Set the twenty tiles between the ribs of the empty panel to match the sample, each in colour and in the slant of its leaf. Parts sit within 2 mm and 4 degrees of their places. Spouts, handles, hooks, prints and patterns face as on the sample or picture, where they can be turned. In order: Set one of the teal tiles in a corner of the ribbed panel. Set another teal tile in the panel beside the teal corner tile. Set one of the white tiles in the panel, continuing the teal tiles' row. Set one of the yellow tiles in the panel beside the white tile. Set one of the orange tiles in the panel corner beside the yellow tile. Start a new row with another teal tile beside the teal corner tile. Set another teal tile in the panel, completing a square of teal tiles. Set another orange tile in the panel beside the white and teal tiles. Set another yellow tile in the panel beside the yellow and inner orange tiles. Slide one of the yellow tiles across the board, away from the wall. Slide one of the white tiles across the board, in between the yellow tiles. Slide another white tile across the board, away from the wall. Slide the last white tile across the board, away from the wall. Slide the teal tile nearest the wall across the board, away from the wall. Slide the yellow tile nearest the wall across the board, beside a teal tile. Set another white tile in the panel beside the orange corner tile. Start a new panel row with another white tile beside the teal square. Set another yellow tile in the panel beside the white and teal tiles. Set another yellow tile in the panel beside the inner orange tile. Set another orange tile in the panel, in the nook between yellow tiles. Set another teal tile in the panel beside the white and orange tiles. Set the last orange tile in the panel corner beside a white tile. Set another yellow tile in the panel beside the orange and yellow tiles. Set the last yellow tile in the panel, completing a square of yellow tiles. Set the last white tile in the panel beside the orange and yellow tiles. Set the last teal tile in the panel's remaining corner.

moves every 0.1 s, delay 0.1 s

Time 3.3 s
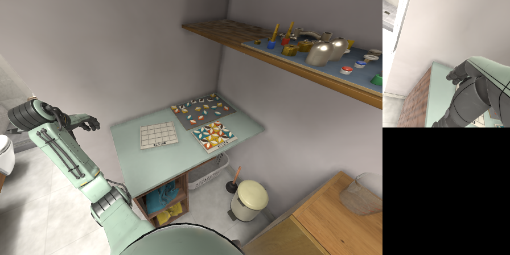C544 R387623358500600500485500599115t519487648i527625649m505626650r484626645e439631294

hold
B502500497
B506500489
B511500478
R501501503 B516500467
R502501503 B522499458
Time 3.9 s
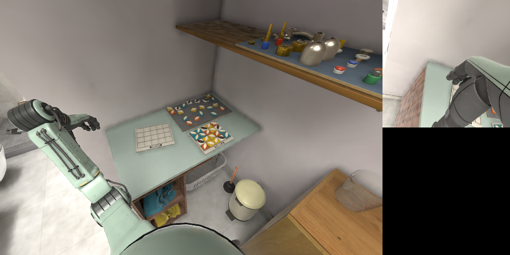C544 R387623358500600500485500599115t519487648i527625649m505626650r484626645e438631293

B526499450
B529499445
B531498441
B532498438
B532498439
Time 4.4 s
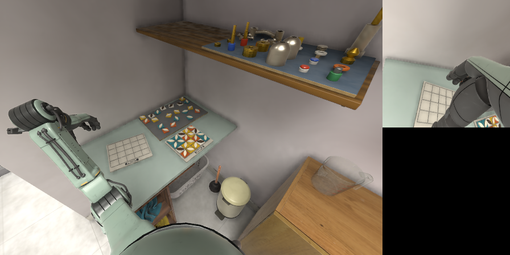C544 R388623358500600500485500599115t519487648i527625649m505626650r484626645e438632291

B531498441
R501499500 B529498444
B526498450
R500499499 B523499458
B518499466
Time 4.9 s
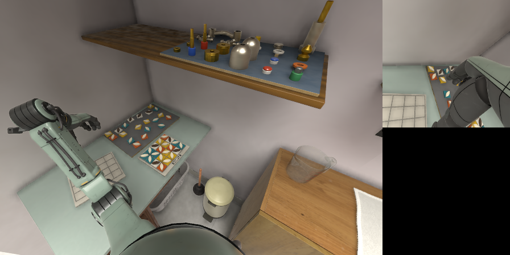C544 R388623358500600500485500599115t519487648i527625649m505626650r484626645e438631291

B513499475
B507499485
R499499497 B505500498
B510500512
B521500528
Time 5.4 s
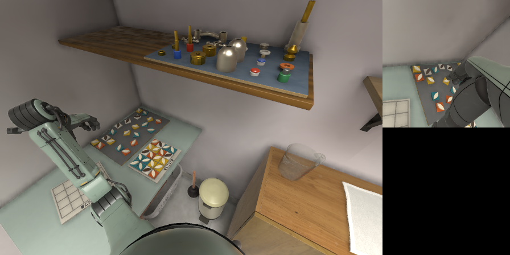C544 R387623358500600500485500599115t519487648i527625649m505626650r484626645e438631295

R499502502 B531501542
R498503503 B536501550
B535501547
B529501538
R501498498 B518500526
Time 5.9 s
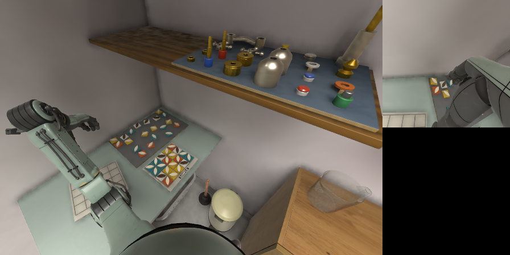C544 R387623358500600500485500599115t519487648i527625649m505626650r484626645e439631293

hold
R503499499
hold
hold
hold
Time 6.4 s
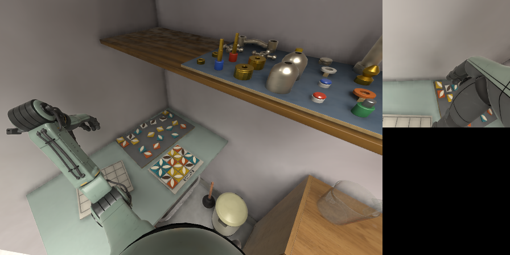C544 R387623358500600500485500599115t519487648i527625649m505626650r484626645e439632294

R499500501
hold
hold
hold
hold
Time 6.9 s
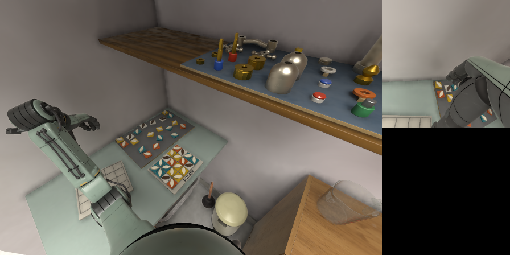C544 R387623358500600500485500599115t519487648i527625649m505626650r484626645e439631294

hold
Ri498500500m500485500r500494501
Ri495500500m500453488r500468498
Ri494500499m502434460r501430472
Ri495500499m503448444r503433442
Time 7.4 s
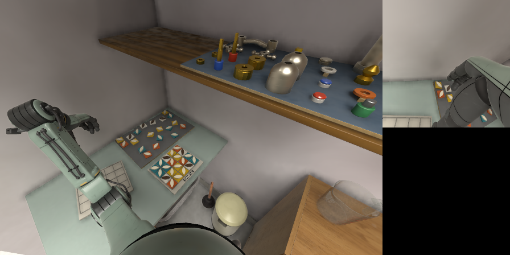C544 R387623358500600500485500599101t519487648i524625649m505590643r483602645e439631294

Rm503477456r507464443
Rm501495479
Rm500499494r499498490
Rr500499494
Rr500500496
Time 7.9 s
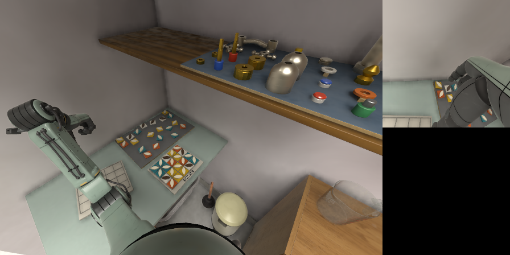C544 R387623358500600500485500599082t520487647i520625648m508553590r487548583e439631294

hold
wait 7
R504503503500502500500t500503501i499490502
R510507508500504500500t500506501i499487502
R517513515500507500500t500509501i500486501
R523518520500510500500t500510500i500489500
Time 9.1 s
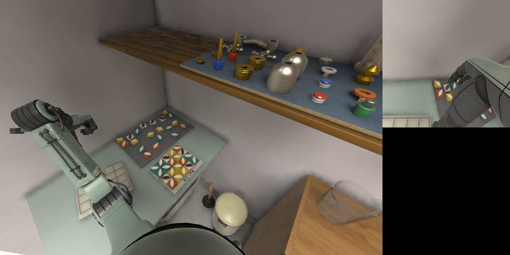C544 R390625361500600500489500599072t520492649i519614650m508552590r487548580e441633295

R528521522500512500500t500510500i500490500
R529522524500513500500t500510500i500490494
R529523525500513500500t500510500i501489488
R529523524500512500500t500510497i502490484
R529522524501512500500t500510491i502491487
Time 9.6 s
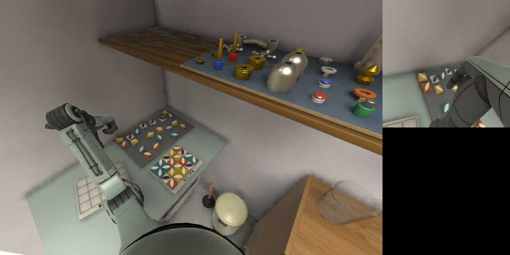C544 R405637373500600499512501599046t520508649i520594641m508552590r487548580e450638297

R530523524501513499500t501511484i502492493
R530526524500513499500t502509483i502491497
R529529524500513500500t502509489i501494499
R529532525501513500500t501509496i501495500
R529533524501512500500t500510499i500496500
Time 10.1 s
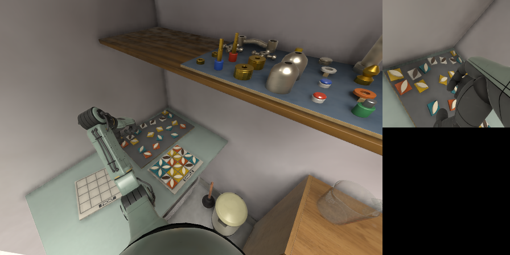C544 R420650385500600499533501594025t522523630i523582630m508552590r487548580e457641300

R529531524501512500500
R529528524501513500500t500502499i500498500
R529524524501513500500t500501500
R529520524500512500500t500502500
R529516524500512499500t500499500i500499500
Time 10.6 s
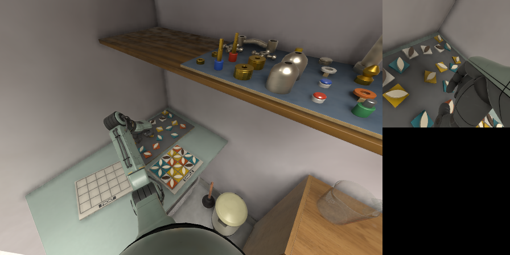C544 R437667400500600500557501582013t522533629i523578631m508552590r487548580e465641305

R528514524501513499500t500502499i500496499m500500498r500500499
R526512522501512500500t500501500i500499500m500501500r500499500
R523510519501510500500t500503499i500498499m500500499r500500499
R517508513501507500500t500501500i500502500m500500501r500500501
R510506508500504500500
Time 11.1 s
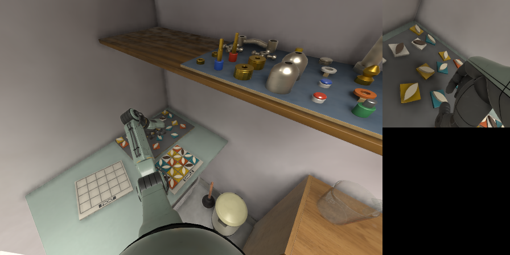C544 R450674411500600500572500569011t522535628i524576630m508553589r487548579e468636312

R504503503
hold
hold
R498508500501500499500
R497516500
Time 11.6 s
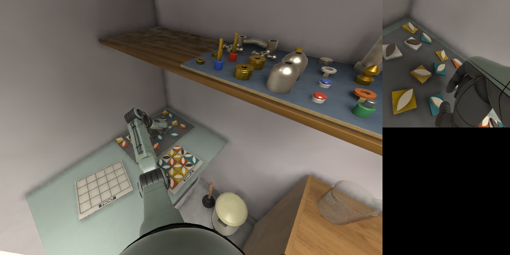C544 R453676414500600500575500566011t522535628i524578630m508552590r487548580e468635313

R498515500501501500500
R500508500t500501500i500499500
R500503500t500505500i500495500
R500501499
Ri500495500
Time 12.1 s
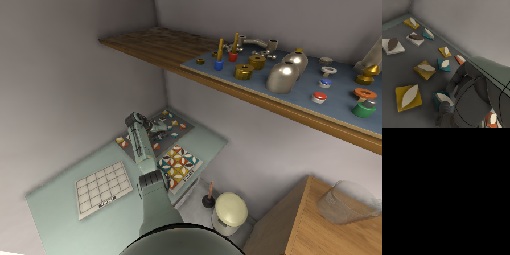C544 R452682414500600501575499566008t522537628i524576630m508552590r487548580e468635312

R500501500i500495500
Ri501495500
Rt500501500i501495500
Rt500500499i500499499r500500499
Rt500503498i500497498m500500497r500500497
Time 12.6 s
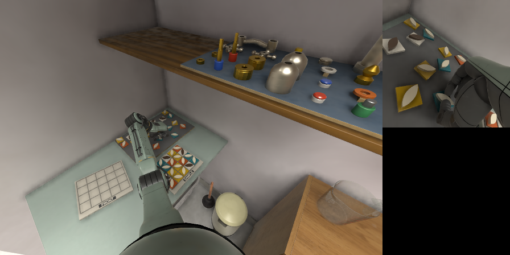C544 R452682414500600501575499566003t522539629i525570631m508552590r487548580e468635312

Rt501506496i501495496m500500496r500500496
Rr500500496
Rt501508497i501493497m500500496r500500496
Rm500500496r500500497
Rm500500496r500500497
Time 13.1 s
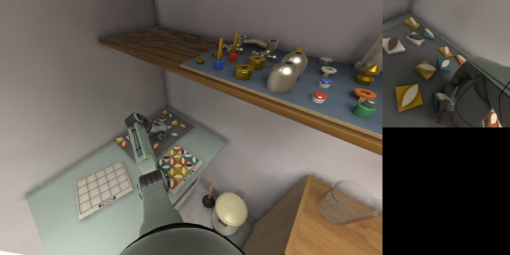C544 R452682413500600501575499566003t522539628i524570630m508553584r487548574e468635312

Rm500500496r500501497
R500499500
R500495500m500500496r500501497
R500489500
R498485498500499500500m500501497r500501497
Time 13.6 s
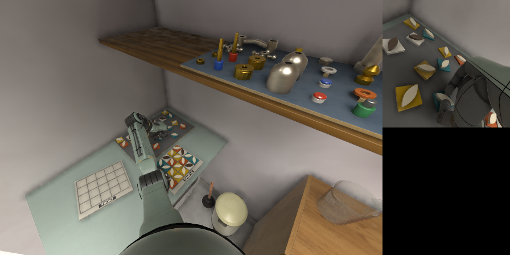C544 R452681413500600501575499566003t522539629i524570631m508553579r487549570e468635312

R494484495500498500500
R485486487500497500500
R476488479500495500500r500501499
R467492471500493500500
R462495467499492500500
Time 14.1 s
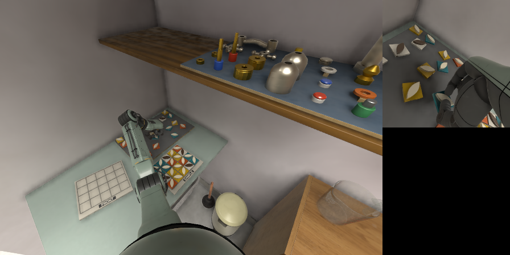C544 R444673406500600501571499570003t522539629i524570631m508554576r487551567e464639307

R460498465499491500500
R461499466500491500500
R461501466499491500500
R460501465499491500500
R460500465500492500500
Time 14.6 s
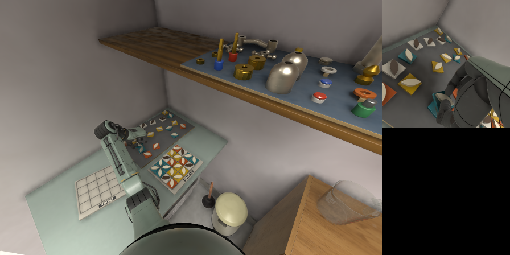C544 R423672387500600501558499581003t522539629i524570631m508554576r487551567e458645295

R461500465500492500500
R461500466499491500500
R460500466499491500500
R460499466499491500500
R461500466499491501500
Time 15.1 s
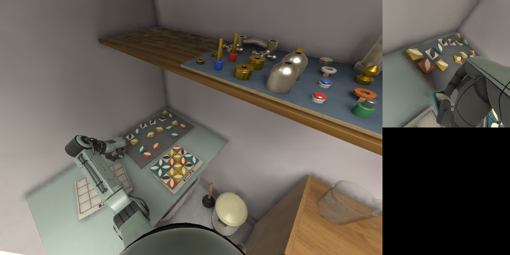C544 R401672368501600501544499590003t522539629i524570631m508554576r487551567e450647285

R461500465500491501500
R461500465500492500500
R460500465499492500500
R460501466499491501500
R464505469500492501500
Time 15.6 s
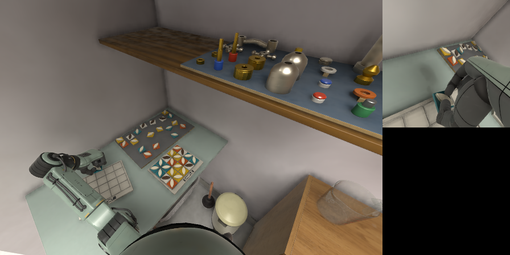C544 R381672351501600501530499595003t522539629i524570631m508554576r487551567e444646278

R469508473500493500500
R478508480499495500500
R487506488499497501500
R494503496
R499501499
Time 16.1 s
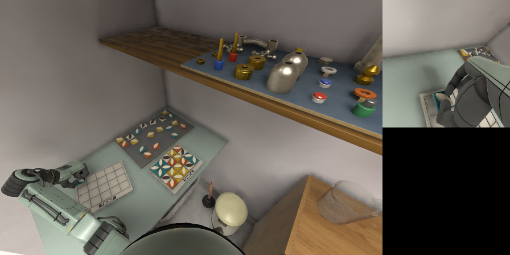C544 R367676338500600500519499598003t522539629i524570631m508554576r487551567e439644272

hold
hold
R499506501501499501500
R497511501
R498511500
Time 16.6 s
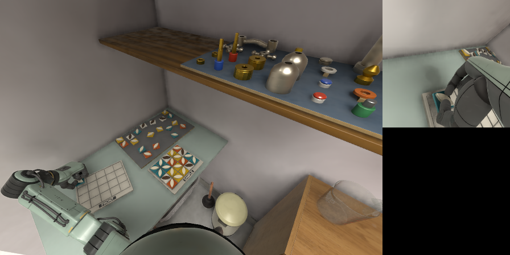C544 R366677338499600501519499598003t522539629i524570631m508554576r487551567e439645271

R499508500t500506497i501494497
R501506500t500502499i500498499
R501503500t500499500i500501500
R500502500
Rt500498500i500502500
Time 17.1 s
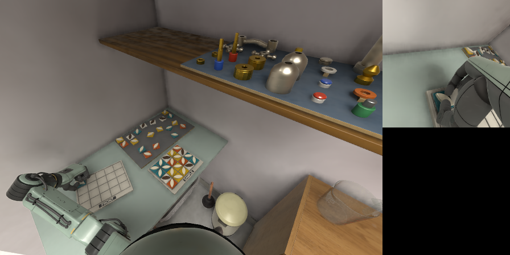C544 R365681338499600501518499598003t522539629i524570631m508554576r487551567e440645271

hold
Rt500496500i499503500
Rt500496500i499506500m500499506r500498505
Rt500498500m500498509r500498506
R501499500m500498509r500499506
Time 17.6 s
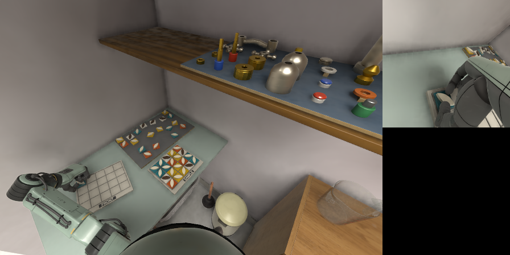C544 R365682338499600501518499598011t522535628i523576631m508552581r487549571e440645271

R500494500m500500507r500499507
R500489500r500499506
R502486502m500501503r500499505
R506486506500499500500
R515490515500497500500r500500501
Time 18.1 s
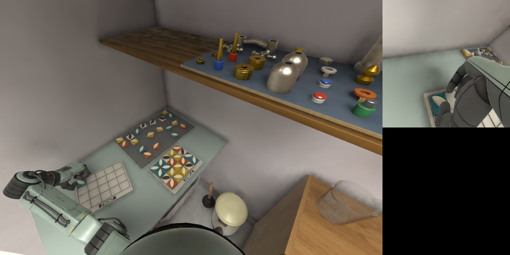C544 R366676339499600501518499598011t522535628i523578631m508552589r487548579e440645272

R524495523500495500500
R532498531500494500500
R536499536500493500500
R538500538500493499500
R538499538500493499500
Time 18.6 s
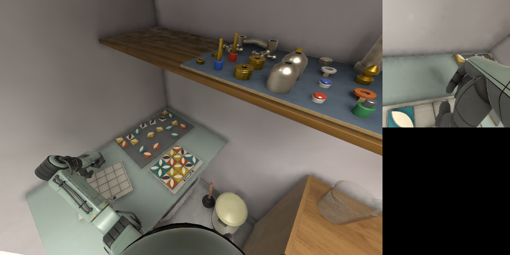C544 R381675354499600501507499600011t522535628i523578631m508552589r487548580e448649277

R538499538500493500500
R539500538500493500500
R539500537500492500500
R538499537501492500500
R538499538501493500500
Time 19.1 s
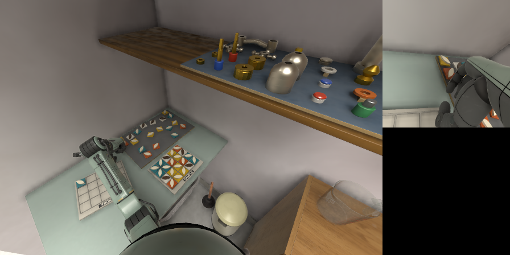C544 R402674375500600500493500600011t522535628i523578631m508552589r487548580e460652285

R538500538500493500500
R538500538500493500500
R538499538501493500500
R538500537501493500500
R538499537500493500500
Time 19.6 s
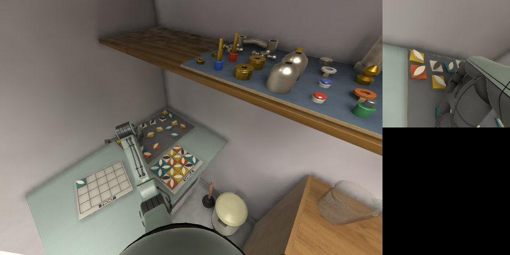C544 R423674396500600500479500598011t522535628i523578631m508552589r487548580e471650296

R538499538500493500500
R539499538501493500500
R539500537501493500500
R538500537500493500500
R538499538500492500500
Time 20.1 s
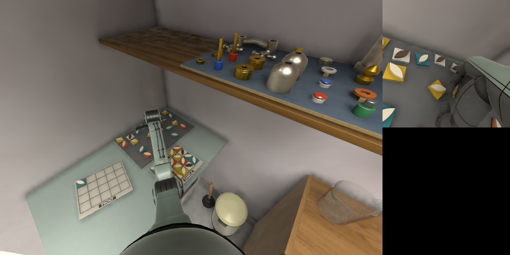C544 R444674417500600500465500594011t522535628i523578631m508552589r487548580e480643309

R537499537501493500500
R535502534501494500500
R530505530501494500500
R521506521501496500500
R512506512501498500500
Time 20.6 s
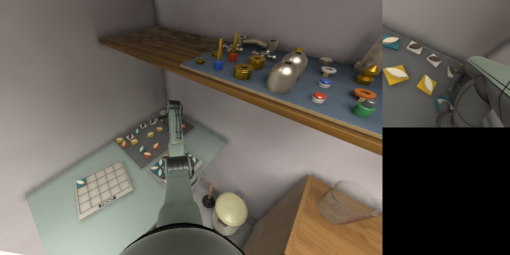C544 R463676436500600500453500588011t522535628i523578631m508552589r487548580e491626326

R505504505
hold
hold
R498506500500500499500
R498512501
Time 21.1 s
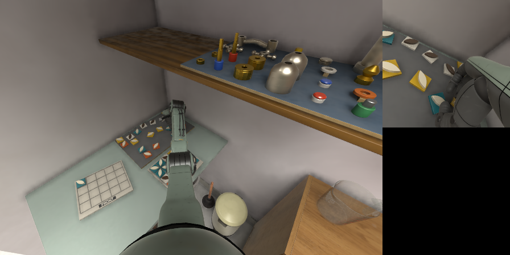C544 R465677437500600501453499588011t522535628i523578631m508552589r487548580e492625327

R499511501
R500506500t500501500i500498500
R500503499t500505500i501495500
Ri501495500
R499501500i501495500
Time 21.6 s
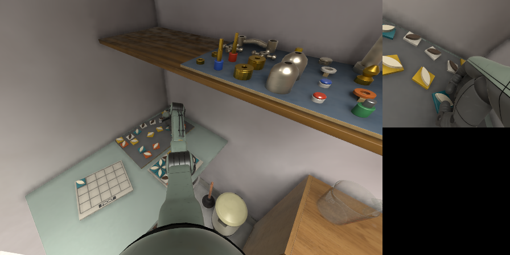C544 R464681437501600500453500588006t522538628i524574631m508552589r487548580e492625327

Ri500495500
R500500500t500501500i500495500
Rt500497500i500499499
Rt501501499i501498498m500500499r500500499
Rt501504498i501496497m500500496r500500496
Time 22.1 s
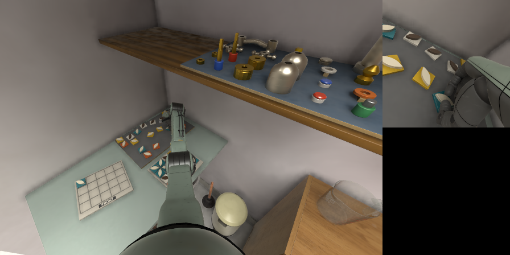C544 R464682437501600500453500588003t522538629i525569630m508552589r487548579e492625327

Rt500508497i501492497
Rm500500496r500500496
Rm500500496r500500497
Rt501508496m500500496r500500497
Rm500500496r500501497
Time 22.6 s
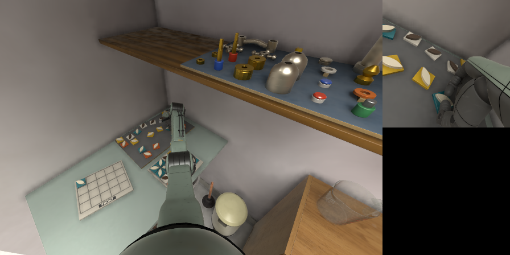C544 R464681437501600501453500588003t522539629i524569631m508552582r487548573e492625327

Rm500500496r500501497
R500500500
R500495500m500501497r500501497
R500490500
R498485498500499500500
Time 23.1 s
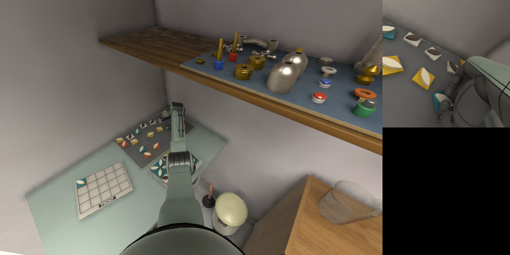C544 R464680437501600500453500588003t523539629i524569631m508553577r487550569e492625327

R494484494499498500500m500501499r500502499
R485485485499496500500
R476487476500494500500
R468493468500491500500
R464498463499490500500
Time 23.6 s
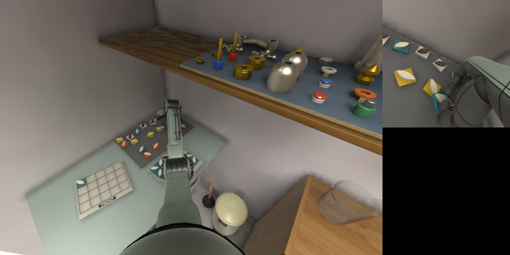C544 R457673429501600501446500584004t523539629i524569631m508554576r487552568e489629324

R462500461499489500500
R462500461499489501500
R461500461499489501500
R461500461499489500500
R461500461499489500500
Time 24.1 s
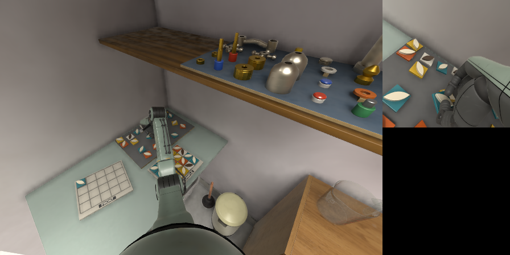C544 R436672408500600501430500572004t523539629i524569631m508554576r487552568e483641312

R461501461499489500500
R461501461499489500500
R461500460500489501500
R462499461500490501500
R462500461499490500500
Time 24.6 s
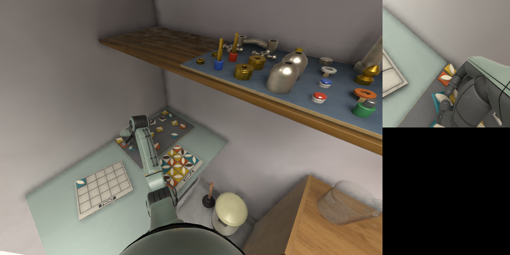C544 R415672386500600501417500556004t523539629i524569631m508554576r487552568e475648302

R462499462499489500500
R462500461499489500500
R462500461499489501500
R462500461499489501500
R462500461500490500500
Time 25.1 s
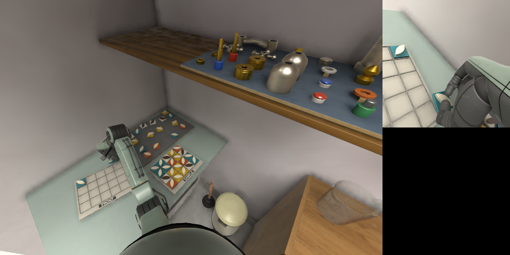C544 R394672365500600500408500538004t523539629i524569631m508554576r487552568e468650294

R462502462500490500500
R465506464499490500500
R470508469499491501500
R479508478500494501500
R488507487500497501500
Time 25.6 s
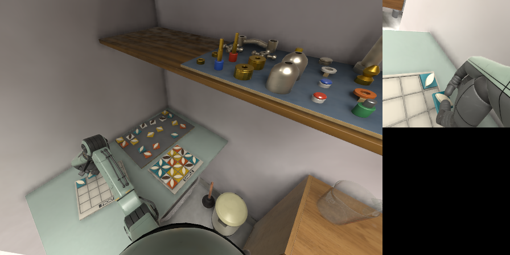C544 R375675345500600501402500521004t523539629i524569631m508554576r487552568e460651286

R495504494
Rt500507497r500500499
hold
hold
hold
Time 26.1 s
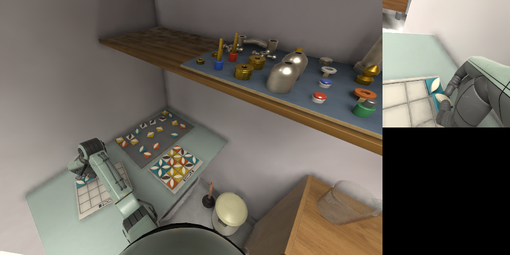C544 R373676344500600500402500520004t522539629i524569631m508554576r487552567e459651285

R500504502
R499509503
R500510502
R500508500t500506498i501494497
R500505500t500502499i500498499
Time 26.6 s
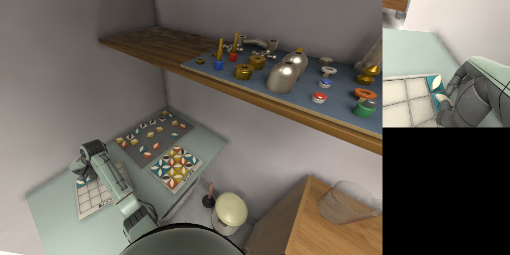C544 R373680344500600500402500520004t522538629i524569631m508554576r487552567e460652285

R500503500t500499500i500501500
hold
Rt500498500i500502500
R500500500t500497500i499506500m500499504r500498504
Rt500495500i499508500m500498508r500498506
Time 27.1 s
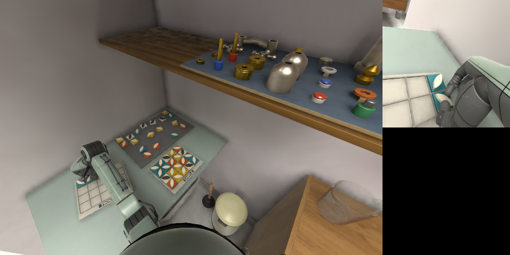C544 R373681345500600500402500520006t522537629i524570631m508554576r487552567e460652285

Rt500497500m500498509r500499507
Rt500499500m500500507r500499507
R500499500t500501500m500500505r500499506
R500495500r500499504
R500490500m500500502r500499502
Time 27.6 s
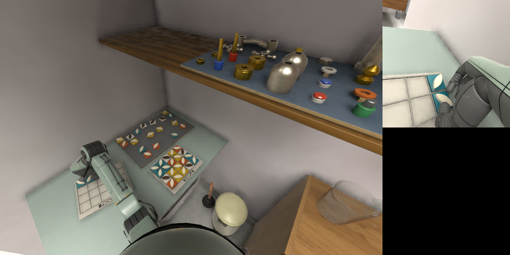C544 R373680345500600500402500520011t522534629i523578631m508552588r487549578e460652285

R501486503
R503485507501499499500r500500501
R508491517502498499500
R512497529504497499500
R516499539505495499500
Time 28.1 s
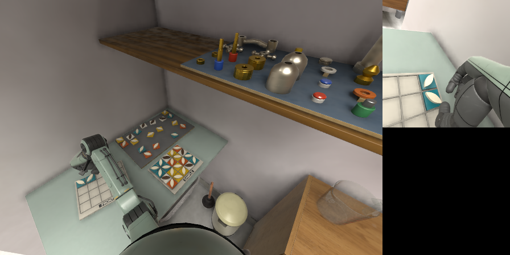C544 R376675352501600504401500517011t522535629i523578631m508552589r487548580e459649290

R519500544506494499500
R520500546507494499500
R520500546507495499500
R520499546507495500500
R519499546507494500500
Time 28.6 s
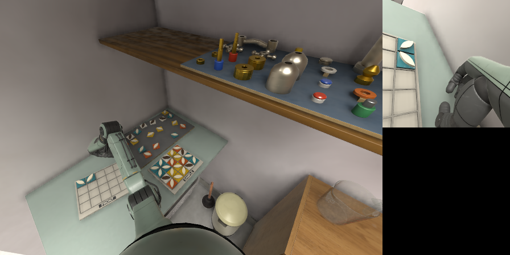C544 R385675375501599515400500507011t522535629i523578631m508552589r487549580e461643300

R520499546507494500500
R520499546507495500500
R520500546507495500500
R519500545507495500500
R518502541507495500500
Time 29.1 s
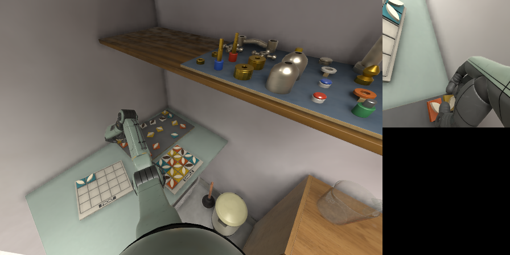C544 R397675404499596528400501495011t522535629i523578631m508552589r487549580e465628317

R516504536506495500500
R511506526504497500500
R507505516503498501500
R503504507
hold
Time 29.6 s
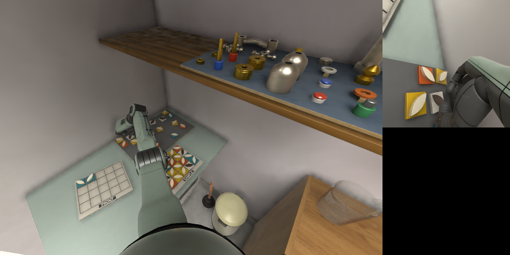C544 R403677416497594534401500490011t522535629i523578631m508552589r487549580e467617325

hold
R499505500
R498510500
R499509500
R500505500t500502500i500498500
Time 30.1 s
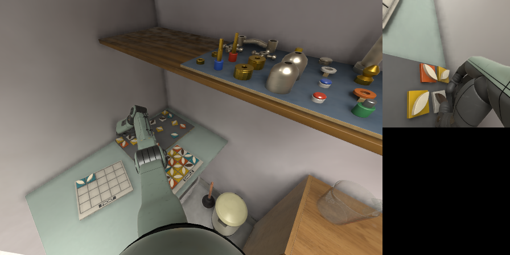C544 R402681416497594534401500490011t522535629i523578631m508552589r487549580e467616326

R500503500t500505500i501494500
hold
Ri501494500
R500500500i500494500
Rt500501500i500494500
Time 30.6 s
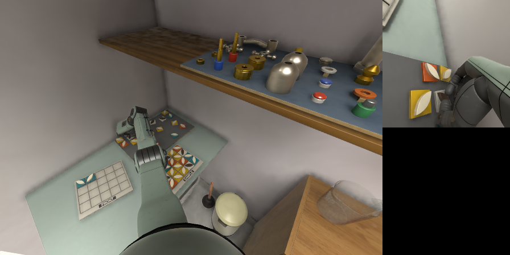C544 R402681417497594534401500490003t522539629i524571631m508552589r487549580e466616326

Rt500498499i500499499
Rt501502497i501497497m500500498r500500498
Rt501503497i501497497m500500496r500500496
Rt501505498i501496498
Rm500500496r500500496
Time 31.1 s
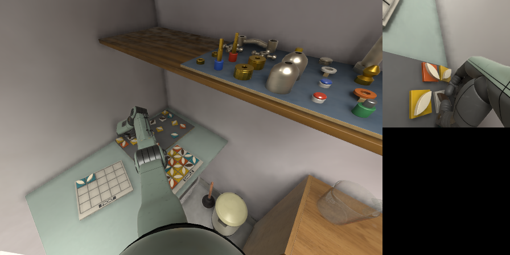C544 R402681417497594534401500490003t523538628i525569630m508552586r487549576e466616326

Rt500506498i500495498m500500496r500500497
Rt500507498i501494498m500500496r500500497
Ri501493497m500500496r500501497
Rt501508497m500500497r500501497
R500500500t501509496i502492496m500501497r500501497
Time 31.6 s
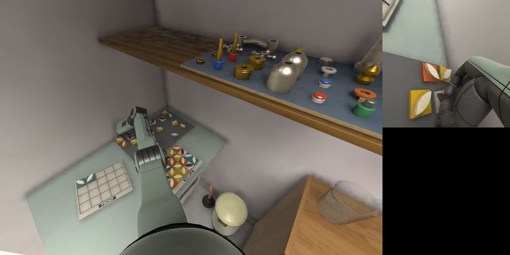C544 R402681417497594534401500490003t522538629i524569631m508553579r487549571e466616326

R500495500
R500490500m500501498r500501498
R499486498500499500500
R498484494500497500500
R496485487500493500500m500500499r500501499
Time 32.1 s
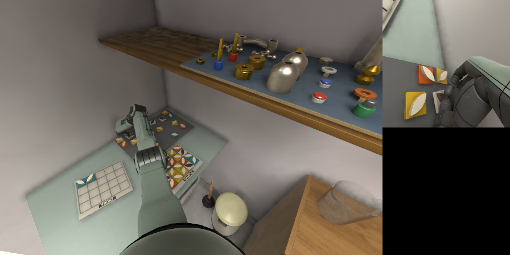C544 R402677416496594534401500488003t523539629i526569631m508554577r487551569e467617326

R494488479500489500500
R492493472500485500500
R490497468499483500500
R489500466499481500500
R490501466499481500500
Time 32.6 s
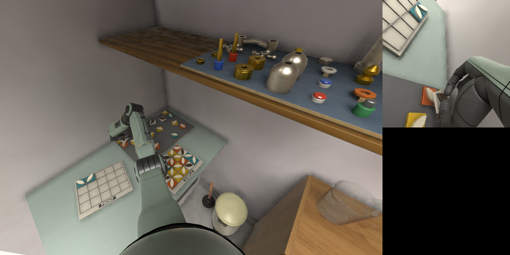C544 R397672402488594532407500464003t523539629i526569631m508554576r487552568e466623322

R490501466499481500500
R490500466499481500500
R490500465499481499500
R490500466499481500500
R489500466499481500500
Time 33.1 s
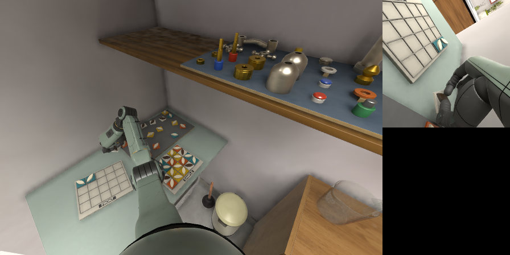C544 R392672383478594526425501434003t523539629i526569631m508554576r487552568e463627317

R490501466499481500500
R490500466499481500500
R490500466500481500500
R490502466500481500500
R490503467499482499500
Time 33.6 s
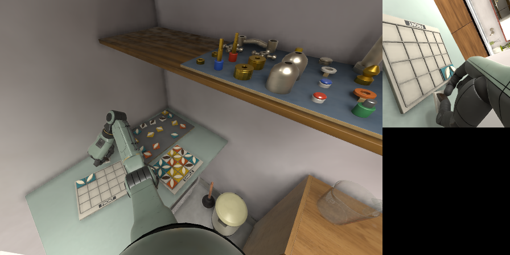C544 R385673362469594516456501410003t523539629i526569631m508554576r487552568e457630311

R490506469499483499500
R492508473499485500500
R495509481499489500500
R497507489499494500500
R499504495500497500500
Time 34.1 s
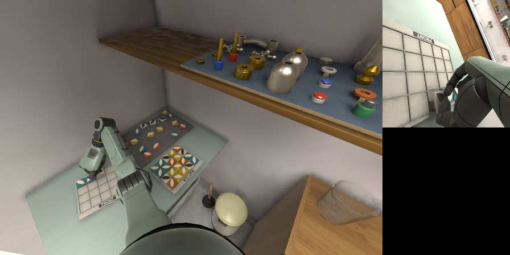C544 R382677350467594507479500402003t523539629i526569631m508554576r487552568e453631308

R500501498500499500500
hold
hold
R500503501499502500500
R500507501499504500500
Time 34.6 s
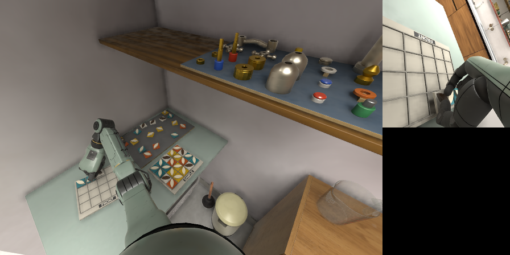C544 R381677349467594507479500402003t523539629i526569631m508554576r487552568e453631308

R500508501
R500506500t501506498i500494497
R500504500t500502499i500498499
R500504500t500499500i500501500
R500502500
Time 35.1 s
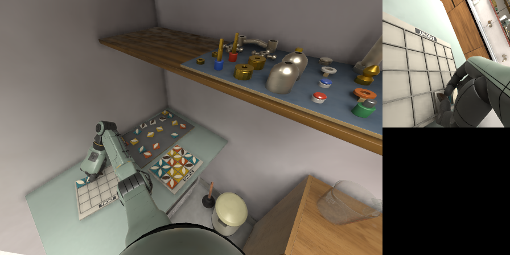C544 R381681349467594507476499403004t523538629i525569631m508554576r487552568e453632307

Rt500498500i500502500
hold
Rt500497500i500504500m500500501r500500501
Rt500495500i499508500m500499506r500498505
Rt500497500m500500507r500499506
R500499500t500499500i499504500m500500507r500499506
R500495500t500502500m500500507r500499506
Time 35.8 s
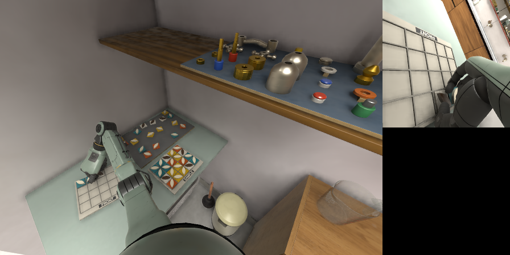C544 R381681349467594507476499403013t522533629i525577631m508553581r487550572e453632307

R501490500i499500499m500499506r500498505
R502486502500501500500r500499504
R505485505500503500500
R512490513500507501500
R520497521500511501500
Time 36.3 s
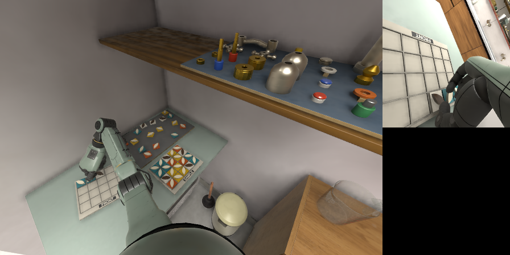C544 R382675351467594509474500403011t522535629i523578630m508552589r487548579e454632308

R526500529500515501500
R530500533500518501500
R532500535501519501500
R531500535501519502500
R531501534501519501500
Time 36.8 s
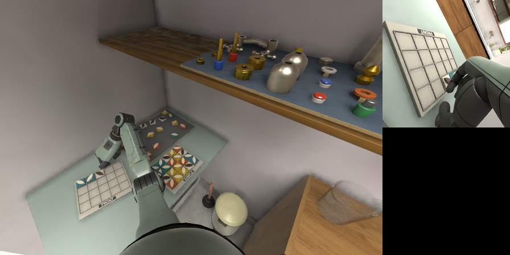C544 R398674369469593519445499417011t522535629i523578630m508552589r487549580e468637311

R532501535502519501500
R532500535502519501500
R531500534501518501500
R531500534502518500500
R531500535502519500500
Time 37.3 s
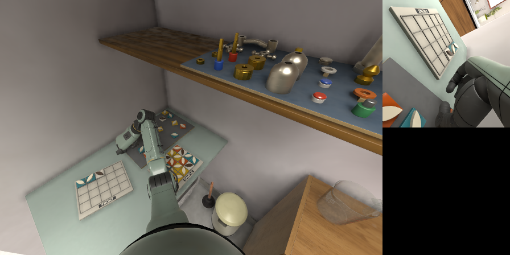C544 R416675388476592530419499441011t522535629i523578630m508552589r487549580e478639313

R531500535502519501500
R531500535502519501500
R531500535502519500500
R531500535502519500500
R531499535502519500500
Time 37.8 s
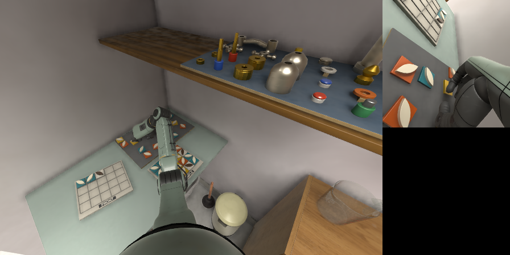C544 R432675406487591538404499471011t522535629i523578630m508552589r487549580e485638316

R531500535502519499500
R531499535503519499500
R531500535503519500500
R530500535502518500500
R531499535502518499500
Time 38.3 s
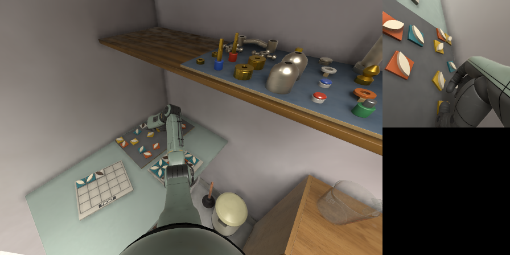C544 R452675428504590543400499510011t522535629i523578630m508552589r487549580e492633321

R531499535502519499500
R530500535502519499500
R528502532502517499500
R524504528502515499500
R516506521502511499500
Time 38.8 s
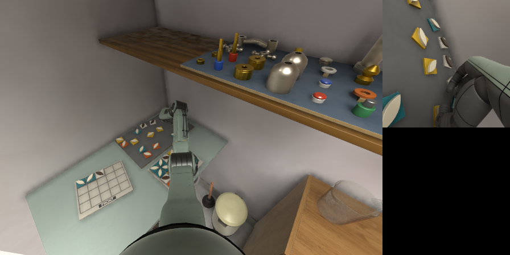C544 R469676446519589541409500542011t522535629i523578630m508552589r487549580e494622329

R509506512502507499500
R503504505
R500501501
hold
hold
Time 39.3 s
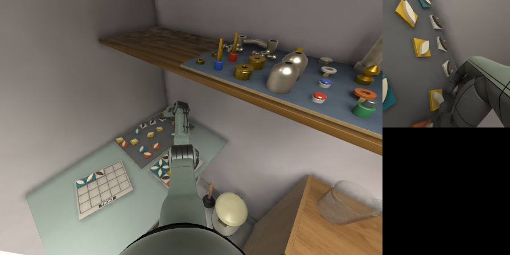C544 R473678451523588540414500550011t522535629i523578630m508552589r487549580e494619331

R498504500
R498508499500500499500
R498507499
R499505500t500501500i500499500
R500503500t500504500i501496500
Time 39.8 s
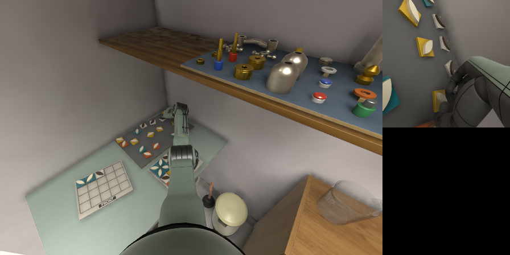C544 R472680451524588540414501550011t522535629i523578630m508552589r487549580e494619331

R500502500
Rt500503500i501496501
Rt500502500i500496501
Ri500495500
Rt500502500i500494500
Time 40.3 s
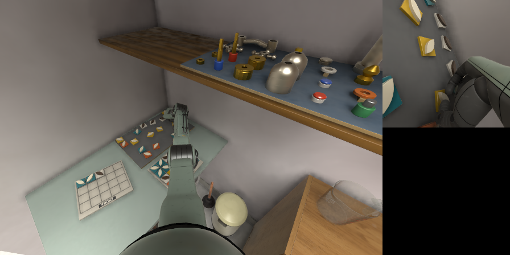C544 R472681451524588541414500550003t523539629i524572631m508552589r487549580e494619331

Rt500498500i500497500
Rt500501498i500498498r500500499
Rt501505497i501496497m500500497r500500497
Rt500504498i500498498m500500496r500500496
Rt501506498i501496498
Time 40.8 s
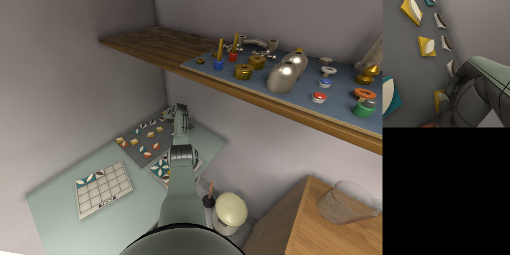C544 R472681451524588541414500550003t522539628i524569631m508552587r487549578e494619331

Ri501495498m500500496r500500497
Rt501507498m500500496r500500497
Ri501494497m500500496r500500497
R500499500t500508497i501493497m500500496r500501497
R500495500i501492496m500500496r500501497
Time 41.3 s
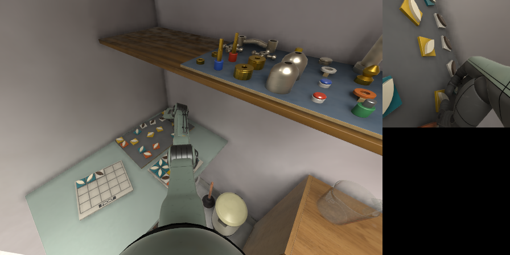C544 R472681451524588541414500550003t523539629i524570631m508553582r487549573e494619331

R500490499
R498485498t501508496m500501497r500501497
R495484494500499500500
R487486486500498500500
R480489477500498500500r500501499
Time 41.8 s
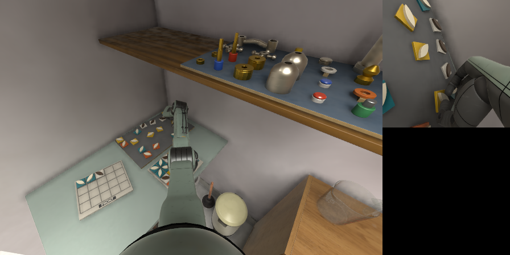C544 R471675449524588541413500549003t522539629i524570631m508554576r487550568e493624328

R473493469500497500500
R469497463500497500500
R466500461499496500500
R466500461499496499500
R466500461499496500500
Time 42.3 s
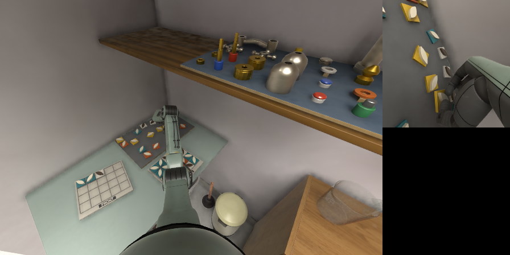C544 R457672433521588542411500545003t522539629i524570631m508554576r487551568e488638316

R466501460499496500500
R466501460500496500500
R465501461500496500500
R465501461499496500500
R466500461499496500500
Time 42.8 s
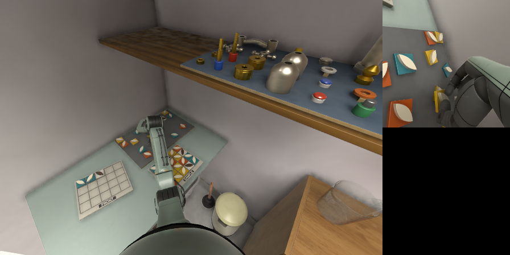C544 R438672411518588544407500538003t522539629i524570631m508554576r487551568e482649302

R466500461499496500500
R466500461499496500500
R466500461500496500500
R466500461500496500500
R466501461499496500500
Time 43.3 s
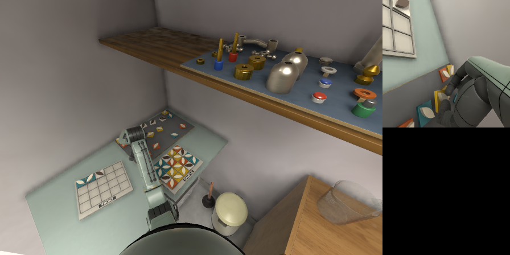C544 R417672387515588545405500530003t522539629i524570631m508554576r487551568e475657287

R467501461499496500500
R467501461500496500500
R467503461500496500500
R469506464499496500500
R472509468499497500500
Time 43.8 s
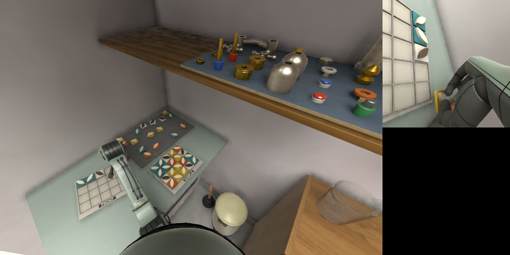C544 R399673366512588546403501523003t522539629i524570631m508554576r487551568e471660277

R480509477500498501500
R488507486500498501500
R495503494
hold
hold
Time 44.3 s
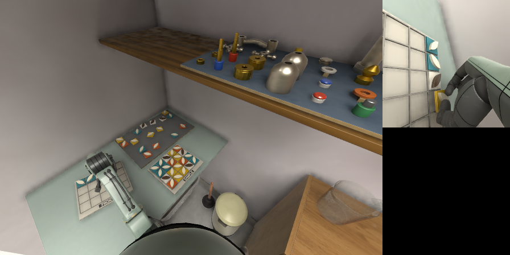C544 R391676357510588546402501520003t522539629i524570631m508554576r487551568e470661274

R501504501
R502508501
R502509500
R501508500t500507497i501494497
R500505500t500502499i500498499
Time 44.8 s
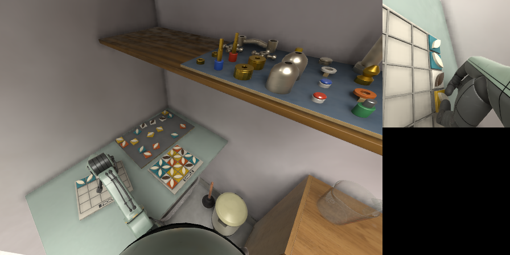C544 R392680357510588546402500520003t522539629i524570631m508554576r487551568e471662273

R500503500t500499500i500501500
hold
R500501500t500498500i500501500
Ri500502500
Rt500496500i499504500
Rt500495500i499509500m500499504r500499503
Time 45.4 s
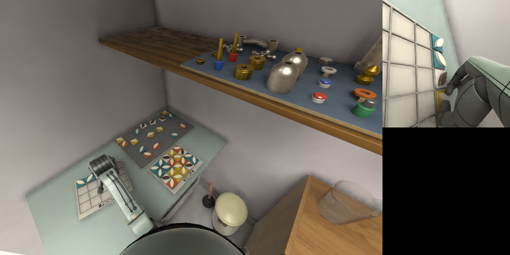C544 R392681357510588546402500520006t522537629i524571631m508554576r487551568e472662272

Rt500497500i499508500m500499508r500498507
Rt500499500m500498509r500497508
R500495500t500501500i500500499m499500507r500499507
R500489500i500498500m499500505r500500505
R501485502500501500500m500501504r500500503
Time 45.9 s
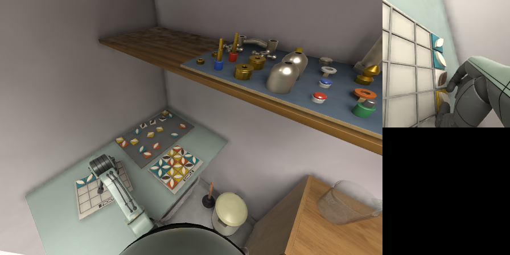C544 R392680357510588546402500520012t522534629i523580631m508552586r487548576e472662273

R504486505499503500500
R511491510498507500500r500500501
R518496517498511501500
R524498523497515501500
R528499525496517501500
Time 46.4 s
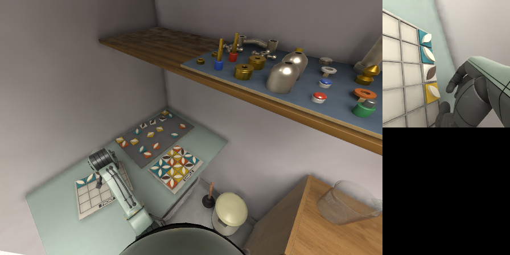C544 R396675361513589543404500530011t522535629i523578631m508553589r487549579e471660276

R529499527496518502500
R529500527497518502500
R529500527497518502500
R530499527497518502500
R530500526497518502500
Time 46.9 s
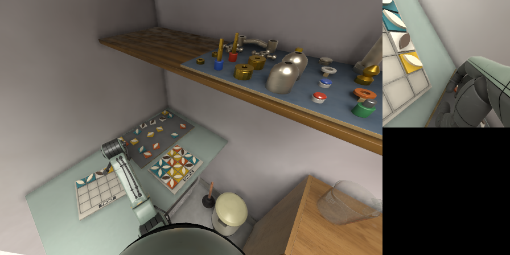C544 R414675377523593528422500562011t522535629i523578631m508553589r487549580e472657284

R529500526497518502500
R529499527498518503500
R530499527498518503500
R530500526498518503500
R530500526499518503500
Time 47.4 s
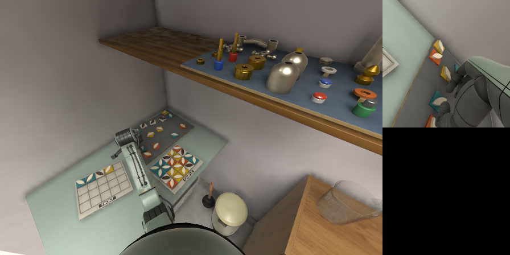C544 R429675390525596516445501583011t522535629i523578631m508553589r487549580e474655290

R530499526499518503500
R530499526499518504500
R530499526500518504500
R530500525500518504500
R530499526500518504500
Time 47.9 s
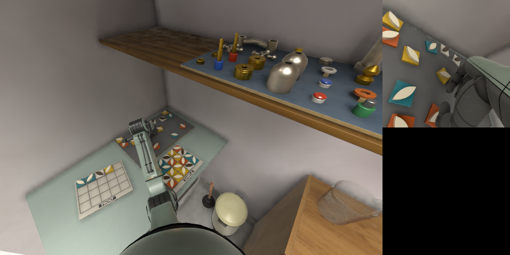C544 R447675405521598504480500598011t522535629i523578631m508553589r487549580e477648301

R530500526500518504500
R530499525501518504500
R530499525501518504500
R530500525501517503500
R530500525501517503500
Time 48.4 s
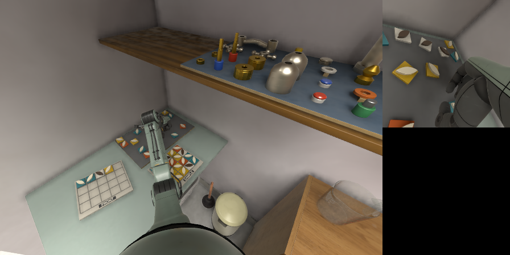C544 R461675417513599498511500599011t522535629i523578631m508553589r487549580e480643310

R530500525502518504500
R529499525502518504500
R530499524502518503500
R529499524503518503500
R527502523503516503500
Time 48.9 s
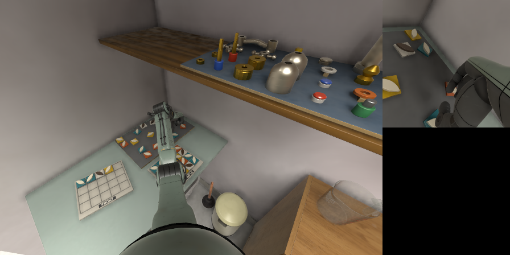C544 R478675431505600497544501590011t522535629i523578631m508553589r487549580e484631321

R523505520503514503500
R517506514502510502500
R509506508501506501500
R504504504501503500500
hold
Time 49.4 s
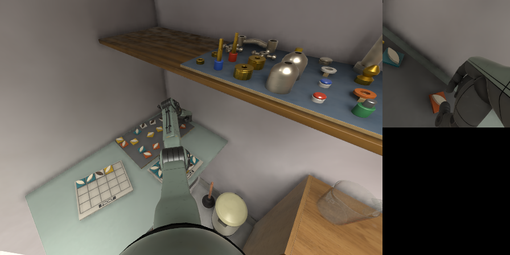C544 R488678441500600499564501577011t522535629i523578631m508553589r487549580e487619330

hold
hold
R499504500
R498509500500499499500
R498509500
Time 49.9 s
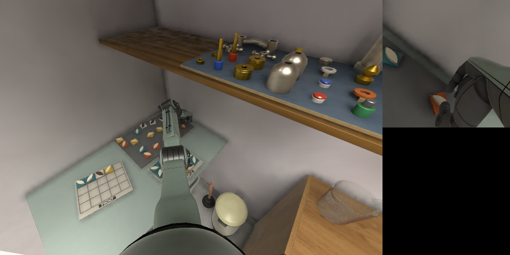C544 R488679441500600500564500577011t522535629i523578631m508553589r487549580e486619330

R499506500t500501500i500498500
R500503500t500504500i501495500
Ri501495500
Rt500504500i501495500
Ri500495500
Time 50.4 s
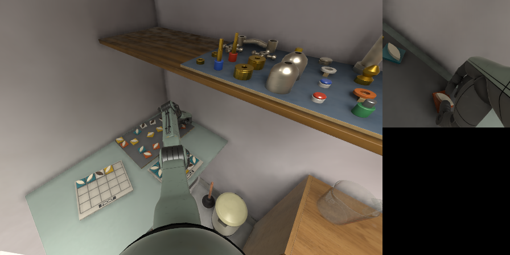C544 R488681441501600500563500578005t522538629i524573631m508553589r487549580e486619330

Ri500495500
Rt500502500i500495500
Rt500500499i500498499
R500501500t501503497i501496497m500500497r500500498
Rt501506496i501494495m500499496r500500496
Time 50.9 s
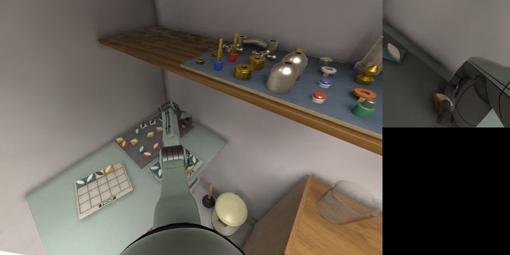C544 R488681441501600500563500578003t522539629i524569631m508553589r487549579e486619330

Rt501507497
Rt501509497i502492497m500500496r500500497
Rm500500496r500500497
Rm500500496r500500497
Ri501492496m500500496r500500497
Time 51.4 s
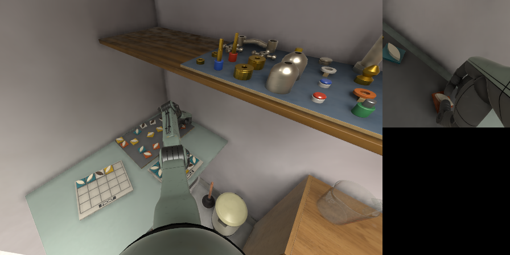C544 R488681441501600500563500578002t523539629i525569631m508552582r487549573e486619330

R500500500m500500496r500501497
R500495500
R500490499m500501497r500501497
R498486498
R494484494500499500500
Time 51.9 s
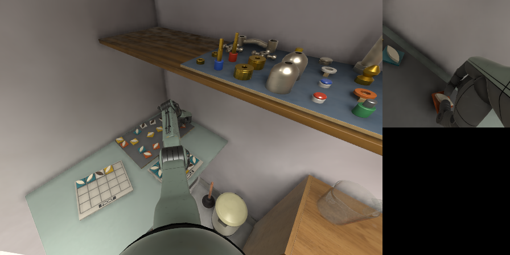C544 R488678440501600500563500578003t523539629i525569631m508553577r487550569e486620329

R485485487500497500500m500501499r500501498
R475488478500496500500
R467493471500495500500
R462498466500494500500
R460500464499494500500
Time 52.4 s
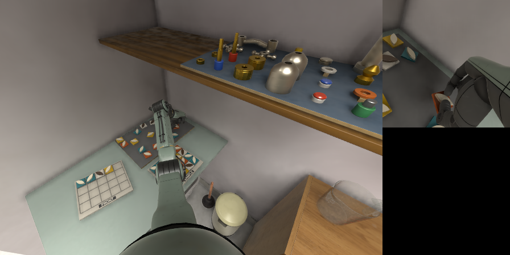C544 R474672428501600501557499582003t523539629i525569631m508554576r487551567e481634318

R460500464499494500500
R460500464499494500500
R459501464499494500500
R459501464499493500500
R460501464499493500500
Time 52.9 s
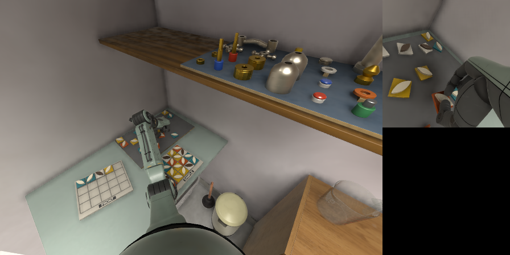C544 R454672410501600501548499588003t523539629i525569631m508554576r487551567e475643307

R460500464499494500500
R459500464499494500500
R459501464499494500500
R460500465500494500500
R460500464500493500500
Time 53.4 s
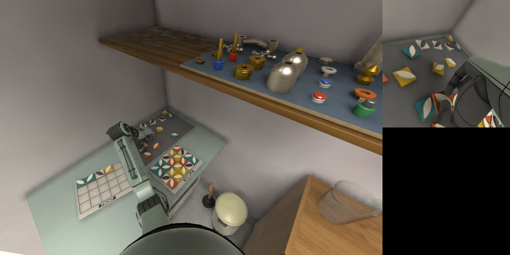C544 R432672390501600501537499593003t523539629i525569631m508554576r487551567e468650295

R460500464499493501500
R460502464499494501500
R461502466499494500500
R464506468499494500500
R468509471499495500500
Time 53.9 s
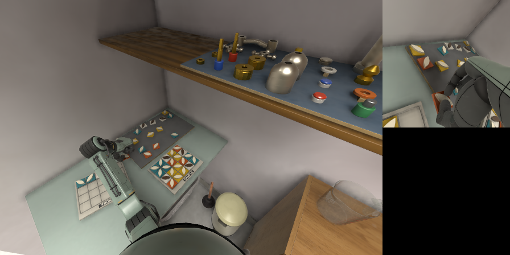C544 R409674369501600501525499597003t523539629i525569631m508554576r487551567e460653283

R477509479499497500500
R487507488500498501500
R495504495
hold
R500499501
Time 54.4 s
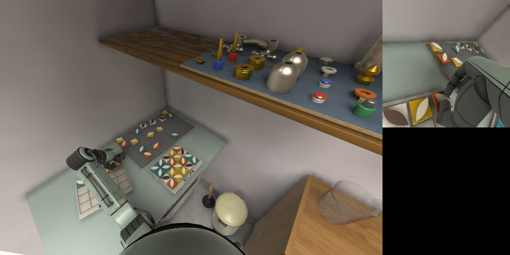C544 R402677363500600501521499598003t523539629i525569631m508554576r487551567e459654279

hold
hold
hold
R500503499500499500500
R500507499500498500500
R500509499
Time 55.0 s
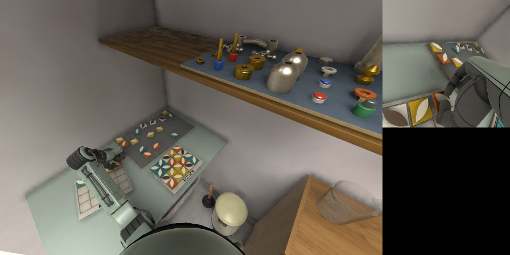C544 R402678363500600501520499598003t523539629i525569631m508554576r487551567e459654279

R500508500t501506497i501494496r500501500
R500505500t500502499i500498499r500501500
R501503500t500499500i500501500r500499500
R501502500r500499500
Rt500498500i500502500
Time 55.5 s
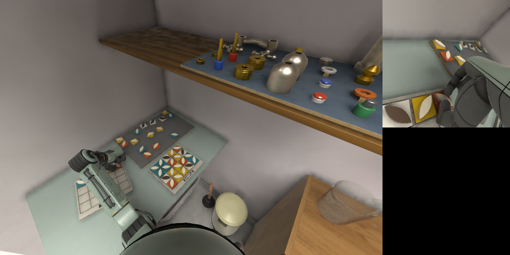C544 R402681363500600501520499598004t523539629i525569631m508554576r487551567e460655278

Rt500498500i500504500m500499503r500499502
Rt500495500i499507500m500499507r500499506
Ri499507500m500500507r500500508
Rt500498500i499504499m500500507r500499507
R500499500t500501500m500500506r500499506
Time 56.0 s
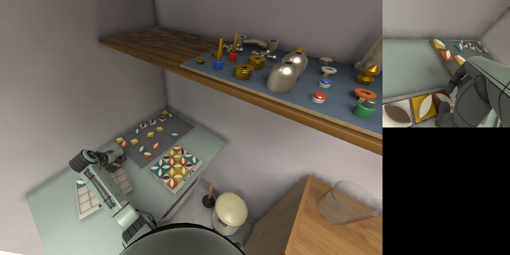C544 R402681363500600501520499598011t523534629i524576631m508553582r487550573e460655278

R500495500m500499505r500499504
R500490500
R502486502r500500501
R507485505m500500501r500500501
R516490512
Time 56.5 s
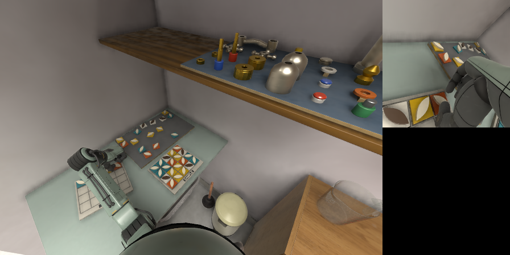C544 R402677363500600501520499598011t522535629i524577630m508552589r487549579e459654279

R526497520499499500500
R536500528
R541500532500498500500
R543500533
R543499533500499500500
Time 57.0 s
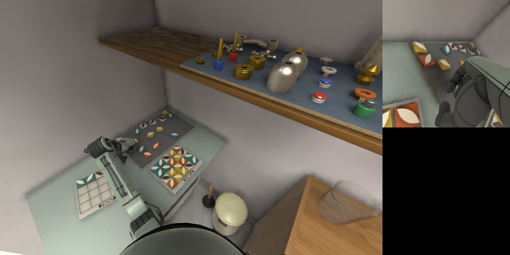C544 R420675377500600500517500599010t522535629i524577630m508552589r487549580e468655286

R542499532500499500500
R542500533501498500500
R543500533
R543499533500499500500
R543499533500499499500
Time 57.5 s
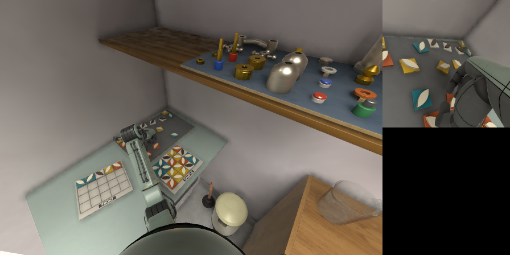C544 R441675393500600500515500599010t522535629i524577630m508552589r487549580e476654293

R543500533501498499500
R542500533501498500500
R542500532
R539502530501499500500
R534505526
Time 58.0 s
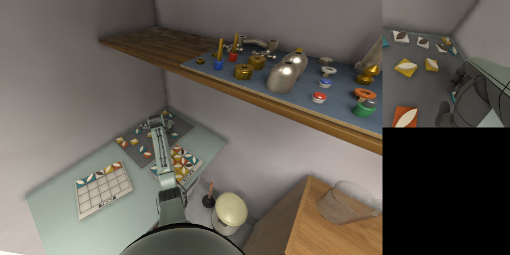C544 R464675411500600499512501599010t522535629i524577630m508552589r487549580e485649304

R524506518
R513506510500500500500
R505503505
hold
hold
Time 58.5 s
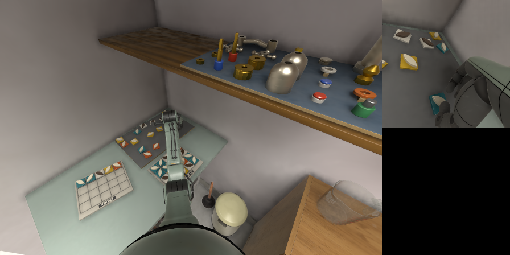C544 R476677420500600499511501599010t522535629i524577630m508552589r487549580e490645309

hold
R499506499501499500500
R499511499
R500510499
R500506500t500501500i500499500
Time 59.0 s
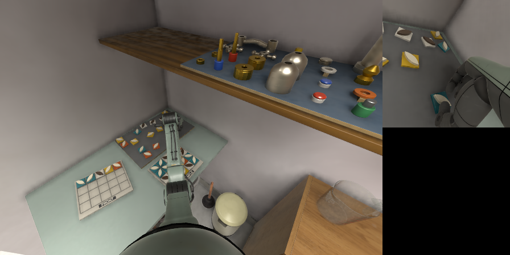C544 R476680420501600500510500600010t522535629i524577630m508552589r487549580e490646308

Rt500505500i500495500
R500502500
Ri501495500
Ri501495500
Rt500496500i501495500
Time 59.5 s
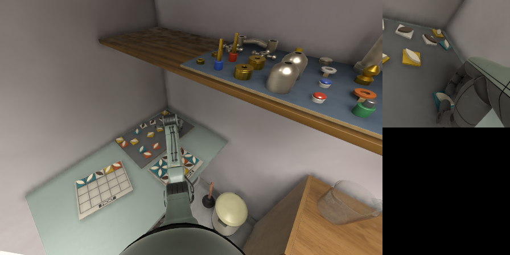C544 R476682420500600500510500599003t523540629i524572630m508552589r487549580e490647307

Rt500497500i499500500
Rt500501498i500499498m500500499r500500499
Rt500505498i500497498m500500497r500500497
Rt500505498i501496498m500499496r500500496
Rt500505499i501495499m500500496
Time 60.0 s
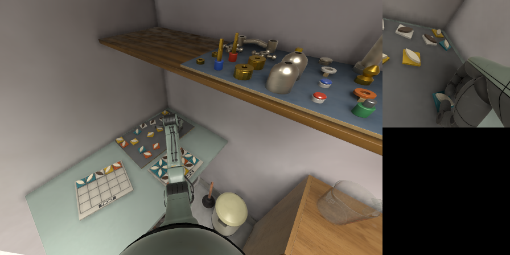C544 R476682420500600500510500599003t522539628i524569630m508552587r487549577e490647307

Rt500506498i501495498m500500496r500500497
Ri501494498m500500496r500500497
Rt501508497i501493497m500500496r500500497
Rm500500496r500501497
R500500500i501492497m500500496r500501497
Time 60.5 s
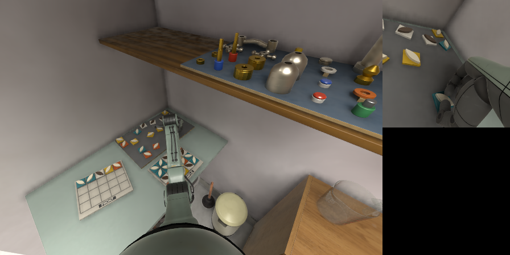C544 R476682420500600500510500599003t522539629i524569630m508552580r487549572e490647308

R500495500
R499490500m500501498r500501497
R497485498501499500500
R494484495500498500500
R485485487500494500500m500501499r500501499
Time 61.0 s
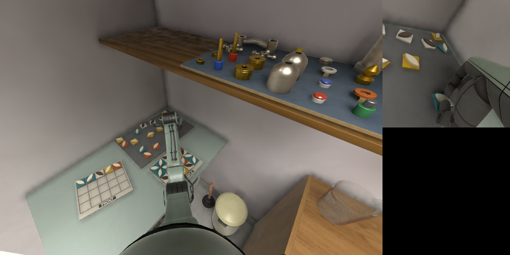C544 R474676419500600501509499600003t523539629i524569631m508553577r487551568e490646308

R475487479500490500500
R467493472500487500500
R462497468499485500500
R460499465499484500500
R459500466499483500500
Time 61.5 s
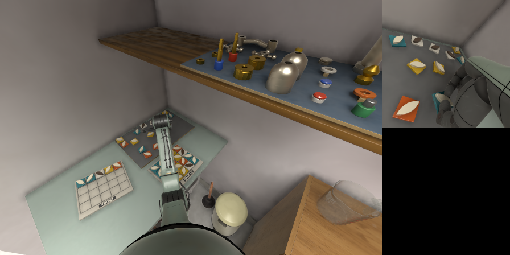C544 R459672406501600501487499599003t523539629i524569631m508554576r487551568e487651301

R459501466499483500500
R459500465499484501500
R459500465499484501500
R459501466499484500500
R459500466499484500500
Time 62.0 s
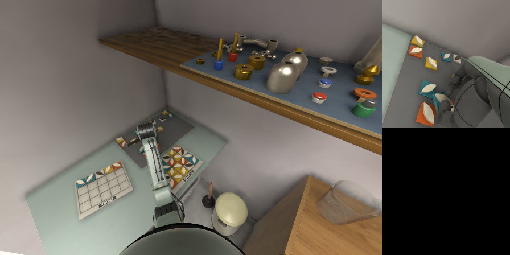C544 R434672385501600501455499589003t523539629i524569631m508554576r487551568e481657290

R459501465499483501500
R459500465500483501500
R459500465500484500500
R459500466499484500500
R460501466499484501500
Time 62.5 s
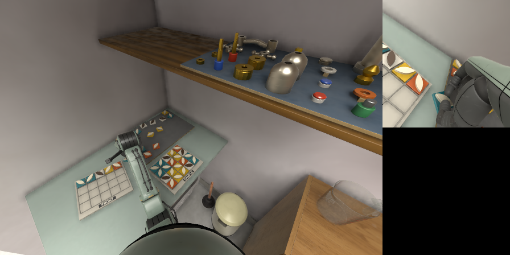C544 R414672368501600501432499573003t523539629i524569631m508554576r487551568e476658285

R460500466499484501500
R460500466499484500500
R459499466500484500500
R459500465500484501500
R460502465499484501500
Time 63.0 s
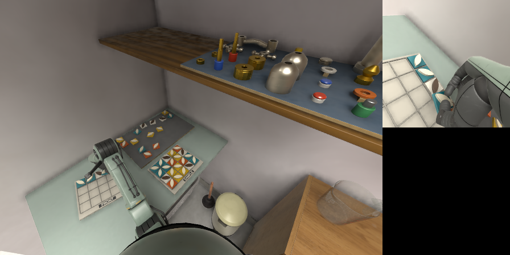C544 R390673347500600501411500546003t523539629i524569631m508554576r487551568e468657280

R461504466499484501500
R463506469499485501500
R467508473500487500500
R477508480500491500500
R487507488500495501500
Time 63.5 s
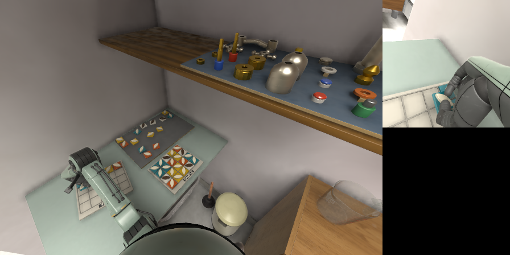C544 R371676331501600501403501523003t523539629i524569631m508554576r487551568e460655278

R495503496
R499501499499499501500
hold
hold
R501503500
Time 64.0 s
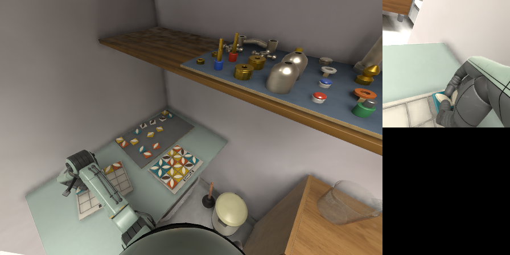C544 R370677330500600500402500520003t523539629i524569631m508554576r487551568e460655277

R502507499501499501500
R501508500
R500507500t500506497i501494496
R501505500t500502499i500498499
R501503500t500499500i500501500
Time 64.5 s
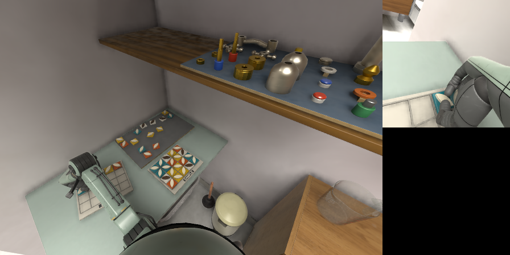C544 R370681329499600501402499519004t522539629i524569631m508554576r487551568e461656276

R500501500
Rt500498500i500502500
R500501500
Rt500497500i499504500m500500501r500500501
Rt500495500i499508500m500499506r500498505
Rt500497500m500500507r500499506
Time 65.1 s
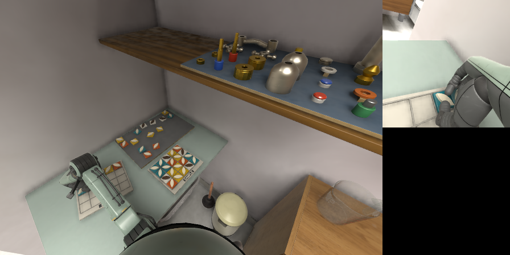C544 R370682329499600501402499519007t522536629i524571631m508554576r487552568e462657276

Rt500499500i500504500m500500507r500499506
R500499500t500502500m500500507r500499506
R500494500r500498505
R500489501m499499504r500499504
R501486503
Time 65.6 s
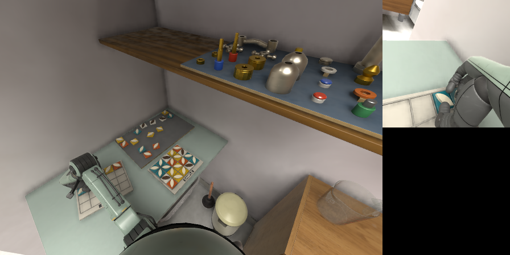C544 R370680330499600501402498519011t522535629i524578631m508553588r487548578e461656277

R503486507501499499500m500500501
R508490518503497499500
R513495530505496499500
R517499540507495499500
R520499547509494499500
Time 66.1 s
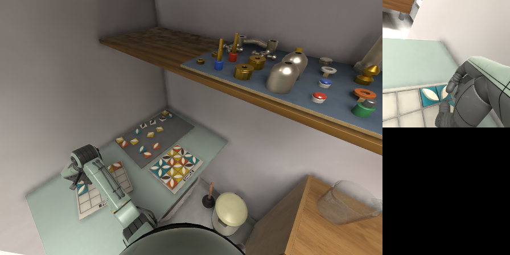C544 R373675338500600506401499516011t522535629i524578631m508553589r487549579e461654281

R521499549509494499500
R521500549509494499500
R521500549510494499500
R521500549510494499500
R521499549510494500500
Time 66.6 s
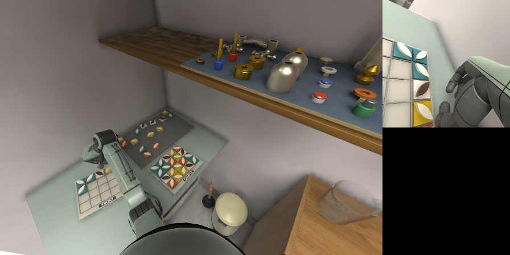C544 R385675365500598522400499504011t522535629i524578631m508553589r487549579e463649292

R521500548509494500500
R521500548509494500500
R521499549510494500500
R522500549510494501500
R522500548510494501500
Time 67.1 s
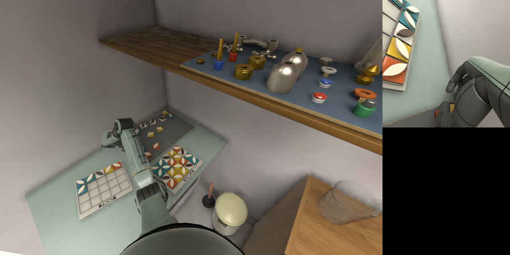C544 R396674392497592538400500492011t522535629i524578631m508553589r487549579e467642305

R522500548510494501500
R521500548509494501500
R519502544508495501500
R516504538508495502500
R512506527506496502500
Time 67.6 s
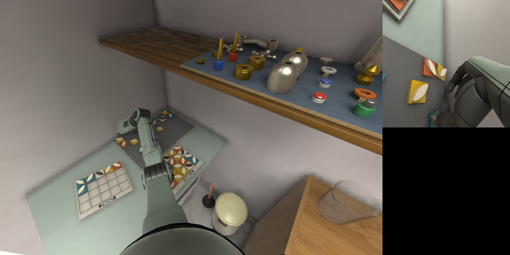C544 R407675419490585552402500481011t522535629i524578631m508553589r487549579e472629319

R508506517504498501500
R503504507
hold
hold
hold
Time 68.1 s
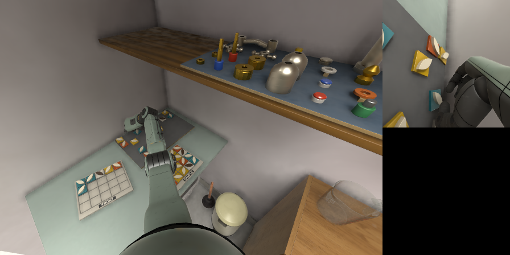C544 R411677428486581557403500477011t522535629i524578631m508553589r487549579e474622325

R500506500
R500511500
R500509500
R500505500t500501500i500498500
R500503500t500504500i500494500
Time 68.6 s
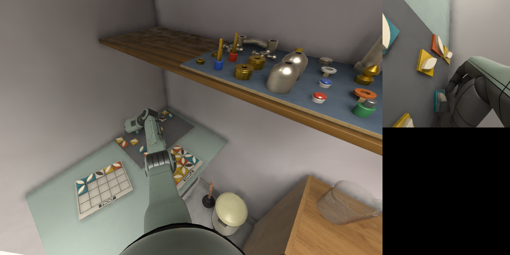C544 R411680428487581557403500477011t522535629i524578631m508553589r487549579e474622325

R500502500
Ri501494500
Rt500497500i501494500
Ri501494500
Rt500498499i500499499
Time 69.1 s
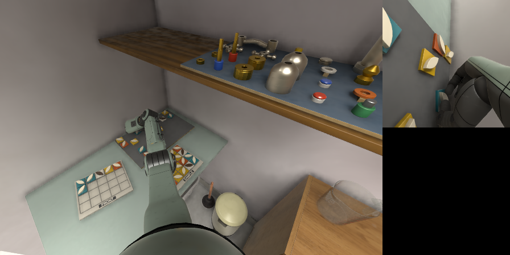C544 R411681428486581557403500477005t522537629i525569631m508553589r487549579e474621326

Rt500502499i500499498m500500499r500500499
Rt500505498i500497498m500499496r500500496
Rt500504499
Rm500500496r500500496
Rm500500496r500500497
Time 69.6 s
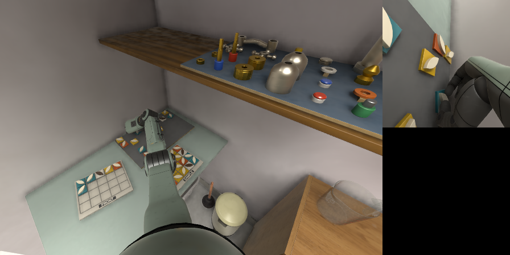C544 R411681428487581557403500477003t522537628i524568630m508552586r487549576e474621326

Rm500500496r500500497
Rm500500496r500501497
Rt500504498i501496498m500500497r500501497
Rm500501497
R500495500t500505499i501495498r500501498
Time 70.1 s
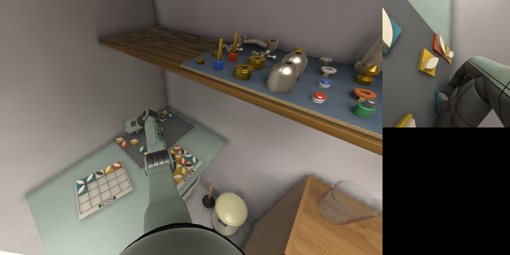C544 R411681428487581557403500477003t522538629i525568631m508552580r487550571e474621326

R500490499m500501498r500501498
R499486497m500501498
R498484493500498500500t501505498r500501498
R494485482500494500500t501506497i501495497
R490488471500490500500t501507497i501494497m500500499
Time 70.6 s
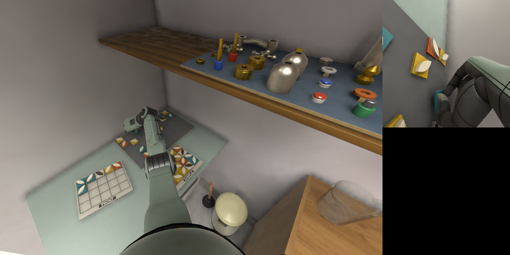C544 R410676426486581557403500476004t522537629i525568631m508554577r487551568e474624324

R487493461500486500500t500508496
R485497455500484500500i501493496
R484500453500483500500
R484501453499483500500t501509496
R484501452499483500500
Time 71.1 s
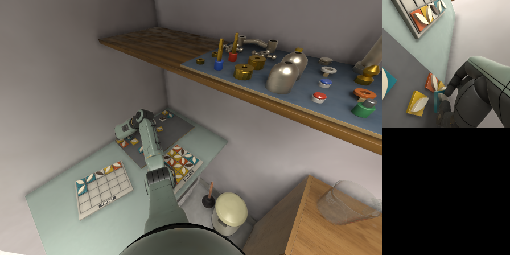C544 R403672405472580552412501452004t522538629i524568631m508554576r487551567e474636314

R483501452499483500500
R484501452499483500500
R484500452499482500500
R484500453499482500500
R483501453499483500500
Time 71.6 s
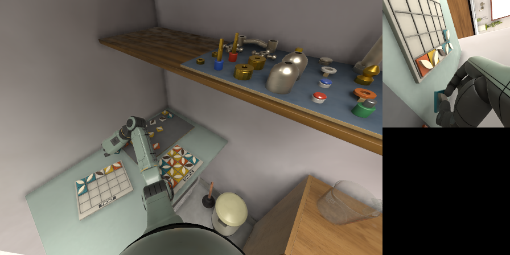C544 R394672379457581541431501427004t522538629i524568631m508554576r487551567e471644305

R483501453499483500500
R483501452499483500500
R483501453499483500500
R484504454499483500500
R485507457499484500500
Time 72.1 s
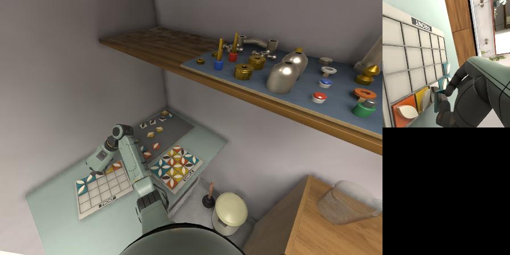C544 R384673350446581524460501408004t522538629i524568631m508554576r487551567e466648296

R487509462499486500500
R491509473499490500500t500508496i501494497
R494507484500494500500t500507496
R498504493500497500500t500504498i500496499
Rm500500501r500500501
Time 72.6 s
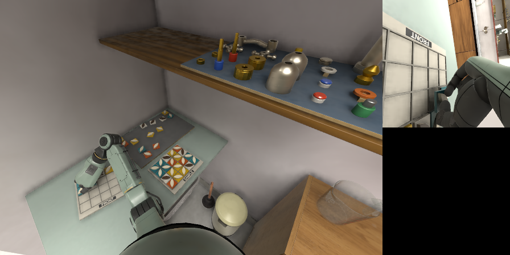C544 R378677334443581513478501402004t522538629i524568631m508554576r487551567e464650292

R500499500i501496498m500500502
Rr500499502
hold
R500500500
R500502500500500499500
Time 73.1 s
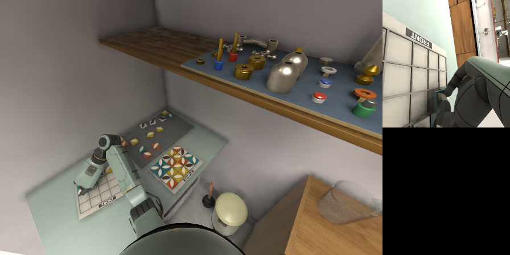C544 R378677334443581513479500402004t522537629i525567631m508554578r487551569e463650292

R500505499500500497500
R500506499500500497500
R500507500
R500506500t500502499i500498499
R501504500t501500500i500499500
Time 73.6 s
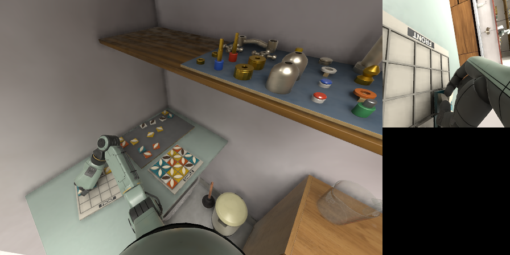C544 R378680334446583513479501402004t522537629i525567631m508554578r487550570e463650292

R500503500t500499500i500501500
hold
Rt500498500i500502500
R500501500t500498500i500502500
Rt500494500i499507500
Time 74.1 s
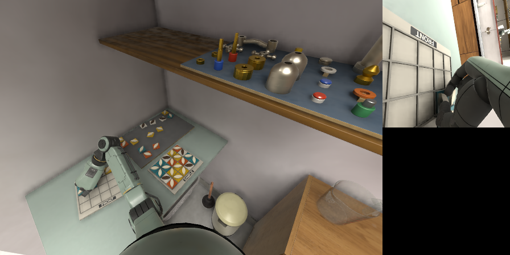C544 R378681334446583513479501402006t522536629i525568631m508554578r487550570e463650291

Rt500496500i498512500m500499506r500499505
Rt500499500i498512500m500499508r500499507
R500497500t500502500i498509500m500499508r500499507
R500492500t500503500i499504500m500500505r500499505
R500487501i500498500m500500504
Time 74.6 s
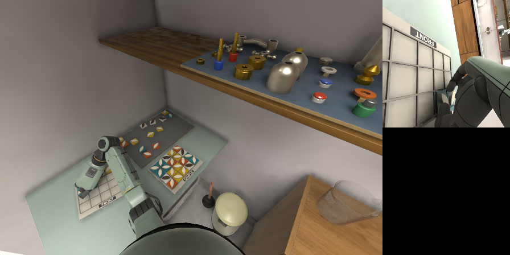C544 R378680334446583513479501402015t522533629i523582630m508552586r487549577e463650291

R501485503500501499500i500495500r500500502
R502488508500504498500r500500501
R503494515499509498500t500501500i500498500
R505498522498513497500i500499500
R507499527498515496500
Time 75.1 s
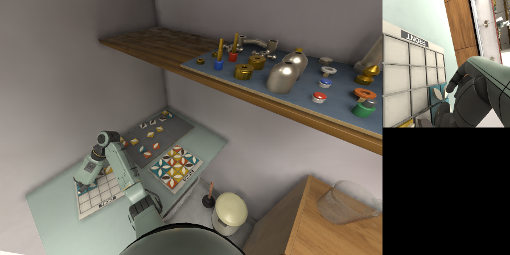C544 R380675340451585518467501406011t522535629i523578630m508553589r487548580e463648294

R508499530498517495500
R507499530498518495500
R507500530498517496500
R508500530498517496500
R508499530498517496500
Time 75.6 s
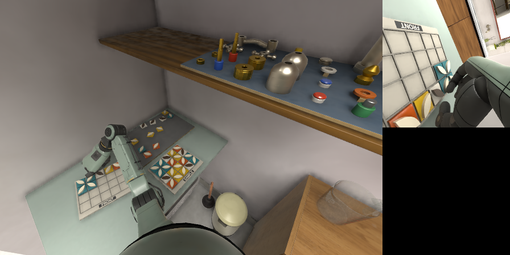C544 R384675355464589526441500419011t522535629i523578630m508553589r487548580e464646299

R508499531497517496500
R508499531497518497500
R507500531497518497500
R508500531497517497500
R508499531497517498500
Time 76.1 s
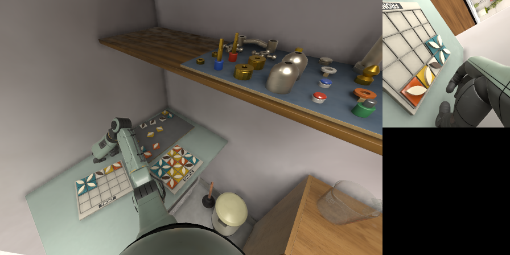C544 R390675375482594530416501445011t522535629i523578630m508553589r487548580e464640306

R508500530496517498500
R508499531496517498500
R508499531496517498500
R508500531496518499500
R508501530496517499500
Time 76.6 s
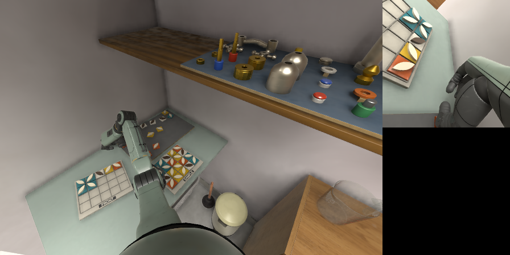C544 R394675391494597525403500476011t522535629i523578630m508553589r487548580e465632314

R508503527497515499500
R506505521498512500500
R504507514498508500500
R502505507
hold
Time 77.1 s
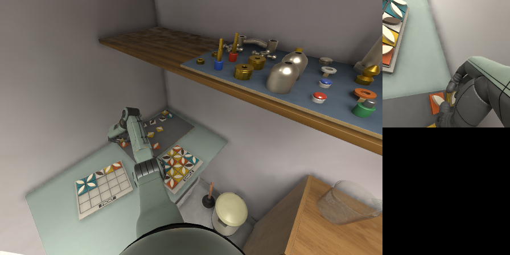C544 R397677401499598520400501494011t522535629i523578630m508553589r487548580e465626319

hold
hold
R500505499501501500500
R500510499
R500509499
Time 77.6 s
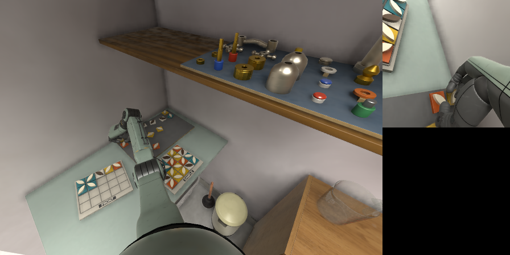C544 R398679401499598521400501495011t522535629i523578630m508553589r487548580e465626319

R500505501i500498500
R500503500t500504500i500495500
R500501500
Ri500495500
R500500500t500502500i500495500
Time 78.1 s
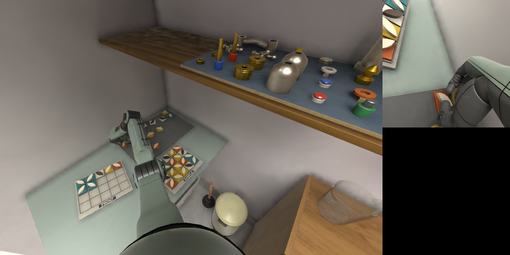C544 R397682401499598521400501495005t522539629i524573631m508553589r487548580e465627318

Ri500495500
Rt500502500i501495500
Rt500500499i500498499
Rt501502498i501497498m500500497r500500498
Rt501503497i501497497m500499496r500500496
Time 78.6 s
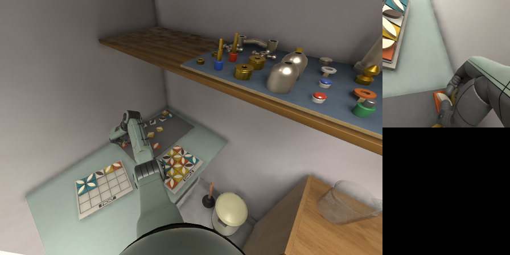C544 R397681401499598521400501495003t522539629i524569631m508553589r487548579e465627318

Rt501507498i501495498
Ri501494498m500500496r500500496
Rt501508497m500500496r500500497
Ri501493496m500500496r500500497
Rt501508496i501492496m500500496r500501497
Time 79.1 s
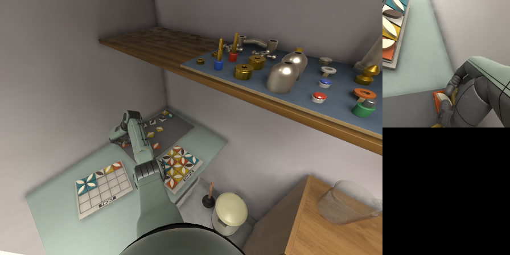C544 R397681401499598521400500495002t522539629i525569631m508552582r487549573e465627318

R500500500
R500495500t501509496m500500497r500501497
R500490500m500501497r500501497
R500486497
R499484492500501500500
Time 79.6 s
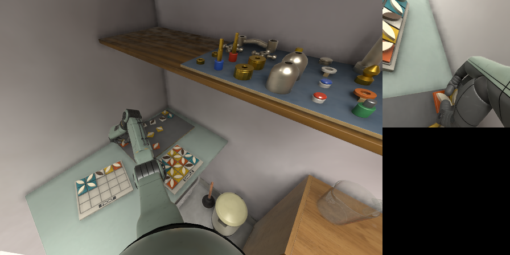C544 R398679401499598521400501495003t522539629i524569631m508553577r487550569e465627318

R497486481500503500500m500501499r499502499
R495488470500504500500
R493493460499505500500
R492497454499506500500
R491500450500506500500
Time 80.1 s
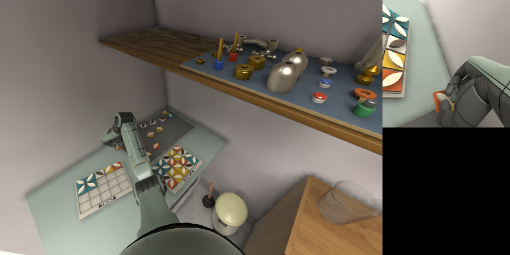C544 R395672386500598521400500502003t522539629i524569631m508554576r486552568e465638308

R491500447500506500500
R491501444499506500500
R491503444499507499500
R491506447499507499500
R491508451499506500500
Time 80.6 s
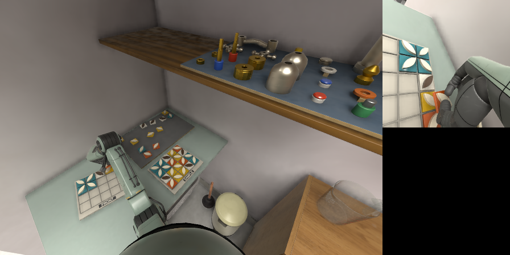C544 R390673354503598521401500516003t522539629i524569631m508554576r486552568e467656283

R493509461499504500500
R496508475499503500500
R498506487
hold
hold
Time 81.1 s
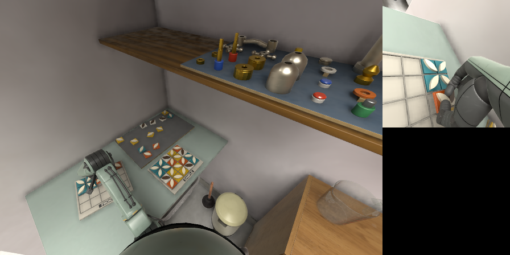C544 R388677342504598521402500521003t522539629i524569631m508554576r486552568e469660274

hold
hold
R500504499500499499500
R501508499
R501509500
R500507500t500507497i501494497
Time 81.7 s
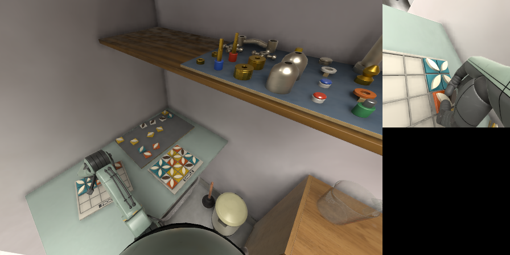C544 R388679342505598520402501520003t522539629i524569631m508554576r486552568e470661274

R500505500t500502499i500498499
R500503500t500499500i500501500
R500502500
Rt500498500i500502500
hold
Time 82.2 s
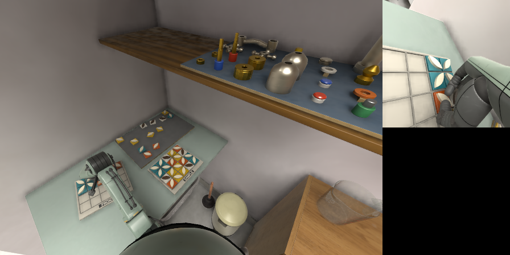C544 R388681342505598520402501520004t522539629i524570631m508554576r486552568e470661274

Rt500497500i499504500m500500501r500499501
Rt500495500i499507499m500499506r500498505
R501500500t500497500m500500507r501497508
Rt500499500m500500507r501497508
Ri500501500m499500507r500499506
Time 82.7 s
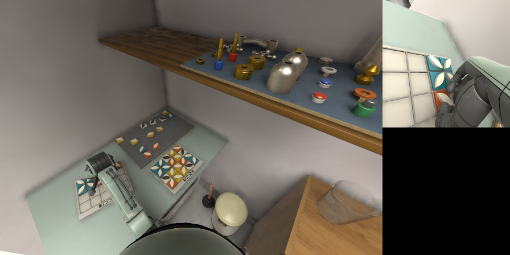C544 R388681342505598520402501520012t522534629i523577630m508553582r486549574e470661274

R500497500t500501499m499499506r500500504
R500492500m500499504
R500487501t500501500
R502485503499501500500
R506487510499505500500
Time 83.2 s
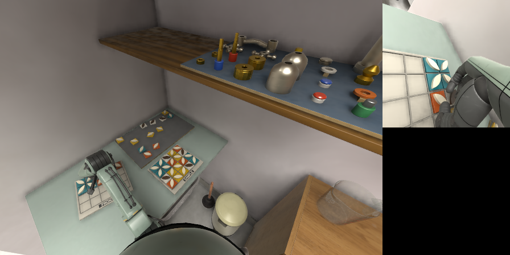C544 R389676342505598520402501520011t522535629i523578630m508552589r487549579e469660275

R511493519499509500500
R517498526498513500500
R521500532498516501500
R523500536499518501500
R523500536499518501500
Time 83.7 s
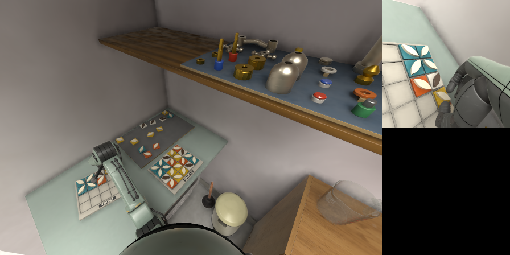C544 R398675357508599515410501545011t522535629i523578630m508552589r487549579e470658280

R523500536498518501500
R523500536498518501500
R523499536499518501500
R523499536500518501500
R523499536500518501500
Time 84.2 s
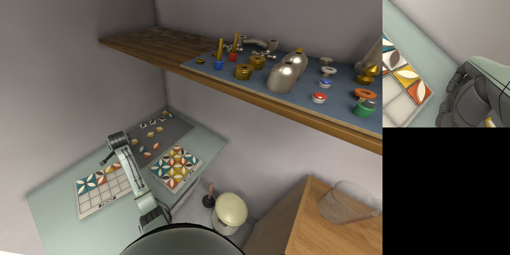C544 R410675374510599508428501570011t522535629i523578630m508552589r487549579e471656287

R523500535499518501500
R523500535499518502500
R523500536500518502500
R523500535500518502500
R523500535500518502500
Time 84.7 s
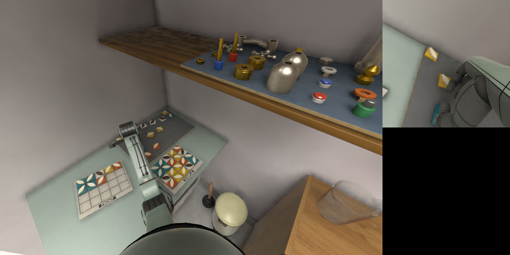C544 R422675394508600503456501590011t522535629i523578630m508552589r487549579e472650296

R523499535501518502500
R523499535501518501500
R523500535500518501500
R523500535500518502500
R523500535501518502500
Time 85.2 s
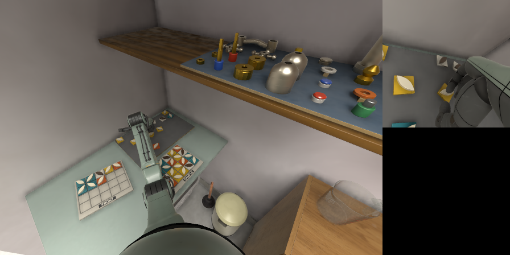C544 R437675415505600499493501600011t522535629i523578630m508552589r487549579e473640310

R523499535501518502500
R522500533502517502500
R520503530502516502500
R515506524501513501500
R510506516501508500500
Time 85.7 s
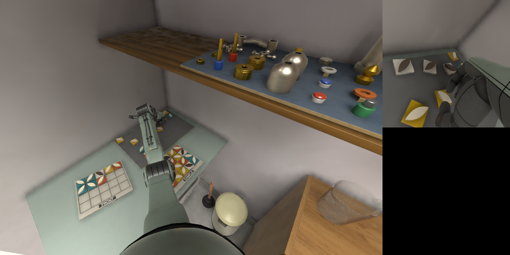C544 R448676432501600499523501597010t522535629i523578630m508552589r487549579e473627321

R504505507501504500500
R501503502
hold
hold
R499505499
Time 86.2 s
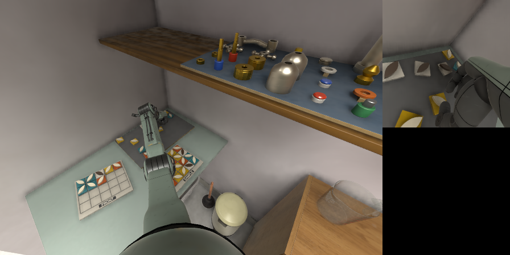C544 R449678434501600500527500596010t522535629i523578630m508552589r487549579e473625323

R499509499501500501500
R499509500
R500506500t500501500i500498500
R500504500t500504500i500495500
hold
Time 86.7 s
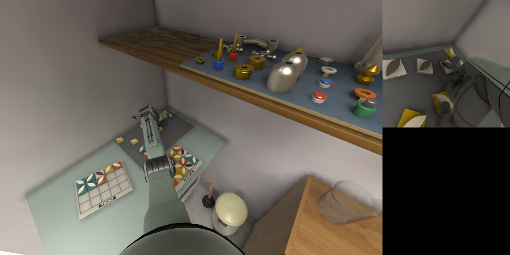C544 R449681434500600501527500596010t522536629i523577630m508552589r487549579e473626322

Rt500503500i500495500
Rt500502500i500495500
Ri500495500
Rt500502500i501495500
Rt500500499i500499499
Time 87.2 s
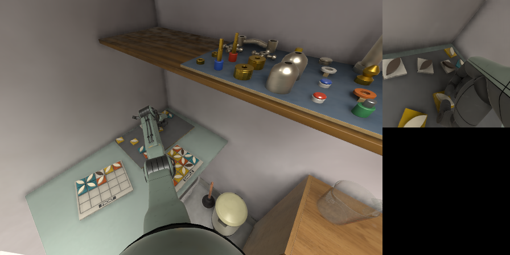C544 R449681434500600501527499596002t522539629i524570631m508552589r487549579e473626322

Rt501503497i501497497m500500498r500500498
Rt501506496i501494496m500500496r500500496
Rt501507497
Rt500508497i501493497m500500496r500500497
Rm500500496r500500497
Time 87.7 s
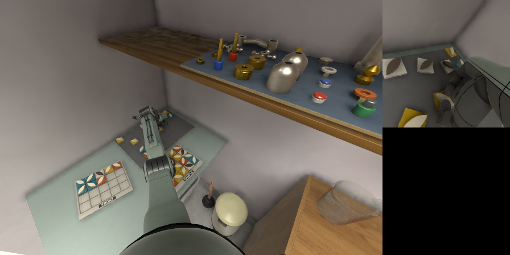C544 R449682434500600500527500596003t522539629i524570630m508552585r487549575e473626322

Rt501508497m500500496r500500497
Rm500500496r500501497
Rm500500496r500501497
R500495500
R500489499m500501497r500501497
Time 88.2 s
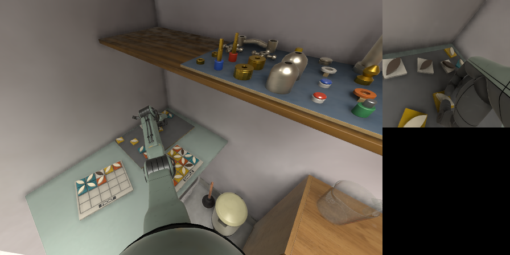C544 R449681434500600501527500596002t522539629i524570631m508552578r487550570e473626322

R499485497
R496485493
R490486483m500501499r500501499
R484487473
R479492464499499499500
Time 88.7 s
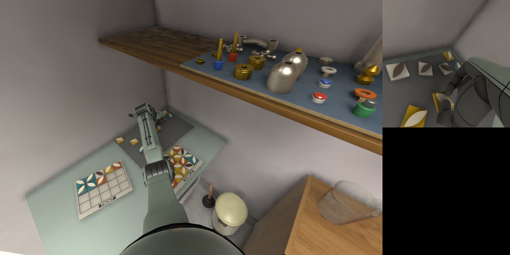C544 R445673427500600501527499596003t522539629i524570631m508554576r487551568e472632317

R475496458
R474500456499499500500
R474501456
R474501455499499500500
R474500455
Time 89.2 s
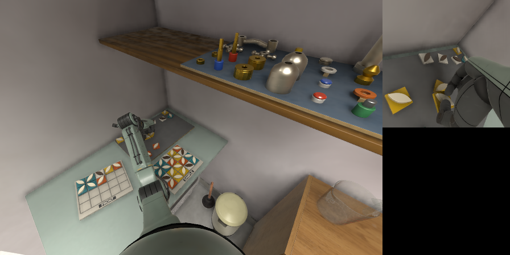C544 R432672406500600501525499597003t522539629i524570631m508554576r487551568e468642305

R474500456499499499500
R473501456
R474501455499499500500
R474500455499498500500
R474500456
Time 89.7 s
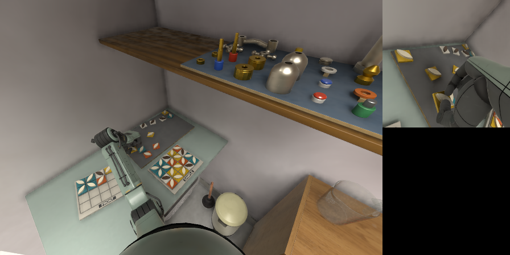C544 R417672379500600501523499597003t522539629i524570631m508554576r487551568e463652288

R473501456499499500500
R473502456
R474504456499499500500
R476506459
R479509464499499500500
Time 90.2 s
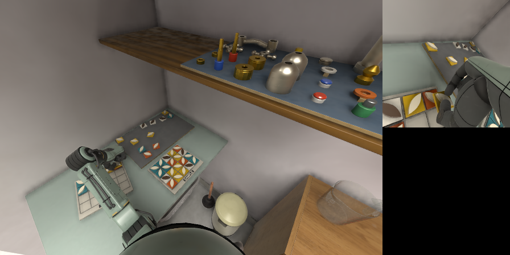C544 R404673357500600501521499598003t522539629i524570631m508554576r487551568e460655278

R485508475
R492507485
R496504494
hold
R500500500
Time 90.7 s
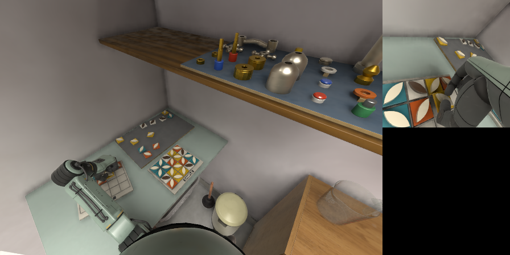C544 R398677348500600500521500598003t522539629i524570631m508554576r487551568e459657272

hold
hold
R501504499500498500500
R502508499
R502509499500499500500
R501507499t500506497i501494497
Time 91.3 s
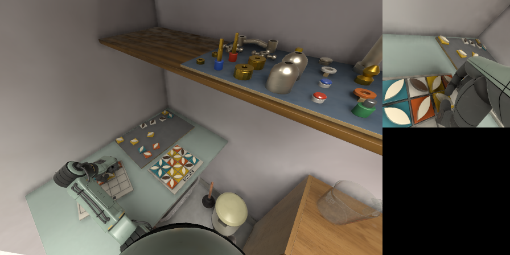C544 R399680347500600500519500598003t522539629i524570631m508554576r487551568e461658271

R500505500t500502499i500498499
R500503500t500499500i500501500
R500502500
Rt500498500i500502500
Rt500498500
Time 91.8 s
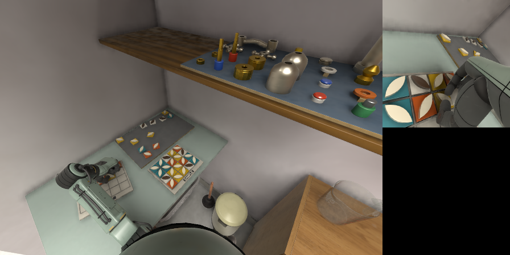C544 R399681347500600500519500598005t522539629i524571631m508554576r487551568e461658271

Rt500497500i499504500m500499502r500499502
Rt500496500i499506500m500499506r500498506
Rt500498500m500498509r500499506
R500499500m500499509r500499507
R500495500m500500507r500499506
R500489501r500499505
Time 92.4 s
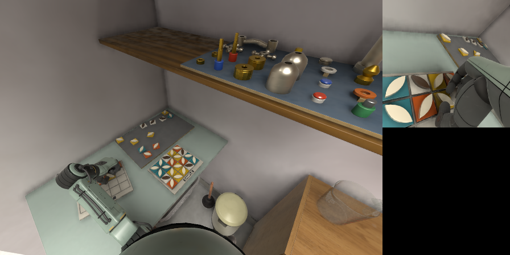C544 R399681347500600500519500598010t522535629i523577631m508552585r487550575e461658271

R500486503500499500500
R501485506500497500500m500500501
R501486516500493500500
R501486527500490500500
R502486535500487500500
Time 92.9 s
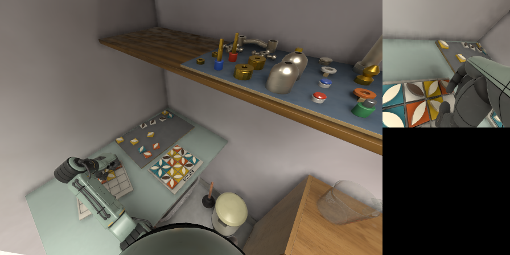C544 R399674352500600500511500599011t522535629i523578631m508552589r487549579e459656276

R502487541500484500500
R502491543500483500500
R502495543501483501500
R502495543501483501500
R502491543501483501500
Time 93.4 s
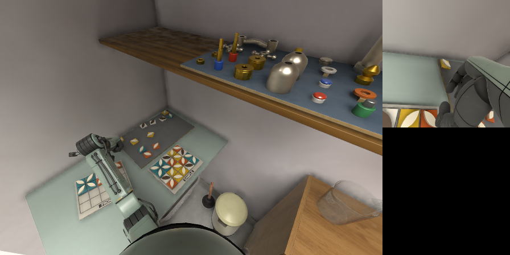C544 R400669375501600500481500598011t522535629i523578631m508552589r487549579e460649290

R501487540501484501500
R501486535500487501500
R501489525500491501500
R501494514501494500500
R500498506501497500500
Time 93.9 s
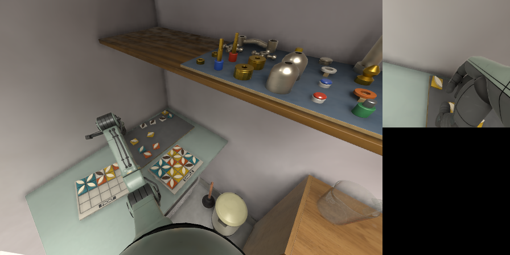C544 R401663393500600500458501591011t522535629i523578631m508552589r487549579e461640303

hold
hold
hold
Rt505502501i500504502m499500502
Rt530517502i498524509m499500517r500499508
Rt551537494i498556507m497535554r498510540
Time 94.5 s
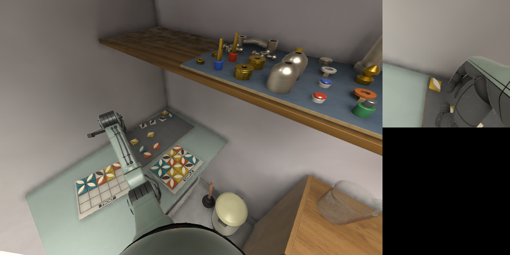C544 R400662394500600500457500590011t526536630i523580633m508552591r487549580e461640303

Rt551556478i504574492m497598551r494559563
Rt525564463i512565476m499620514r491612535
Rt497554464i510536478m501588481r493611493
Ri508513489
Rt493511491i504501500m500507495
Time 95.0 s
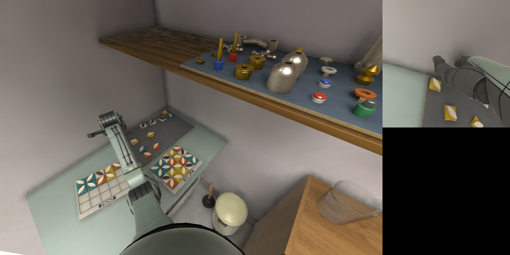C544 R400663394500600500457500590039t582610597i531668620m505669635r478652635e461640303

Rt498495507i503494506m500476514r501492506
Rt491486517i501482516m500409518r504435527
Rt480479521i503475519m501378472r508384498
Rt472479516i503472518m501408431r508394446
Rt478487506m501464436r504444431
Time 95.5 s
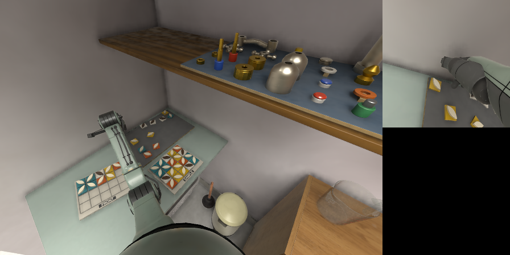C544 R400663394500600500457500590000t558605609i536648637m506562626r484573635e461640303

Rt487494502i500489505
Rt497496502m500500492
Rt500497501i500498501r500501493
R500502500
R500509500t499499499e500509500
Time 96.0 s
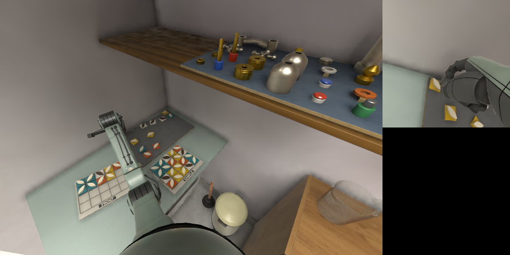C544 R400663394500600500457500590000t542594614i537632645m507548577r486545572e461640303

R500517500e500518500
R500522500e500522500
R500519500e500521500
R500514500t501500500e500516500
R500506500
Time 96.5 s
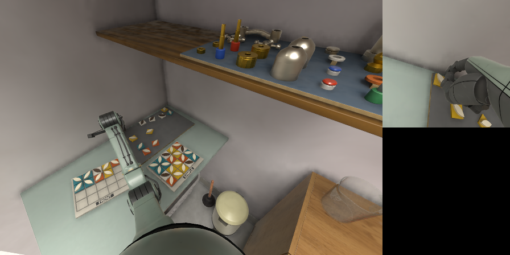C544 R400663394500600500457500590000t541593613i537632645m507548577r486545571e461640303

hold
hold
hold
hold
R501506500
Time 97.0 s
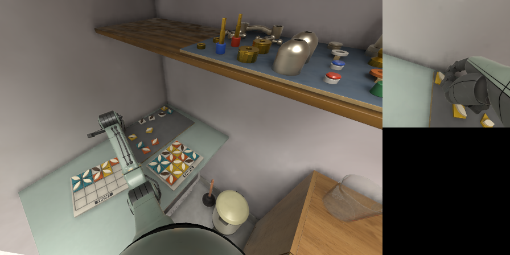C544 R400663394500600500457500590000t542593613i537632645m507548577r486545571e461640303

R502512500
R502512500
R500508501
R500505501
R500504500
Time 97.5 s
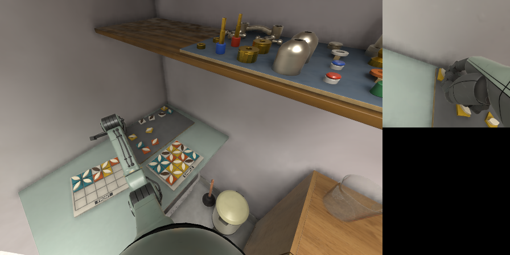C544 R401667394500600500457500590000t542593613i537632645m507548577r486545571e462642302

R502503498
R505502496
R509502493i499498501
R512502491
R513501490i499496501
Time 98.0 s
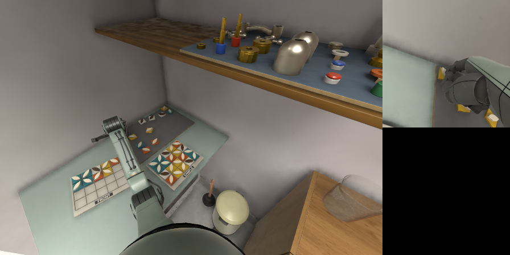C544 R404668391500600501457499590000t542593613i537634644m507548577r486545571e464645299

R513502491i499496502
R511502493i499496501
R507501495
R504498497i499496501
R502494499
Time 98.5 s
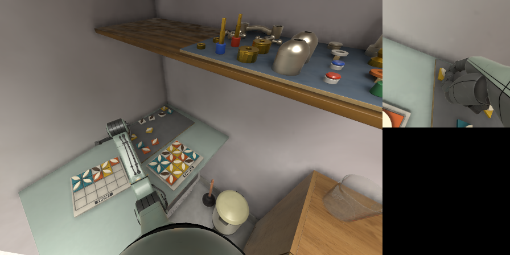C544 R408667388500600501457499590000t542593613i537631645m507548577r486545571e467648297

R502489504499501500500i500497501
R504486510499502500500i500501500
R511488522500504500500i501502500
R518492535500505500500i501503499
R523497544500507500500
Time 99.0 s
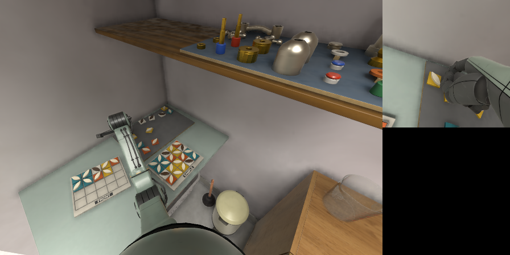C544 R413662397500600500462500592000t542593613i537631645m507548577r486545571e467643304

R525499549500508500500
R526500550500508500500
R525500548501507500500
R519502537502506500500
R512504524502504500500
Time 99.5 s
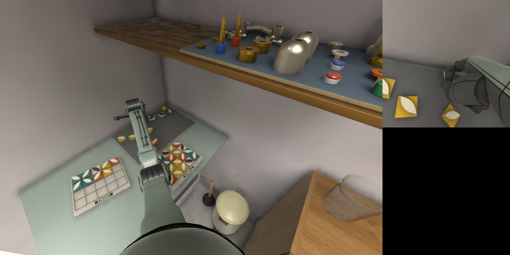C544 R425662421500600499473501596000t542593613i537632645m507548577r486545571e469631316

R505504511
R501502503501501500500
R500500499
hold
hold
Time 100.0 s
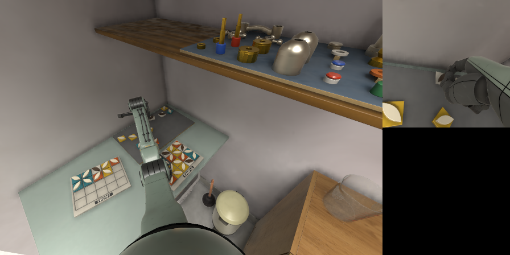C544 R427663425500600500476500597000t542593613i537632645m507548577r486545571e470628320

R499505501
R499510501
R500510500
R500507500
R500505500
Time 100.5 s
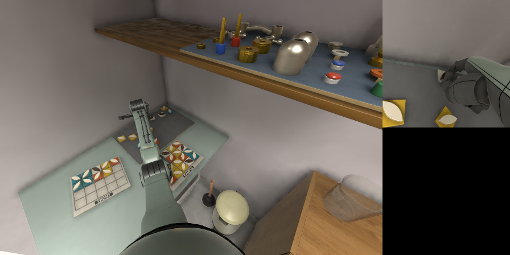C544 R427667425500600500476500597000t542593613i537632645m507548577r486545571e470628319

R500504499
R500503497
R500502494
R500501489i499498501
R501501485i499497502
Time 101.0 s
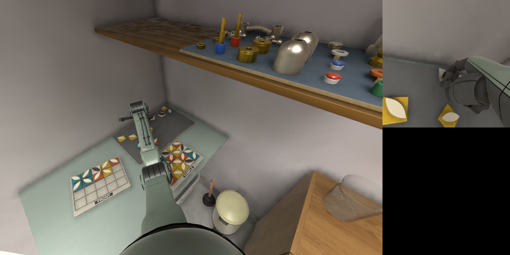C544 R427668422500600501476499597000t542593613i537634644m507548577r486545571e470632317

R501501481
R500501478i500496502
R500502477i500497501
R500502477i500496501
R501502479i500498501
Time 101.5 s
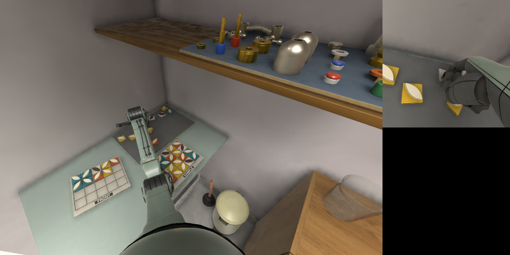C544 R427668411499600501476499597000t542593613i537633645m507548577r486545571e472641309

R501502482i500496501
R500502487
R500501492i500496501
R500498496
R500494499
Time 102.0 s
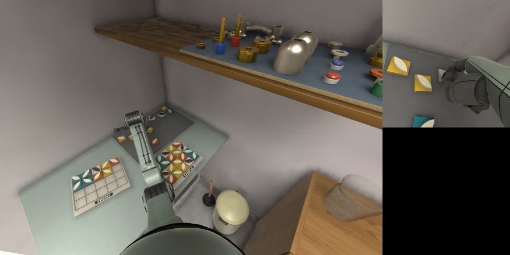C544 R428668406500600501476499597000t542593613i537632645m507548577r486545571e472644305

R501489503
R503485508i500501500
R508488517500501500500
R513493527500502500500i500502499
R516497535500503500500
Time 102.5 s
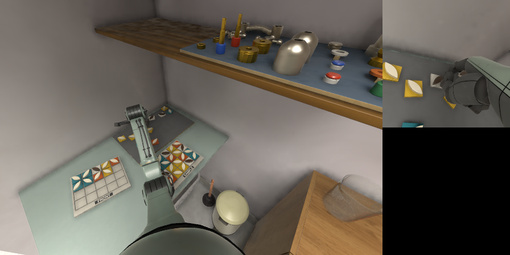C544 R430662411500600500477500597000t542593613i537631646m507548577r486545571e472641309

R517498538500503500500
R517499538500503500500
R516500536501503500500
R513502528
R508505518501501500500
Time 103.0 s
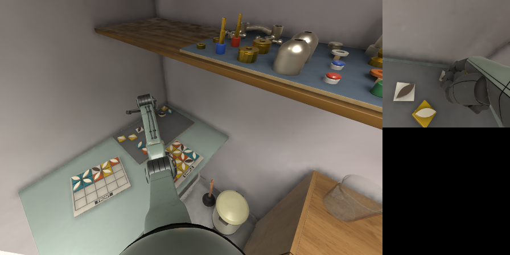C544 R439662430500600499482501598000t542593613i537632645m507548577r486545571e474627322

R504504509501501500500
hold
hold
hold
R499506499
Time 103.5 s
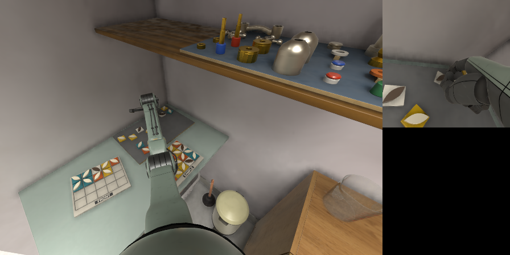C544 R441663434500600500483500599000t542593613i537632645m507548577r486545571e475623325

R498511498
R498511498
R499507499
R500505500
R500504500
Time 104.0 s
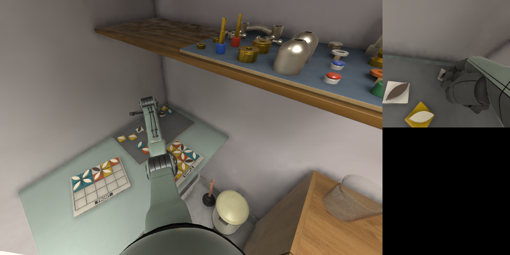C544 R440667433500600500483500599000t542593613i537632645m507548577r486545571e475625324

R500503497
R501503494
R501502489i500499501
R501502485
R501502482i500496502
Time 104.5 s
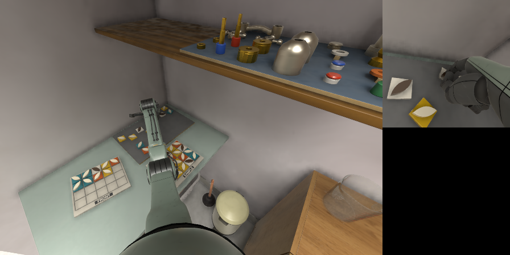C544 R440668429500600501483499599000t542593613i537635644m507548577r486545571e476630320

R501502481499500500500
R501502481
R501502483i500496501
R501502487
R501502492i500496501
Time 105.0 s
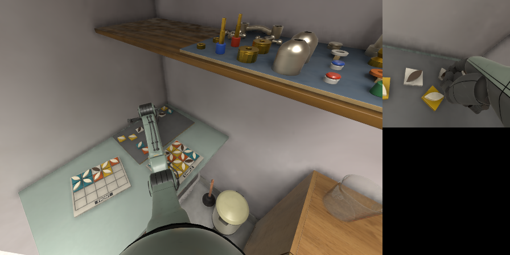C544 R441668421500600502483498599000t542593613i537632645m507548577r486545571e477638314

R500498496
R500494499
R502489503
R506486508500501500500i500501500
R513488519500503500500i500502499
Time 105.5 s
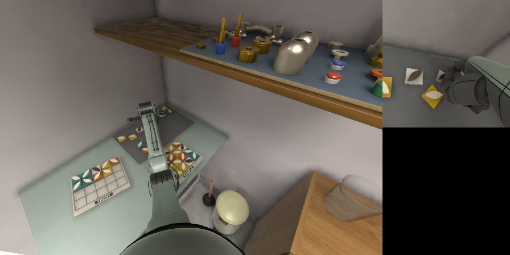C544 R441664421500600501484499599000t542593613i537629646m507548577r486545571e477637314

R520493530500504500500i500502499
R524496539500504500500
R525499540500504500500i500501500
R520502531501503500500
R514504520501502500500
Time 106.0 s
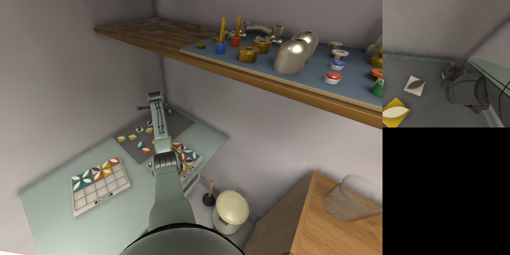C544 R453662439500600500491500600000t542593613i537632645m507548577r486545571e480621328

R506503509
hold
R500501500
hold
R500501500
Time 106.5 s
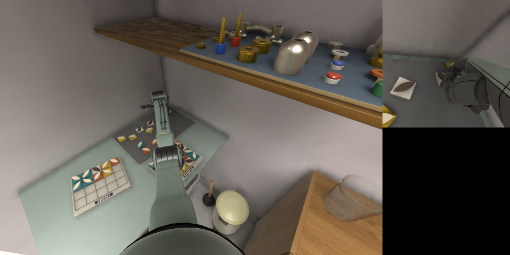C544 R455663442500600500492500600000t542593613i537632645m507548577r486545571e481619329

R501505501
R502509502
R501509502500501500500
R500507501
R500505500
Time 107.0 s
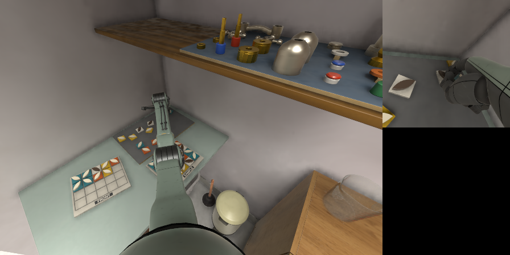C544 R455667443500600500492500600000t542593613i537632645m507548577r486545571e481619329

R500504499
R500503497
R500502494
R500502488
R500502483i500498501
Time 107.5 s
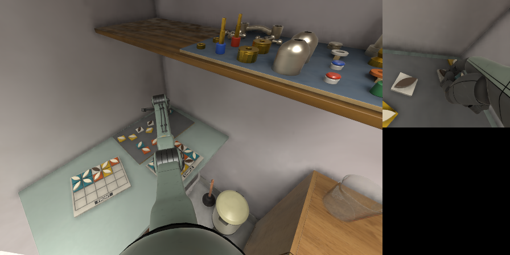C544 R455668440500600501493499600000t542593613i537634644m507548577r486545571e481623327

R500501479i500497501
R501501477
R501502476i500497501
R500502476
R500502478i499497501
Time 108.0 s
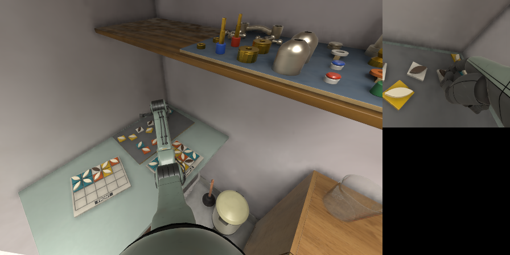C544 R456668429500600502493498600000t542593613i537633645m507548577r486545571e482633319

R500501481
R500501486i499497502
R499501491
R500498496
R500494499i500497501
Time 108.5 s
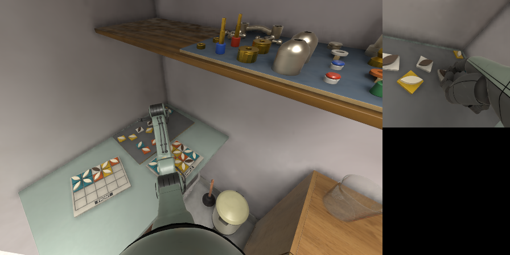C544 R456667422500600501493499600000t542593613i536632646m507548577r486545571e483640313

R501489503i501499500
R503487508500500500500
R508489518501501500500
R512494527502502500500i500501499
R515497534502502500500
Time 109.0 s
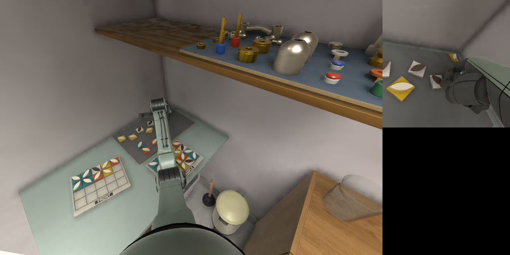C544 R458662427500600502493498600000t542593613i537631646m507548577r486545571e483636317

R516500538503503500500
R516501538504503501500
R516502536504502501500
R513503528503502500500
R508505519
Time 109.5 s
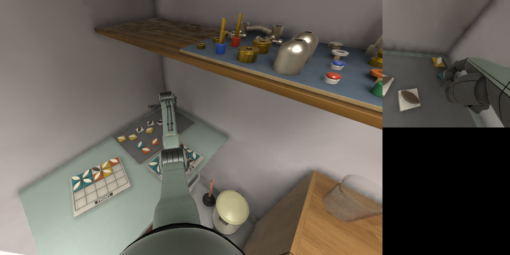C544 R466663447500600505498495600000t542593613i537632645m507548577r486545571e486621329

R504504510502501500500
hold
hold
hold
R500506500
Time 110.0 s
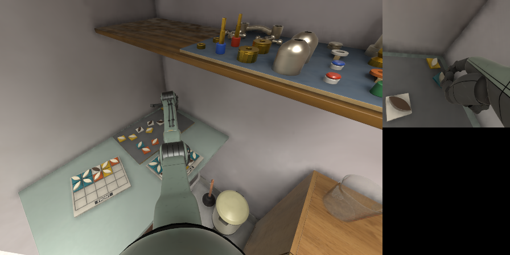C544 R468664451500600507499493600000t542593613i537632645m507548577r486545571e487616332

R500511500500499500500
R500511500
R500507500
R500505499
R500504500
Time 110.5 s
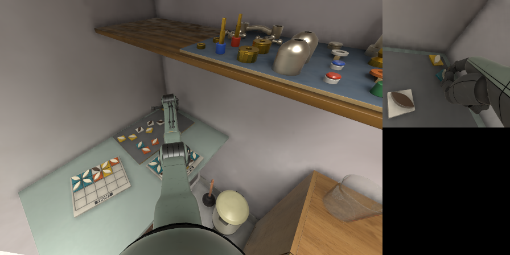C544 R468669450500600507498493600000t542593613i537632645m507548577r486545571e487617331

R501503499
R502502497
R504502495
R506502492i499498501
R509502489
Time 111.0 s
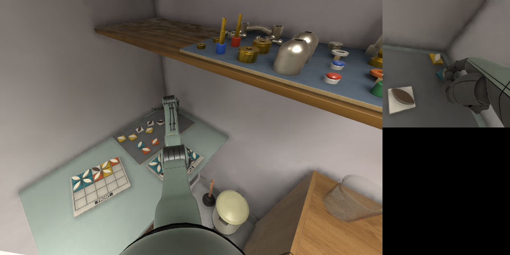C544 R470669449500600508498492600000t542593613i538634644m507548577r486545571e488621329

R510502487i499497502
R512501485
R513501483i499496502
R515502482i499497501
R516502481
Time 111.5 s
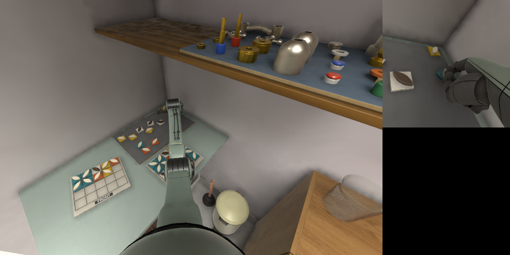C544 R476669441500600509498491600000t542593613i537633645m507548577r486545571e491632322

R516502480
R516502480i499497501
R516502480i499496501
R516502481
R515502482
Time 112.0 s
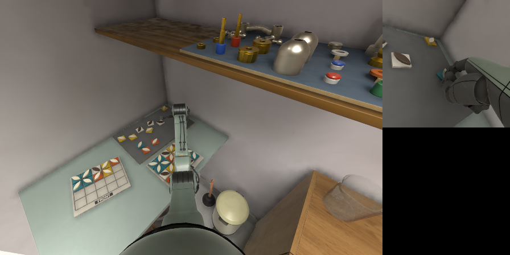C544 R484669430500600509498491600000t542593613i537632645m507548577r486545571e496641314

R514502482
R513502484
R511502486i499497502
R509502489
R508502491
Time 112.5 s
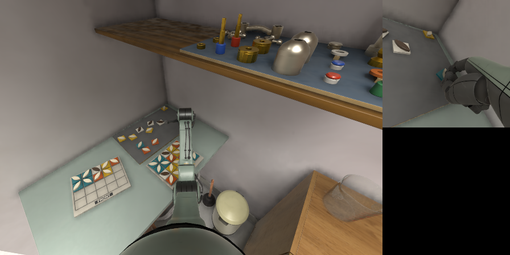C544 R491669423500600509498491600000t542593613i537633645m507548577r486545571e499647308

R506502493i500497501
R504501495
R501498498
R500494500i499497501
R497490503500500499500i499497501
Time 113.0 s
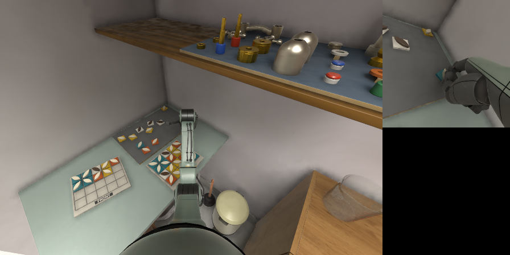C544 R492668420500600508498492600000t542593613i537631646m507548577r486545571e500648307

R492488508i500500499
R483491518503500500500i500502499
R474496528505499500500
R467501535506499500500
R464503539508499500500
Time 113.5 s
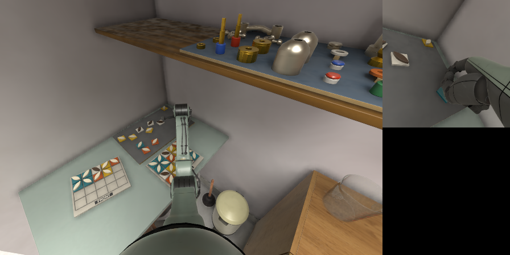C544 R482665432500599513497487599000t542593613i537632645m507548577r486545571e494641314

R463504540509499500500
R464504539509498501500
R467504535508499501500
R472504531507499501500
R476503527506499500500
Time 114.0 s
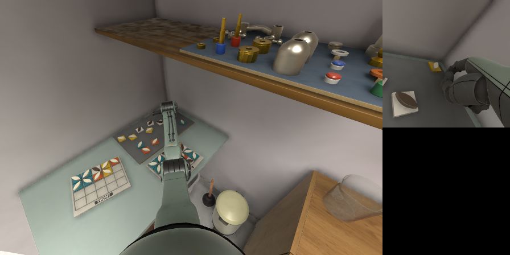C544 R465667451499597525495475597000t542593613i537632645m507548577r486545571e487630323

R480505522505499500500
R485506516504500501500
R492505508503500501500
hold
hold
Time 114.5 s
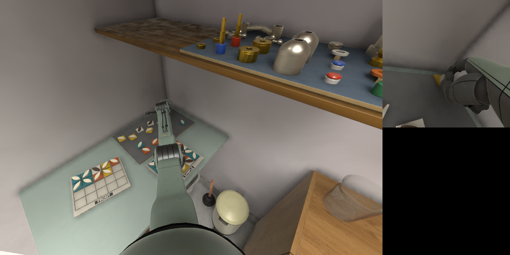C544 R457669460499595531494469595000t542593613i537632645m507548577r486545571e482618330

Rm500501500
R501501500
R500505501
R500509501
R500508500
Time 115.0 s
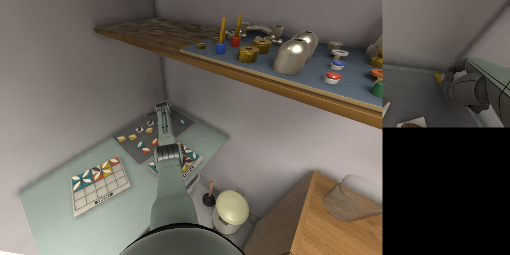C544 R457671460498595531494469595000t542593613i537632645m507549577r486545571e482617330

R500506500
R500505500
R500504500
R501502499
R501502497499500500500
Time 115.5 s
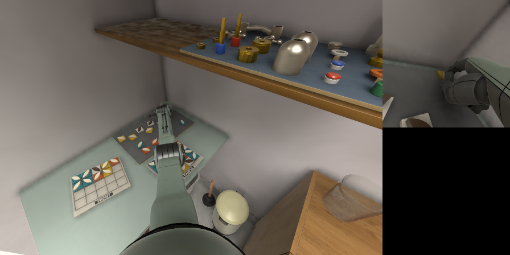C544 R457673460498595531494468595000t542593613i537632645m507549577r486545571e482617331

R502501494i500499500
R504500491498500500500
R505499488498500500500i500498501
R506499486497500500500i500497501
R507499484497500499500
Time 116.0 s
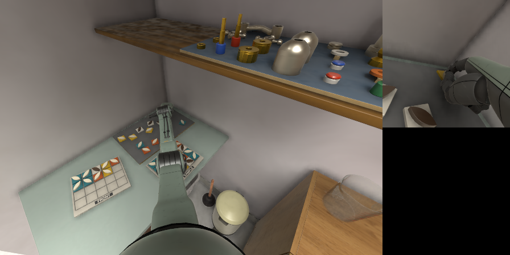C544 R459673456498596529494471595000t542593613i537633644m507549577r486545571e483624327

R508499482497500499500i500497501
R508499480496500500500i500498501
R509499479496500500500
R510499478495500499500
R510499477495500499500
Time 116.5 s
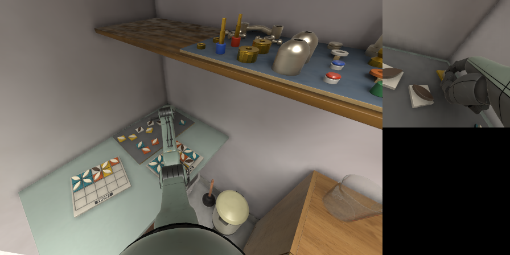C544 R463672445499597524494476597000t542593613i537633645m507549577r486545571e486635319

R510499476495500500500i500497502
R510498476495500500500
R510498476495500499500
R510499477495500499500i499499501
R510499478495500500500i499499500
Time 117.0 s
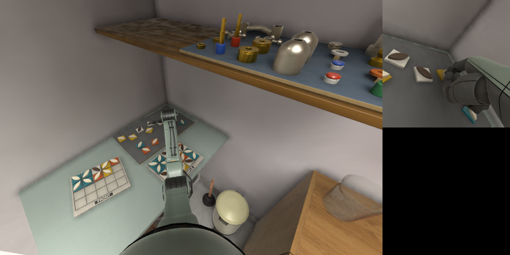C544 R469670430499599517494483598000t542593613i538633645m507549577r486545571e490644310

R510499479495500500500
R509500481495500499500
R507499482496500499500i499497501
R506499484496500500500i499496501
R506500486i499495501
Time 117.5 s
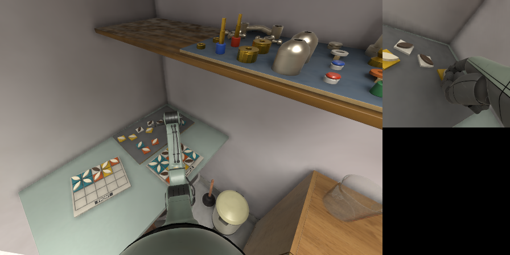C544 R473670420500599511494489599000t542593613i537634645m507549577r486545571e491648306

R505500489497500500500i500495501
R504500492
R503501495498500499500
R502500497i499496501
R501496499i499496502
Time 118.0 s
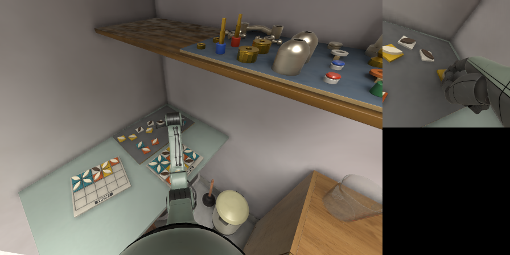C544 R475669415500600508494492599000t542593613i537631645m507549577r486545571e493650303

R500493500i499496502
R500494500499501500500
Ri500503499
Ri501505498
hold
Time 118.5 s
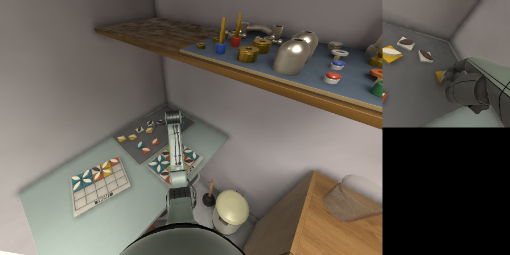C544 R476667415500600507495493600000t542593613i536630646m507549577r486545571e492649304

hold
R500494500e500494501
R500486500e500486501
R500479500e500480501
R500479500e500479500
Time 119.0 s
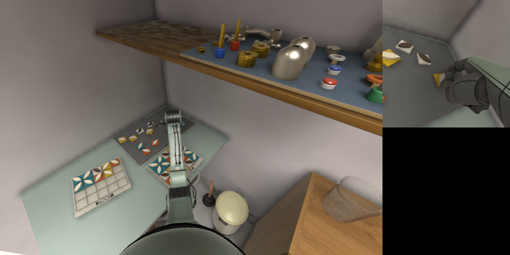C544 R476666415500600507495493600000t542593613i537632645m507549577r486545571e492650304

R500483500e500481500
R500491500e500489499
R500498500
hold
hold
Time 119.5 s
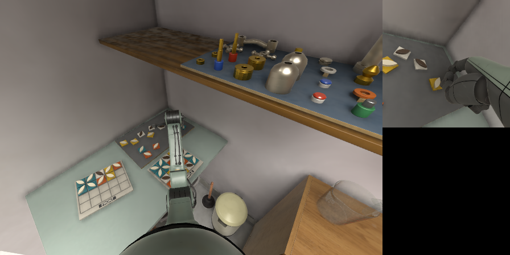C544 R476667415500600507495493600000t542593613i537632645m507549577r486545571e492649304

hold
Rt500499501
Rt499488513i496499501m500500501
Rt494457534i490497503m501501505r500500502
Rt486425536i486494503m501501507r500501505
Rt484413520i490494503m501503510r501501506
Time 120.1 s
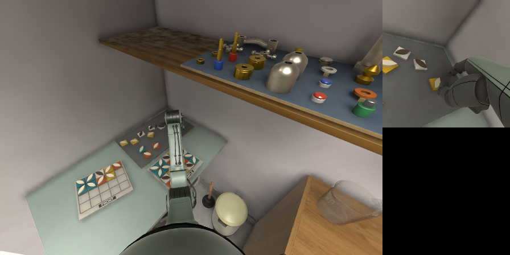C544 R476667415500600507495493600017t536553646i527629647m508549582r486545573e492649304

Rt484437503i492496501m500503508r501502505
Rt490466495r500502505
Rt495487496i498499500
hold
R499500500500499500500t499505501i500498501
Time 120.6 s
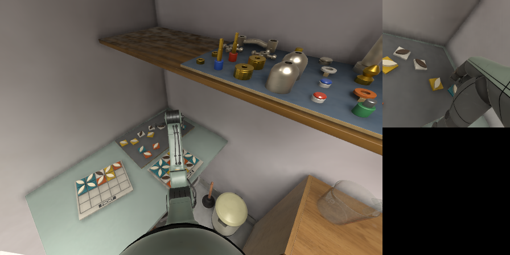C544 R476667415500600507495493600081t520488647i520625648m508552589r487548580e492649304

R497500502500498499500t500509501i500495501
R494501504500496498500t500512501i500491502
R489502506500492497500t500511500i500490501
R485503508500490496500t500511500i500490500
R483502509500489496500t500510500i500490500
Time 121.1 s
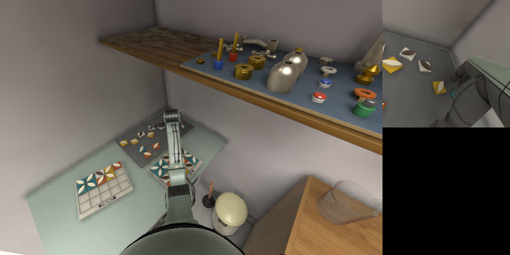C544 R472668417503600507485493599061t520502649i520614650m508552589r487548580e492648306

R482503509500488495500t500510495i500490500
R483503509501488495500t500511488i499490495
R483502509501488496500t501510484i500490489
R482503509501488496500i501491485
R482502509501488495500t502505491i503491486
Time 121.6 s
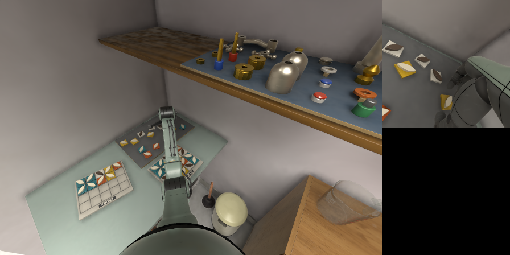C544 R463669422510599509463495593034t521520635i520596642m508552589r487548580e488643311

R483503509502488495500t501507495i502491491
R483502509502488496500t501510497i502491496
R483504509502488496500t500509499
R482503509502488496500i501495500
R482503508502488496500t500501500i500495500
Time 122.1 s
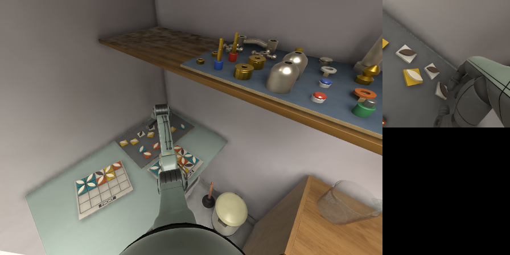C544 R452671428517597516441498580016t522532629i523582630m508552589r487548580e483637317

R483502509503488496500
R483503509503488497500t500501500
R483503508503488497500t500502500
R483503508503488497500t500499500i500499500
R483502509504488497500t500501499i500496499m500500498r500501498
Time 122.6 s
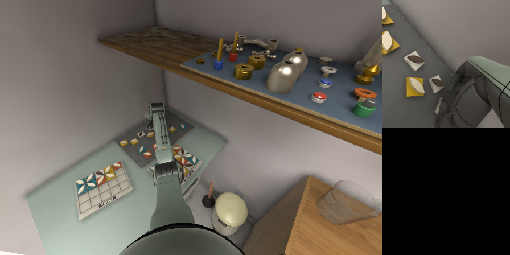C544 R444673432519595524425499566012t522534629i523578630m508552589r487548580e481632320

R483503508504488497500t500501500i500499500m501500500r500501500
R484504508504488497500t500502500i500499500
R485506507503489497500i500502501m500500501r500500501
R487507506503491498500i500501500
R491508504502493499500
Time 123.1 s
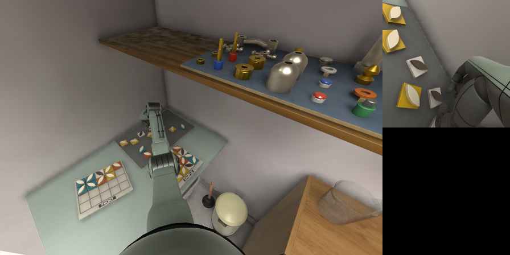C544 R435676438519592535412500547011t522535628i523578631m508552589r487549580e477623325

R496507502501496500500
R499503501501499500500
hold
hold
R500500500
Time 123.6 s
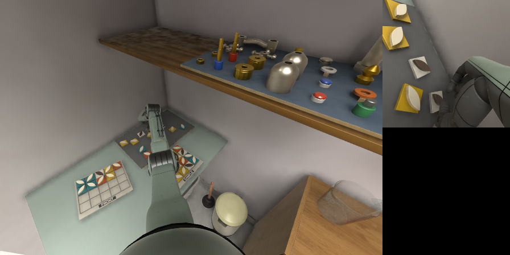C544 R433677438518591536410500544011t522535628i524578630m508552589r487549580e476622326

R500502500
R501506501
R501509501
R501508501
R500505500t500502500i500498500
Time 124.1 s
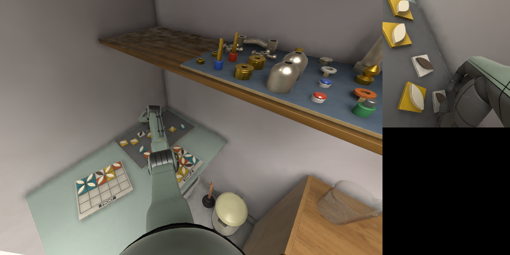C544 R434680439518591536410500544011t522535628i524578630m508552589r487549580e476621326

Rt500505500i500495500
R500501500
Ri501495500
R500500500t500496500i501495500
Rt500496500i501495500
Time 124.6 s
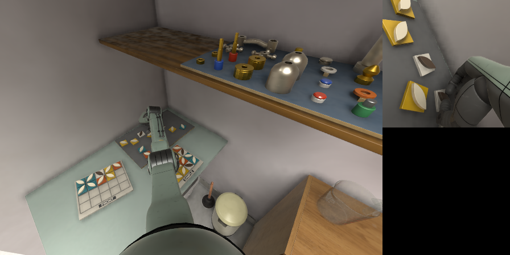C544 R434681439518591536410500544004t522539628i524571630m508552589r487549580e476621326

Ri500495500
Ri500495500
Ri500495500
Ri500499500
Rt500504499i500498498m500500499r500500498
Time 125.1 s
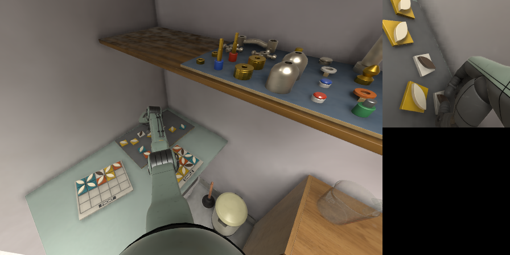C544 R433681439518591536410500544005t522535629i525566631m508552589r487549580e476621326

Rt501506498i501497497m500500496r500500496
Rt501506498i501495497
Rt500506498i501493497m500500496r500500496
Ri501492496m500500496r500500497
R500499500t501507497i502491495m500500496r500500497
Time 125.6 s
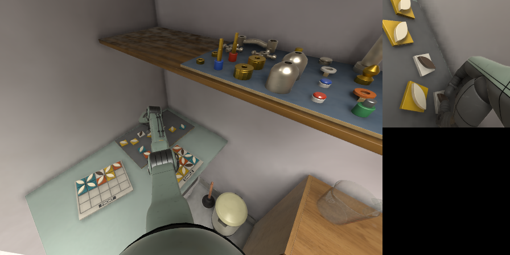C544 R434681439518591536410500544003t522537629i524567631m508552584r487549575e476621326

R500494500m500500496r500501497
R500489499
R499485497m500500496r500501497
R497485491500499500500
R493486481500498500500m500501497r500501497
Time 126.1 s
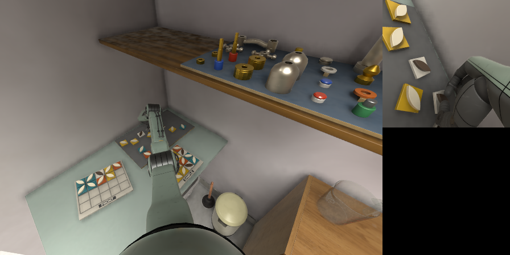C544 R433676438518591537410500544003t523537629i525567631m508552578r487550570e477623326

R491489471500498500500
R488493463500497500500
R486498456499496499500
R485500452499496499500
R484501451499497500500
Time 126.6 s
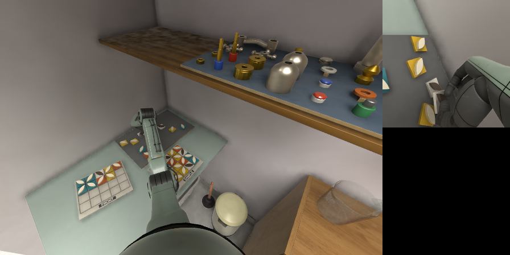C544 R427672419516591538408500539004t523537629i525567631m508553576r487551568e476638313

R484501451499496500500
R483501451499496500500
R484501451499496500500
R484501451499496500500
R484501451499496500500
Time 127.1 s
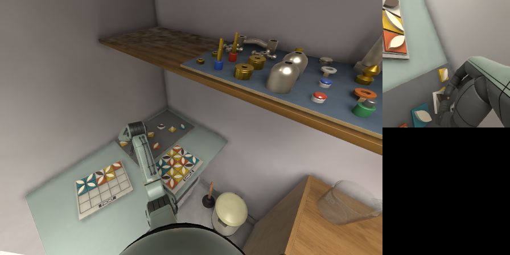C544 R418672389512591539405500531004t523537629i525567631m508553576r487551568e476654292

R484501451499496499500
R484502451499496499500
R483503451499496500500
R485506454499496500500
R487509460499497500500
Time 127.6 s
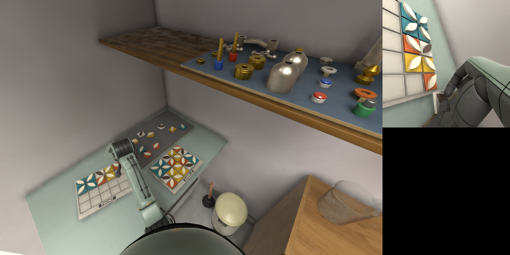C544 R410673365510591540403500525004t523537629i525567631m508553576r487551568e476660280

R491510471500498500500
R494508483500498500500
R497504492
hold
R500500500499500500500
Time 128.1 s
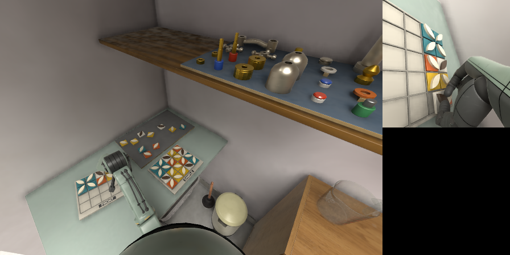C544 R406676354509591540402500521004t523537629i525567631m508553576r487551568e478664271

hold
hold
R499503501500501499500
R499507502499501498500
R499508501
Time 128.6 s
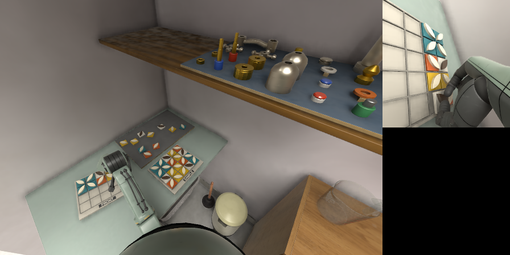C544 R406678354510591539403501522004t523537629i525567631m508553576r487551568e478664271

R500507500500500499500t500506497i501493497m500501500r500501499
R501506500t500502499i500497499m500501500r500501500
R500503500t500499500i500501500m500499500r500499500
R500502500m500499500r500499501
Rt500499500
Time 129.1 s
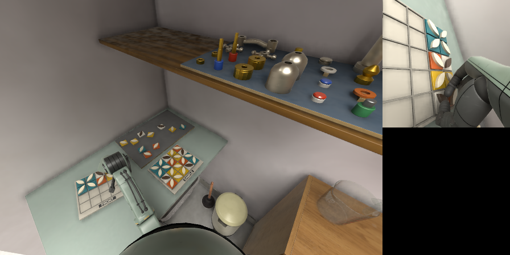C544 R406681355511591539403503522005t523536629i525567631m508553576r487551568e478664271

Rt500498500i500502500
Rt500496500i499503500
Rt500494500i499508500m500500503r500499502
Rt500497500i499509500m500500507r500499506
Rt500501500m500500507r500499506
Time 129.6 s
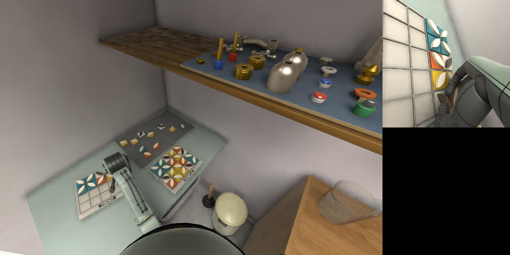C544 R406681355512591539403503522013t523531629i524573631m508553578r487550570e478664270

Rt499503500m500500507r500499507
R500495500t500504500m500500506r500499505
R500490500m500500505r500499504
R500486503
R501485507
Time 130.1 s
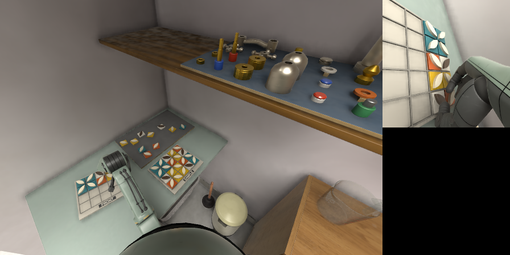C544 R406677355511591539403503522011t523535629i524578631m508553589r487548579e477663272

R504490518500499500500m500500501
R506496531500498500500
R509499543500497501500
R510499550500497501500
R511500552500497501500
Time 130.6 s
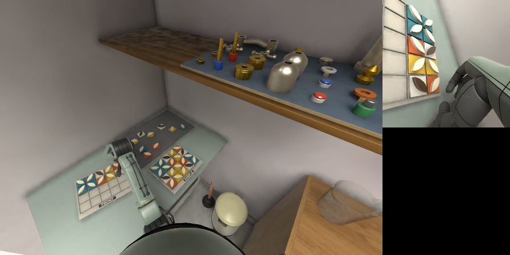C544 R409674373509592539402502518011t523535629i524578631m508553590r487548579e475658285

R510499553501497501500
R510499553501497501500
R510499552501496501500
R510500551501496501500
R510500550501497501500
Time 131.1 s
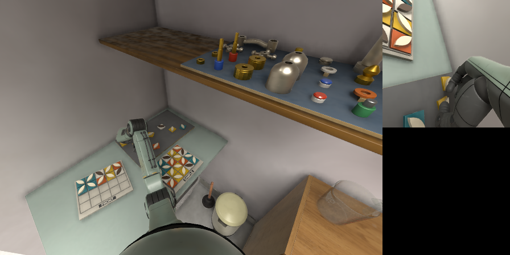C544 R415674402506592540401501512011t523535629i524578631m508553590r487548579e474645305

R510501546501498501500
R509503541501498500500
R506505532501498500500
R503506521501498501500
R501505511
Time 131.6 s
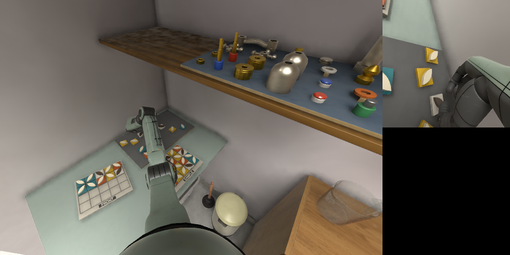C544 R419677422504592540400500508011t523535629i524578631m508553590r487548579e475629320

hold
R500501500
hold
hold
R500503500
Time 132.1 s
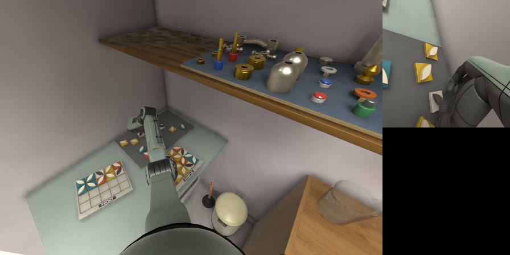C544 R419677423503591541400500508011t523535629i524578631m508553590r487548579e475629321

R500508500
R500510501
R500508501i500499499
R500504500t500503500i500496500
Rt499504500i500495500
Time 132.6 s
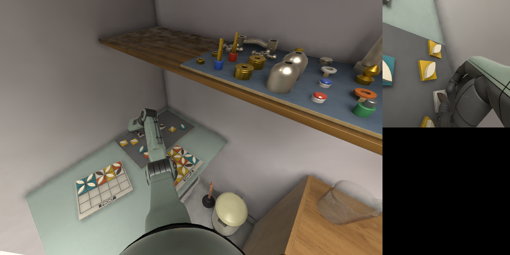C544 R419681423503591541400500508011t523535629i524577631m508553590r487548579e475629321

R500501500i500495500
Rt500503500i501495500
Rt501499500i501495500
Rt500496500i500495500
Rt500499499i500499499
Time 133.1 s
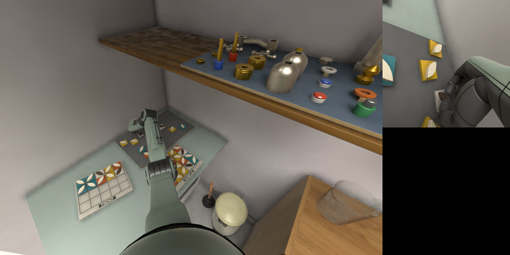C544 R419681423503591541400500508004t522538629i525570631m508553590r487548579e475629321

Rt500504498i500498498m500500497r500500498
Rt500504498m500499496r500500497
Rt501504499i501496499r500500496
Ri501496498m500500496
Rt501505499i501495498m500500496r500501497
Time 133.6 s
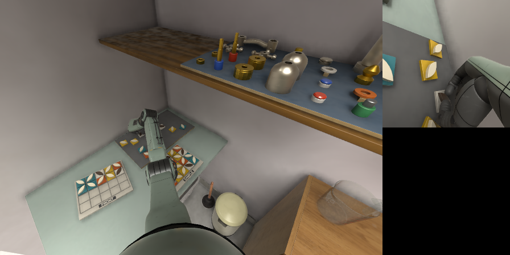C544 R419681423503591541400500508003t522538628i525569631m508552586r487548576e475629321

Rt501506498i501494497m500500496r500501497
Rm500500497r500501497
Rt500507497i501493496m500500497r500501497
R500497500
R500492500t501508497i502492496m500501497r500501497
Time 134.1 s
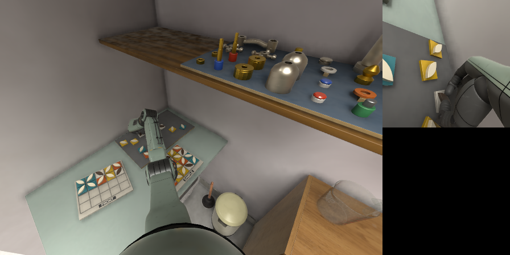C544 R419681423503591541400500508003t522538629i524569631m508552580r487550571e475629321

R500487498
R499484495500498500500
R495485486500494499500m500501498r500501499
R490486476500490499500
R485490465500486500500
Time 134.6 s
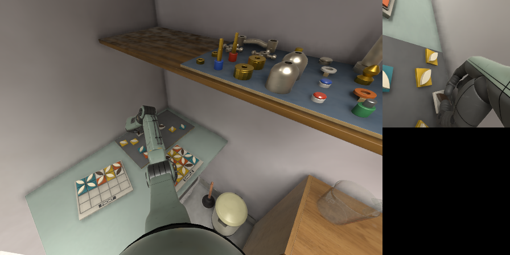C544 R416673417500591541400501499004t522538629i526568631m508554576r487551568e474632318

R482495457499483500500
R480498453499481500500
R480499452499481500500
R480501452499480500500
R481501452499480500500
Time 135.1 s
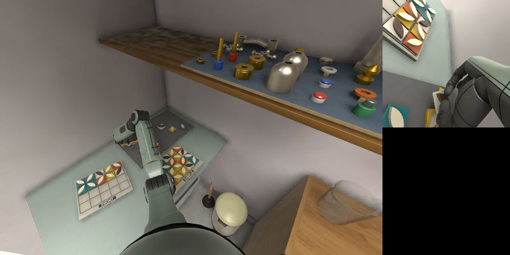C544 R406672392487591539406501466004t522538629i526568631m508554576r487552568e473641309

R480500452499480500500
R480500452499480500500
R480501452498481500500
R480501452498481500500
R480500452499480500500
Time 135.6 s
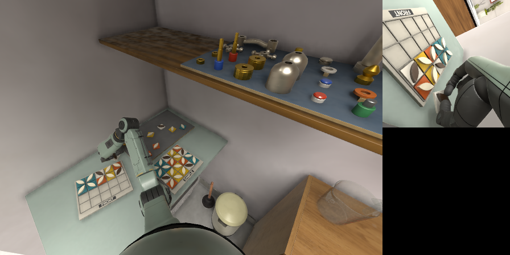C544 R396672368475591532422501437004t522538629i526568631m508554576r487552568e470645302

R480500452499480500500
R480500452499480500500
R481501452499480500500
R481501453499480500500
R480503453499480500500
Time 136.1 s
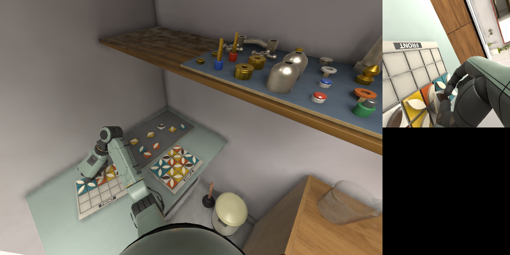C544 R384672339464591520453501412004t522538629i526568631m508554576r487552568e463648293

R481505455499482500500
R483508459499484500500
R487509468499487500500
R492508480499491500500
R496505490499495500500
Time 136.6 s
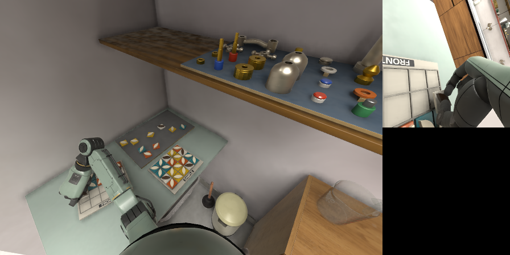C544 R376676320461591510478501403004t522538629i526568631m508554576r487552568e458649288

hold
hold
R500501500499501500500
R500504500498503498500
R500507500498505496500
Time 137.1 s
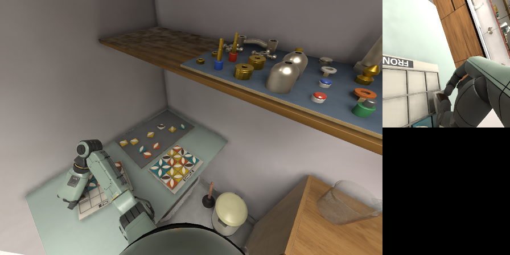C544 R375678319462592507478499402004t522538629i526568631m508554576r487552568e457649287

R500507500t502509496i500493497r500500499
R500506500500501499500t501507497i500495498
R500505500t500502499i500498499r499500500
R500503500t500499500i501500500r500500501
R500503500i501501500
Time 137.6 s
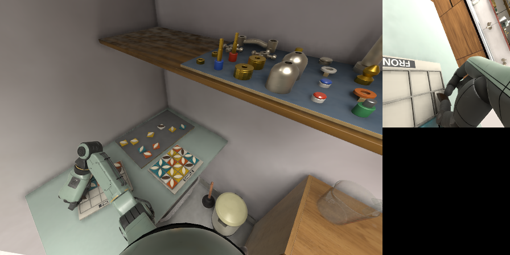C544 R375680319464593508476499403004t522538629i525569631m508554576r486552567e457649287

Rt500498500
Ri500502500
Rt500496500i499504500
Rt500494500i499508500m500499504r500499503
Rt500497500i498507500m500500507r500498507
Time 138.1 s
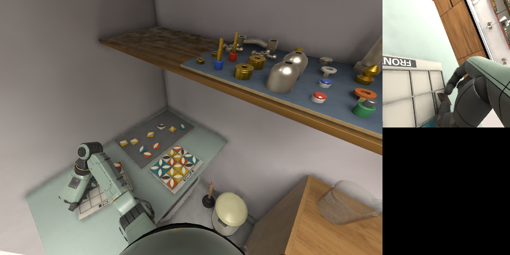C544 R375681319464593508475499403011t522534629i525574631m508554577r487551569e457649287

R501499500t500501500m500500507r500497508
R501494500m500500507r500499506
R500489500m500499506r500499504
R502486503500501500500t500501500m500499505r500500503
R505486506500502500500
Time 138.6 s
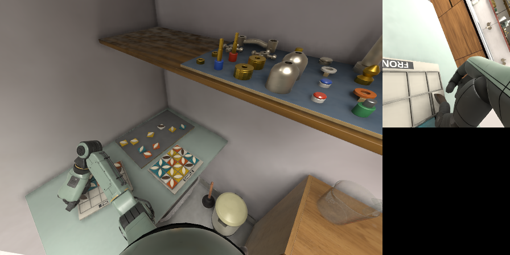C544 R376677319464593508475499403011t522535629i524578631m508553588r487548579e457649288

R512490515500505500500
R520495524500508500500
R528498533500510501500
R532500538500511501500
R533500540501512501500
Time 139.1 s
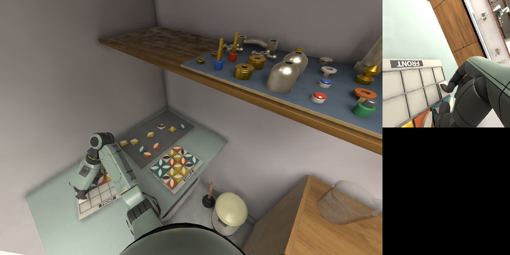C544 R388674334465593513461498408011t522535629i524578631m508552589r487549579e464650292

R533500540501512501500
R533500540501512501500
R533500540501513500500
R533500540501513500500
R532500539502512501500
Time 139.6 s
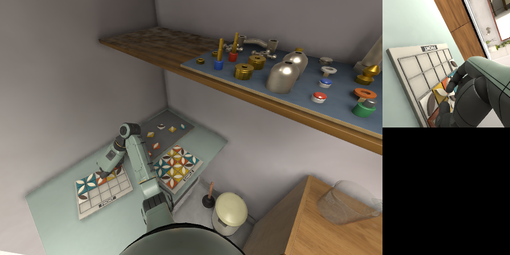C544 R404674354468592522442498419011t522535629i524578631m508552589r487549579e472650297

R532500539502512501500
R533500539501513500500
R533500540501513500500
R533500540502512500500
R533500540502512500500
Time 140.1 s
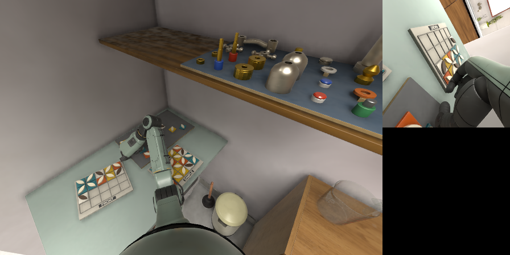C544 R424674379473591531423499436011t522535629i524578631m508552589r487549579e483647306

R533500539502513500500
R533499539502513500500
R533499539502512500500
R532499540502512500500
R532500540502513500500
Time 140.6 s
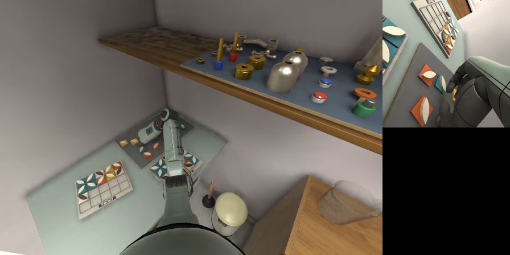C544 R441674399480590538411500454011t522535629i524578631m508552589r487549579e489642312

R532500540502513500500
R533499540502512500500
R533499540502512500500
R532500539502513500500
R529503536502512500500
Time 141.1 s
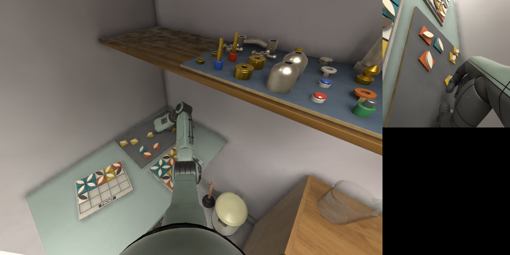C544 R461674423490589544402500478011t522535629i524578631m508552589r487549579e498630324

R526505532502510500500
R518506522501507500500
R510505513501504500500
R503503506501502499500
hold
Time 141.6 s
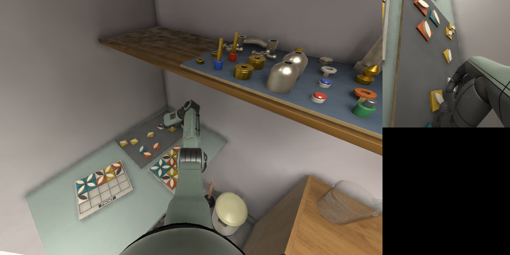C544 R470677434495589546401500489011t522535629i524578631m508552589r487549579e502622329

hold
hold
R498504500
R496507500501500501500
R496507500
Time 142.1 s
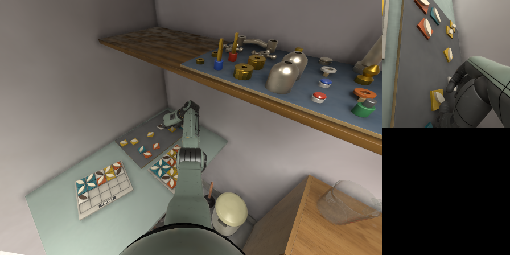C544 R469679434495588547401500490011t522535629i524578631m508552589r487549579e501622329

R499505499
R500504499
R500504500t500501500i500498500
R500504500t500504500i500495500
Rt500504500i500495500
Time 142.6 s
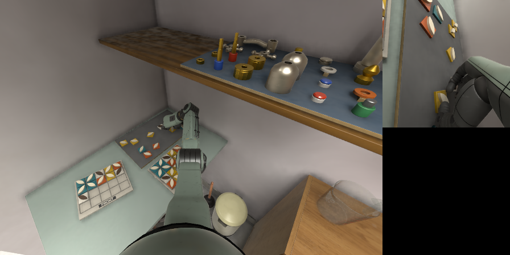C544 R469681434495588547401500490009t522536629i524576631m508552589r487549579e501622329

Ri501495500
R500500500t500502500i501495500
Rt500502500i501495500
Rt500497500i500499500
Rt500500498i500498498r500500499
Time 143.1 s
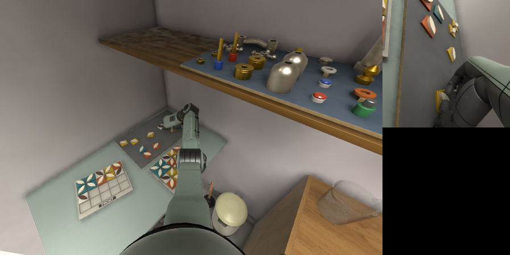C544 R469681434495588547401500490003t522539629i525570631m508552589r487549579e501622329

Rt500502498i500497498m500500497r500500497
Rt500504498i500496498m500500496r500500496
Ri501496499
Rm500500496r500500497
Rm500500496r500500497
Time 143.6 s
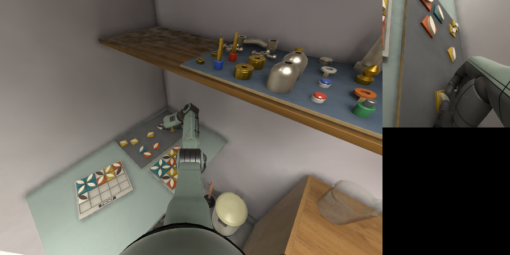C544 R469681434495588547401500490003t522538628i525569630m508552585r487549575e501622329

Rm500500496r500500497
Rm500500497r500501497
R500499500
R500495500
R500490500
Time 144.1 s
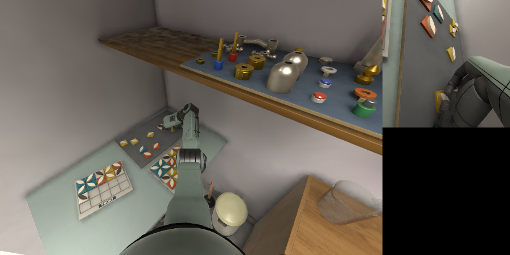C544 R469680434495588547401500490003t522538628i525569631m508553580r487550571e501622329

R498486498
R495484494
R488486486500501500500
R483488478500502500500t501504499m500501499r500501499
R478493471500502500500i500496498m500501498
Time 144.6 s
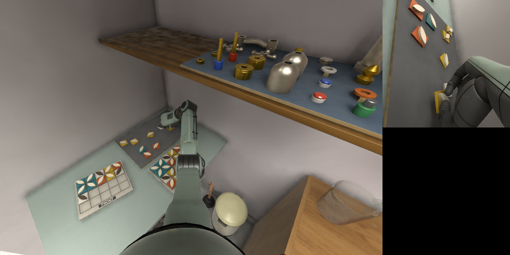C544 R465674430495588547400500491003t522538628i525569631m508553580r487550571e500627326

R474496467500503500500t501505498i501495497m500501497r500501498
R471499464499503500500t501506498i501494497r500501498
R469500461499503500500t501507497m500500498
R468501459500503500500t501508497i501493497
R467501459500503500500r500500499
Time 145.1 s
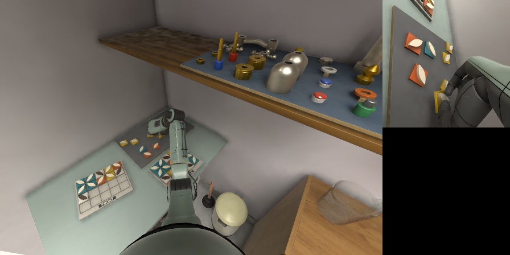C544 R451672410498588547400500497004t522538629i525569631m508554576r487551568e493645310

R467500460500503500500t501509496i501492496
R468500460499503500500
R468501459499503500500
R468501459500503500500
R468501459500503500500
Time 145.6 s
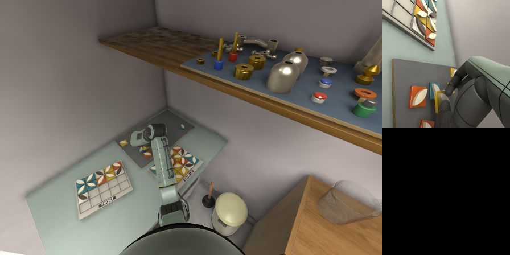C544 R431672385502588548400500503004t522538629i524568631m508554576r487551567e485658289

R468500459500503500500
R468500460500503500500
R467500460499503501500
R467500459499503501500
R468500459500503500500
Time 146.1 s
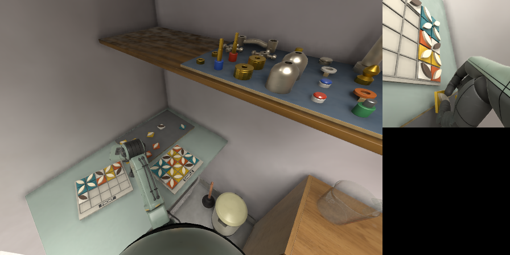C544 R415672365504588547400500509004t522538629i524568631m508554576r487551567e481662277

R468500459500503500500
R468500459500503500500
R468501459500503500500
R468503459499503500500
R469505460499503501500
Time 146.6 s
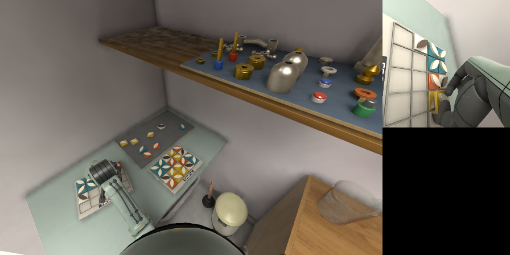C544 R396673340508588547401500516004t522538629i524568631m508554576r487551567e476665264

R471508464500502501500
R477509471500502500500
R485508481
R492506490
R498503496t500508497i501493497
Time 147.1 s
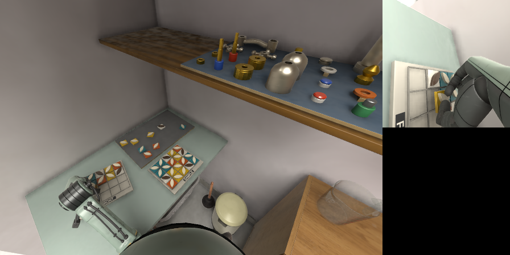C544 R386677327510588547402500520004t522538629i524568631m508554576r487551567e474666259

Rt500506498i501495498
Rt500505498i501496498r500500501
Rm500500501
R500501501500501500500m500500502r500499502
R499504501499501500500
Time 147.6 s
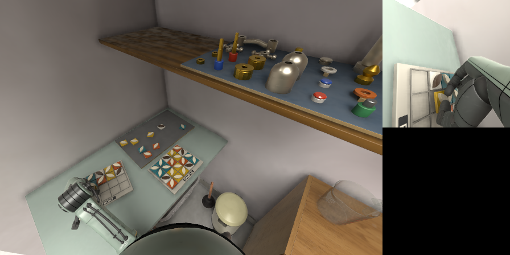C544 R385677326509588546402500520004t522538629i525569631m508554577r487551568e474666259

R499506501
R500507501
R501507500t500503499i500498499
R500504500t500501500i500499500
R500502500t500499500i500501500
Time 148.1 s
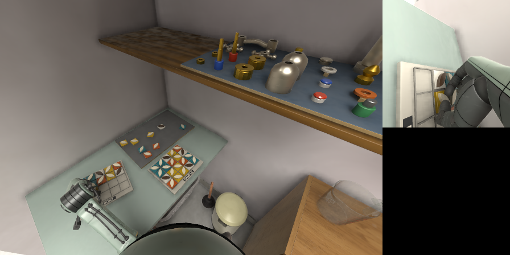C544 R385680327510589545402500520004t522538629i524569631m508554578r487550570e475666258

hold
Rt500498500i500502500
Rt500498500i500502500
R500501500t500494500i499505500
Ri499509500m500499505r500499504
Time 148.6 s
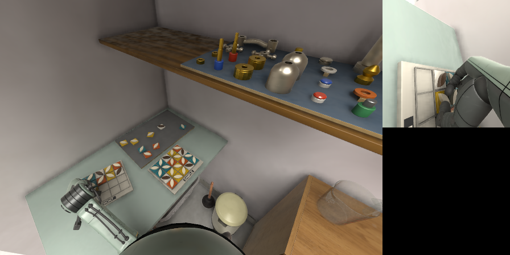C544 R385681327510589546402500520008t522535629i524571631m508554578r487550570e475666258

Rt501498500i499509500m500499508r500499506
R500498500t500502500i499507500m500499508r500499507
R500493500m500500506r500499506
R500487501500501500500i500500499
R501484504500502500500i500497500m500500502
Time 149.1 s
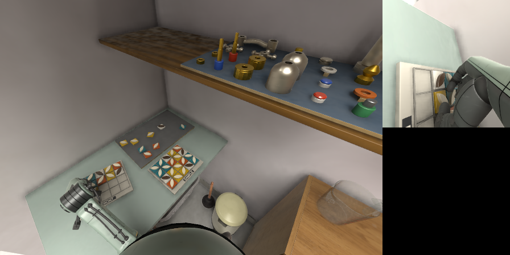C544 R385679327510589546402500520013t522534629i523581631m508552588r487549578e475666258

R503487509498504500500r500500501
R506493518497508501500
R509497527496513501500
R511500533495516502500
R512499537494517503500
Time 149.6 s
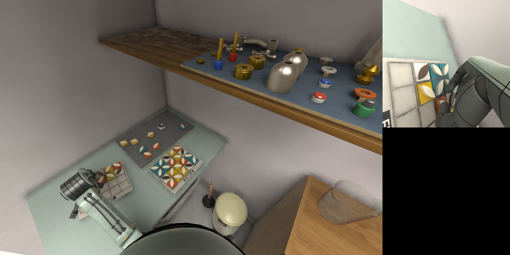C544 R388674336515591539406500535012t522534629i523578631m508552589r487548580e471664263

R513500538494517503500
R513499538495518503500
R514499538496518503500
R513500538496517504500
R513500538496517504500
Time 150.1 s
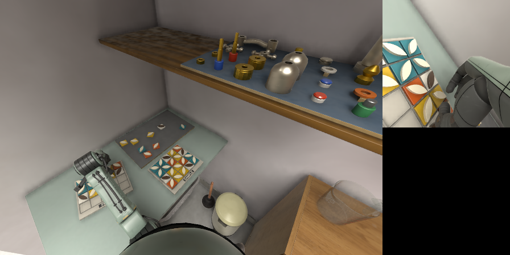C544 R396675358519596521425500567012t522534629i523578631m508552589r487548580e466658277

R514499538496518504500
R514499537497518505500
R513500537497517505500
R514500537497517505500
R514499537498518506500
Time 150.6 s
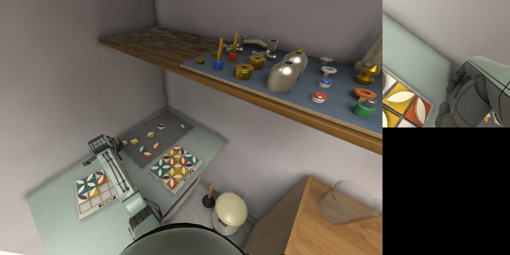C544 R403675376516598508449501586012t522534629i523578631m508552589r487548580e464653286

R514499536499518506500
R514499536499517506500
R514500536499517506500
R513501535500517506500
R512504532500516506500
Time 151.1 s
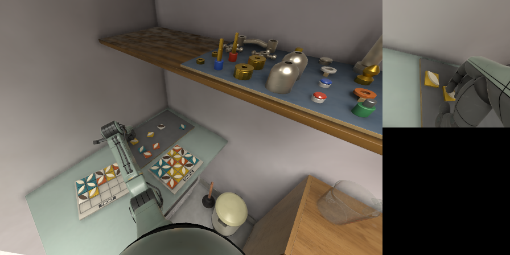C544 R411675398505600500483501599012t522534629i523578631m508552589r487548580e463643300

R510506526500513505500
R507506517501508503500
R503505508501504501500
R501503502
hold
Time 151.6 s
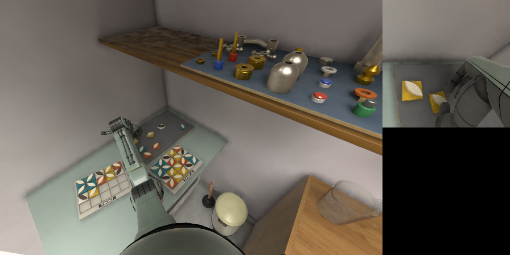C544 R414678406500600499498501600012t522534629i523578631m508552589r487548580e463640305

hold
R498505500
R497509501501499500500
R498509501
R499506500i500498500
Rt501504500i501495500
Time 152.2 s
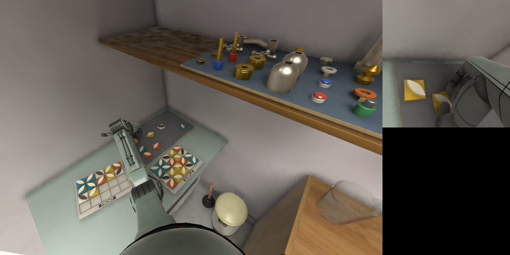C544 R413681407500600501497499600011t522534629i523578631m508552589r487548580e463640304

R500502499i501495500
Rt500504500i500495500
Ri501495500
Rt500502500i501495500
Rt500502500i501495500
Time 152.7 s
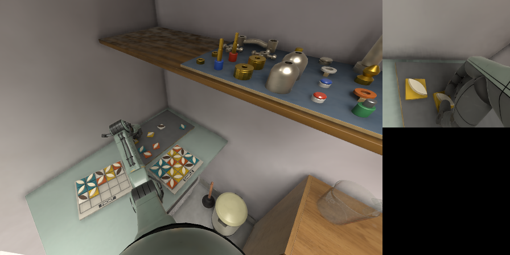C544 R413682406500600501497499600003t522539629i524570631m508552589r487548580e463641304

Rt500499499i500498499
Rt500502497i500497497m500500498r500500498
Rm500500497r500500496
Rt501506498i501495498m500500496
Ri501494498m500500496r500500496
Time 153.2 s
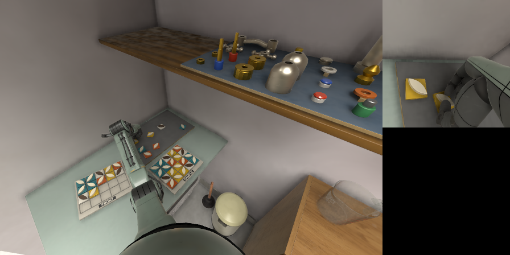C544 R413682406500600501497499600003t522538628i524569630m508552587r487549577e463641304

Ri501495499m500500496r500500497
Rt500505498m500500496r500500497
Rm500500496r500501497
R500499500
R500495500m500501498r500501498
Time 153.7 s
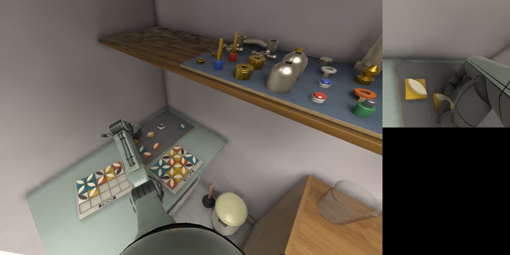C544 R413681406500600501497499600003t522538629i525568631m508552580r487549572e463640304

R500490500
R500485498
R498484493500501500500
R495485481499502500500
R493487470500503500500
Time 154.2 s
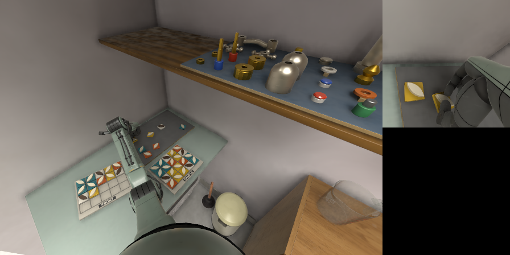C544 R412675404500600501498499600003t522538629i525569631m508553579r487550570e462640304

R491492460500503500500t501505498r500501500
R489496454499504500500t501506498i501495497m500500499r500501499
R489499452499505500500i501494497m500500498r500501498
R488500451499505499500t501507497i501493496
R488501450499504499500t501508497m500501498
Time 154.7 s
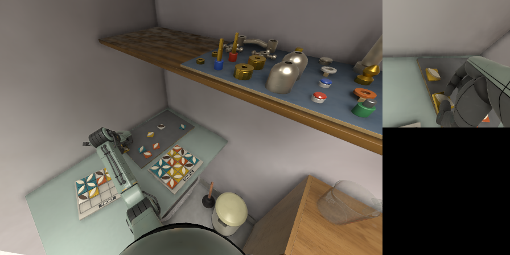C544 R407672381499600501505499600003t522538629i525568631m508553577r487551569e461649291

R488500450500504500500t501509496i501492495r500501499
R488500451499505500500
R488500451499505499500
R488502451499504499500
R489504451499504500500
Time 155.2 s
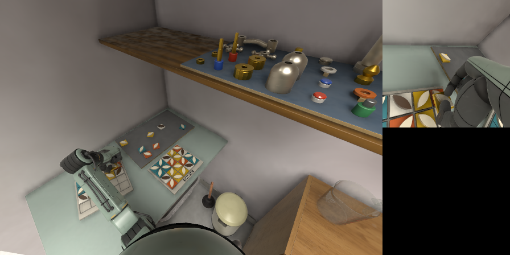C544 R401672354500600501513499599004t522538629i524568631m508554576r487552568e460656277

R490507455499504500500
R491509461499504499500
R493509472499503499500
R495507483
R498504493t501507497i501493497
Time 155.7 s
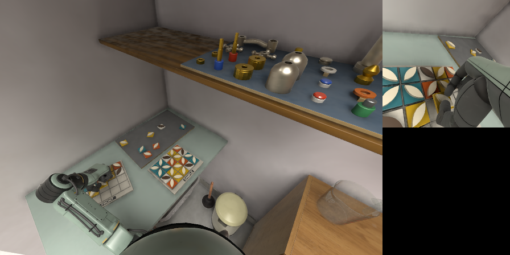C544 R396676333500600501520499598004t522538629i524568631m508554576r487552568e460659265

R500501498t501505498i501495498
Ri501496498m500499501r500499501
Rm500499502
R500501500r500499502
R500505500499499501500
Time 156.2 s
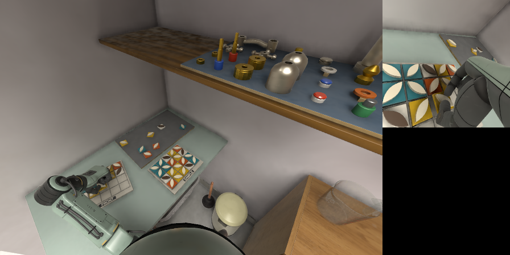C544 R396677333500600500520500598003t522538629i525568631m508553578r487551569e460660265

R500509500
R501509500500499501500
R500507500t500504498i500497498m500500501
R500505500t500501499i500499499m500500501
R500503499t500499500i500501500m500500499
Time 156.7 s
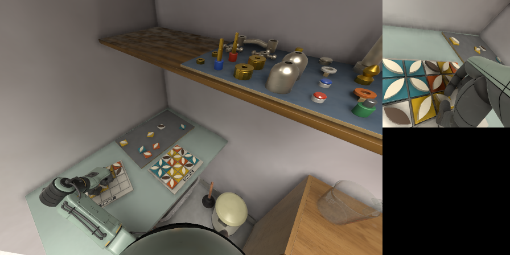C544 R396681333499600500518500598004t522538629i524568631m508553578r487551570e462661264

R500502499m500500499
Rt500498500i500501500
R500501500i500502500
Rt500496500i500504500
Rt500494500i499508500m500499504r500499503
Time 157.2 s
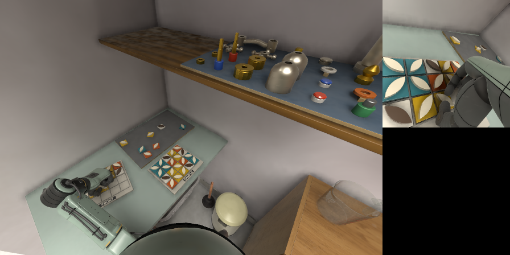C544 R396681332499600500518501598007t522536629i524571631m508553578r487551570e463661264

Rt500497500m500500507r500498506
R500499500t500501500m500499508r500499506
R500494500m499500507r500499506
R500489501
R502486502500499500500i500500499m500500503r500499503
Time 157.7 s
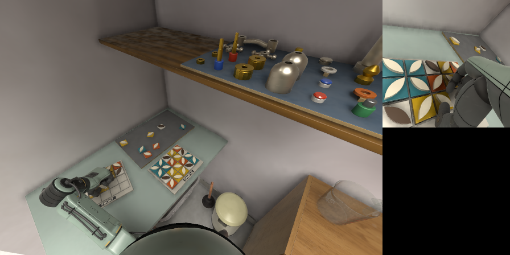C544 R396680332499600500518500598012t522534629i523578631m508552587r487549578e462661264

R504485505500497500500
R510489513500493500500r500500501
R517495521500489500500
R523499528500485500500
R526500532500482500500
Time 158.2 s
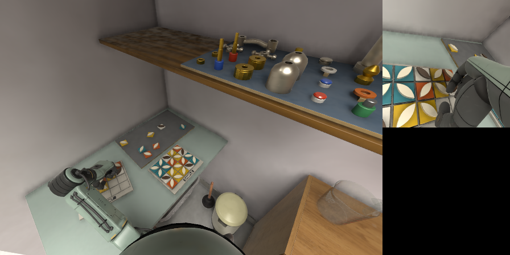C544 R403675341499600499502501600011t522535629i524578630m508552589r487548580e466661268

R528500533500481500500
R527500533500481500500
R527500533501481500500
R528500534501481500500
R528500534500481500500
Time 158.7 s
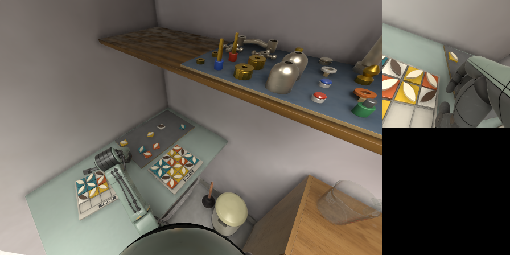C544 R416675358500600499469501595011t522535629i524578630m508552589r487548580e475662273

R527500533500481501500
R527500533501481501500
R527500533501482500500
R527500533500482500500
R527499533500481500500
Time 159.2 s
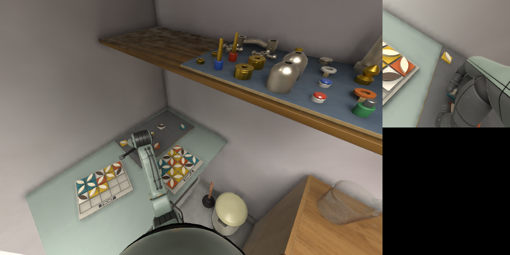C544 R431675376500600499437501578011t522535629i524578630m508552589r487548580e482659285

R527499533501481500500
R526500533501482500500
R525502530500483500500
R522505526500485500500
R516506518501489500500
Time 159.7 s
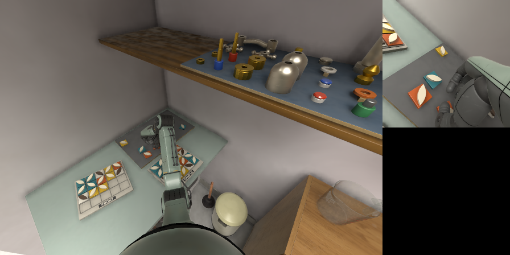C544 R445675394500600499414501552011t522535629i524578630m508552589r487548580e488650303

R509506511501494500500
hold
R501501501500499500500
R500500500
hold
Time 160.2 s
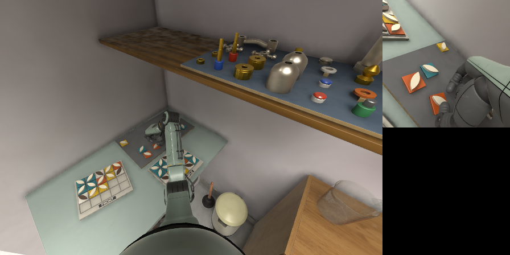C544 R448678398500600500410500544011t522535629i524578630m508552589r487548580e491646309

R500501500
R500505499
R499510499501500500500
R499509500
R500506500t500502499i500499500
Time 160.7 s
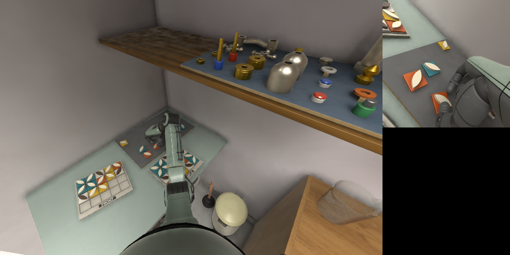C544 R448681398500600500410500544011t522535629i524578630m508552589r487548580e491647307

R500503500t500505499i500496500
R500502500
Rt500503500i501495500
Ri501495500
Rt500501500
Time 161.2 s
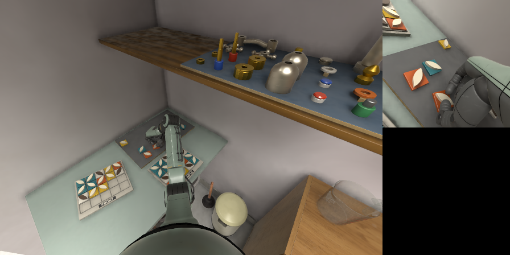C544 R448682398500600500410500544003t522539628i524572630m508552589r487548580e491647307

Rt500502500i500495500
Rt500498500i499500500
Rt500501499i500498499m500500499r500500499
Rt501505497i501496497m500500497r500500496
Rt501506498i501494498m500500496
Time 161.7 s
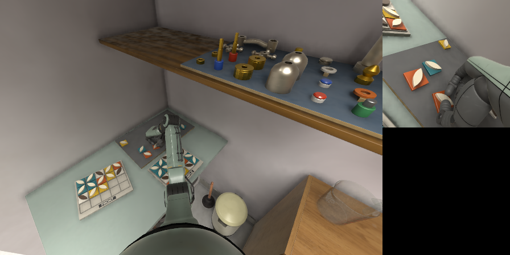C544 R448682398500600500410500544003t522539628i524570630m508552588r487548578e491647307

Rt500507498m500500496r500500496
Ri501493497m500500496r500500497
Rt501508496i502492496m500500496r500500497
Rm500500496r500500497
R500500500m500500496r500501497
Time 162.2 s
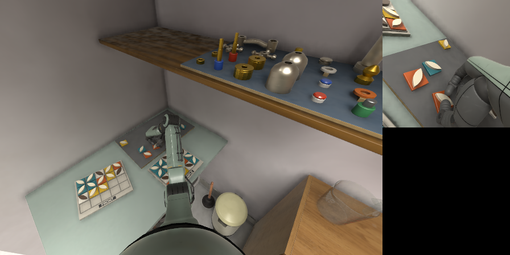C544 R448681398500600500410500544002t523539629i525569631m508552581r487548573e491647307

R500495500
R500490499m500500497r500501497
R498486498
R496484494m500501498r500501498
R489484486500498500500
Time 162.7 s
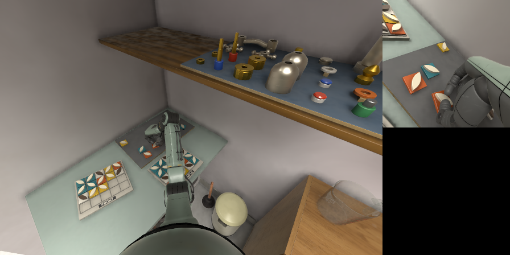C544 R448677397500600501410500544002t523539629i525569631m508552577r487550569e490646307

R482488476499497500500m500501499r500502499
R475493468499496500500
R472497463500495500500
R471500461500495500500
R470500461499495500500
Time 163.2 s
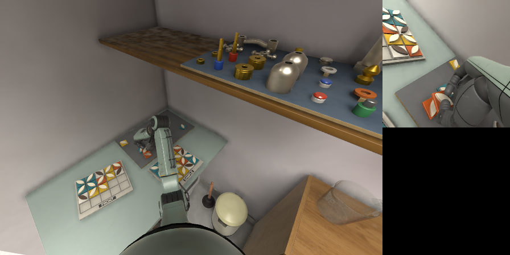C544 R436672381500600501407500538003t523539629i525569631m508554576r487552568e486651301

R470500462499495500500
R471500462499495500500
R471500461499495500500
R471500461500495500500
R471502462500495500500
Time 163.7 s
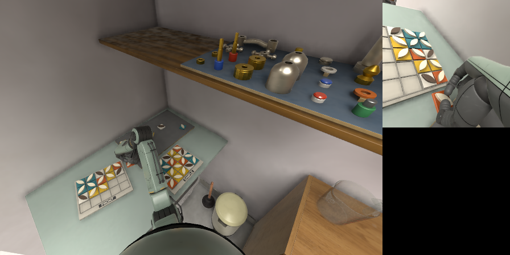C544 R418672358501600501404500528003t523539629i525569631m508554576r487552568e480658287

R471503462499495501500
R473506465499495501500
R477509469499496500500
R483508478499497500500
R490507487
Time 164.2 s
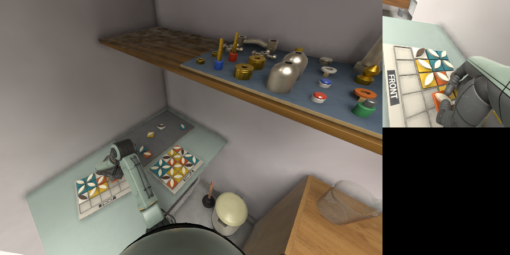C544 R405675341501600500402501521003t523539629i525569631m508554576r487552568e477661279

R496504495
R500501499500500501500
hold
hold
R500504501
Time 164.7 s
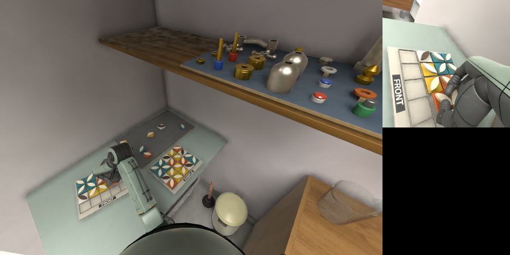C544 R404677339500600500402500520003t523539629i525569631m508554576r487552568e477662276

R500507501500501500500
R500508500
R500507500t500506497i500494497
R500505500t500502499i500498499
R500503500t500499500i500501500
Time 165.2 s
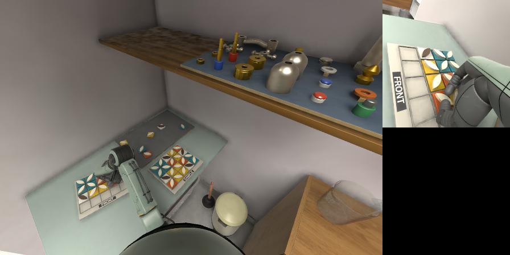C544 R404681339500600500402500521003t523539629i525569631m508554576r487552568e478663275

R500502500
Rt500499500i500502500
Rt500498500
Rt500496500i500504500m500499502r500499502
Rt500495500i499507500m500499507r500498506
Rt500497500r500497508
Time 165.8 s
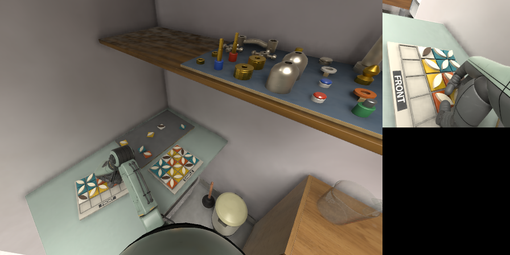C544 R404681339500600500402500521008t523536629i525573631m508553577r487551569e478663275

R500499500t499500500i499503500m500500507r500498508
R500495500t500501500m500500507
R500489500r500500503
R502486502500501500500r500500502
R504486504500503500500m500500501
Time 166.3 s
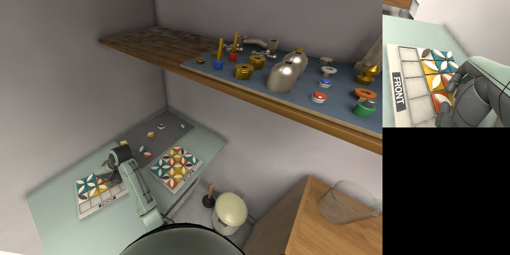C544 R404679339500600500402500521011t522535629i524578631m508552588r487548578e478662276

R509491510499508500500
R514496517499512500500
R519499523499515500500
R522499526499518500500
R523500527499519501500
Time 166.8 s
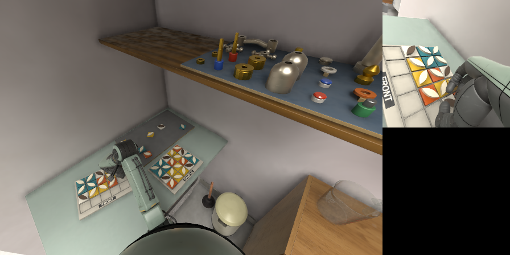C544 R410675346500600499407500537011t523535629i524578631m508552589r487548579e479662278

R524500527499519501500
R524500527499519501500
R523500527499519501500
R523500527499519500500
R524500526500519500500
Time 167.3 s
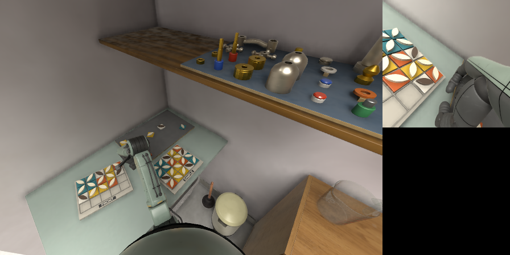C544 R424675363496600496429500571011t523535629i524578631m508552589r487548579e483661281

R524499526500519501500
R523499526500519501500
R523500527500519501500
R523501526500519501500
R524500526500519501500
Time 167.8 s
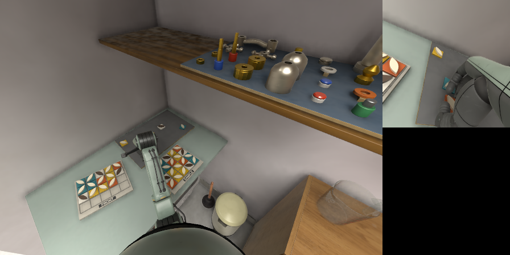C544 R435675376493600497456500590011t523535629i524578631m508552589r487548579e484660284

R523499526500519501500
R523499526500519501500
R523500526500519501500
R523500526501519501500
R523500526501519501500
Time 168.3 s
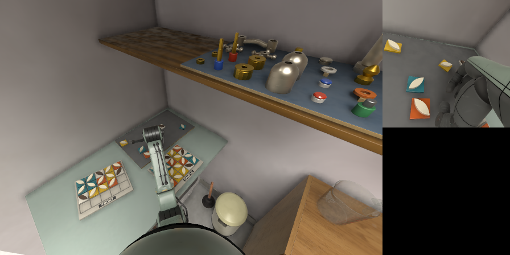C544 R449674392489599499495500600011t523535629i524578631m508552589r487548579e485657291

R523500526501519501500
R523500526501518501500
R523500525501519501500
R522499525501519501500
R522499526501519501500
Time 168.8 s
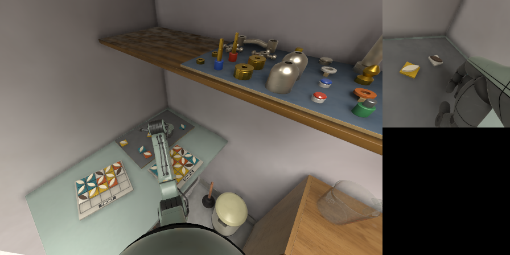C544 R461675405487599504527500596011t523535629i524578631m508552589r487548579e486654297

R523500526501519501500
R523500525501519501500
R522500525501519501500
R521499525502519500500
R522499525502519500500
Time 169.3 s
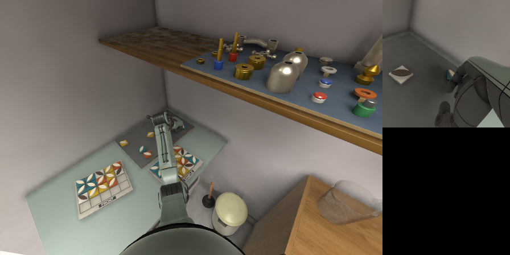C544 R474675421486599510562501578011t523535629i524578631m508552589r487548579e485644310

R522500526502519501500
R522500526502519501500
R520502523501517500500
R517505520501515500500
R512506514501511500500
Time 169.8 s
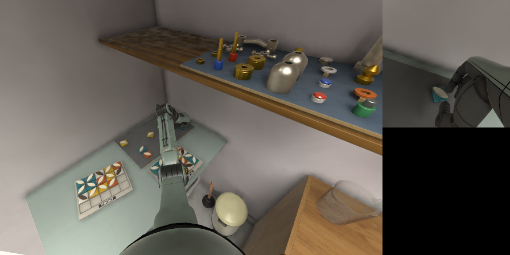C544 R486675435490598517585500553011t523535629i524578631m508552589r487548579e485629323

R507506508501507500500
R503504504
hold
hold
hold
R498506500
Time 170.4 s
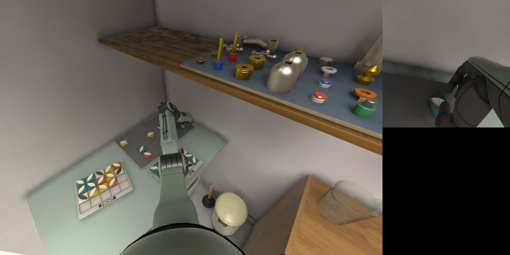C544 R489677438491598519589500545011t523535629i524578631m508552589r487548579e485625326

R497511501500499500500
R498510501
R500506500t500501500i500498500
R500503500t500505500i500495500
R500502500i500495500
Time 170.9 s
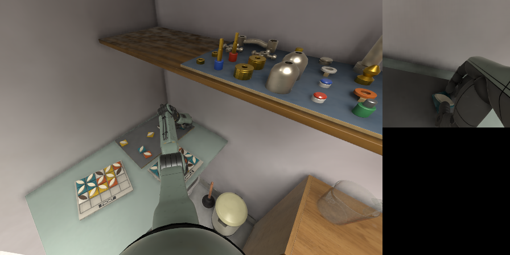C544 R488682438491598518589500546010t523535629i524576631m508552589r487548579e485625326

Ri501495500
Ri501495500
Rt500501500i501495500
Rt500497499i500499499
Rt500501499i500498498m500500499r500500499
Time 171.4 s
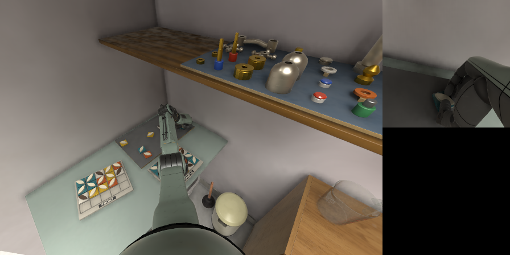C544 R488682439491598519589500546003t522539629i525570631m508552589r487548579e485625326

Ri500497498m500500497r500500497
Rt500504499i500495499m500500496r500500496
Rt500505498i501495498m500500496
R500500500t500506498i501494498m500500496r500500497
Rt500507497i501493497m500500496r500500497
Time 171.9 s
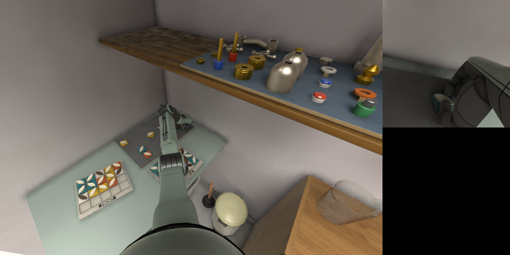C544 R488682439491598519589500546003t522539629i524569631m508552585r487548576e485625326

Rm500500496r500500497
Rt501508496i502492496m500500496r500501497
R500500500t501509496m500500496r500501497
R500495500
R499490500i501492496m500501498r500501497
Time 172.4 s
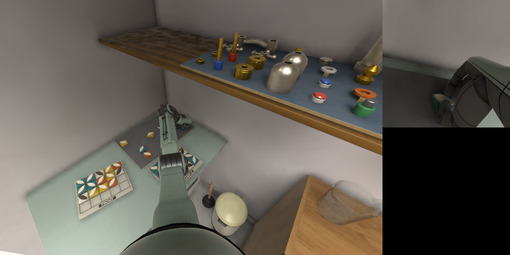C544 R488681438491598518589500546003t523539629i525568631m508553578r487549571e485625326

R498485497
R495484493500498500500
R488486485500495500500m500501499r500502499
R481488476500493500500
R474493468500491500500
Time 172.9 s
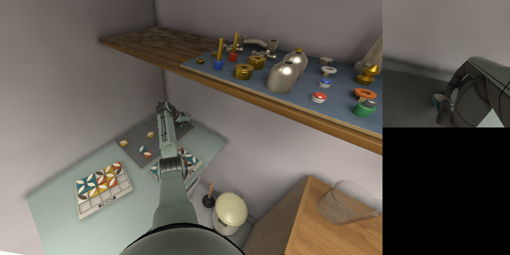C544 R485674435490598518587500549003t523539629i525568631m508554576r487551568e484630322

R470496463500490500500
R468499460499489500500
R467500458499488500500
R466501457499488500500
R465501457499488500500
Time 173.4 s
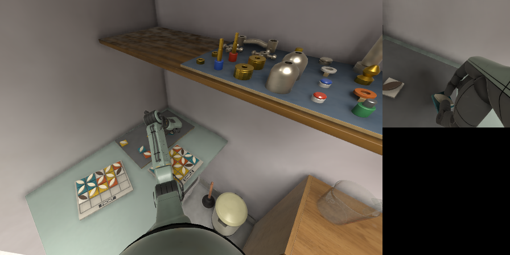C544 R470672415487598517576499565004t523539629i525568631m508554576r487552567e481646305

R465501457499488500500
R465501457499488501500
R466501457499488501500
R466501458499488500500
R465501457499488500500
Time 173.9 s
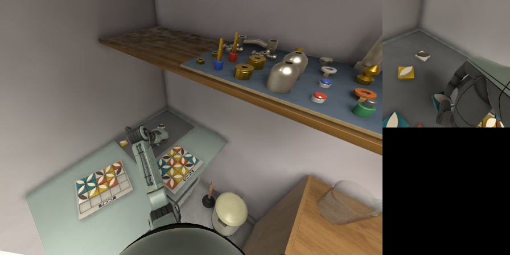C544 R449672389483598513558499581004t523539629i525568631m508554576r487552567e478659285

R465500457499488500500
R465500457499488500500
R465501458499487501500
R465502458499487501500
R465503457499488500500
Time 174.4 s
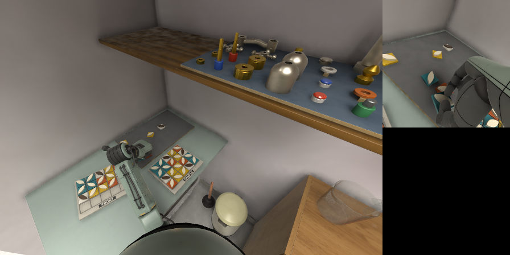C544 R430673365481598509538499592004t523539629i525568631m508554576r487552567e478664272

R467506459499489500500
R470509463499489501500
R477509472499492501500
R486507483500495500500
R493505492500497500500
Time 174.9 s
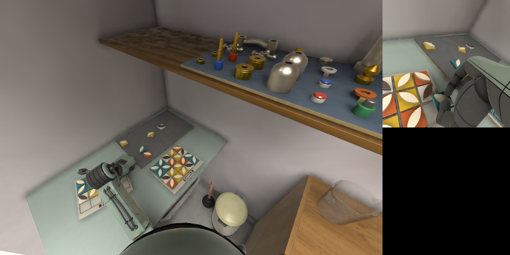C544 R415676346480598505522499598004t523539629i525568631m508554576r487552567e478666263

R497503498
hold
hold
R500503499
R501507499
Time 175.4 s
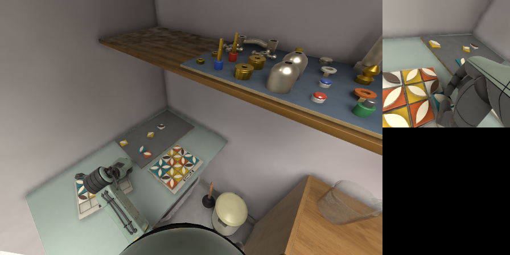C544 R414677345480598505520499598004t523539629i525568631m508554576r487552567e479666262

R501508499
R500507500t500506497i501494497
R500505500t500502499i500498499
R500503500t500499500i500501500
hold
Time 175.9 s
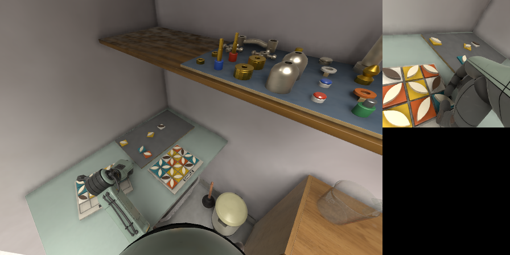C544 R414681345480598505520499598004t522538629i524568631m508554576r487552567e480667261

R500501500t500498500i500502500
Rt500497500i499506500m500499504r500498504
Rt500495500i499508500m500499507r500499506
Rt500497500m500500507r500499506
Rt500499500m500500507r500499506
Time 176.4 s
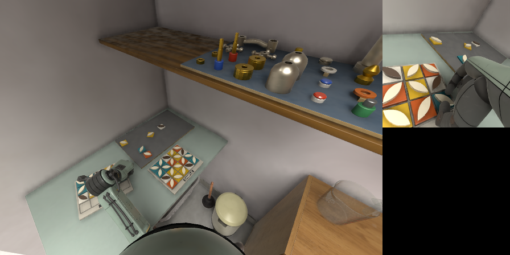C544 R414681345480598505520499598009t522535629i524574631m508553580r487551571e480667261

R500499500t500501500m500499506r500498505
R500494500m499499505r500498505
R500489500
R502486502m500500502
R505486507499500499500
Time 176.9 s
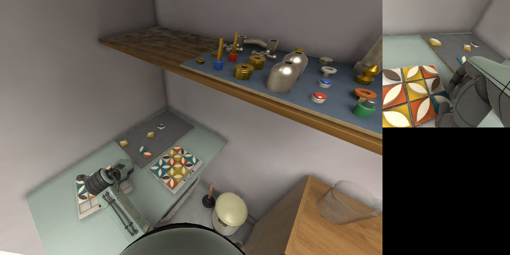C544 R414678345480598505520499598011t522535629i524578631m508552589r487548579e479666262

R511490516499500497500
R517496527499500496500
R524500536499499495500
R528499541499499494500
R529499543499499493500
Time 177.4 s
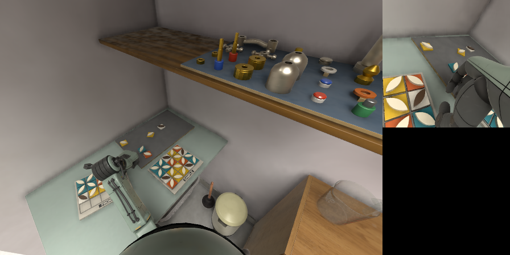C544 R422675356485599503519500598011t522535629i524578631m508552590r487548580e477664269

R528500543499499493500
R526502540499500493500
R524505534499500494500
R517506524500500496500
R510506514501500498500
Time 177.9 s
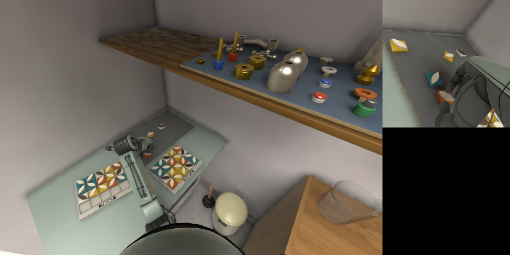C544 R438676379498600499518501598011t522535629i524578631m508552590r487548580e477659284

R504503506501500499500
hold
hold
hold
R499506500500499499500
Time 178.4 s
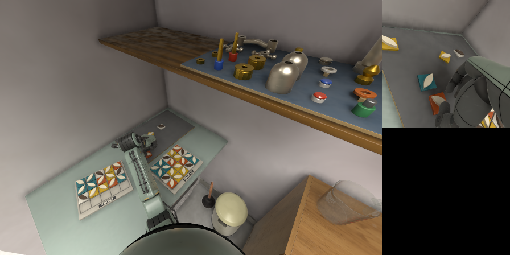C544 R440677382500600500518500598011t522535629i524578631m508552590r487548580e477659284

R498511499501499499500
R499510499
R500506500t500502500i500497500
R500503500t500505500i500494500
R500502500
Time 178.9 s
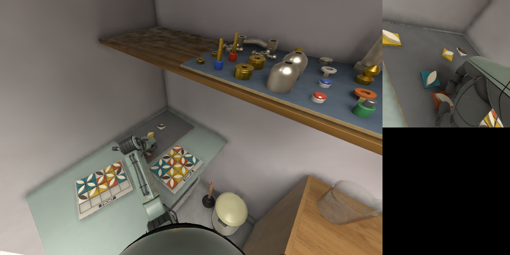C544 R439682381501600500517500599008t522537629i524575631m508552590r487548580e478659283

Ri501494500
Rt500497500i501494500
Ri501497500
Rt500501499i500498498m500500499r500500499
Rt500503498i500498497m500500497r500501497
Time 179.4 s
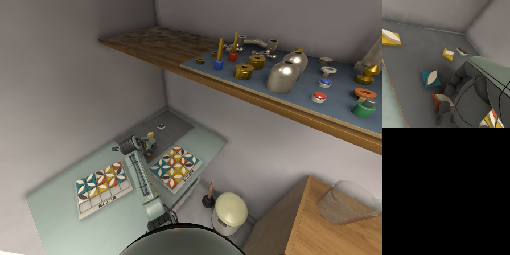C544 R439682382500600500517499599005t522537629i525568631m508552590r487548579e478659283

Rt500505498i500497498m500499496r500500496
Rm500500496r500500496
Ri501496499m500500496r500500497
Rt500505498i501495498m500500496r500501497
Rt500506498i501494498m500500496r500501497
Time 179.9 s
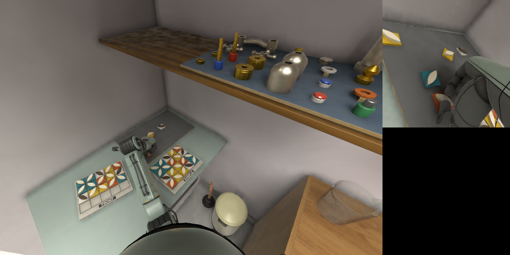C544 R439682382500600501517499599003t522538628i525568630m508552583r487549574e478659283

Rt501507498m500500497r500501497
Ri501493497m500501497r500501497
R500500500t501508497m500501497r500501497
R500496500
R500490500i502492496m500501497r500501498
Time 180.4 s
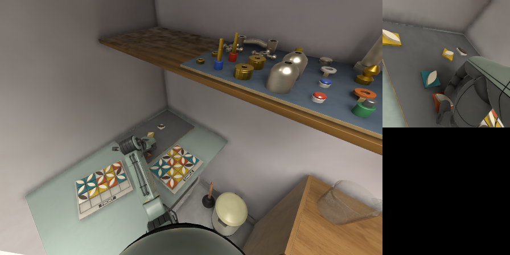C544 R439681381501600500517500599003t522538629i524568631m508553578r487551569e478659283

R499485498500499500500
R496484495500497500500
R491485490500493500500
R485487483500489500500
R481492477499485500500
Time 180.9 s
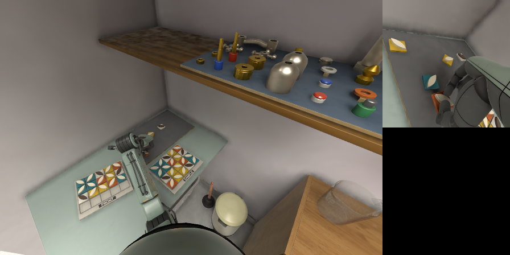C544 R437674378500600501509499600004t523538629i525568631m508554576r487551568e477659283

R478496472499483500500
R476499471500482500500
R476500471500482500500
R477501471499481500500
R477500472499481501500
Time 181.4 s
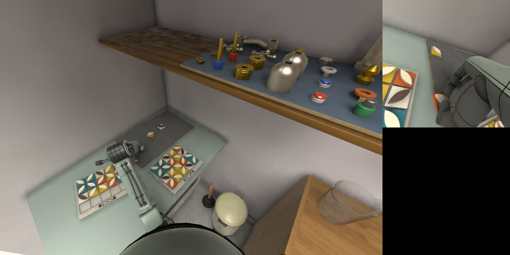C544 R423672361501600501473499596004t523538629i525568631m508554576r487551568e477662275

R476500471499482501500
R476500471499482501500
R476500471499482500500
R476500471499482500500
R476499471499481501500
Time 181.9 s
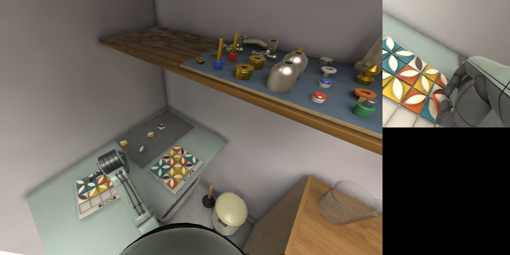C544 R410672345501600500442500581004t523538629i525568631m508554576r487551568e477664270

R476500471500481501500
R477500471500482501500
R476500471499482500500
R476500471499482500500
R476500471499482501500
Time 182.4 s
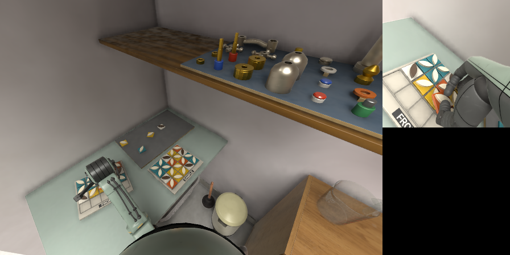C544 R396672329501600501417500556004t523538629i525568631m508554576r487551568e475664267

R476501471499482501500
R477503472499482500500
R478506473499483500500
R481508476499485501500
R487509483500490501500
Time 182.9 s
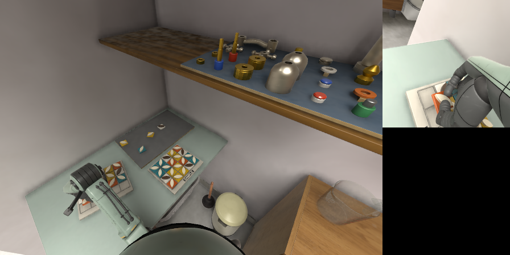C544 R385674315501600500404500529004t523538629i525568631m508554576r487551568e472663266

R493507490500494501500
R497504496
hold
hold
hold
R501504501
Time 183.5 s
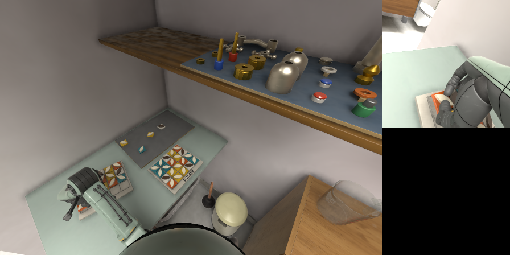C544 R382677311500600500402500521004t523538629i525568631m508554576r487551568e472664265

R501508501500501500500
R500509501
R500507500t500506497i500494497
R500505500t500502499i500498499
R500503500t500499500i501500500
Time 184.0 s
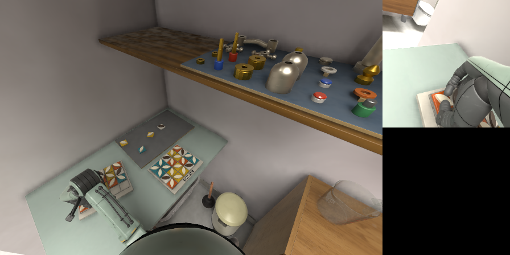C544 R382680312500600500402500522004t523538629i525568631m508554576r487551568e473664264

R500502500i500501500
Rt500499500i500502500
Rt500498500i500502500
Rt500496500i500504500
Rt500493500i499508500m500499504r500499503
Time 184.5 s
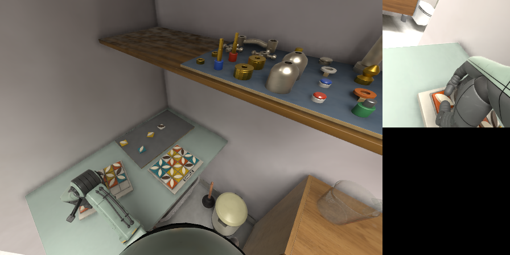C544 R382681312500600500402500522007t522536629i525570631m508554576r487551568e473665264

Rt500497500m500500507r500498507
R500499500t500501500i499505500m500500507r500497508
R500495500t500503500m500500507r500499507
R500489500t500503500m500499506r500499505
R501486502500501500500i499500500m500499505
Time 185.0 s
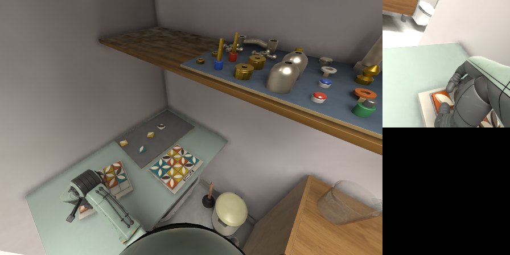C544 R382680312499600500402499522013t522534629i524578631m508553585r487549577e473664264

R501486507499503500500
R502490517499507500500r500500501
R505495526499511500500
R507499534499515500500
R507499540499518500500
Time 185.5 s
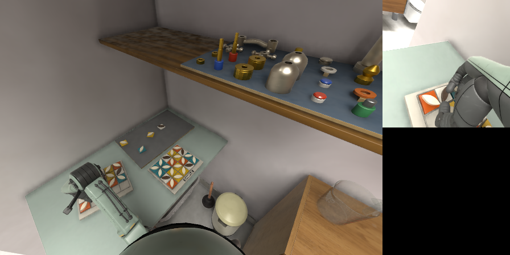C544 R384675320499600499406500535011t522535629i523578631m508552589r487548580e470662269

R507500542499519501500
R507500543499519501500
R508500543499519501500
R508500542499520501500
R508500542500520501500
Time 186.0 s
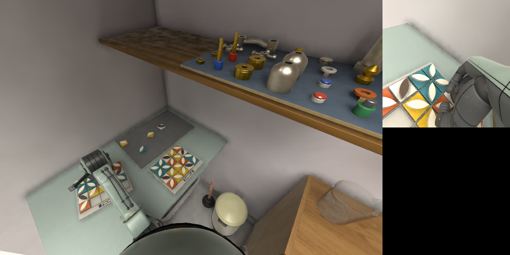C544 R388675343497600496425500566011t522535629i523578631m508552589r487548580e468659277

R508500542500519501500
R508500542500519501500
R507500542500519501500
R507500542500519501500
R507500541500519502500
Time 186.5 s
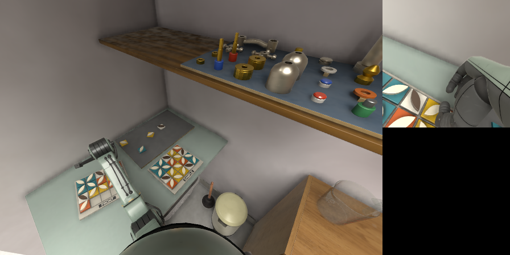C544 R392675367493600495453501588011t522535629i523578631m508552589r487548580e464653286

R508500541501520502500
R508500541501520502500
R507499541501519501500
R507500541500519501500
R506503538501518502500
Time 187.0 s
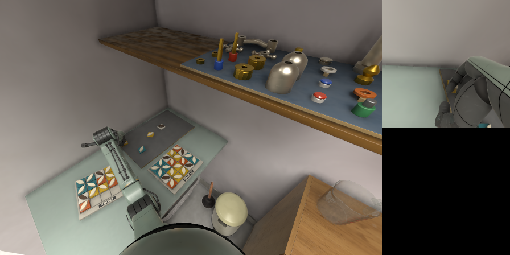C544 R395675387489599498484501599011t522535629i523578631m508552589r487548580e460646295

R505505533501515502500
R504506523501511501500
R503506514501507500500
R501505506
hold
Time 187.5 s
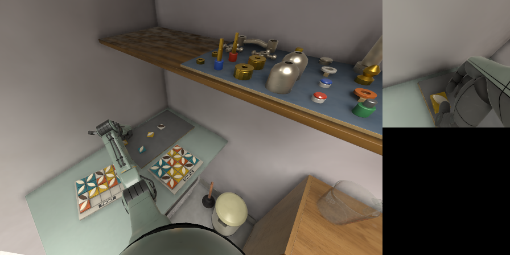C544 R398678402487599500509501600011t522535629i523578631m508552589r487548580e457638303

hold
hold
R499504500
R499508500501500500500
R499508500
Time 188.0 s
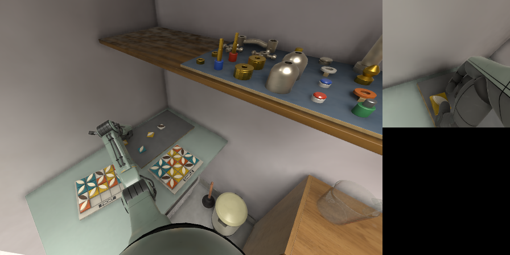C544 R398679403487599501509500600011t522535629i523578631m508552589r487548580e457638303

R500506500t500501500i501498500
R500504500t500504500i501494500
hold
R500501500i500494500
Rt500502500i501494500
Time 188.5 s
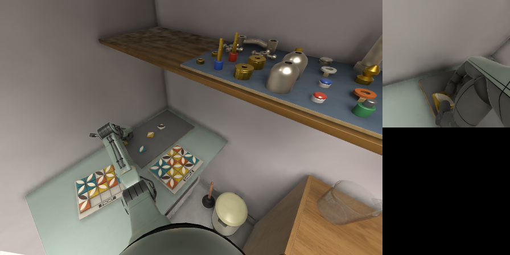C544 R397682403487599502509499600005t523538629i524573631m508552589r487548580e457638303

Ri501494500
Rt500498499i500499499
Rt500502498i500497497m500500499r500500498
Rm500500496r500500497
Rt500504498i501495498r500500496
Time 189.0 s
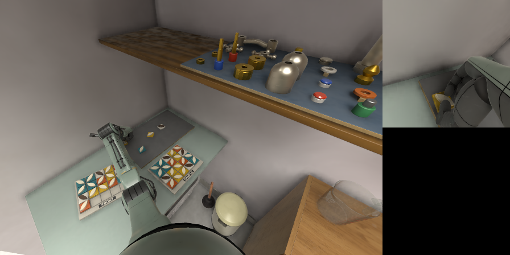C544 R398682403487599502509499600003t522538628i524569630m508553589r487548579e457638303

Rt500505498m500500496r500500496
Ri501494498m500500496r500500497
Rt500507498i501493497m500500496r500500497
Rm500500496r500501497
Rt501508497i502492496m500500496r500501497
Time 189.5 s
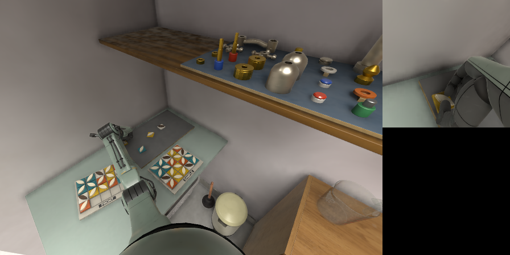C544 R397682403487599502509499600003t522538629i524568631m508553582r487548573e457638303

R500499500
R500495500m500501497r500501497
R500490499
R500486497
R500484493500501500500t500509496m500501499r499502499
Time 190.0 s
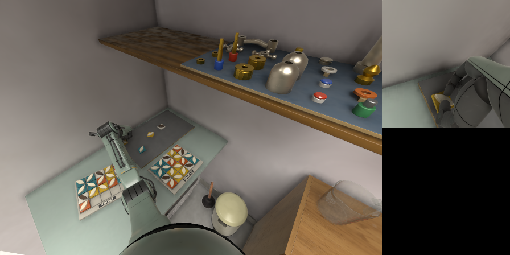C544 R398678403487599502509499600004t523538629i525568631m508554577r487550569e457638303

R499485482
R498487470500501500500
R497492459500502500500
R497496452499502500500
R497499450499502500500
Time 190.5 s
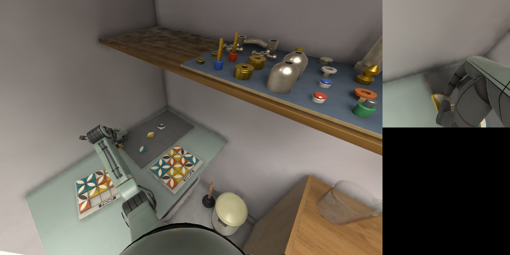C544 R397672388486599503512499599004t522538629i525568631m508555576r486552568e457644295

R497500451
R497501450499502499500
R497500450499502499500
R497500450499502500500
R497500450499502500500
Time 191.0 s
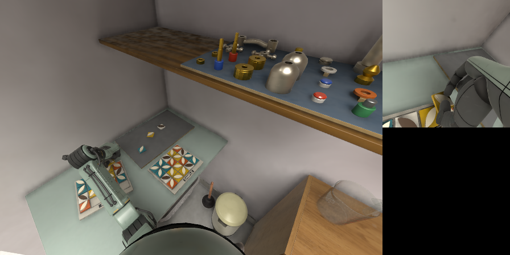C544 R395672358486599503516499599004t522538629i525568631m508555576r486552568e461656276

R496500450499502499500
R496501450499502499500
R497502450499502500500
R497503451499502500500
R497506454
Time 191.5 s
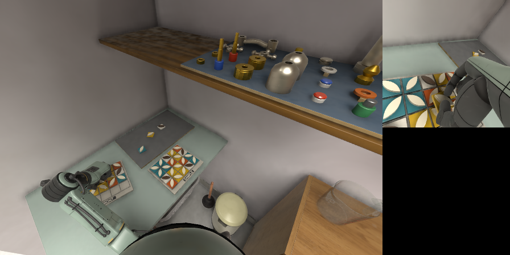C544 R394672333486599504519499598004t522538629i525568631m508555576r486552568e463661265

R497509460499501499500
R498509472
R498507483499501500500
R500505492
R500502498
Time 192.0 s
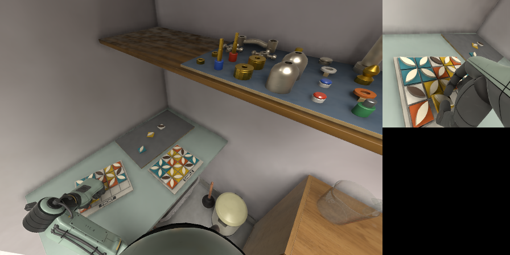C544 R393676317486599504522499598004t522538629i525568631m508555576r486552568e467664257

hold
hold
R500504500500501500500
R501509499500503500500
R501510499
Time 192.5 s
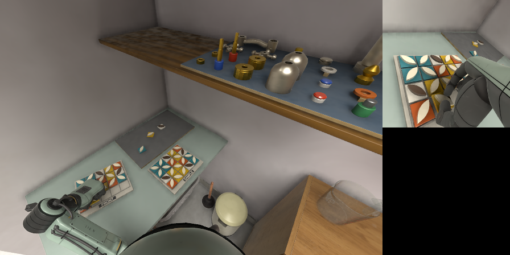C544 R393678317487599503523500597004t522538629i525568631m508555576r486552568e467664256

R500507500t501507497i500494497
R500504500t500502499i500498499
R500503500t500499500i501500500
R500502500i501501500
Rt500498500
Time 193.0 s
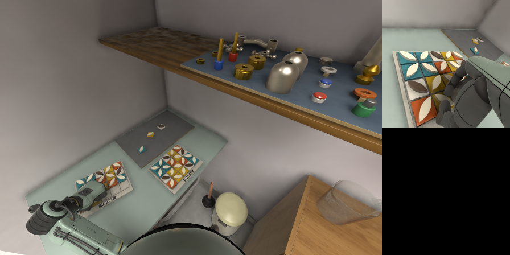C544 R393681317487599503524500597004t522538629i526568631m508555576r486552568e468664256

Ri499502500m500500501r500500501
Rt500496500i499507500m500499506r500498505
Rt500496500i498509500m500500507r501497508
Rt500498500m500500507r501497508
Rt500501500i499503499m499499506r500499506
R500495500m499499505
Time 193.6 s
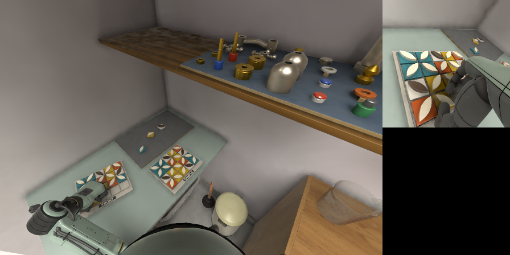C544 R393681317487599503524500597013t522533629i524577631m508554583r487549576e468664256

R501490500m500499504r500500502
R501486503
R503485508500498499500
R507490518500495499500m500500501
R512497530500492499500
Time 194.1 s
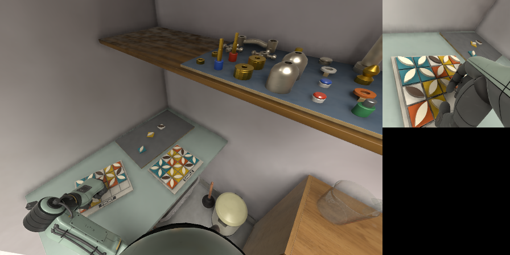C544 R394676319487599503523500597011t522535629i523578630m508553589r487548579e466663257

R517499540499490499500
R519499546500488498500
R520499549500487498500
R520500549500487498500
R520500548501487499500
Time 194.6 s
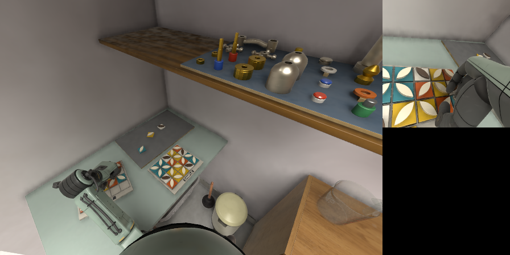C544 R403675343490600499501501600011t522535629i523578630m508552590r487548579e471663268

R520500548501487499500
R520499549501487499500
R519499549501488499500
R519500548501488498500
R519500548501487498500
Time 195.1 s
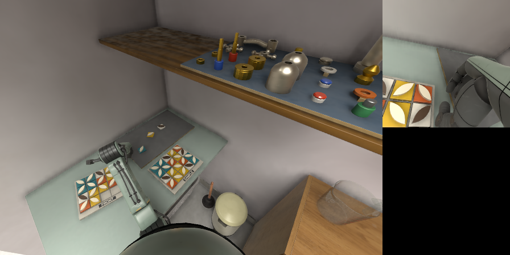C544 R414675369494600497476501597011t522535629i523578630m508552590r487548579e473658283

R519500548502487499500
R520499549502487499500
R519499549501487499500
R519499548501488499500
R519500548502488499500
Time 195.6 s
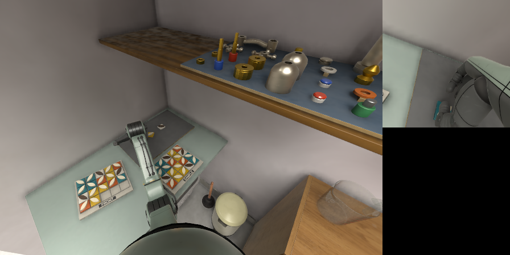C544 R424675393497600497455501589011t522535629i523578630m508552590r487548579e476651298

R519500547502487499500
R518502544502488499500
R515505538502490499500
R510506527501493499500
R505506516501496500500
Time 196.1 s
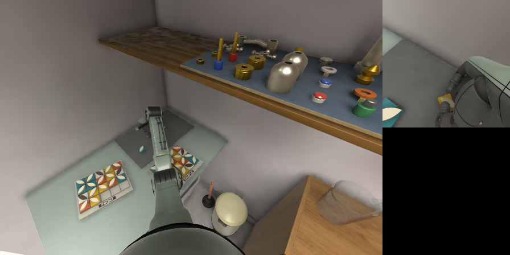C544 R434676418500600499436501577011t522535629i523578630m508553590r487548579e480635317

R502504507501498500500
hold
hold
hold
R499506499
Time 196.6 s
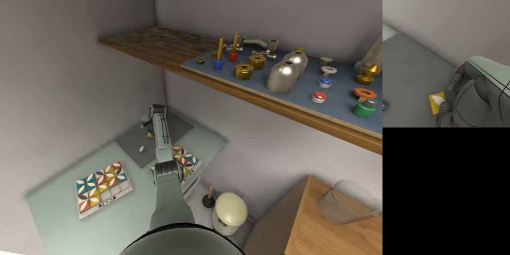C544 R436677422501600500433501574011t522535629i523578630m508553590r487548579e481631321

R498511499501500500500
R499510499
R500506500t500501500i500499500
R500503500t500504500i500495500
hold
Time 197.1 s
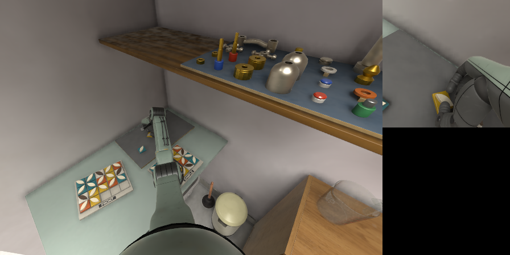C544 R435681422501600501433500574011t522535629i523578630m508553590r487548579e481632320

R500500500t500503500i501495500
Rt500502500i501495500
Ri501495500
Rt500496500i500495500
Rt500499499i500499499
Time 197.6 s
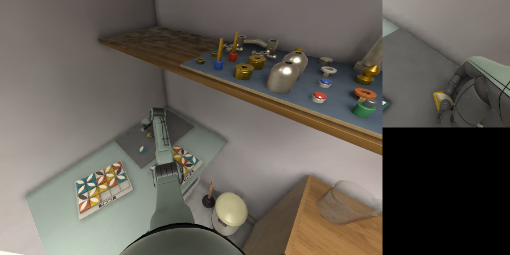C544 R435682422501600501433500574003t523539629i525571631m508553590r487548579e481632320

Rt500503498i500498498m500500497r500500498
Rt500503498m500499496r500500497
Rt500504499i500497499r500500496
Rt500504499i501496499m500500496r500500496
Rt500505499i501495499m500500496r500500497
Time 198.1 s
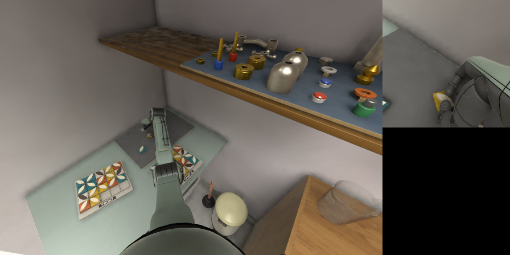C544 R435682422501600501433500574003t522538628i524569630m508552586r487549576e481632320

Rt500503499i500497499m500500496r500500497
Rm500500496r500501497
R500500500
R500495500m500501498r500501498
R500490500
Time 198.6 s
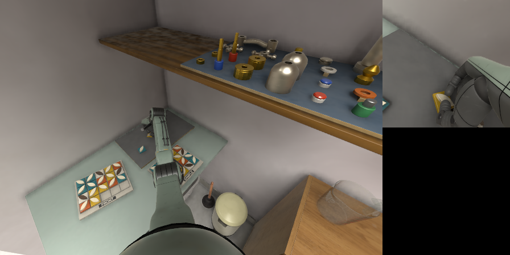C544 R435681422501600501433500574003t522538629i524569631m508552580r487549571e481632320

R499485497500499500500
R497484492500498500500
R493485481500496500500
R489488469499494500500i501496498r500501500
R486493459499493500500
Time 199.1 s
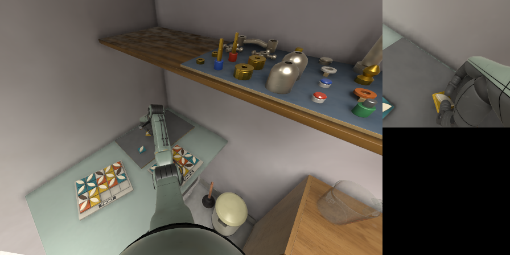C544 R434674418500600501431499572003t522538629i524569631m508553579r487550570e480635317

R483497452499491500500t501505498m500501499r500501499
R482499449499490500500i501495497m500501498r500501498
R481500449499490500500t501506498i501494497m500501498
R482501449499491500500t500507497m500500498
R482501449499491500500t500508496i501493496r500500499
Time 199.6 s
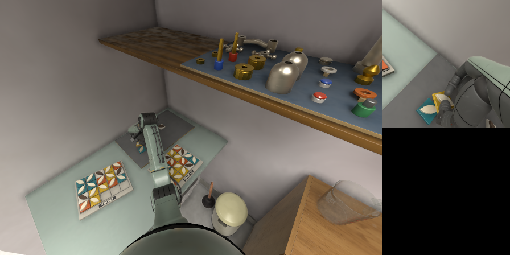C544 R424672390500600501419499559004t523538629i525569630m508554577r487552568e479650300

R482500449499490500500
R481500449499490500500t501509496i502492496
R481501449498490500500
R481501449498490500500
R482501449499490500500
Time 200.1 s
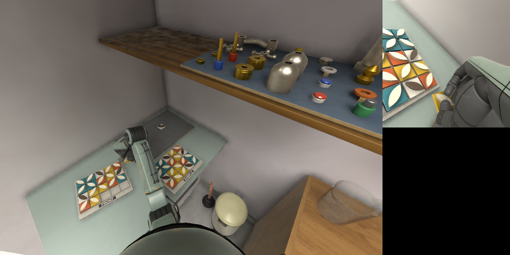C544 R415672365500600502411499545004t523538629i525569631m508554576r487551568e478657288

R482501448499490500500
R482502449499491500500
R482503450499491500500
R483507453499491500500
R485509459499492500500
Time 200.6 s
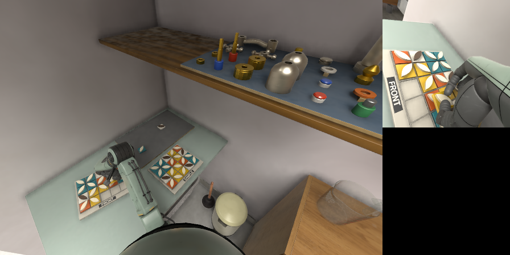C544 R406673337500600502404500529004t523538629i526569631m508554576r487551568e478663274

R489509470499494500500
R494507483499496501500
R498504493t501508497i500493497
R499501498t500505498i499495498
R499500500499500500500i500496498m500500501r500500501
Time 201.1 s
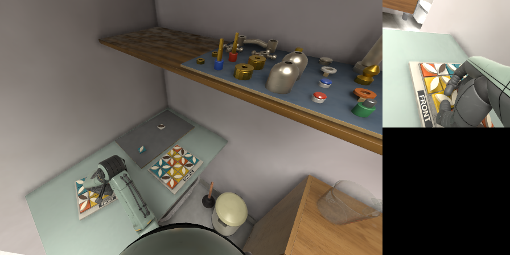C544 R401677323499600501402499520003t523539629i525569631m508554576r487551568e479665267

hold
R500500500m500500502r500499502
R500504500499499500500
R499508500498499500500
R499509500
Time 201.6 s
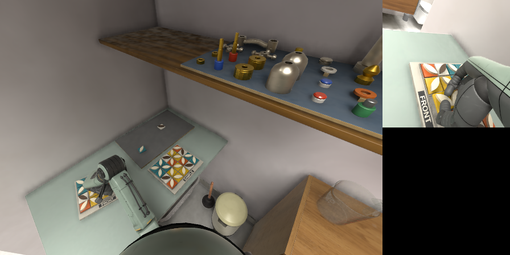C544 R400678323500600499402500519004t522539629i525569631m508554578r487551569e479665267

R500508500t500503499i500497498
R500505500t500501500i500499500
R500503500t500499500i500501500
R500502500
Rt500499500i500502500
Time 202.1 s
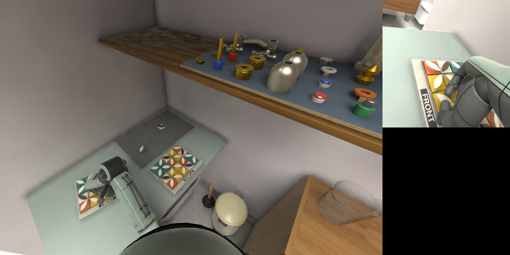C544 R400681323500600498402500519004t522538629i524569631m508554578r487550570e480666267

R500501500t500498500i500502500
Rt500496500i499503500
Rt500493500i499507500m500499503r500499503
Rt500496500m500499506r500499506
R500499500t500500499m500499508r500499507
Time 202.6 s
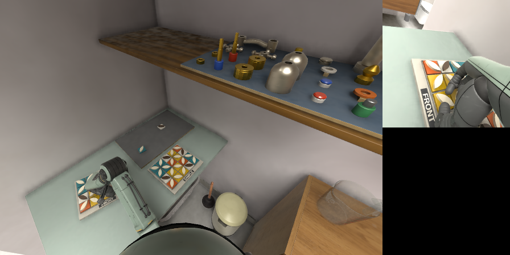C544 R400681323500600498402500519014t522532629i523576631m508553581r487549573e480666266

R500495500t500503500m500500507r500499506
R501489500m500500505r500499504
R502486503i500500499
R503485508500502500500r500500501
R507490519499506500500
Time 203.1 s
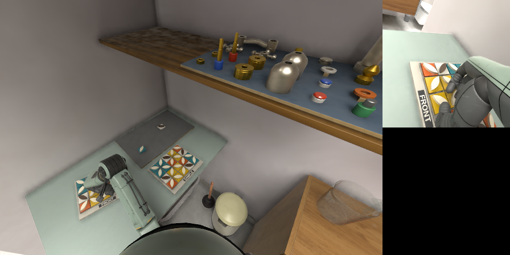C544 R401676325499600499402500520011t522535629i523577630m508552589r487548579e479665269

R513496530499510500500
R518499540500514500500m500500501
R520499547500516500500
R521500549500516500500
R522500549500516500500
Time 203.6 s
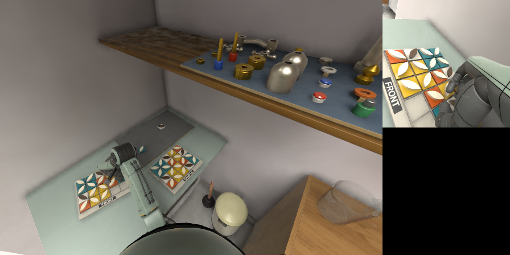C544 R410675347499600497410500544011t522535629i523577630m508552590r487548579e479662277

R522500549500517500500
R521499549500517500500
R521499549501517500500
R521500549501517500500
R521500549501516500500
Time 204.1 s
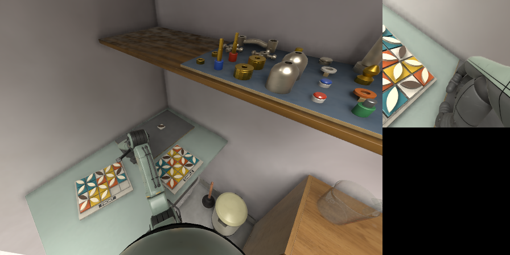C544 R421675371497600496426500568011t522535629i523577630m508552590r487548579e480658286

R521500549501516500500
R521499549501517500500
R521499549501517500500
R521500549501517500500
R521500549501517500500
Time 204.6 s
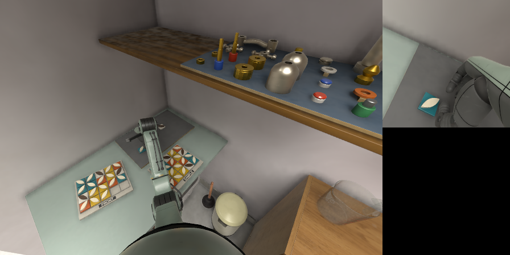C544 R434675401496600497453501589011t522535629i523577630m508552590r487548579e480649302

R521499548501517501500
R521499548501517501500
R520500548501516500500
R520500548501516500500
R518502543502515500500
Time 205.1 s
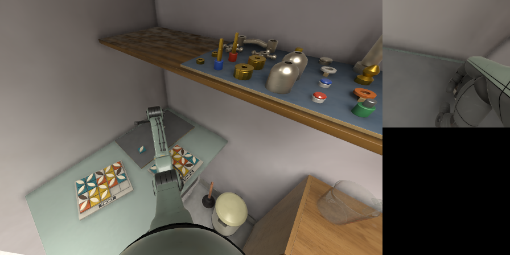C544 R444675424494600497480502598011t522535629i523578630m508552590r487548579e480638315

R516504537502513500500
R511505527501510500500
R507505518501506500500
R502505509502503500500
hold
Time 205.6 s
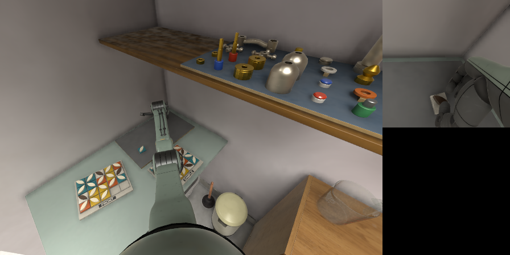C544 R451677440493600499498501600011t522535629i523578630m508552590r487548579e480622327

R499500500
hold
hold
R500505500
R500510499499501500500
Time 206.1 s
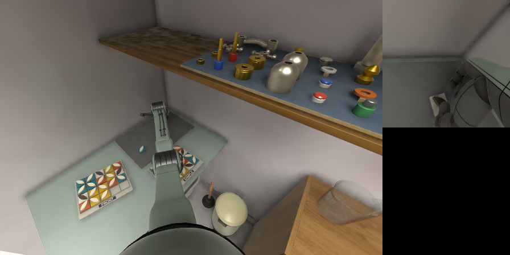C544 R451678440493600500499500600011t522535629i523578630m508552590r487548579e480623327

R500510499
R500506500t500501499i500499500
R500503500t500504499i500496500
R501502500t500505500i500495500
Ri500495500
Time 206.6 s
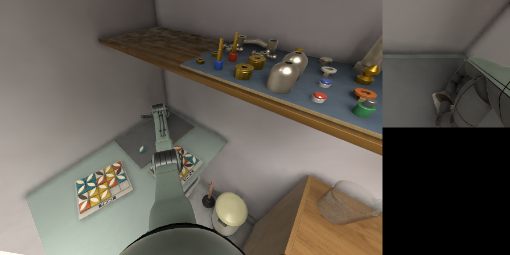C544 R451682440493600499500501600006t522538628i524574630m508552590r487548579e480622327

R500500500i501495500
Rt500496500i501495500
Ri501495500
Rt500500499i500499499
Rt500506498i500498498m500500497r500500498
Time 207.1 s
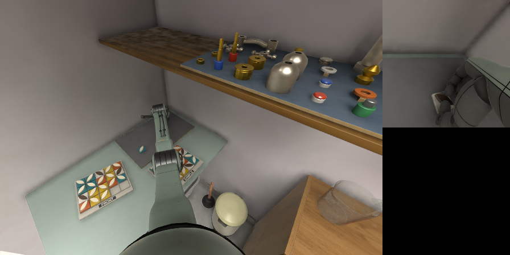C544 R451682440493600499500501600005t522536629i525568631m508552590r487548579e480622327

Rt500500501i500500501m499500500r500500501
Rt500501500i500498500r500500501
Rt501503498i501496498m500500499r500500499
Rt501507497i501494497m501500496r500500496
Ri501494497
Rt501509497i501492497m500500496r500500496
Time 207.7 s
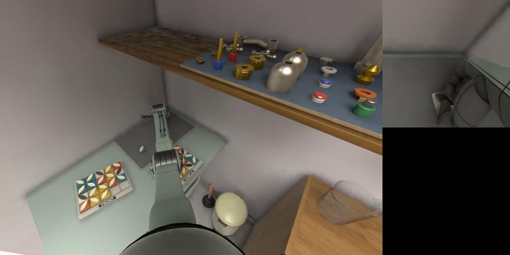C544 R451682440493600499500501600003t522538629i525568630m508552586r487548577e480622327

Rm500500496r500500497
R500496500m500500496r500500497
R500491500m500500496r500501497
R499486498
R498484494m500500496r500501497
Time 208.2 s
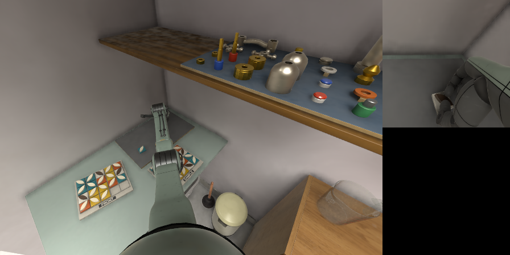C544 R451680440493600499500501600003t522538629i524568631m508552581r487549572e480622327

R494486484500501500500
R490488474m500501497r500501497
R487491465500502500500
R485495458
R483499453499502499500r500501499
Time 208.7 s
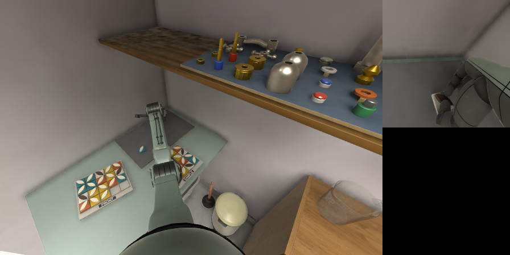C544 R446672427493600501502499600003t522538629i524568631m508553576r487551568e478637314

R483501450499503499500
R482501449499503500500
R481501449499502500500
R481500449499502500500
R482501449499502500500
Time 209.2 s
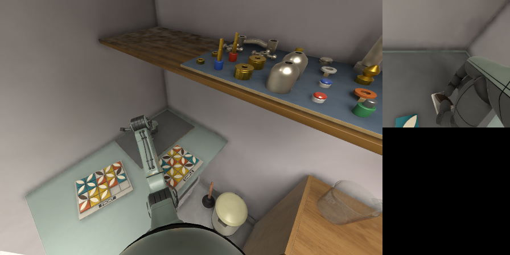C544 R437672403493600501506499600003t522538629i524568631m508554576r487551567e476650299

R481501449499502500500
R481501448498503500500
R481501449498503500500
R481501449499502499500
R481501449499502499500
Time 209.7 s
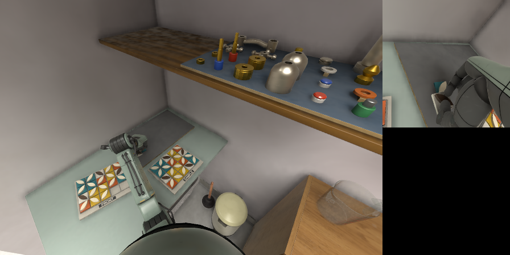C544 R427672375493600501511499599003t522538629i524568631m508554576r487551567e474659282

R481501449499503500500
R482501449499503500500
R481503449499502500500
R482505451499502500500
R483508455499502500500
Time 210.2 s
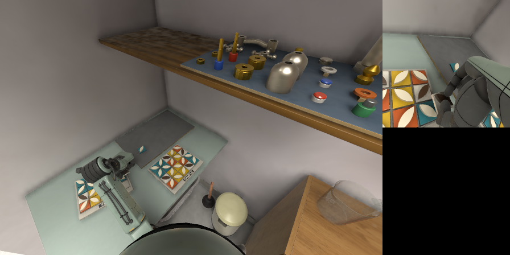C544 R417673344493600502516499599003t522538629i524568631m508554576r487551567e474665264

R486509463499502500500
R491509475
R495507487
R498503495499500500500
hold
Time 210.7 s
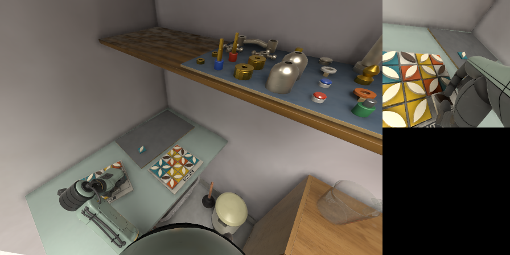C544 R412677330493600502519499598003t522538629i524568631m508554576r487551567e475666259

hold
R499503501
R499506502
R500508502
R500507500t500506497i501494496
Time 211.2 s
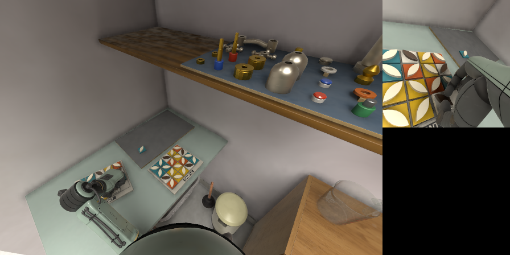C544 R411679330493600501519500598003t522538629i524568631m508554576r487551567e475666259

R500505499t500502499i500498499
R500503500t500499500i500501500
hold
Ri500502500
R500501500t501498500i500502500
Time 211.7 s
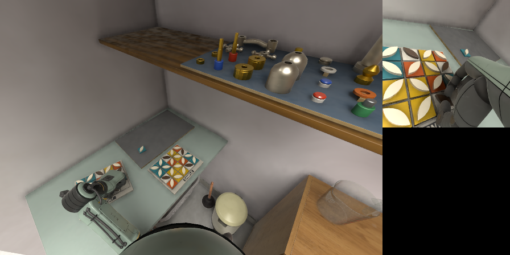C544 R411681330493600501519500598005t522537629i524569631m508554576r487551567e476666258

Rt500496500i499503500
Rt500492501i499508500m500499504r500499504
Rt500497500m500499508r500499506
Rt500501499m500498509r500499506
R500499500t500504499m500500507r500499507
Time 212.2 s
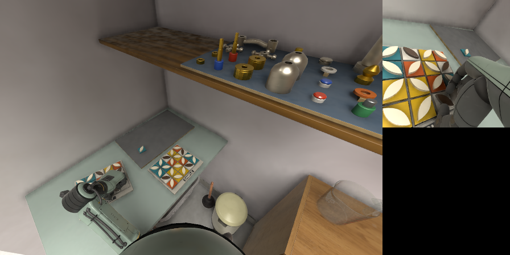C544 R411681330493600501519500598014t522531629i523577631m508552582r487550572e477666258

R500495500i500501499m500501505r500499506
R500490500t500502500m500501504r500499505
R501486502500499500500
R501485504500497500500
R503490510500493500500
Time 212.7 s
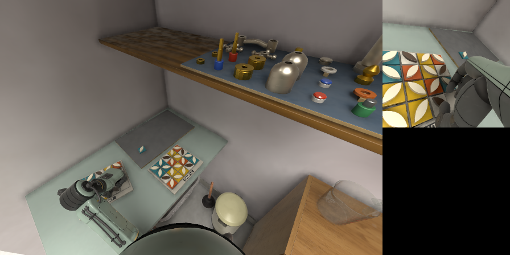C544 R411676331493600501516500599011t522535629i523578630m508553589r487549579e475666260

R505496516500488499500
R506499522500484499500
R507500525500482500500
R507500526500482500500
R507500526500481499500
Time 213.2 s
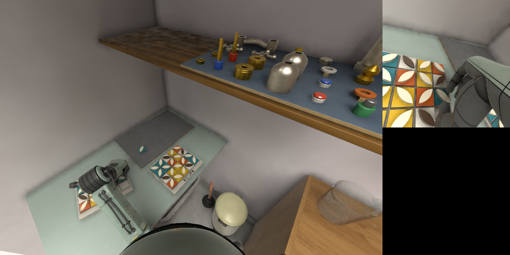C544 R414675342495600499487500599011t522535629i523578630m508553589r487549579e478665264

R507500526500481499500
R507499526501481500500
R507499526501481500500
R507500526501482500500
R507500526501482500500
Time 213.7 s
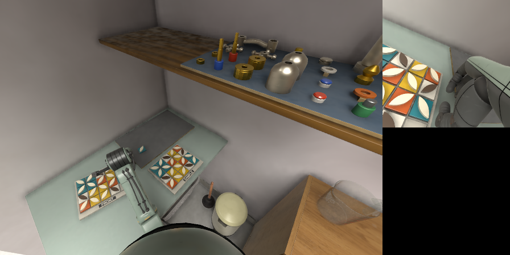C544 R418675357497600498452501588011t522535629i523578630m508553589r487549579e479663274

R507500525501481500500
R507500525501481500500
R507500525500481500500
R507500526500481500500
R507500526501482499500
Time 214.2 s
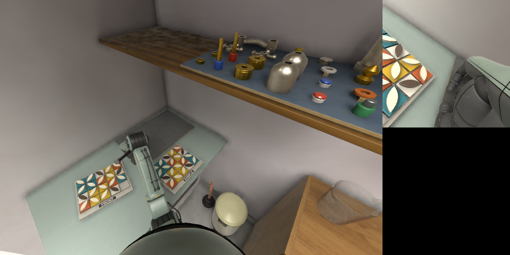C544 R421675369498600498426500568011t522535629i523578630m508553589r487549579e480659284

R507500525501482499500
R507499524501481500500
R507499525501481500500
R506500525501482500500
R506502523501483500500
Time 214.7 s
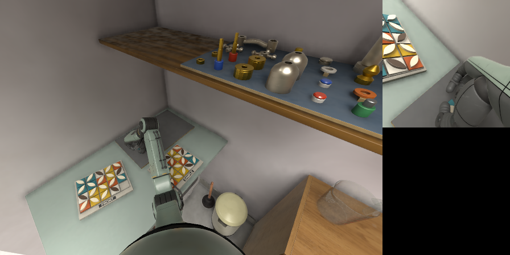C544 R425675384500600499406501534011t522535629i523578630m508553589r487549580e481648303

R506505520501485500500
R504506514501489501500
R502506508501494501500
R501503503500498500500
hold
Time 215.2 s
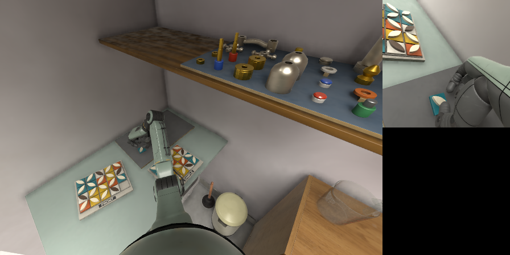C544 R427678391500600499401500517011t522535629i523578630m508553589r487549580e481641311

R500500500
hold
R500501499
R500505499501499500500
R500509499
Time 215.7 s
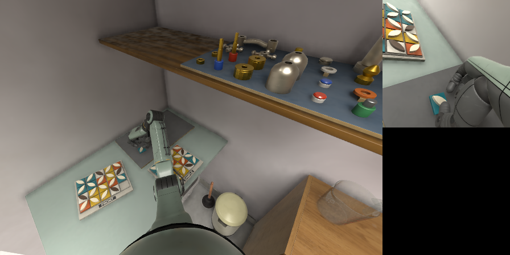C544 R427678391500600500401500517011t522535629i523578630m508553589r487549580e481641311

R500509499
R500506500t500501500i500499500
R501503500t500504500i500495500
R501501500t500504500
R500501500i500495500
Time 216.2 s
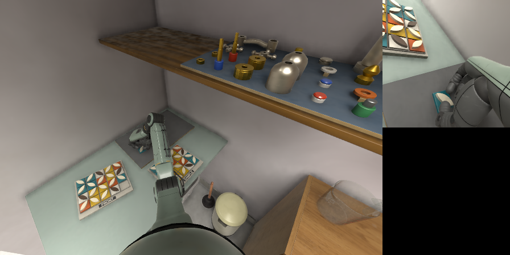C544 R428682391500600500401500516006t522538629i524574630m508553589r487549580e482642310

Rt500502500i500495500
Ri500495500
Rt500496500i501495500
Rt500499499i500499499
Rt501503498i501498498m500500498r500500498
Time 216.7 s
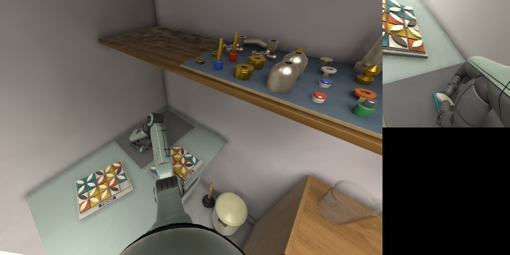C544 R427682391500600500401500516005t522537629i525569631m508553589r487549580e481642310

Rt500504499m500500496r500500496
Rt500504499i500497499
Rm500500496r500500497
Ri500496499m500500497r500501497
Rt501505498i501495498m500500497r500501497
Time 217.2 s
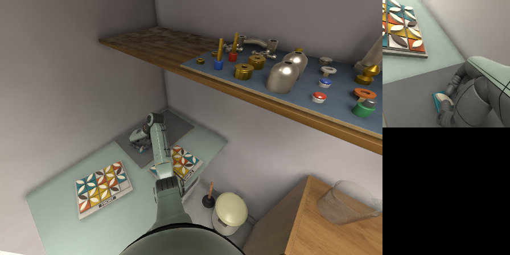C544 R427682391500600500401500516003t522538628i524569630m508553584r487549575e481642310

Rt501506498i501494498m500500497r500501497
R500499500m500500497r500501497
R500495500t501507497i501493497m500500497
R500490499t501509497i502492496m500501497r500501498
R500486497
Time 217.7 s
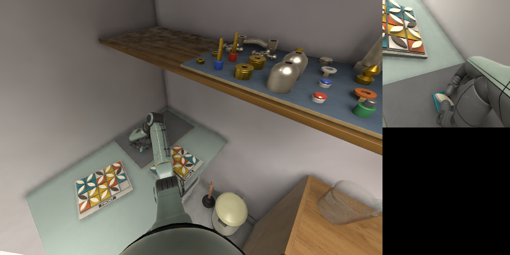C544 R428680391500600500401500516003t522538629i524569631m508553580r487551570e481642310

R499484492m500501497r500501498
R497485481
R495488469
R493492458500501499500
R492496451
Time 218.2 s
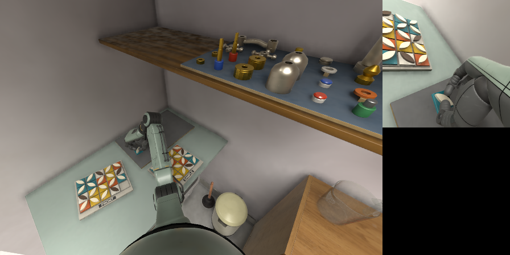C544 R425672378500600501401500517003t522539629i525569631m509554576r487552568e481649302

R491499448499501500500
R491501449
R492503449499501500500
R492505449
R492507452499501500500
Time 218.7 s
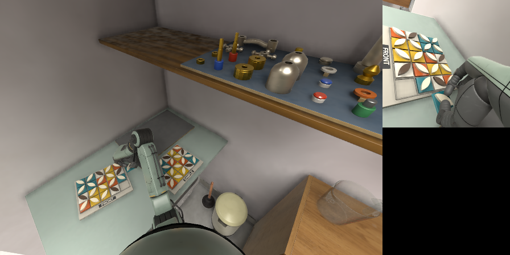C544 R421673353500600501402500519003t522539629i525569631m509554576r487552568e482659286

R493509459
R496509471
R498508483
R499505493
hold
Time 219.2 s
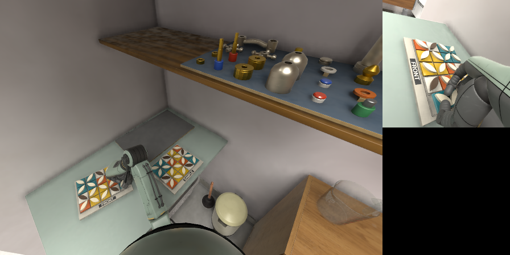C544 R419677336500600501402500520003t522539629i525569631m509554576r487552568e485665271

hold
R499503501499502500500
R499507501500503500500
R499508500500502500500
R500507500500501500500t501507497i501494497r500500499
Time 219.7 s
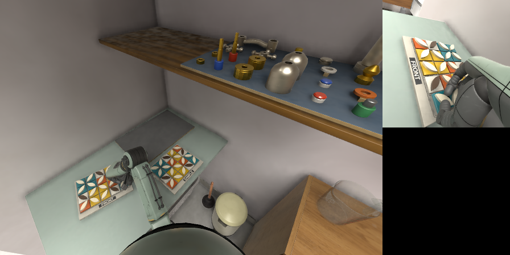C544 R419680336500600500403500523003t522539629i525569631m509554576r487552568e485666270

R500505500t500502499i500498499
R500503500t500499500i500501500r500500501
R500502500r500500501
Rt500498500i500502500
hold
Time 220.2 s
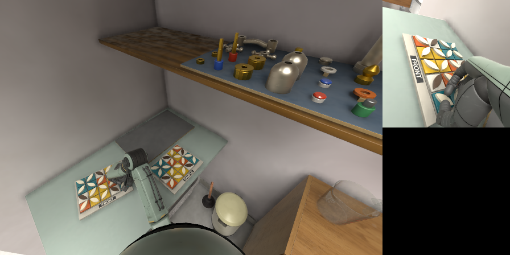C544 R418681336500600500403500523004t522538629i525569631m509554576r487552569e486666269

Rt500496500i500503500
Rt500494500i499508500m500499504r500499503
Rt500497500m500500507r500497507
Rt500500499i498504500m500500507r500497508
R500499500t500502500m499500507r500499506
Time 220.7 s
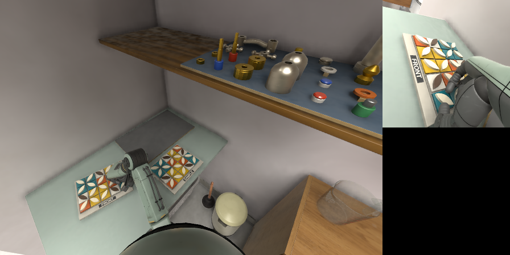C544 R418681336500600500403500523013t522533629i524578631m509554583r487549575e486666269

R500495500m499499506r500500504
R500491500t500499500i500502499m500499505
R502494502500501500500t500495500i499506499m500500502
R505498505500502500500t500492500i499509500m500500501r500500501
R513488513500504500500t500491500i499510501
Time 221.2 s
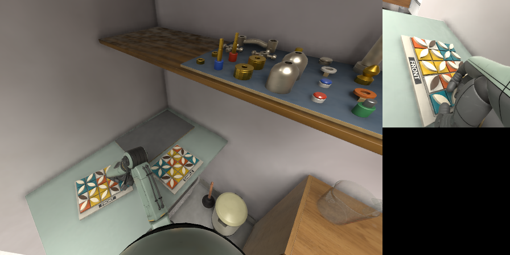C544 R419679337500600500403500524017t522531629i523582630m508553589r487549579e485666270

R520475521500505500500t498489506i498510506m500500501
R525470526500506500500t496490510i498505507
R525470526500507500500i498504506
R519465519500506499500t499497504i499503504
R511461511500503499500
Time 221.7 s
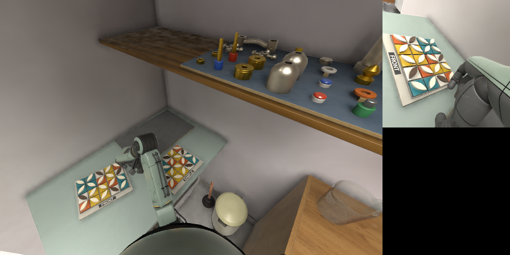C544 R431663349500600501406500535037t519517639i520594639m508553590r487549579e485661282

R505474505
R501491502
hold
hold
hold
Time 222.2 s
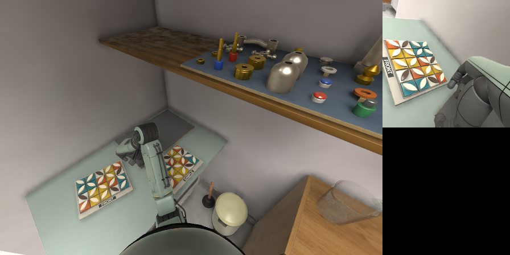C544 R432656351501600501407500536038t519517639i520596640m508553590r487549579e484659287

hold
hold
hold
hold
hold
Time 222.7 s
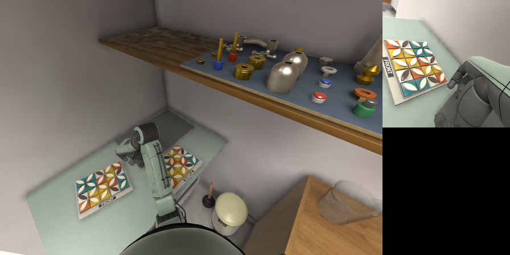C544 R432656351501600501407500536038t519517639i520596640m508553590r487549579e484659287

hold
hold
hold
hold
hold
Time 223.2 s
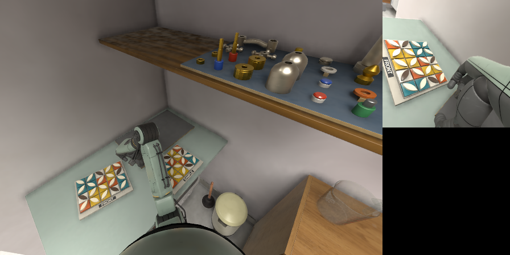C544 R432656351501600501407500536038t519517639i520596640m508553590r487549579e484659287

done
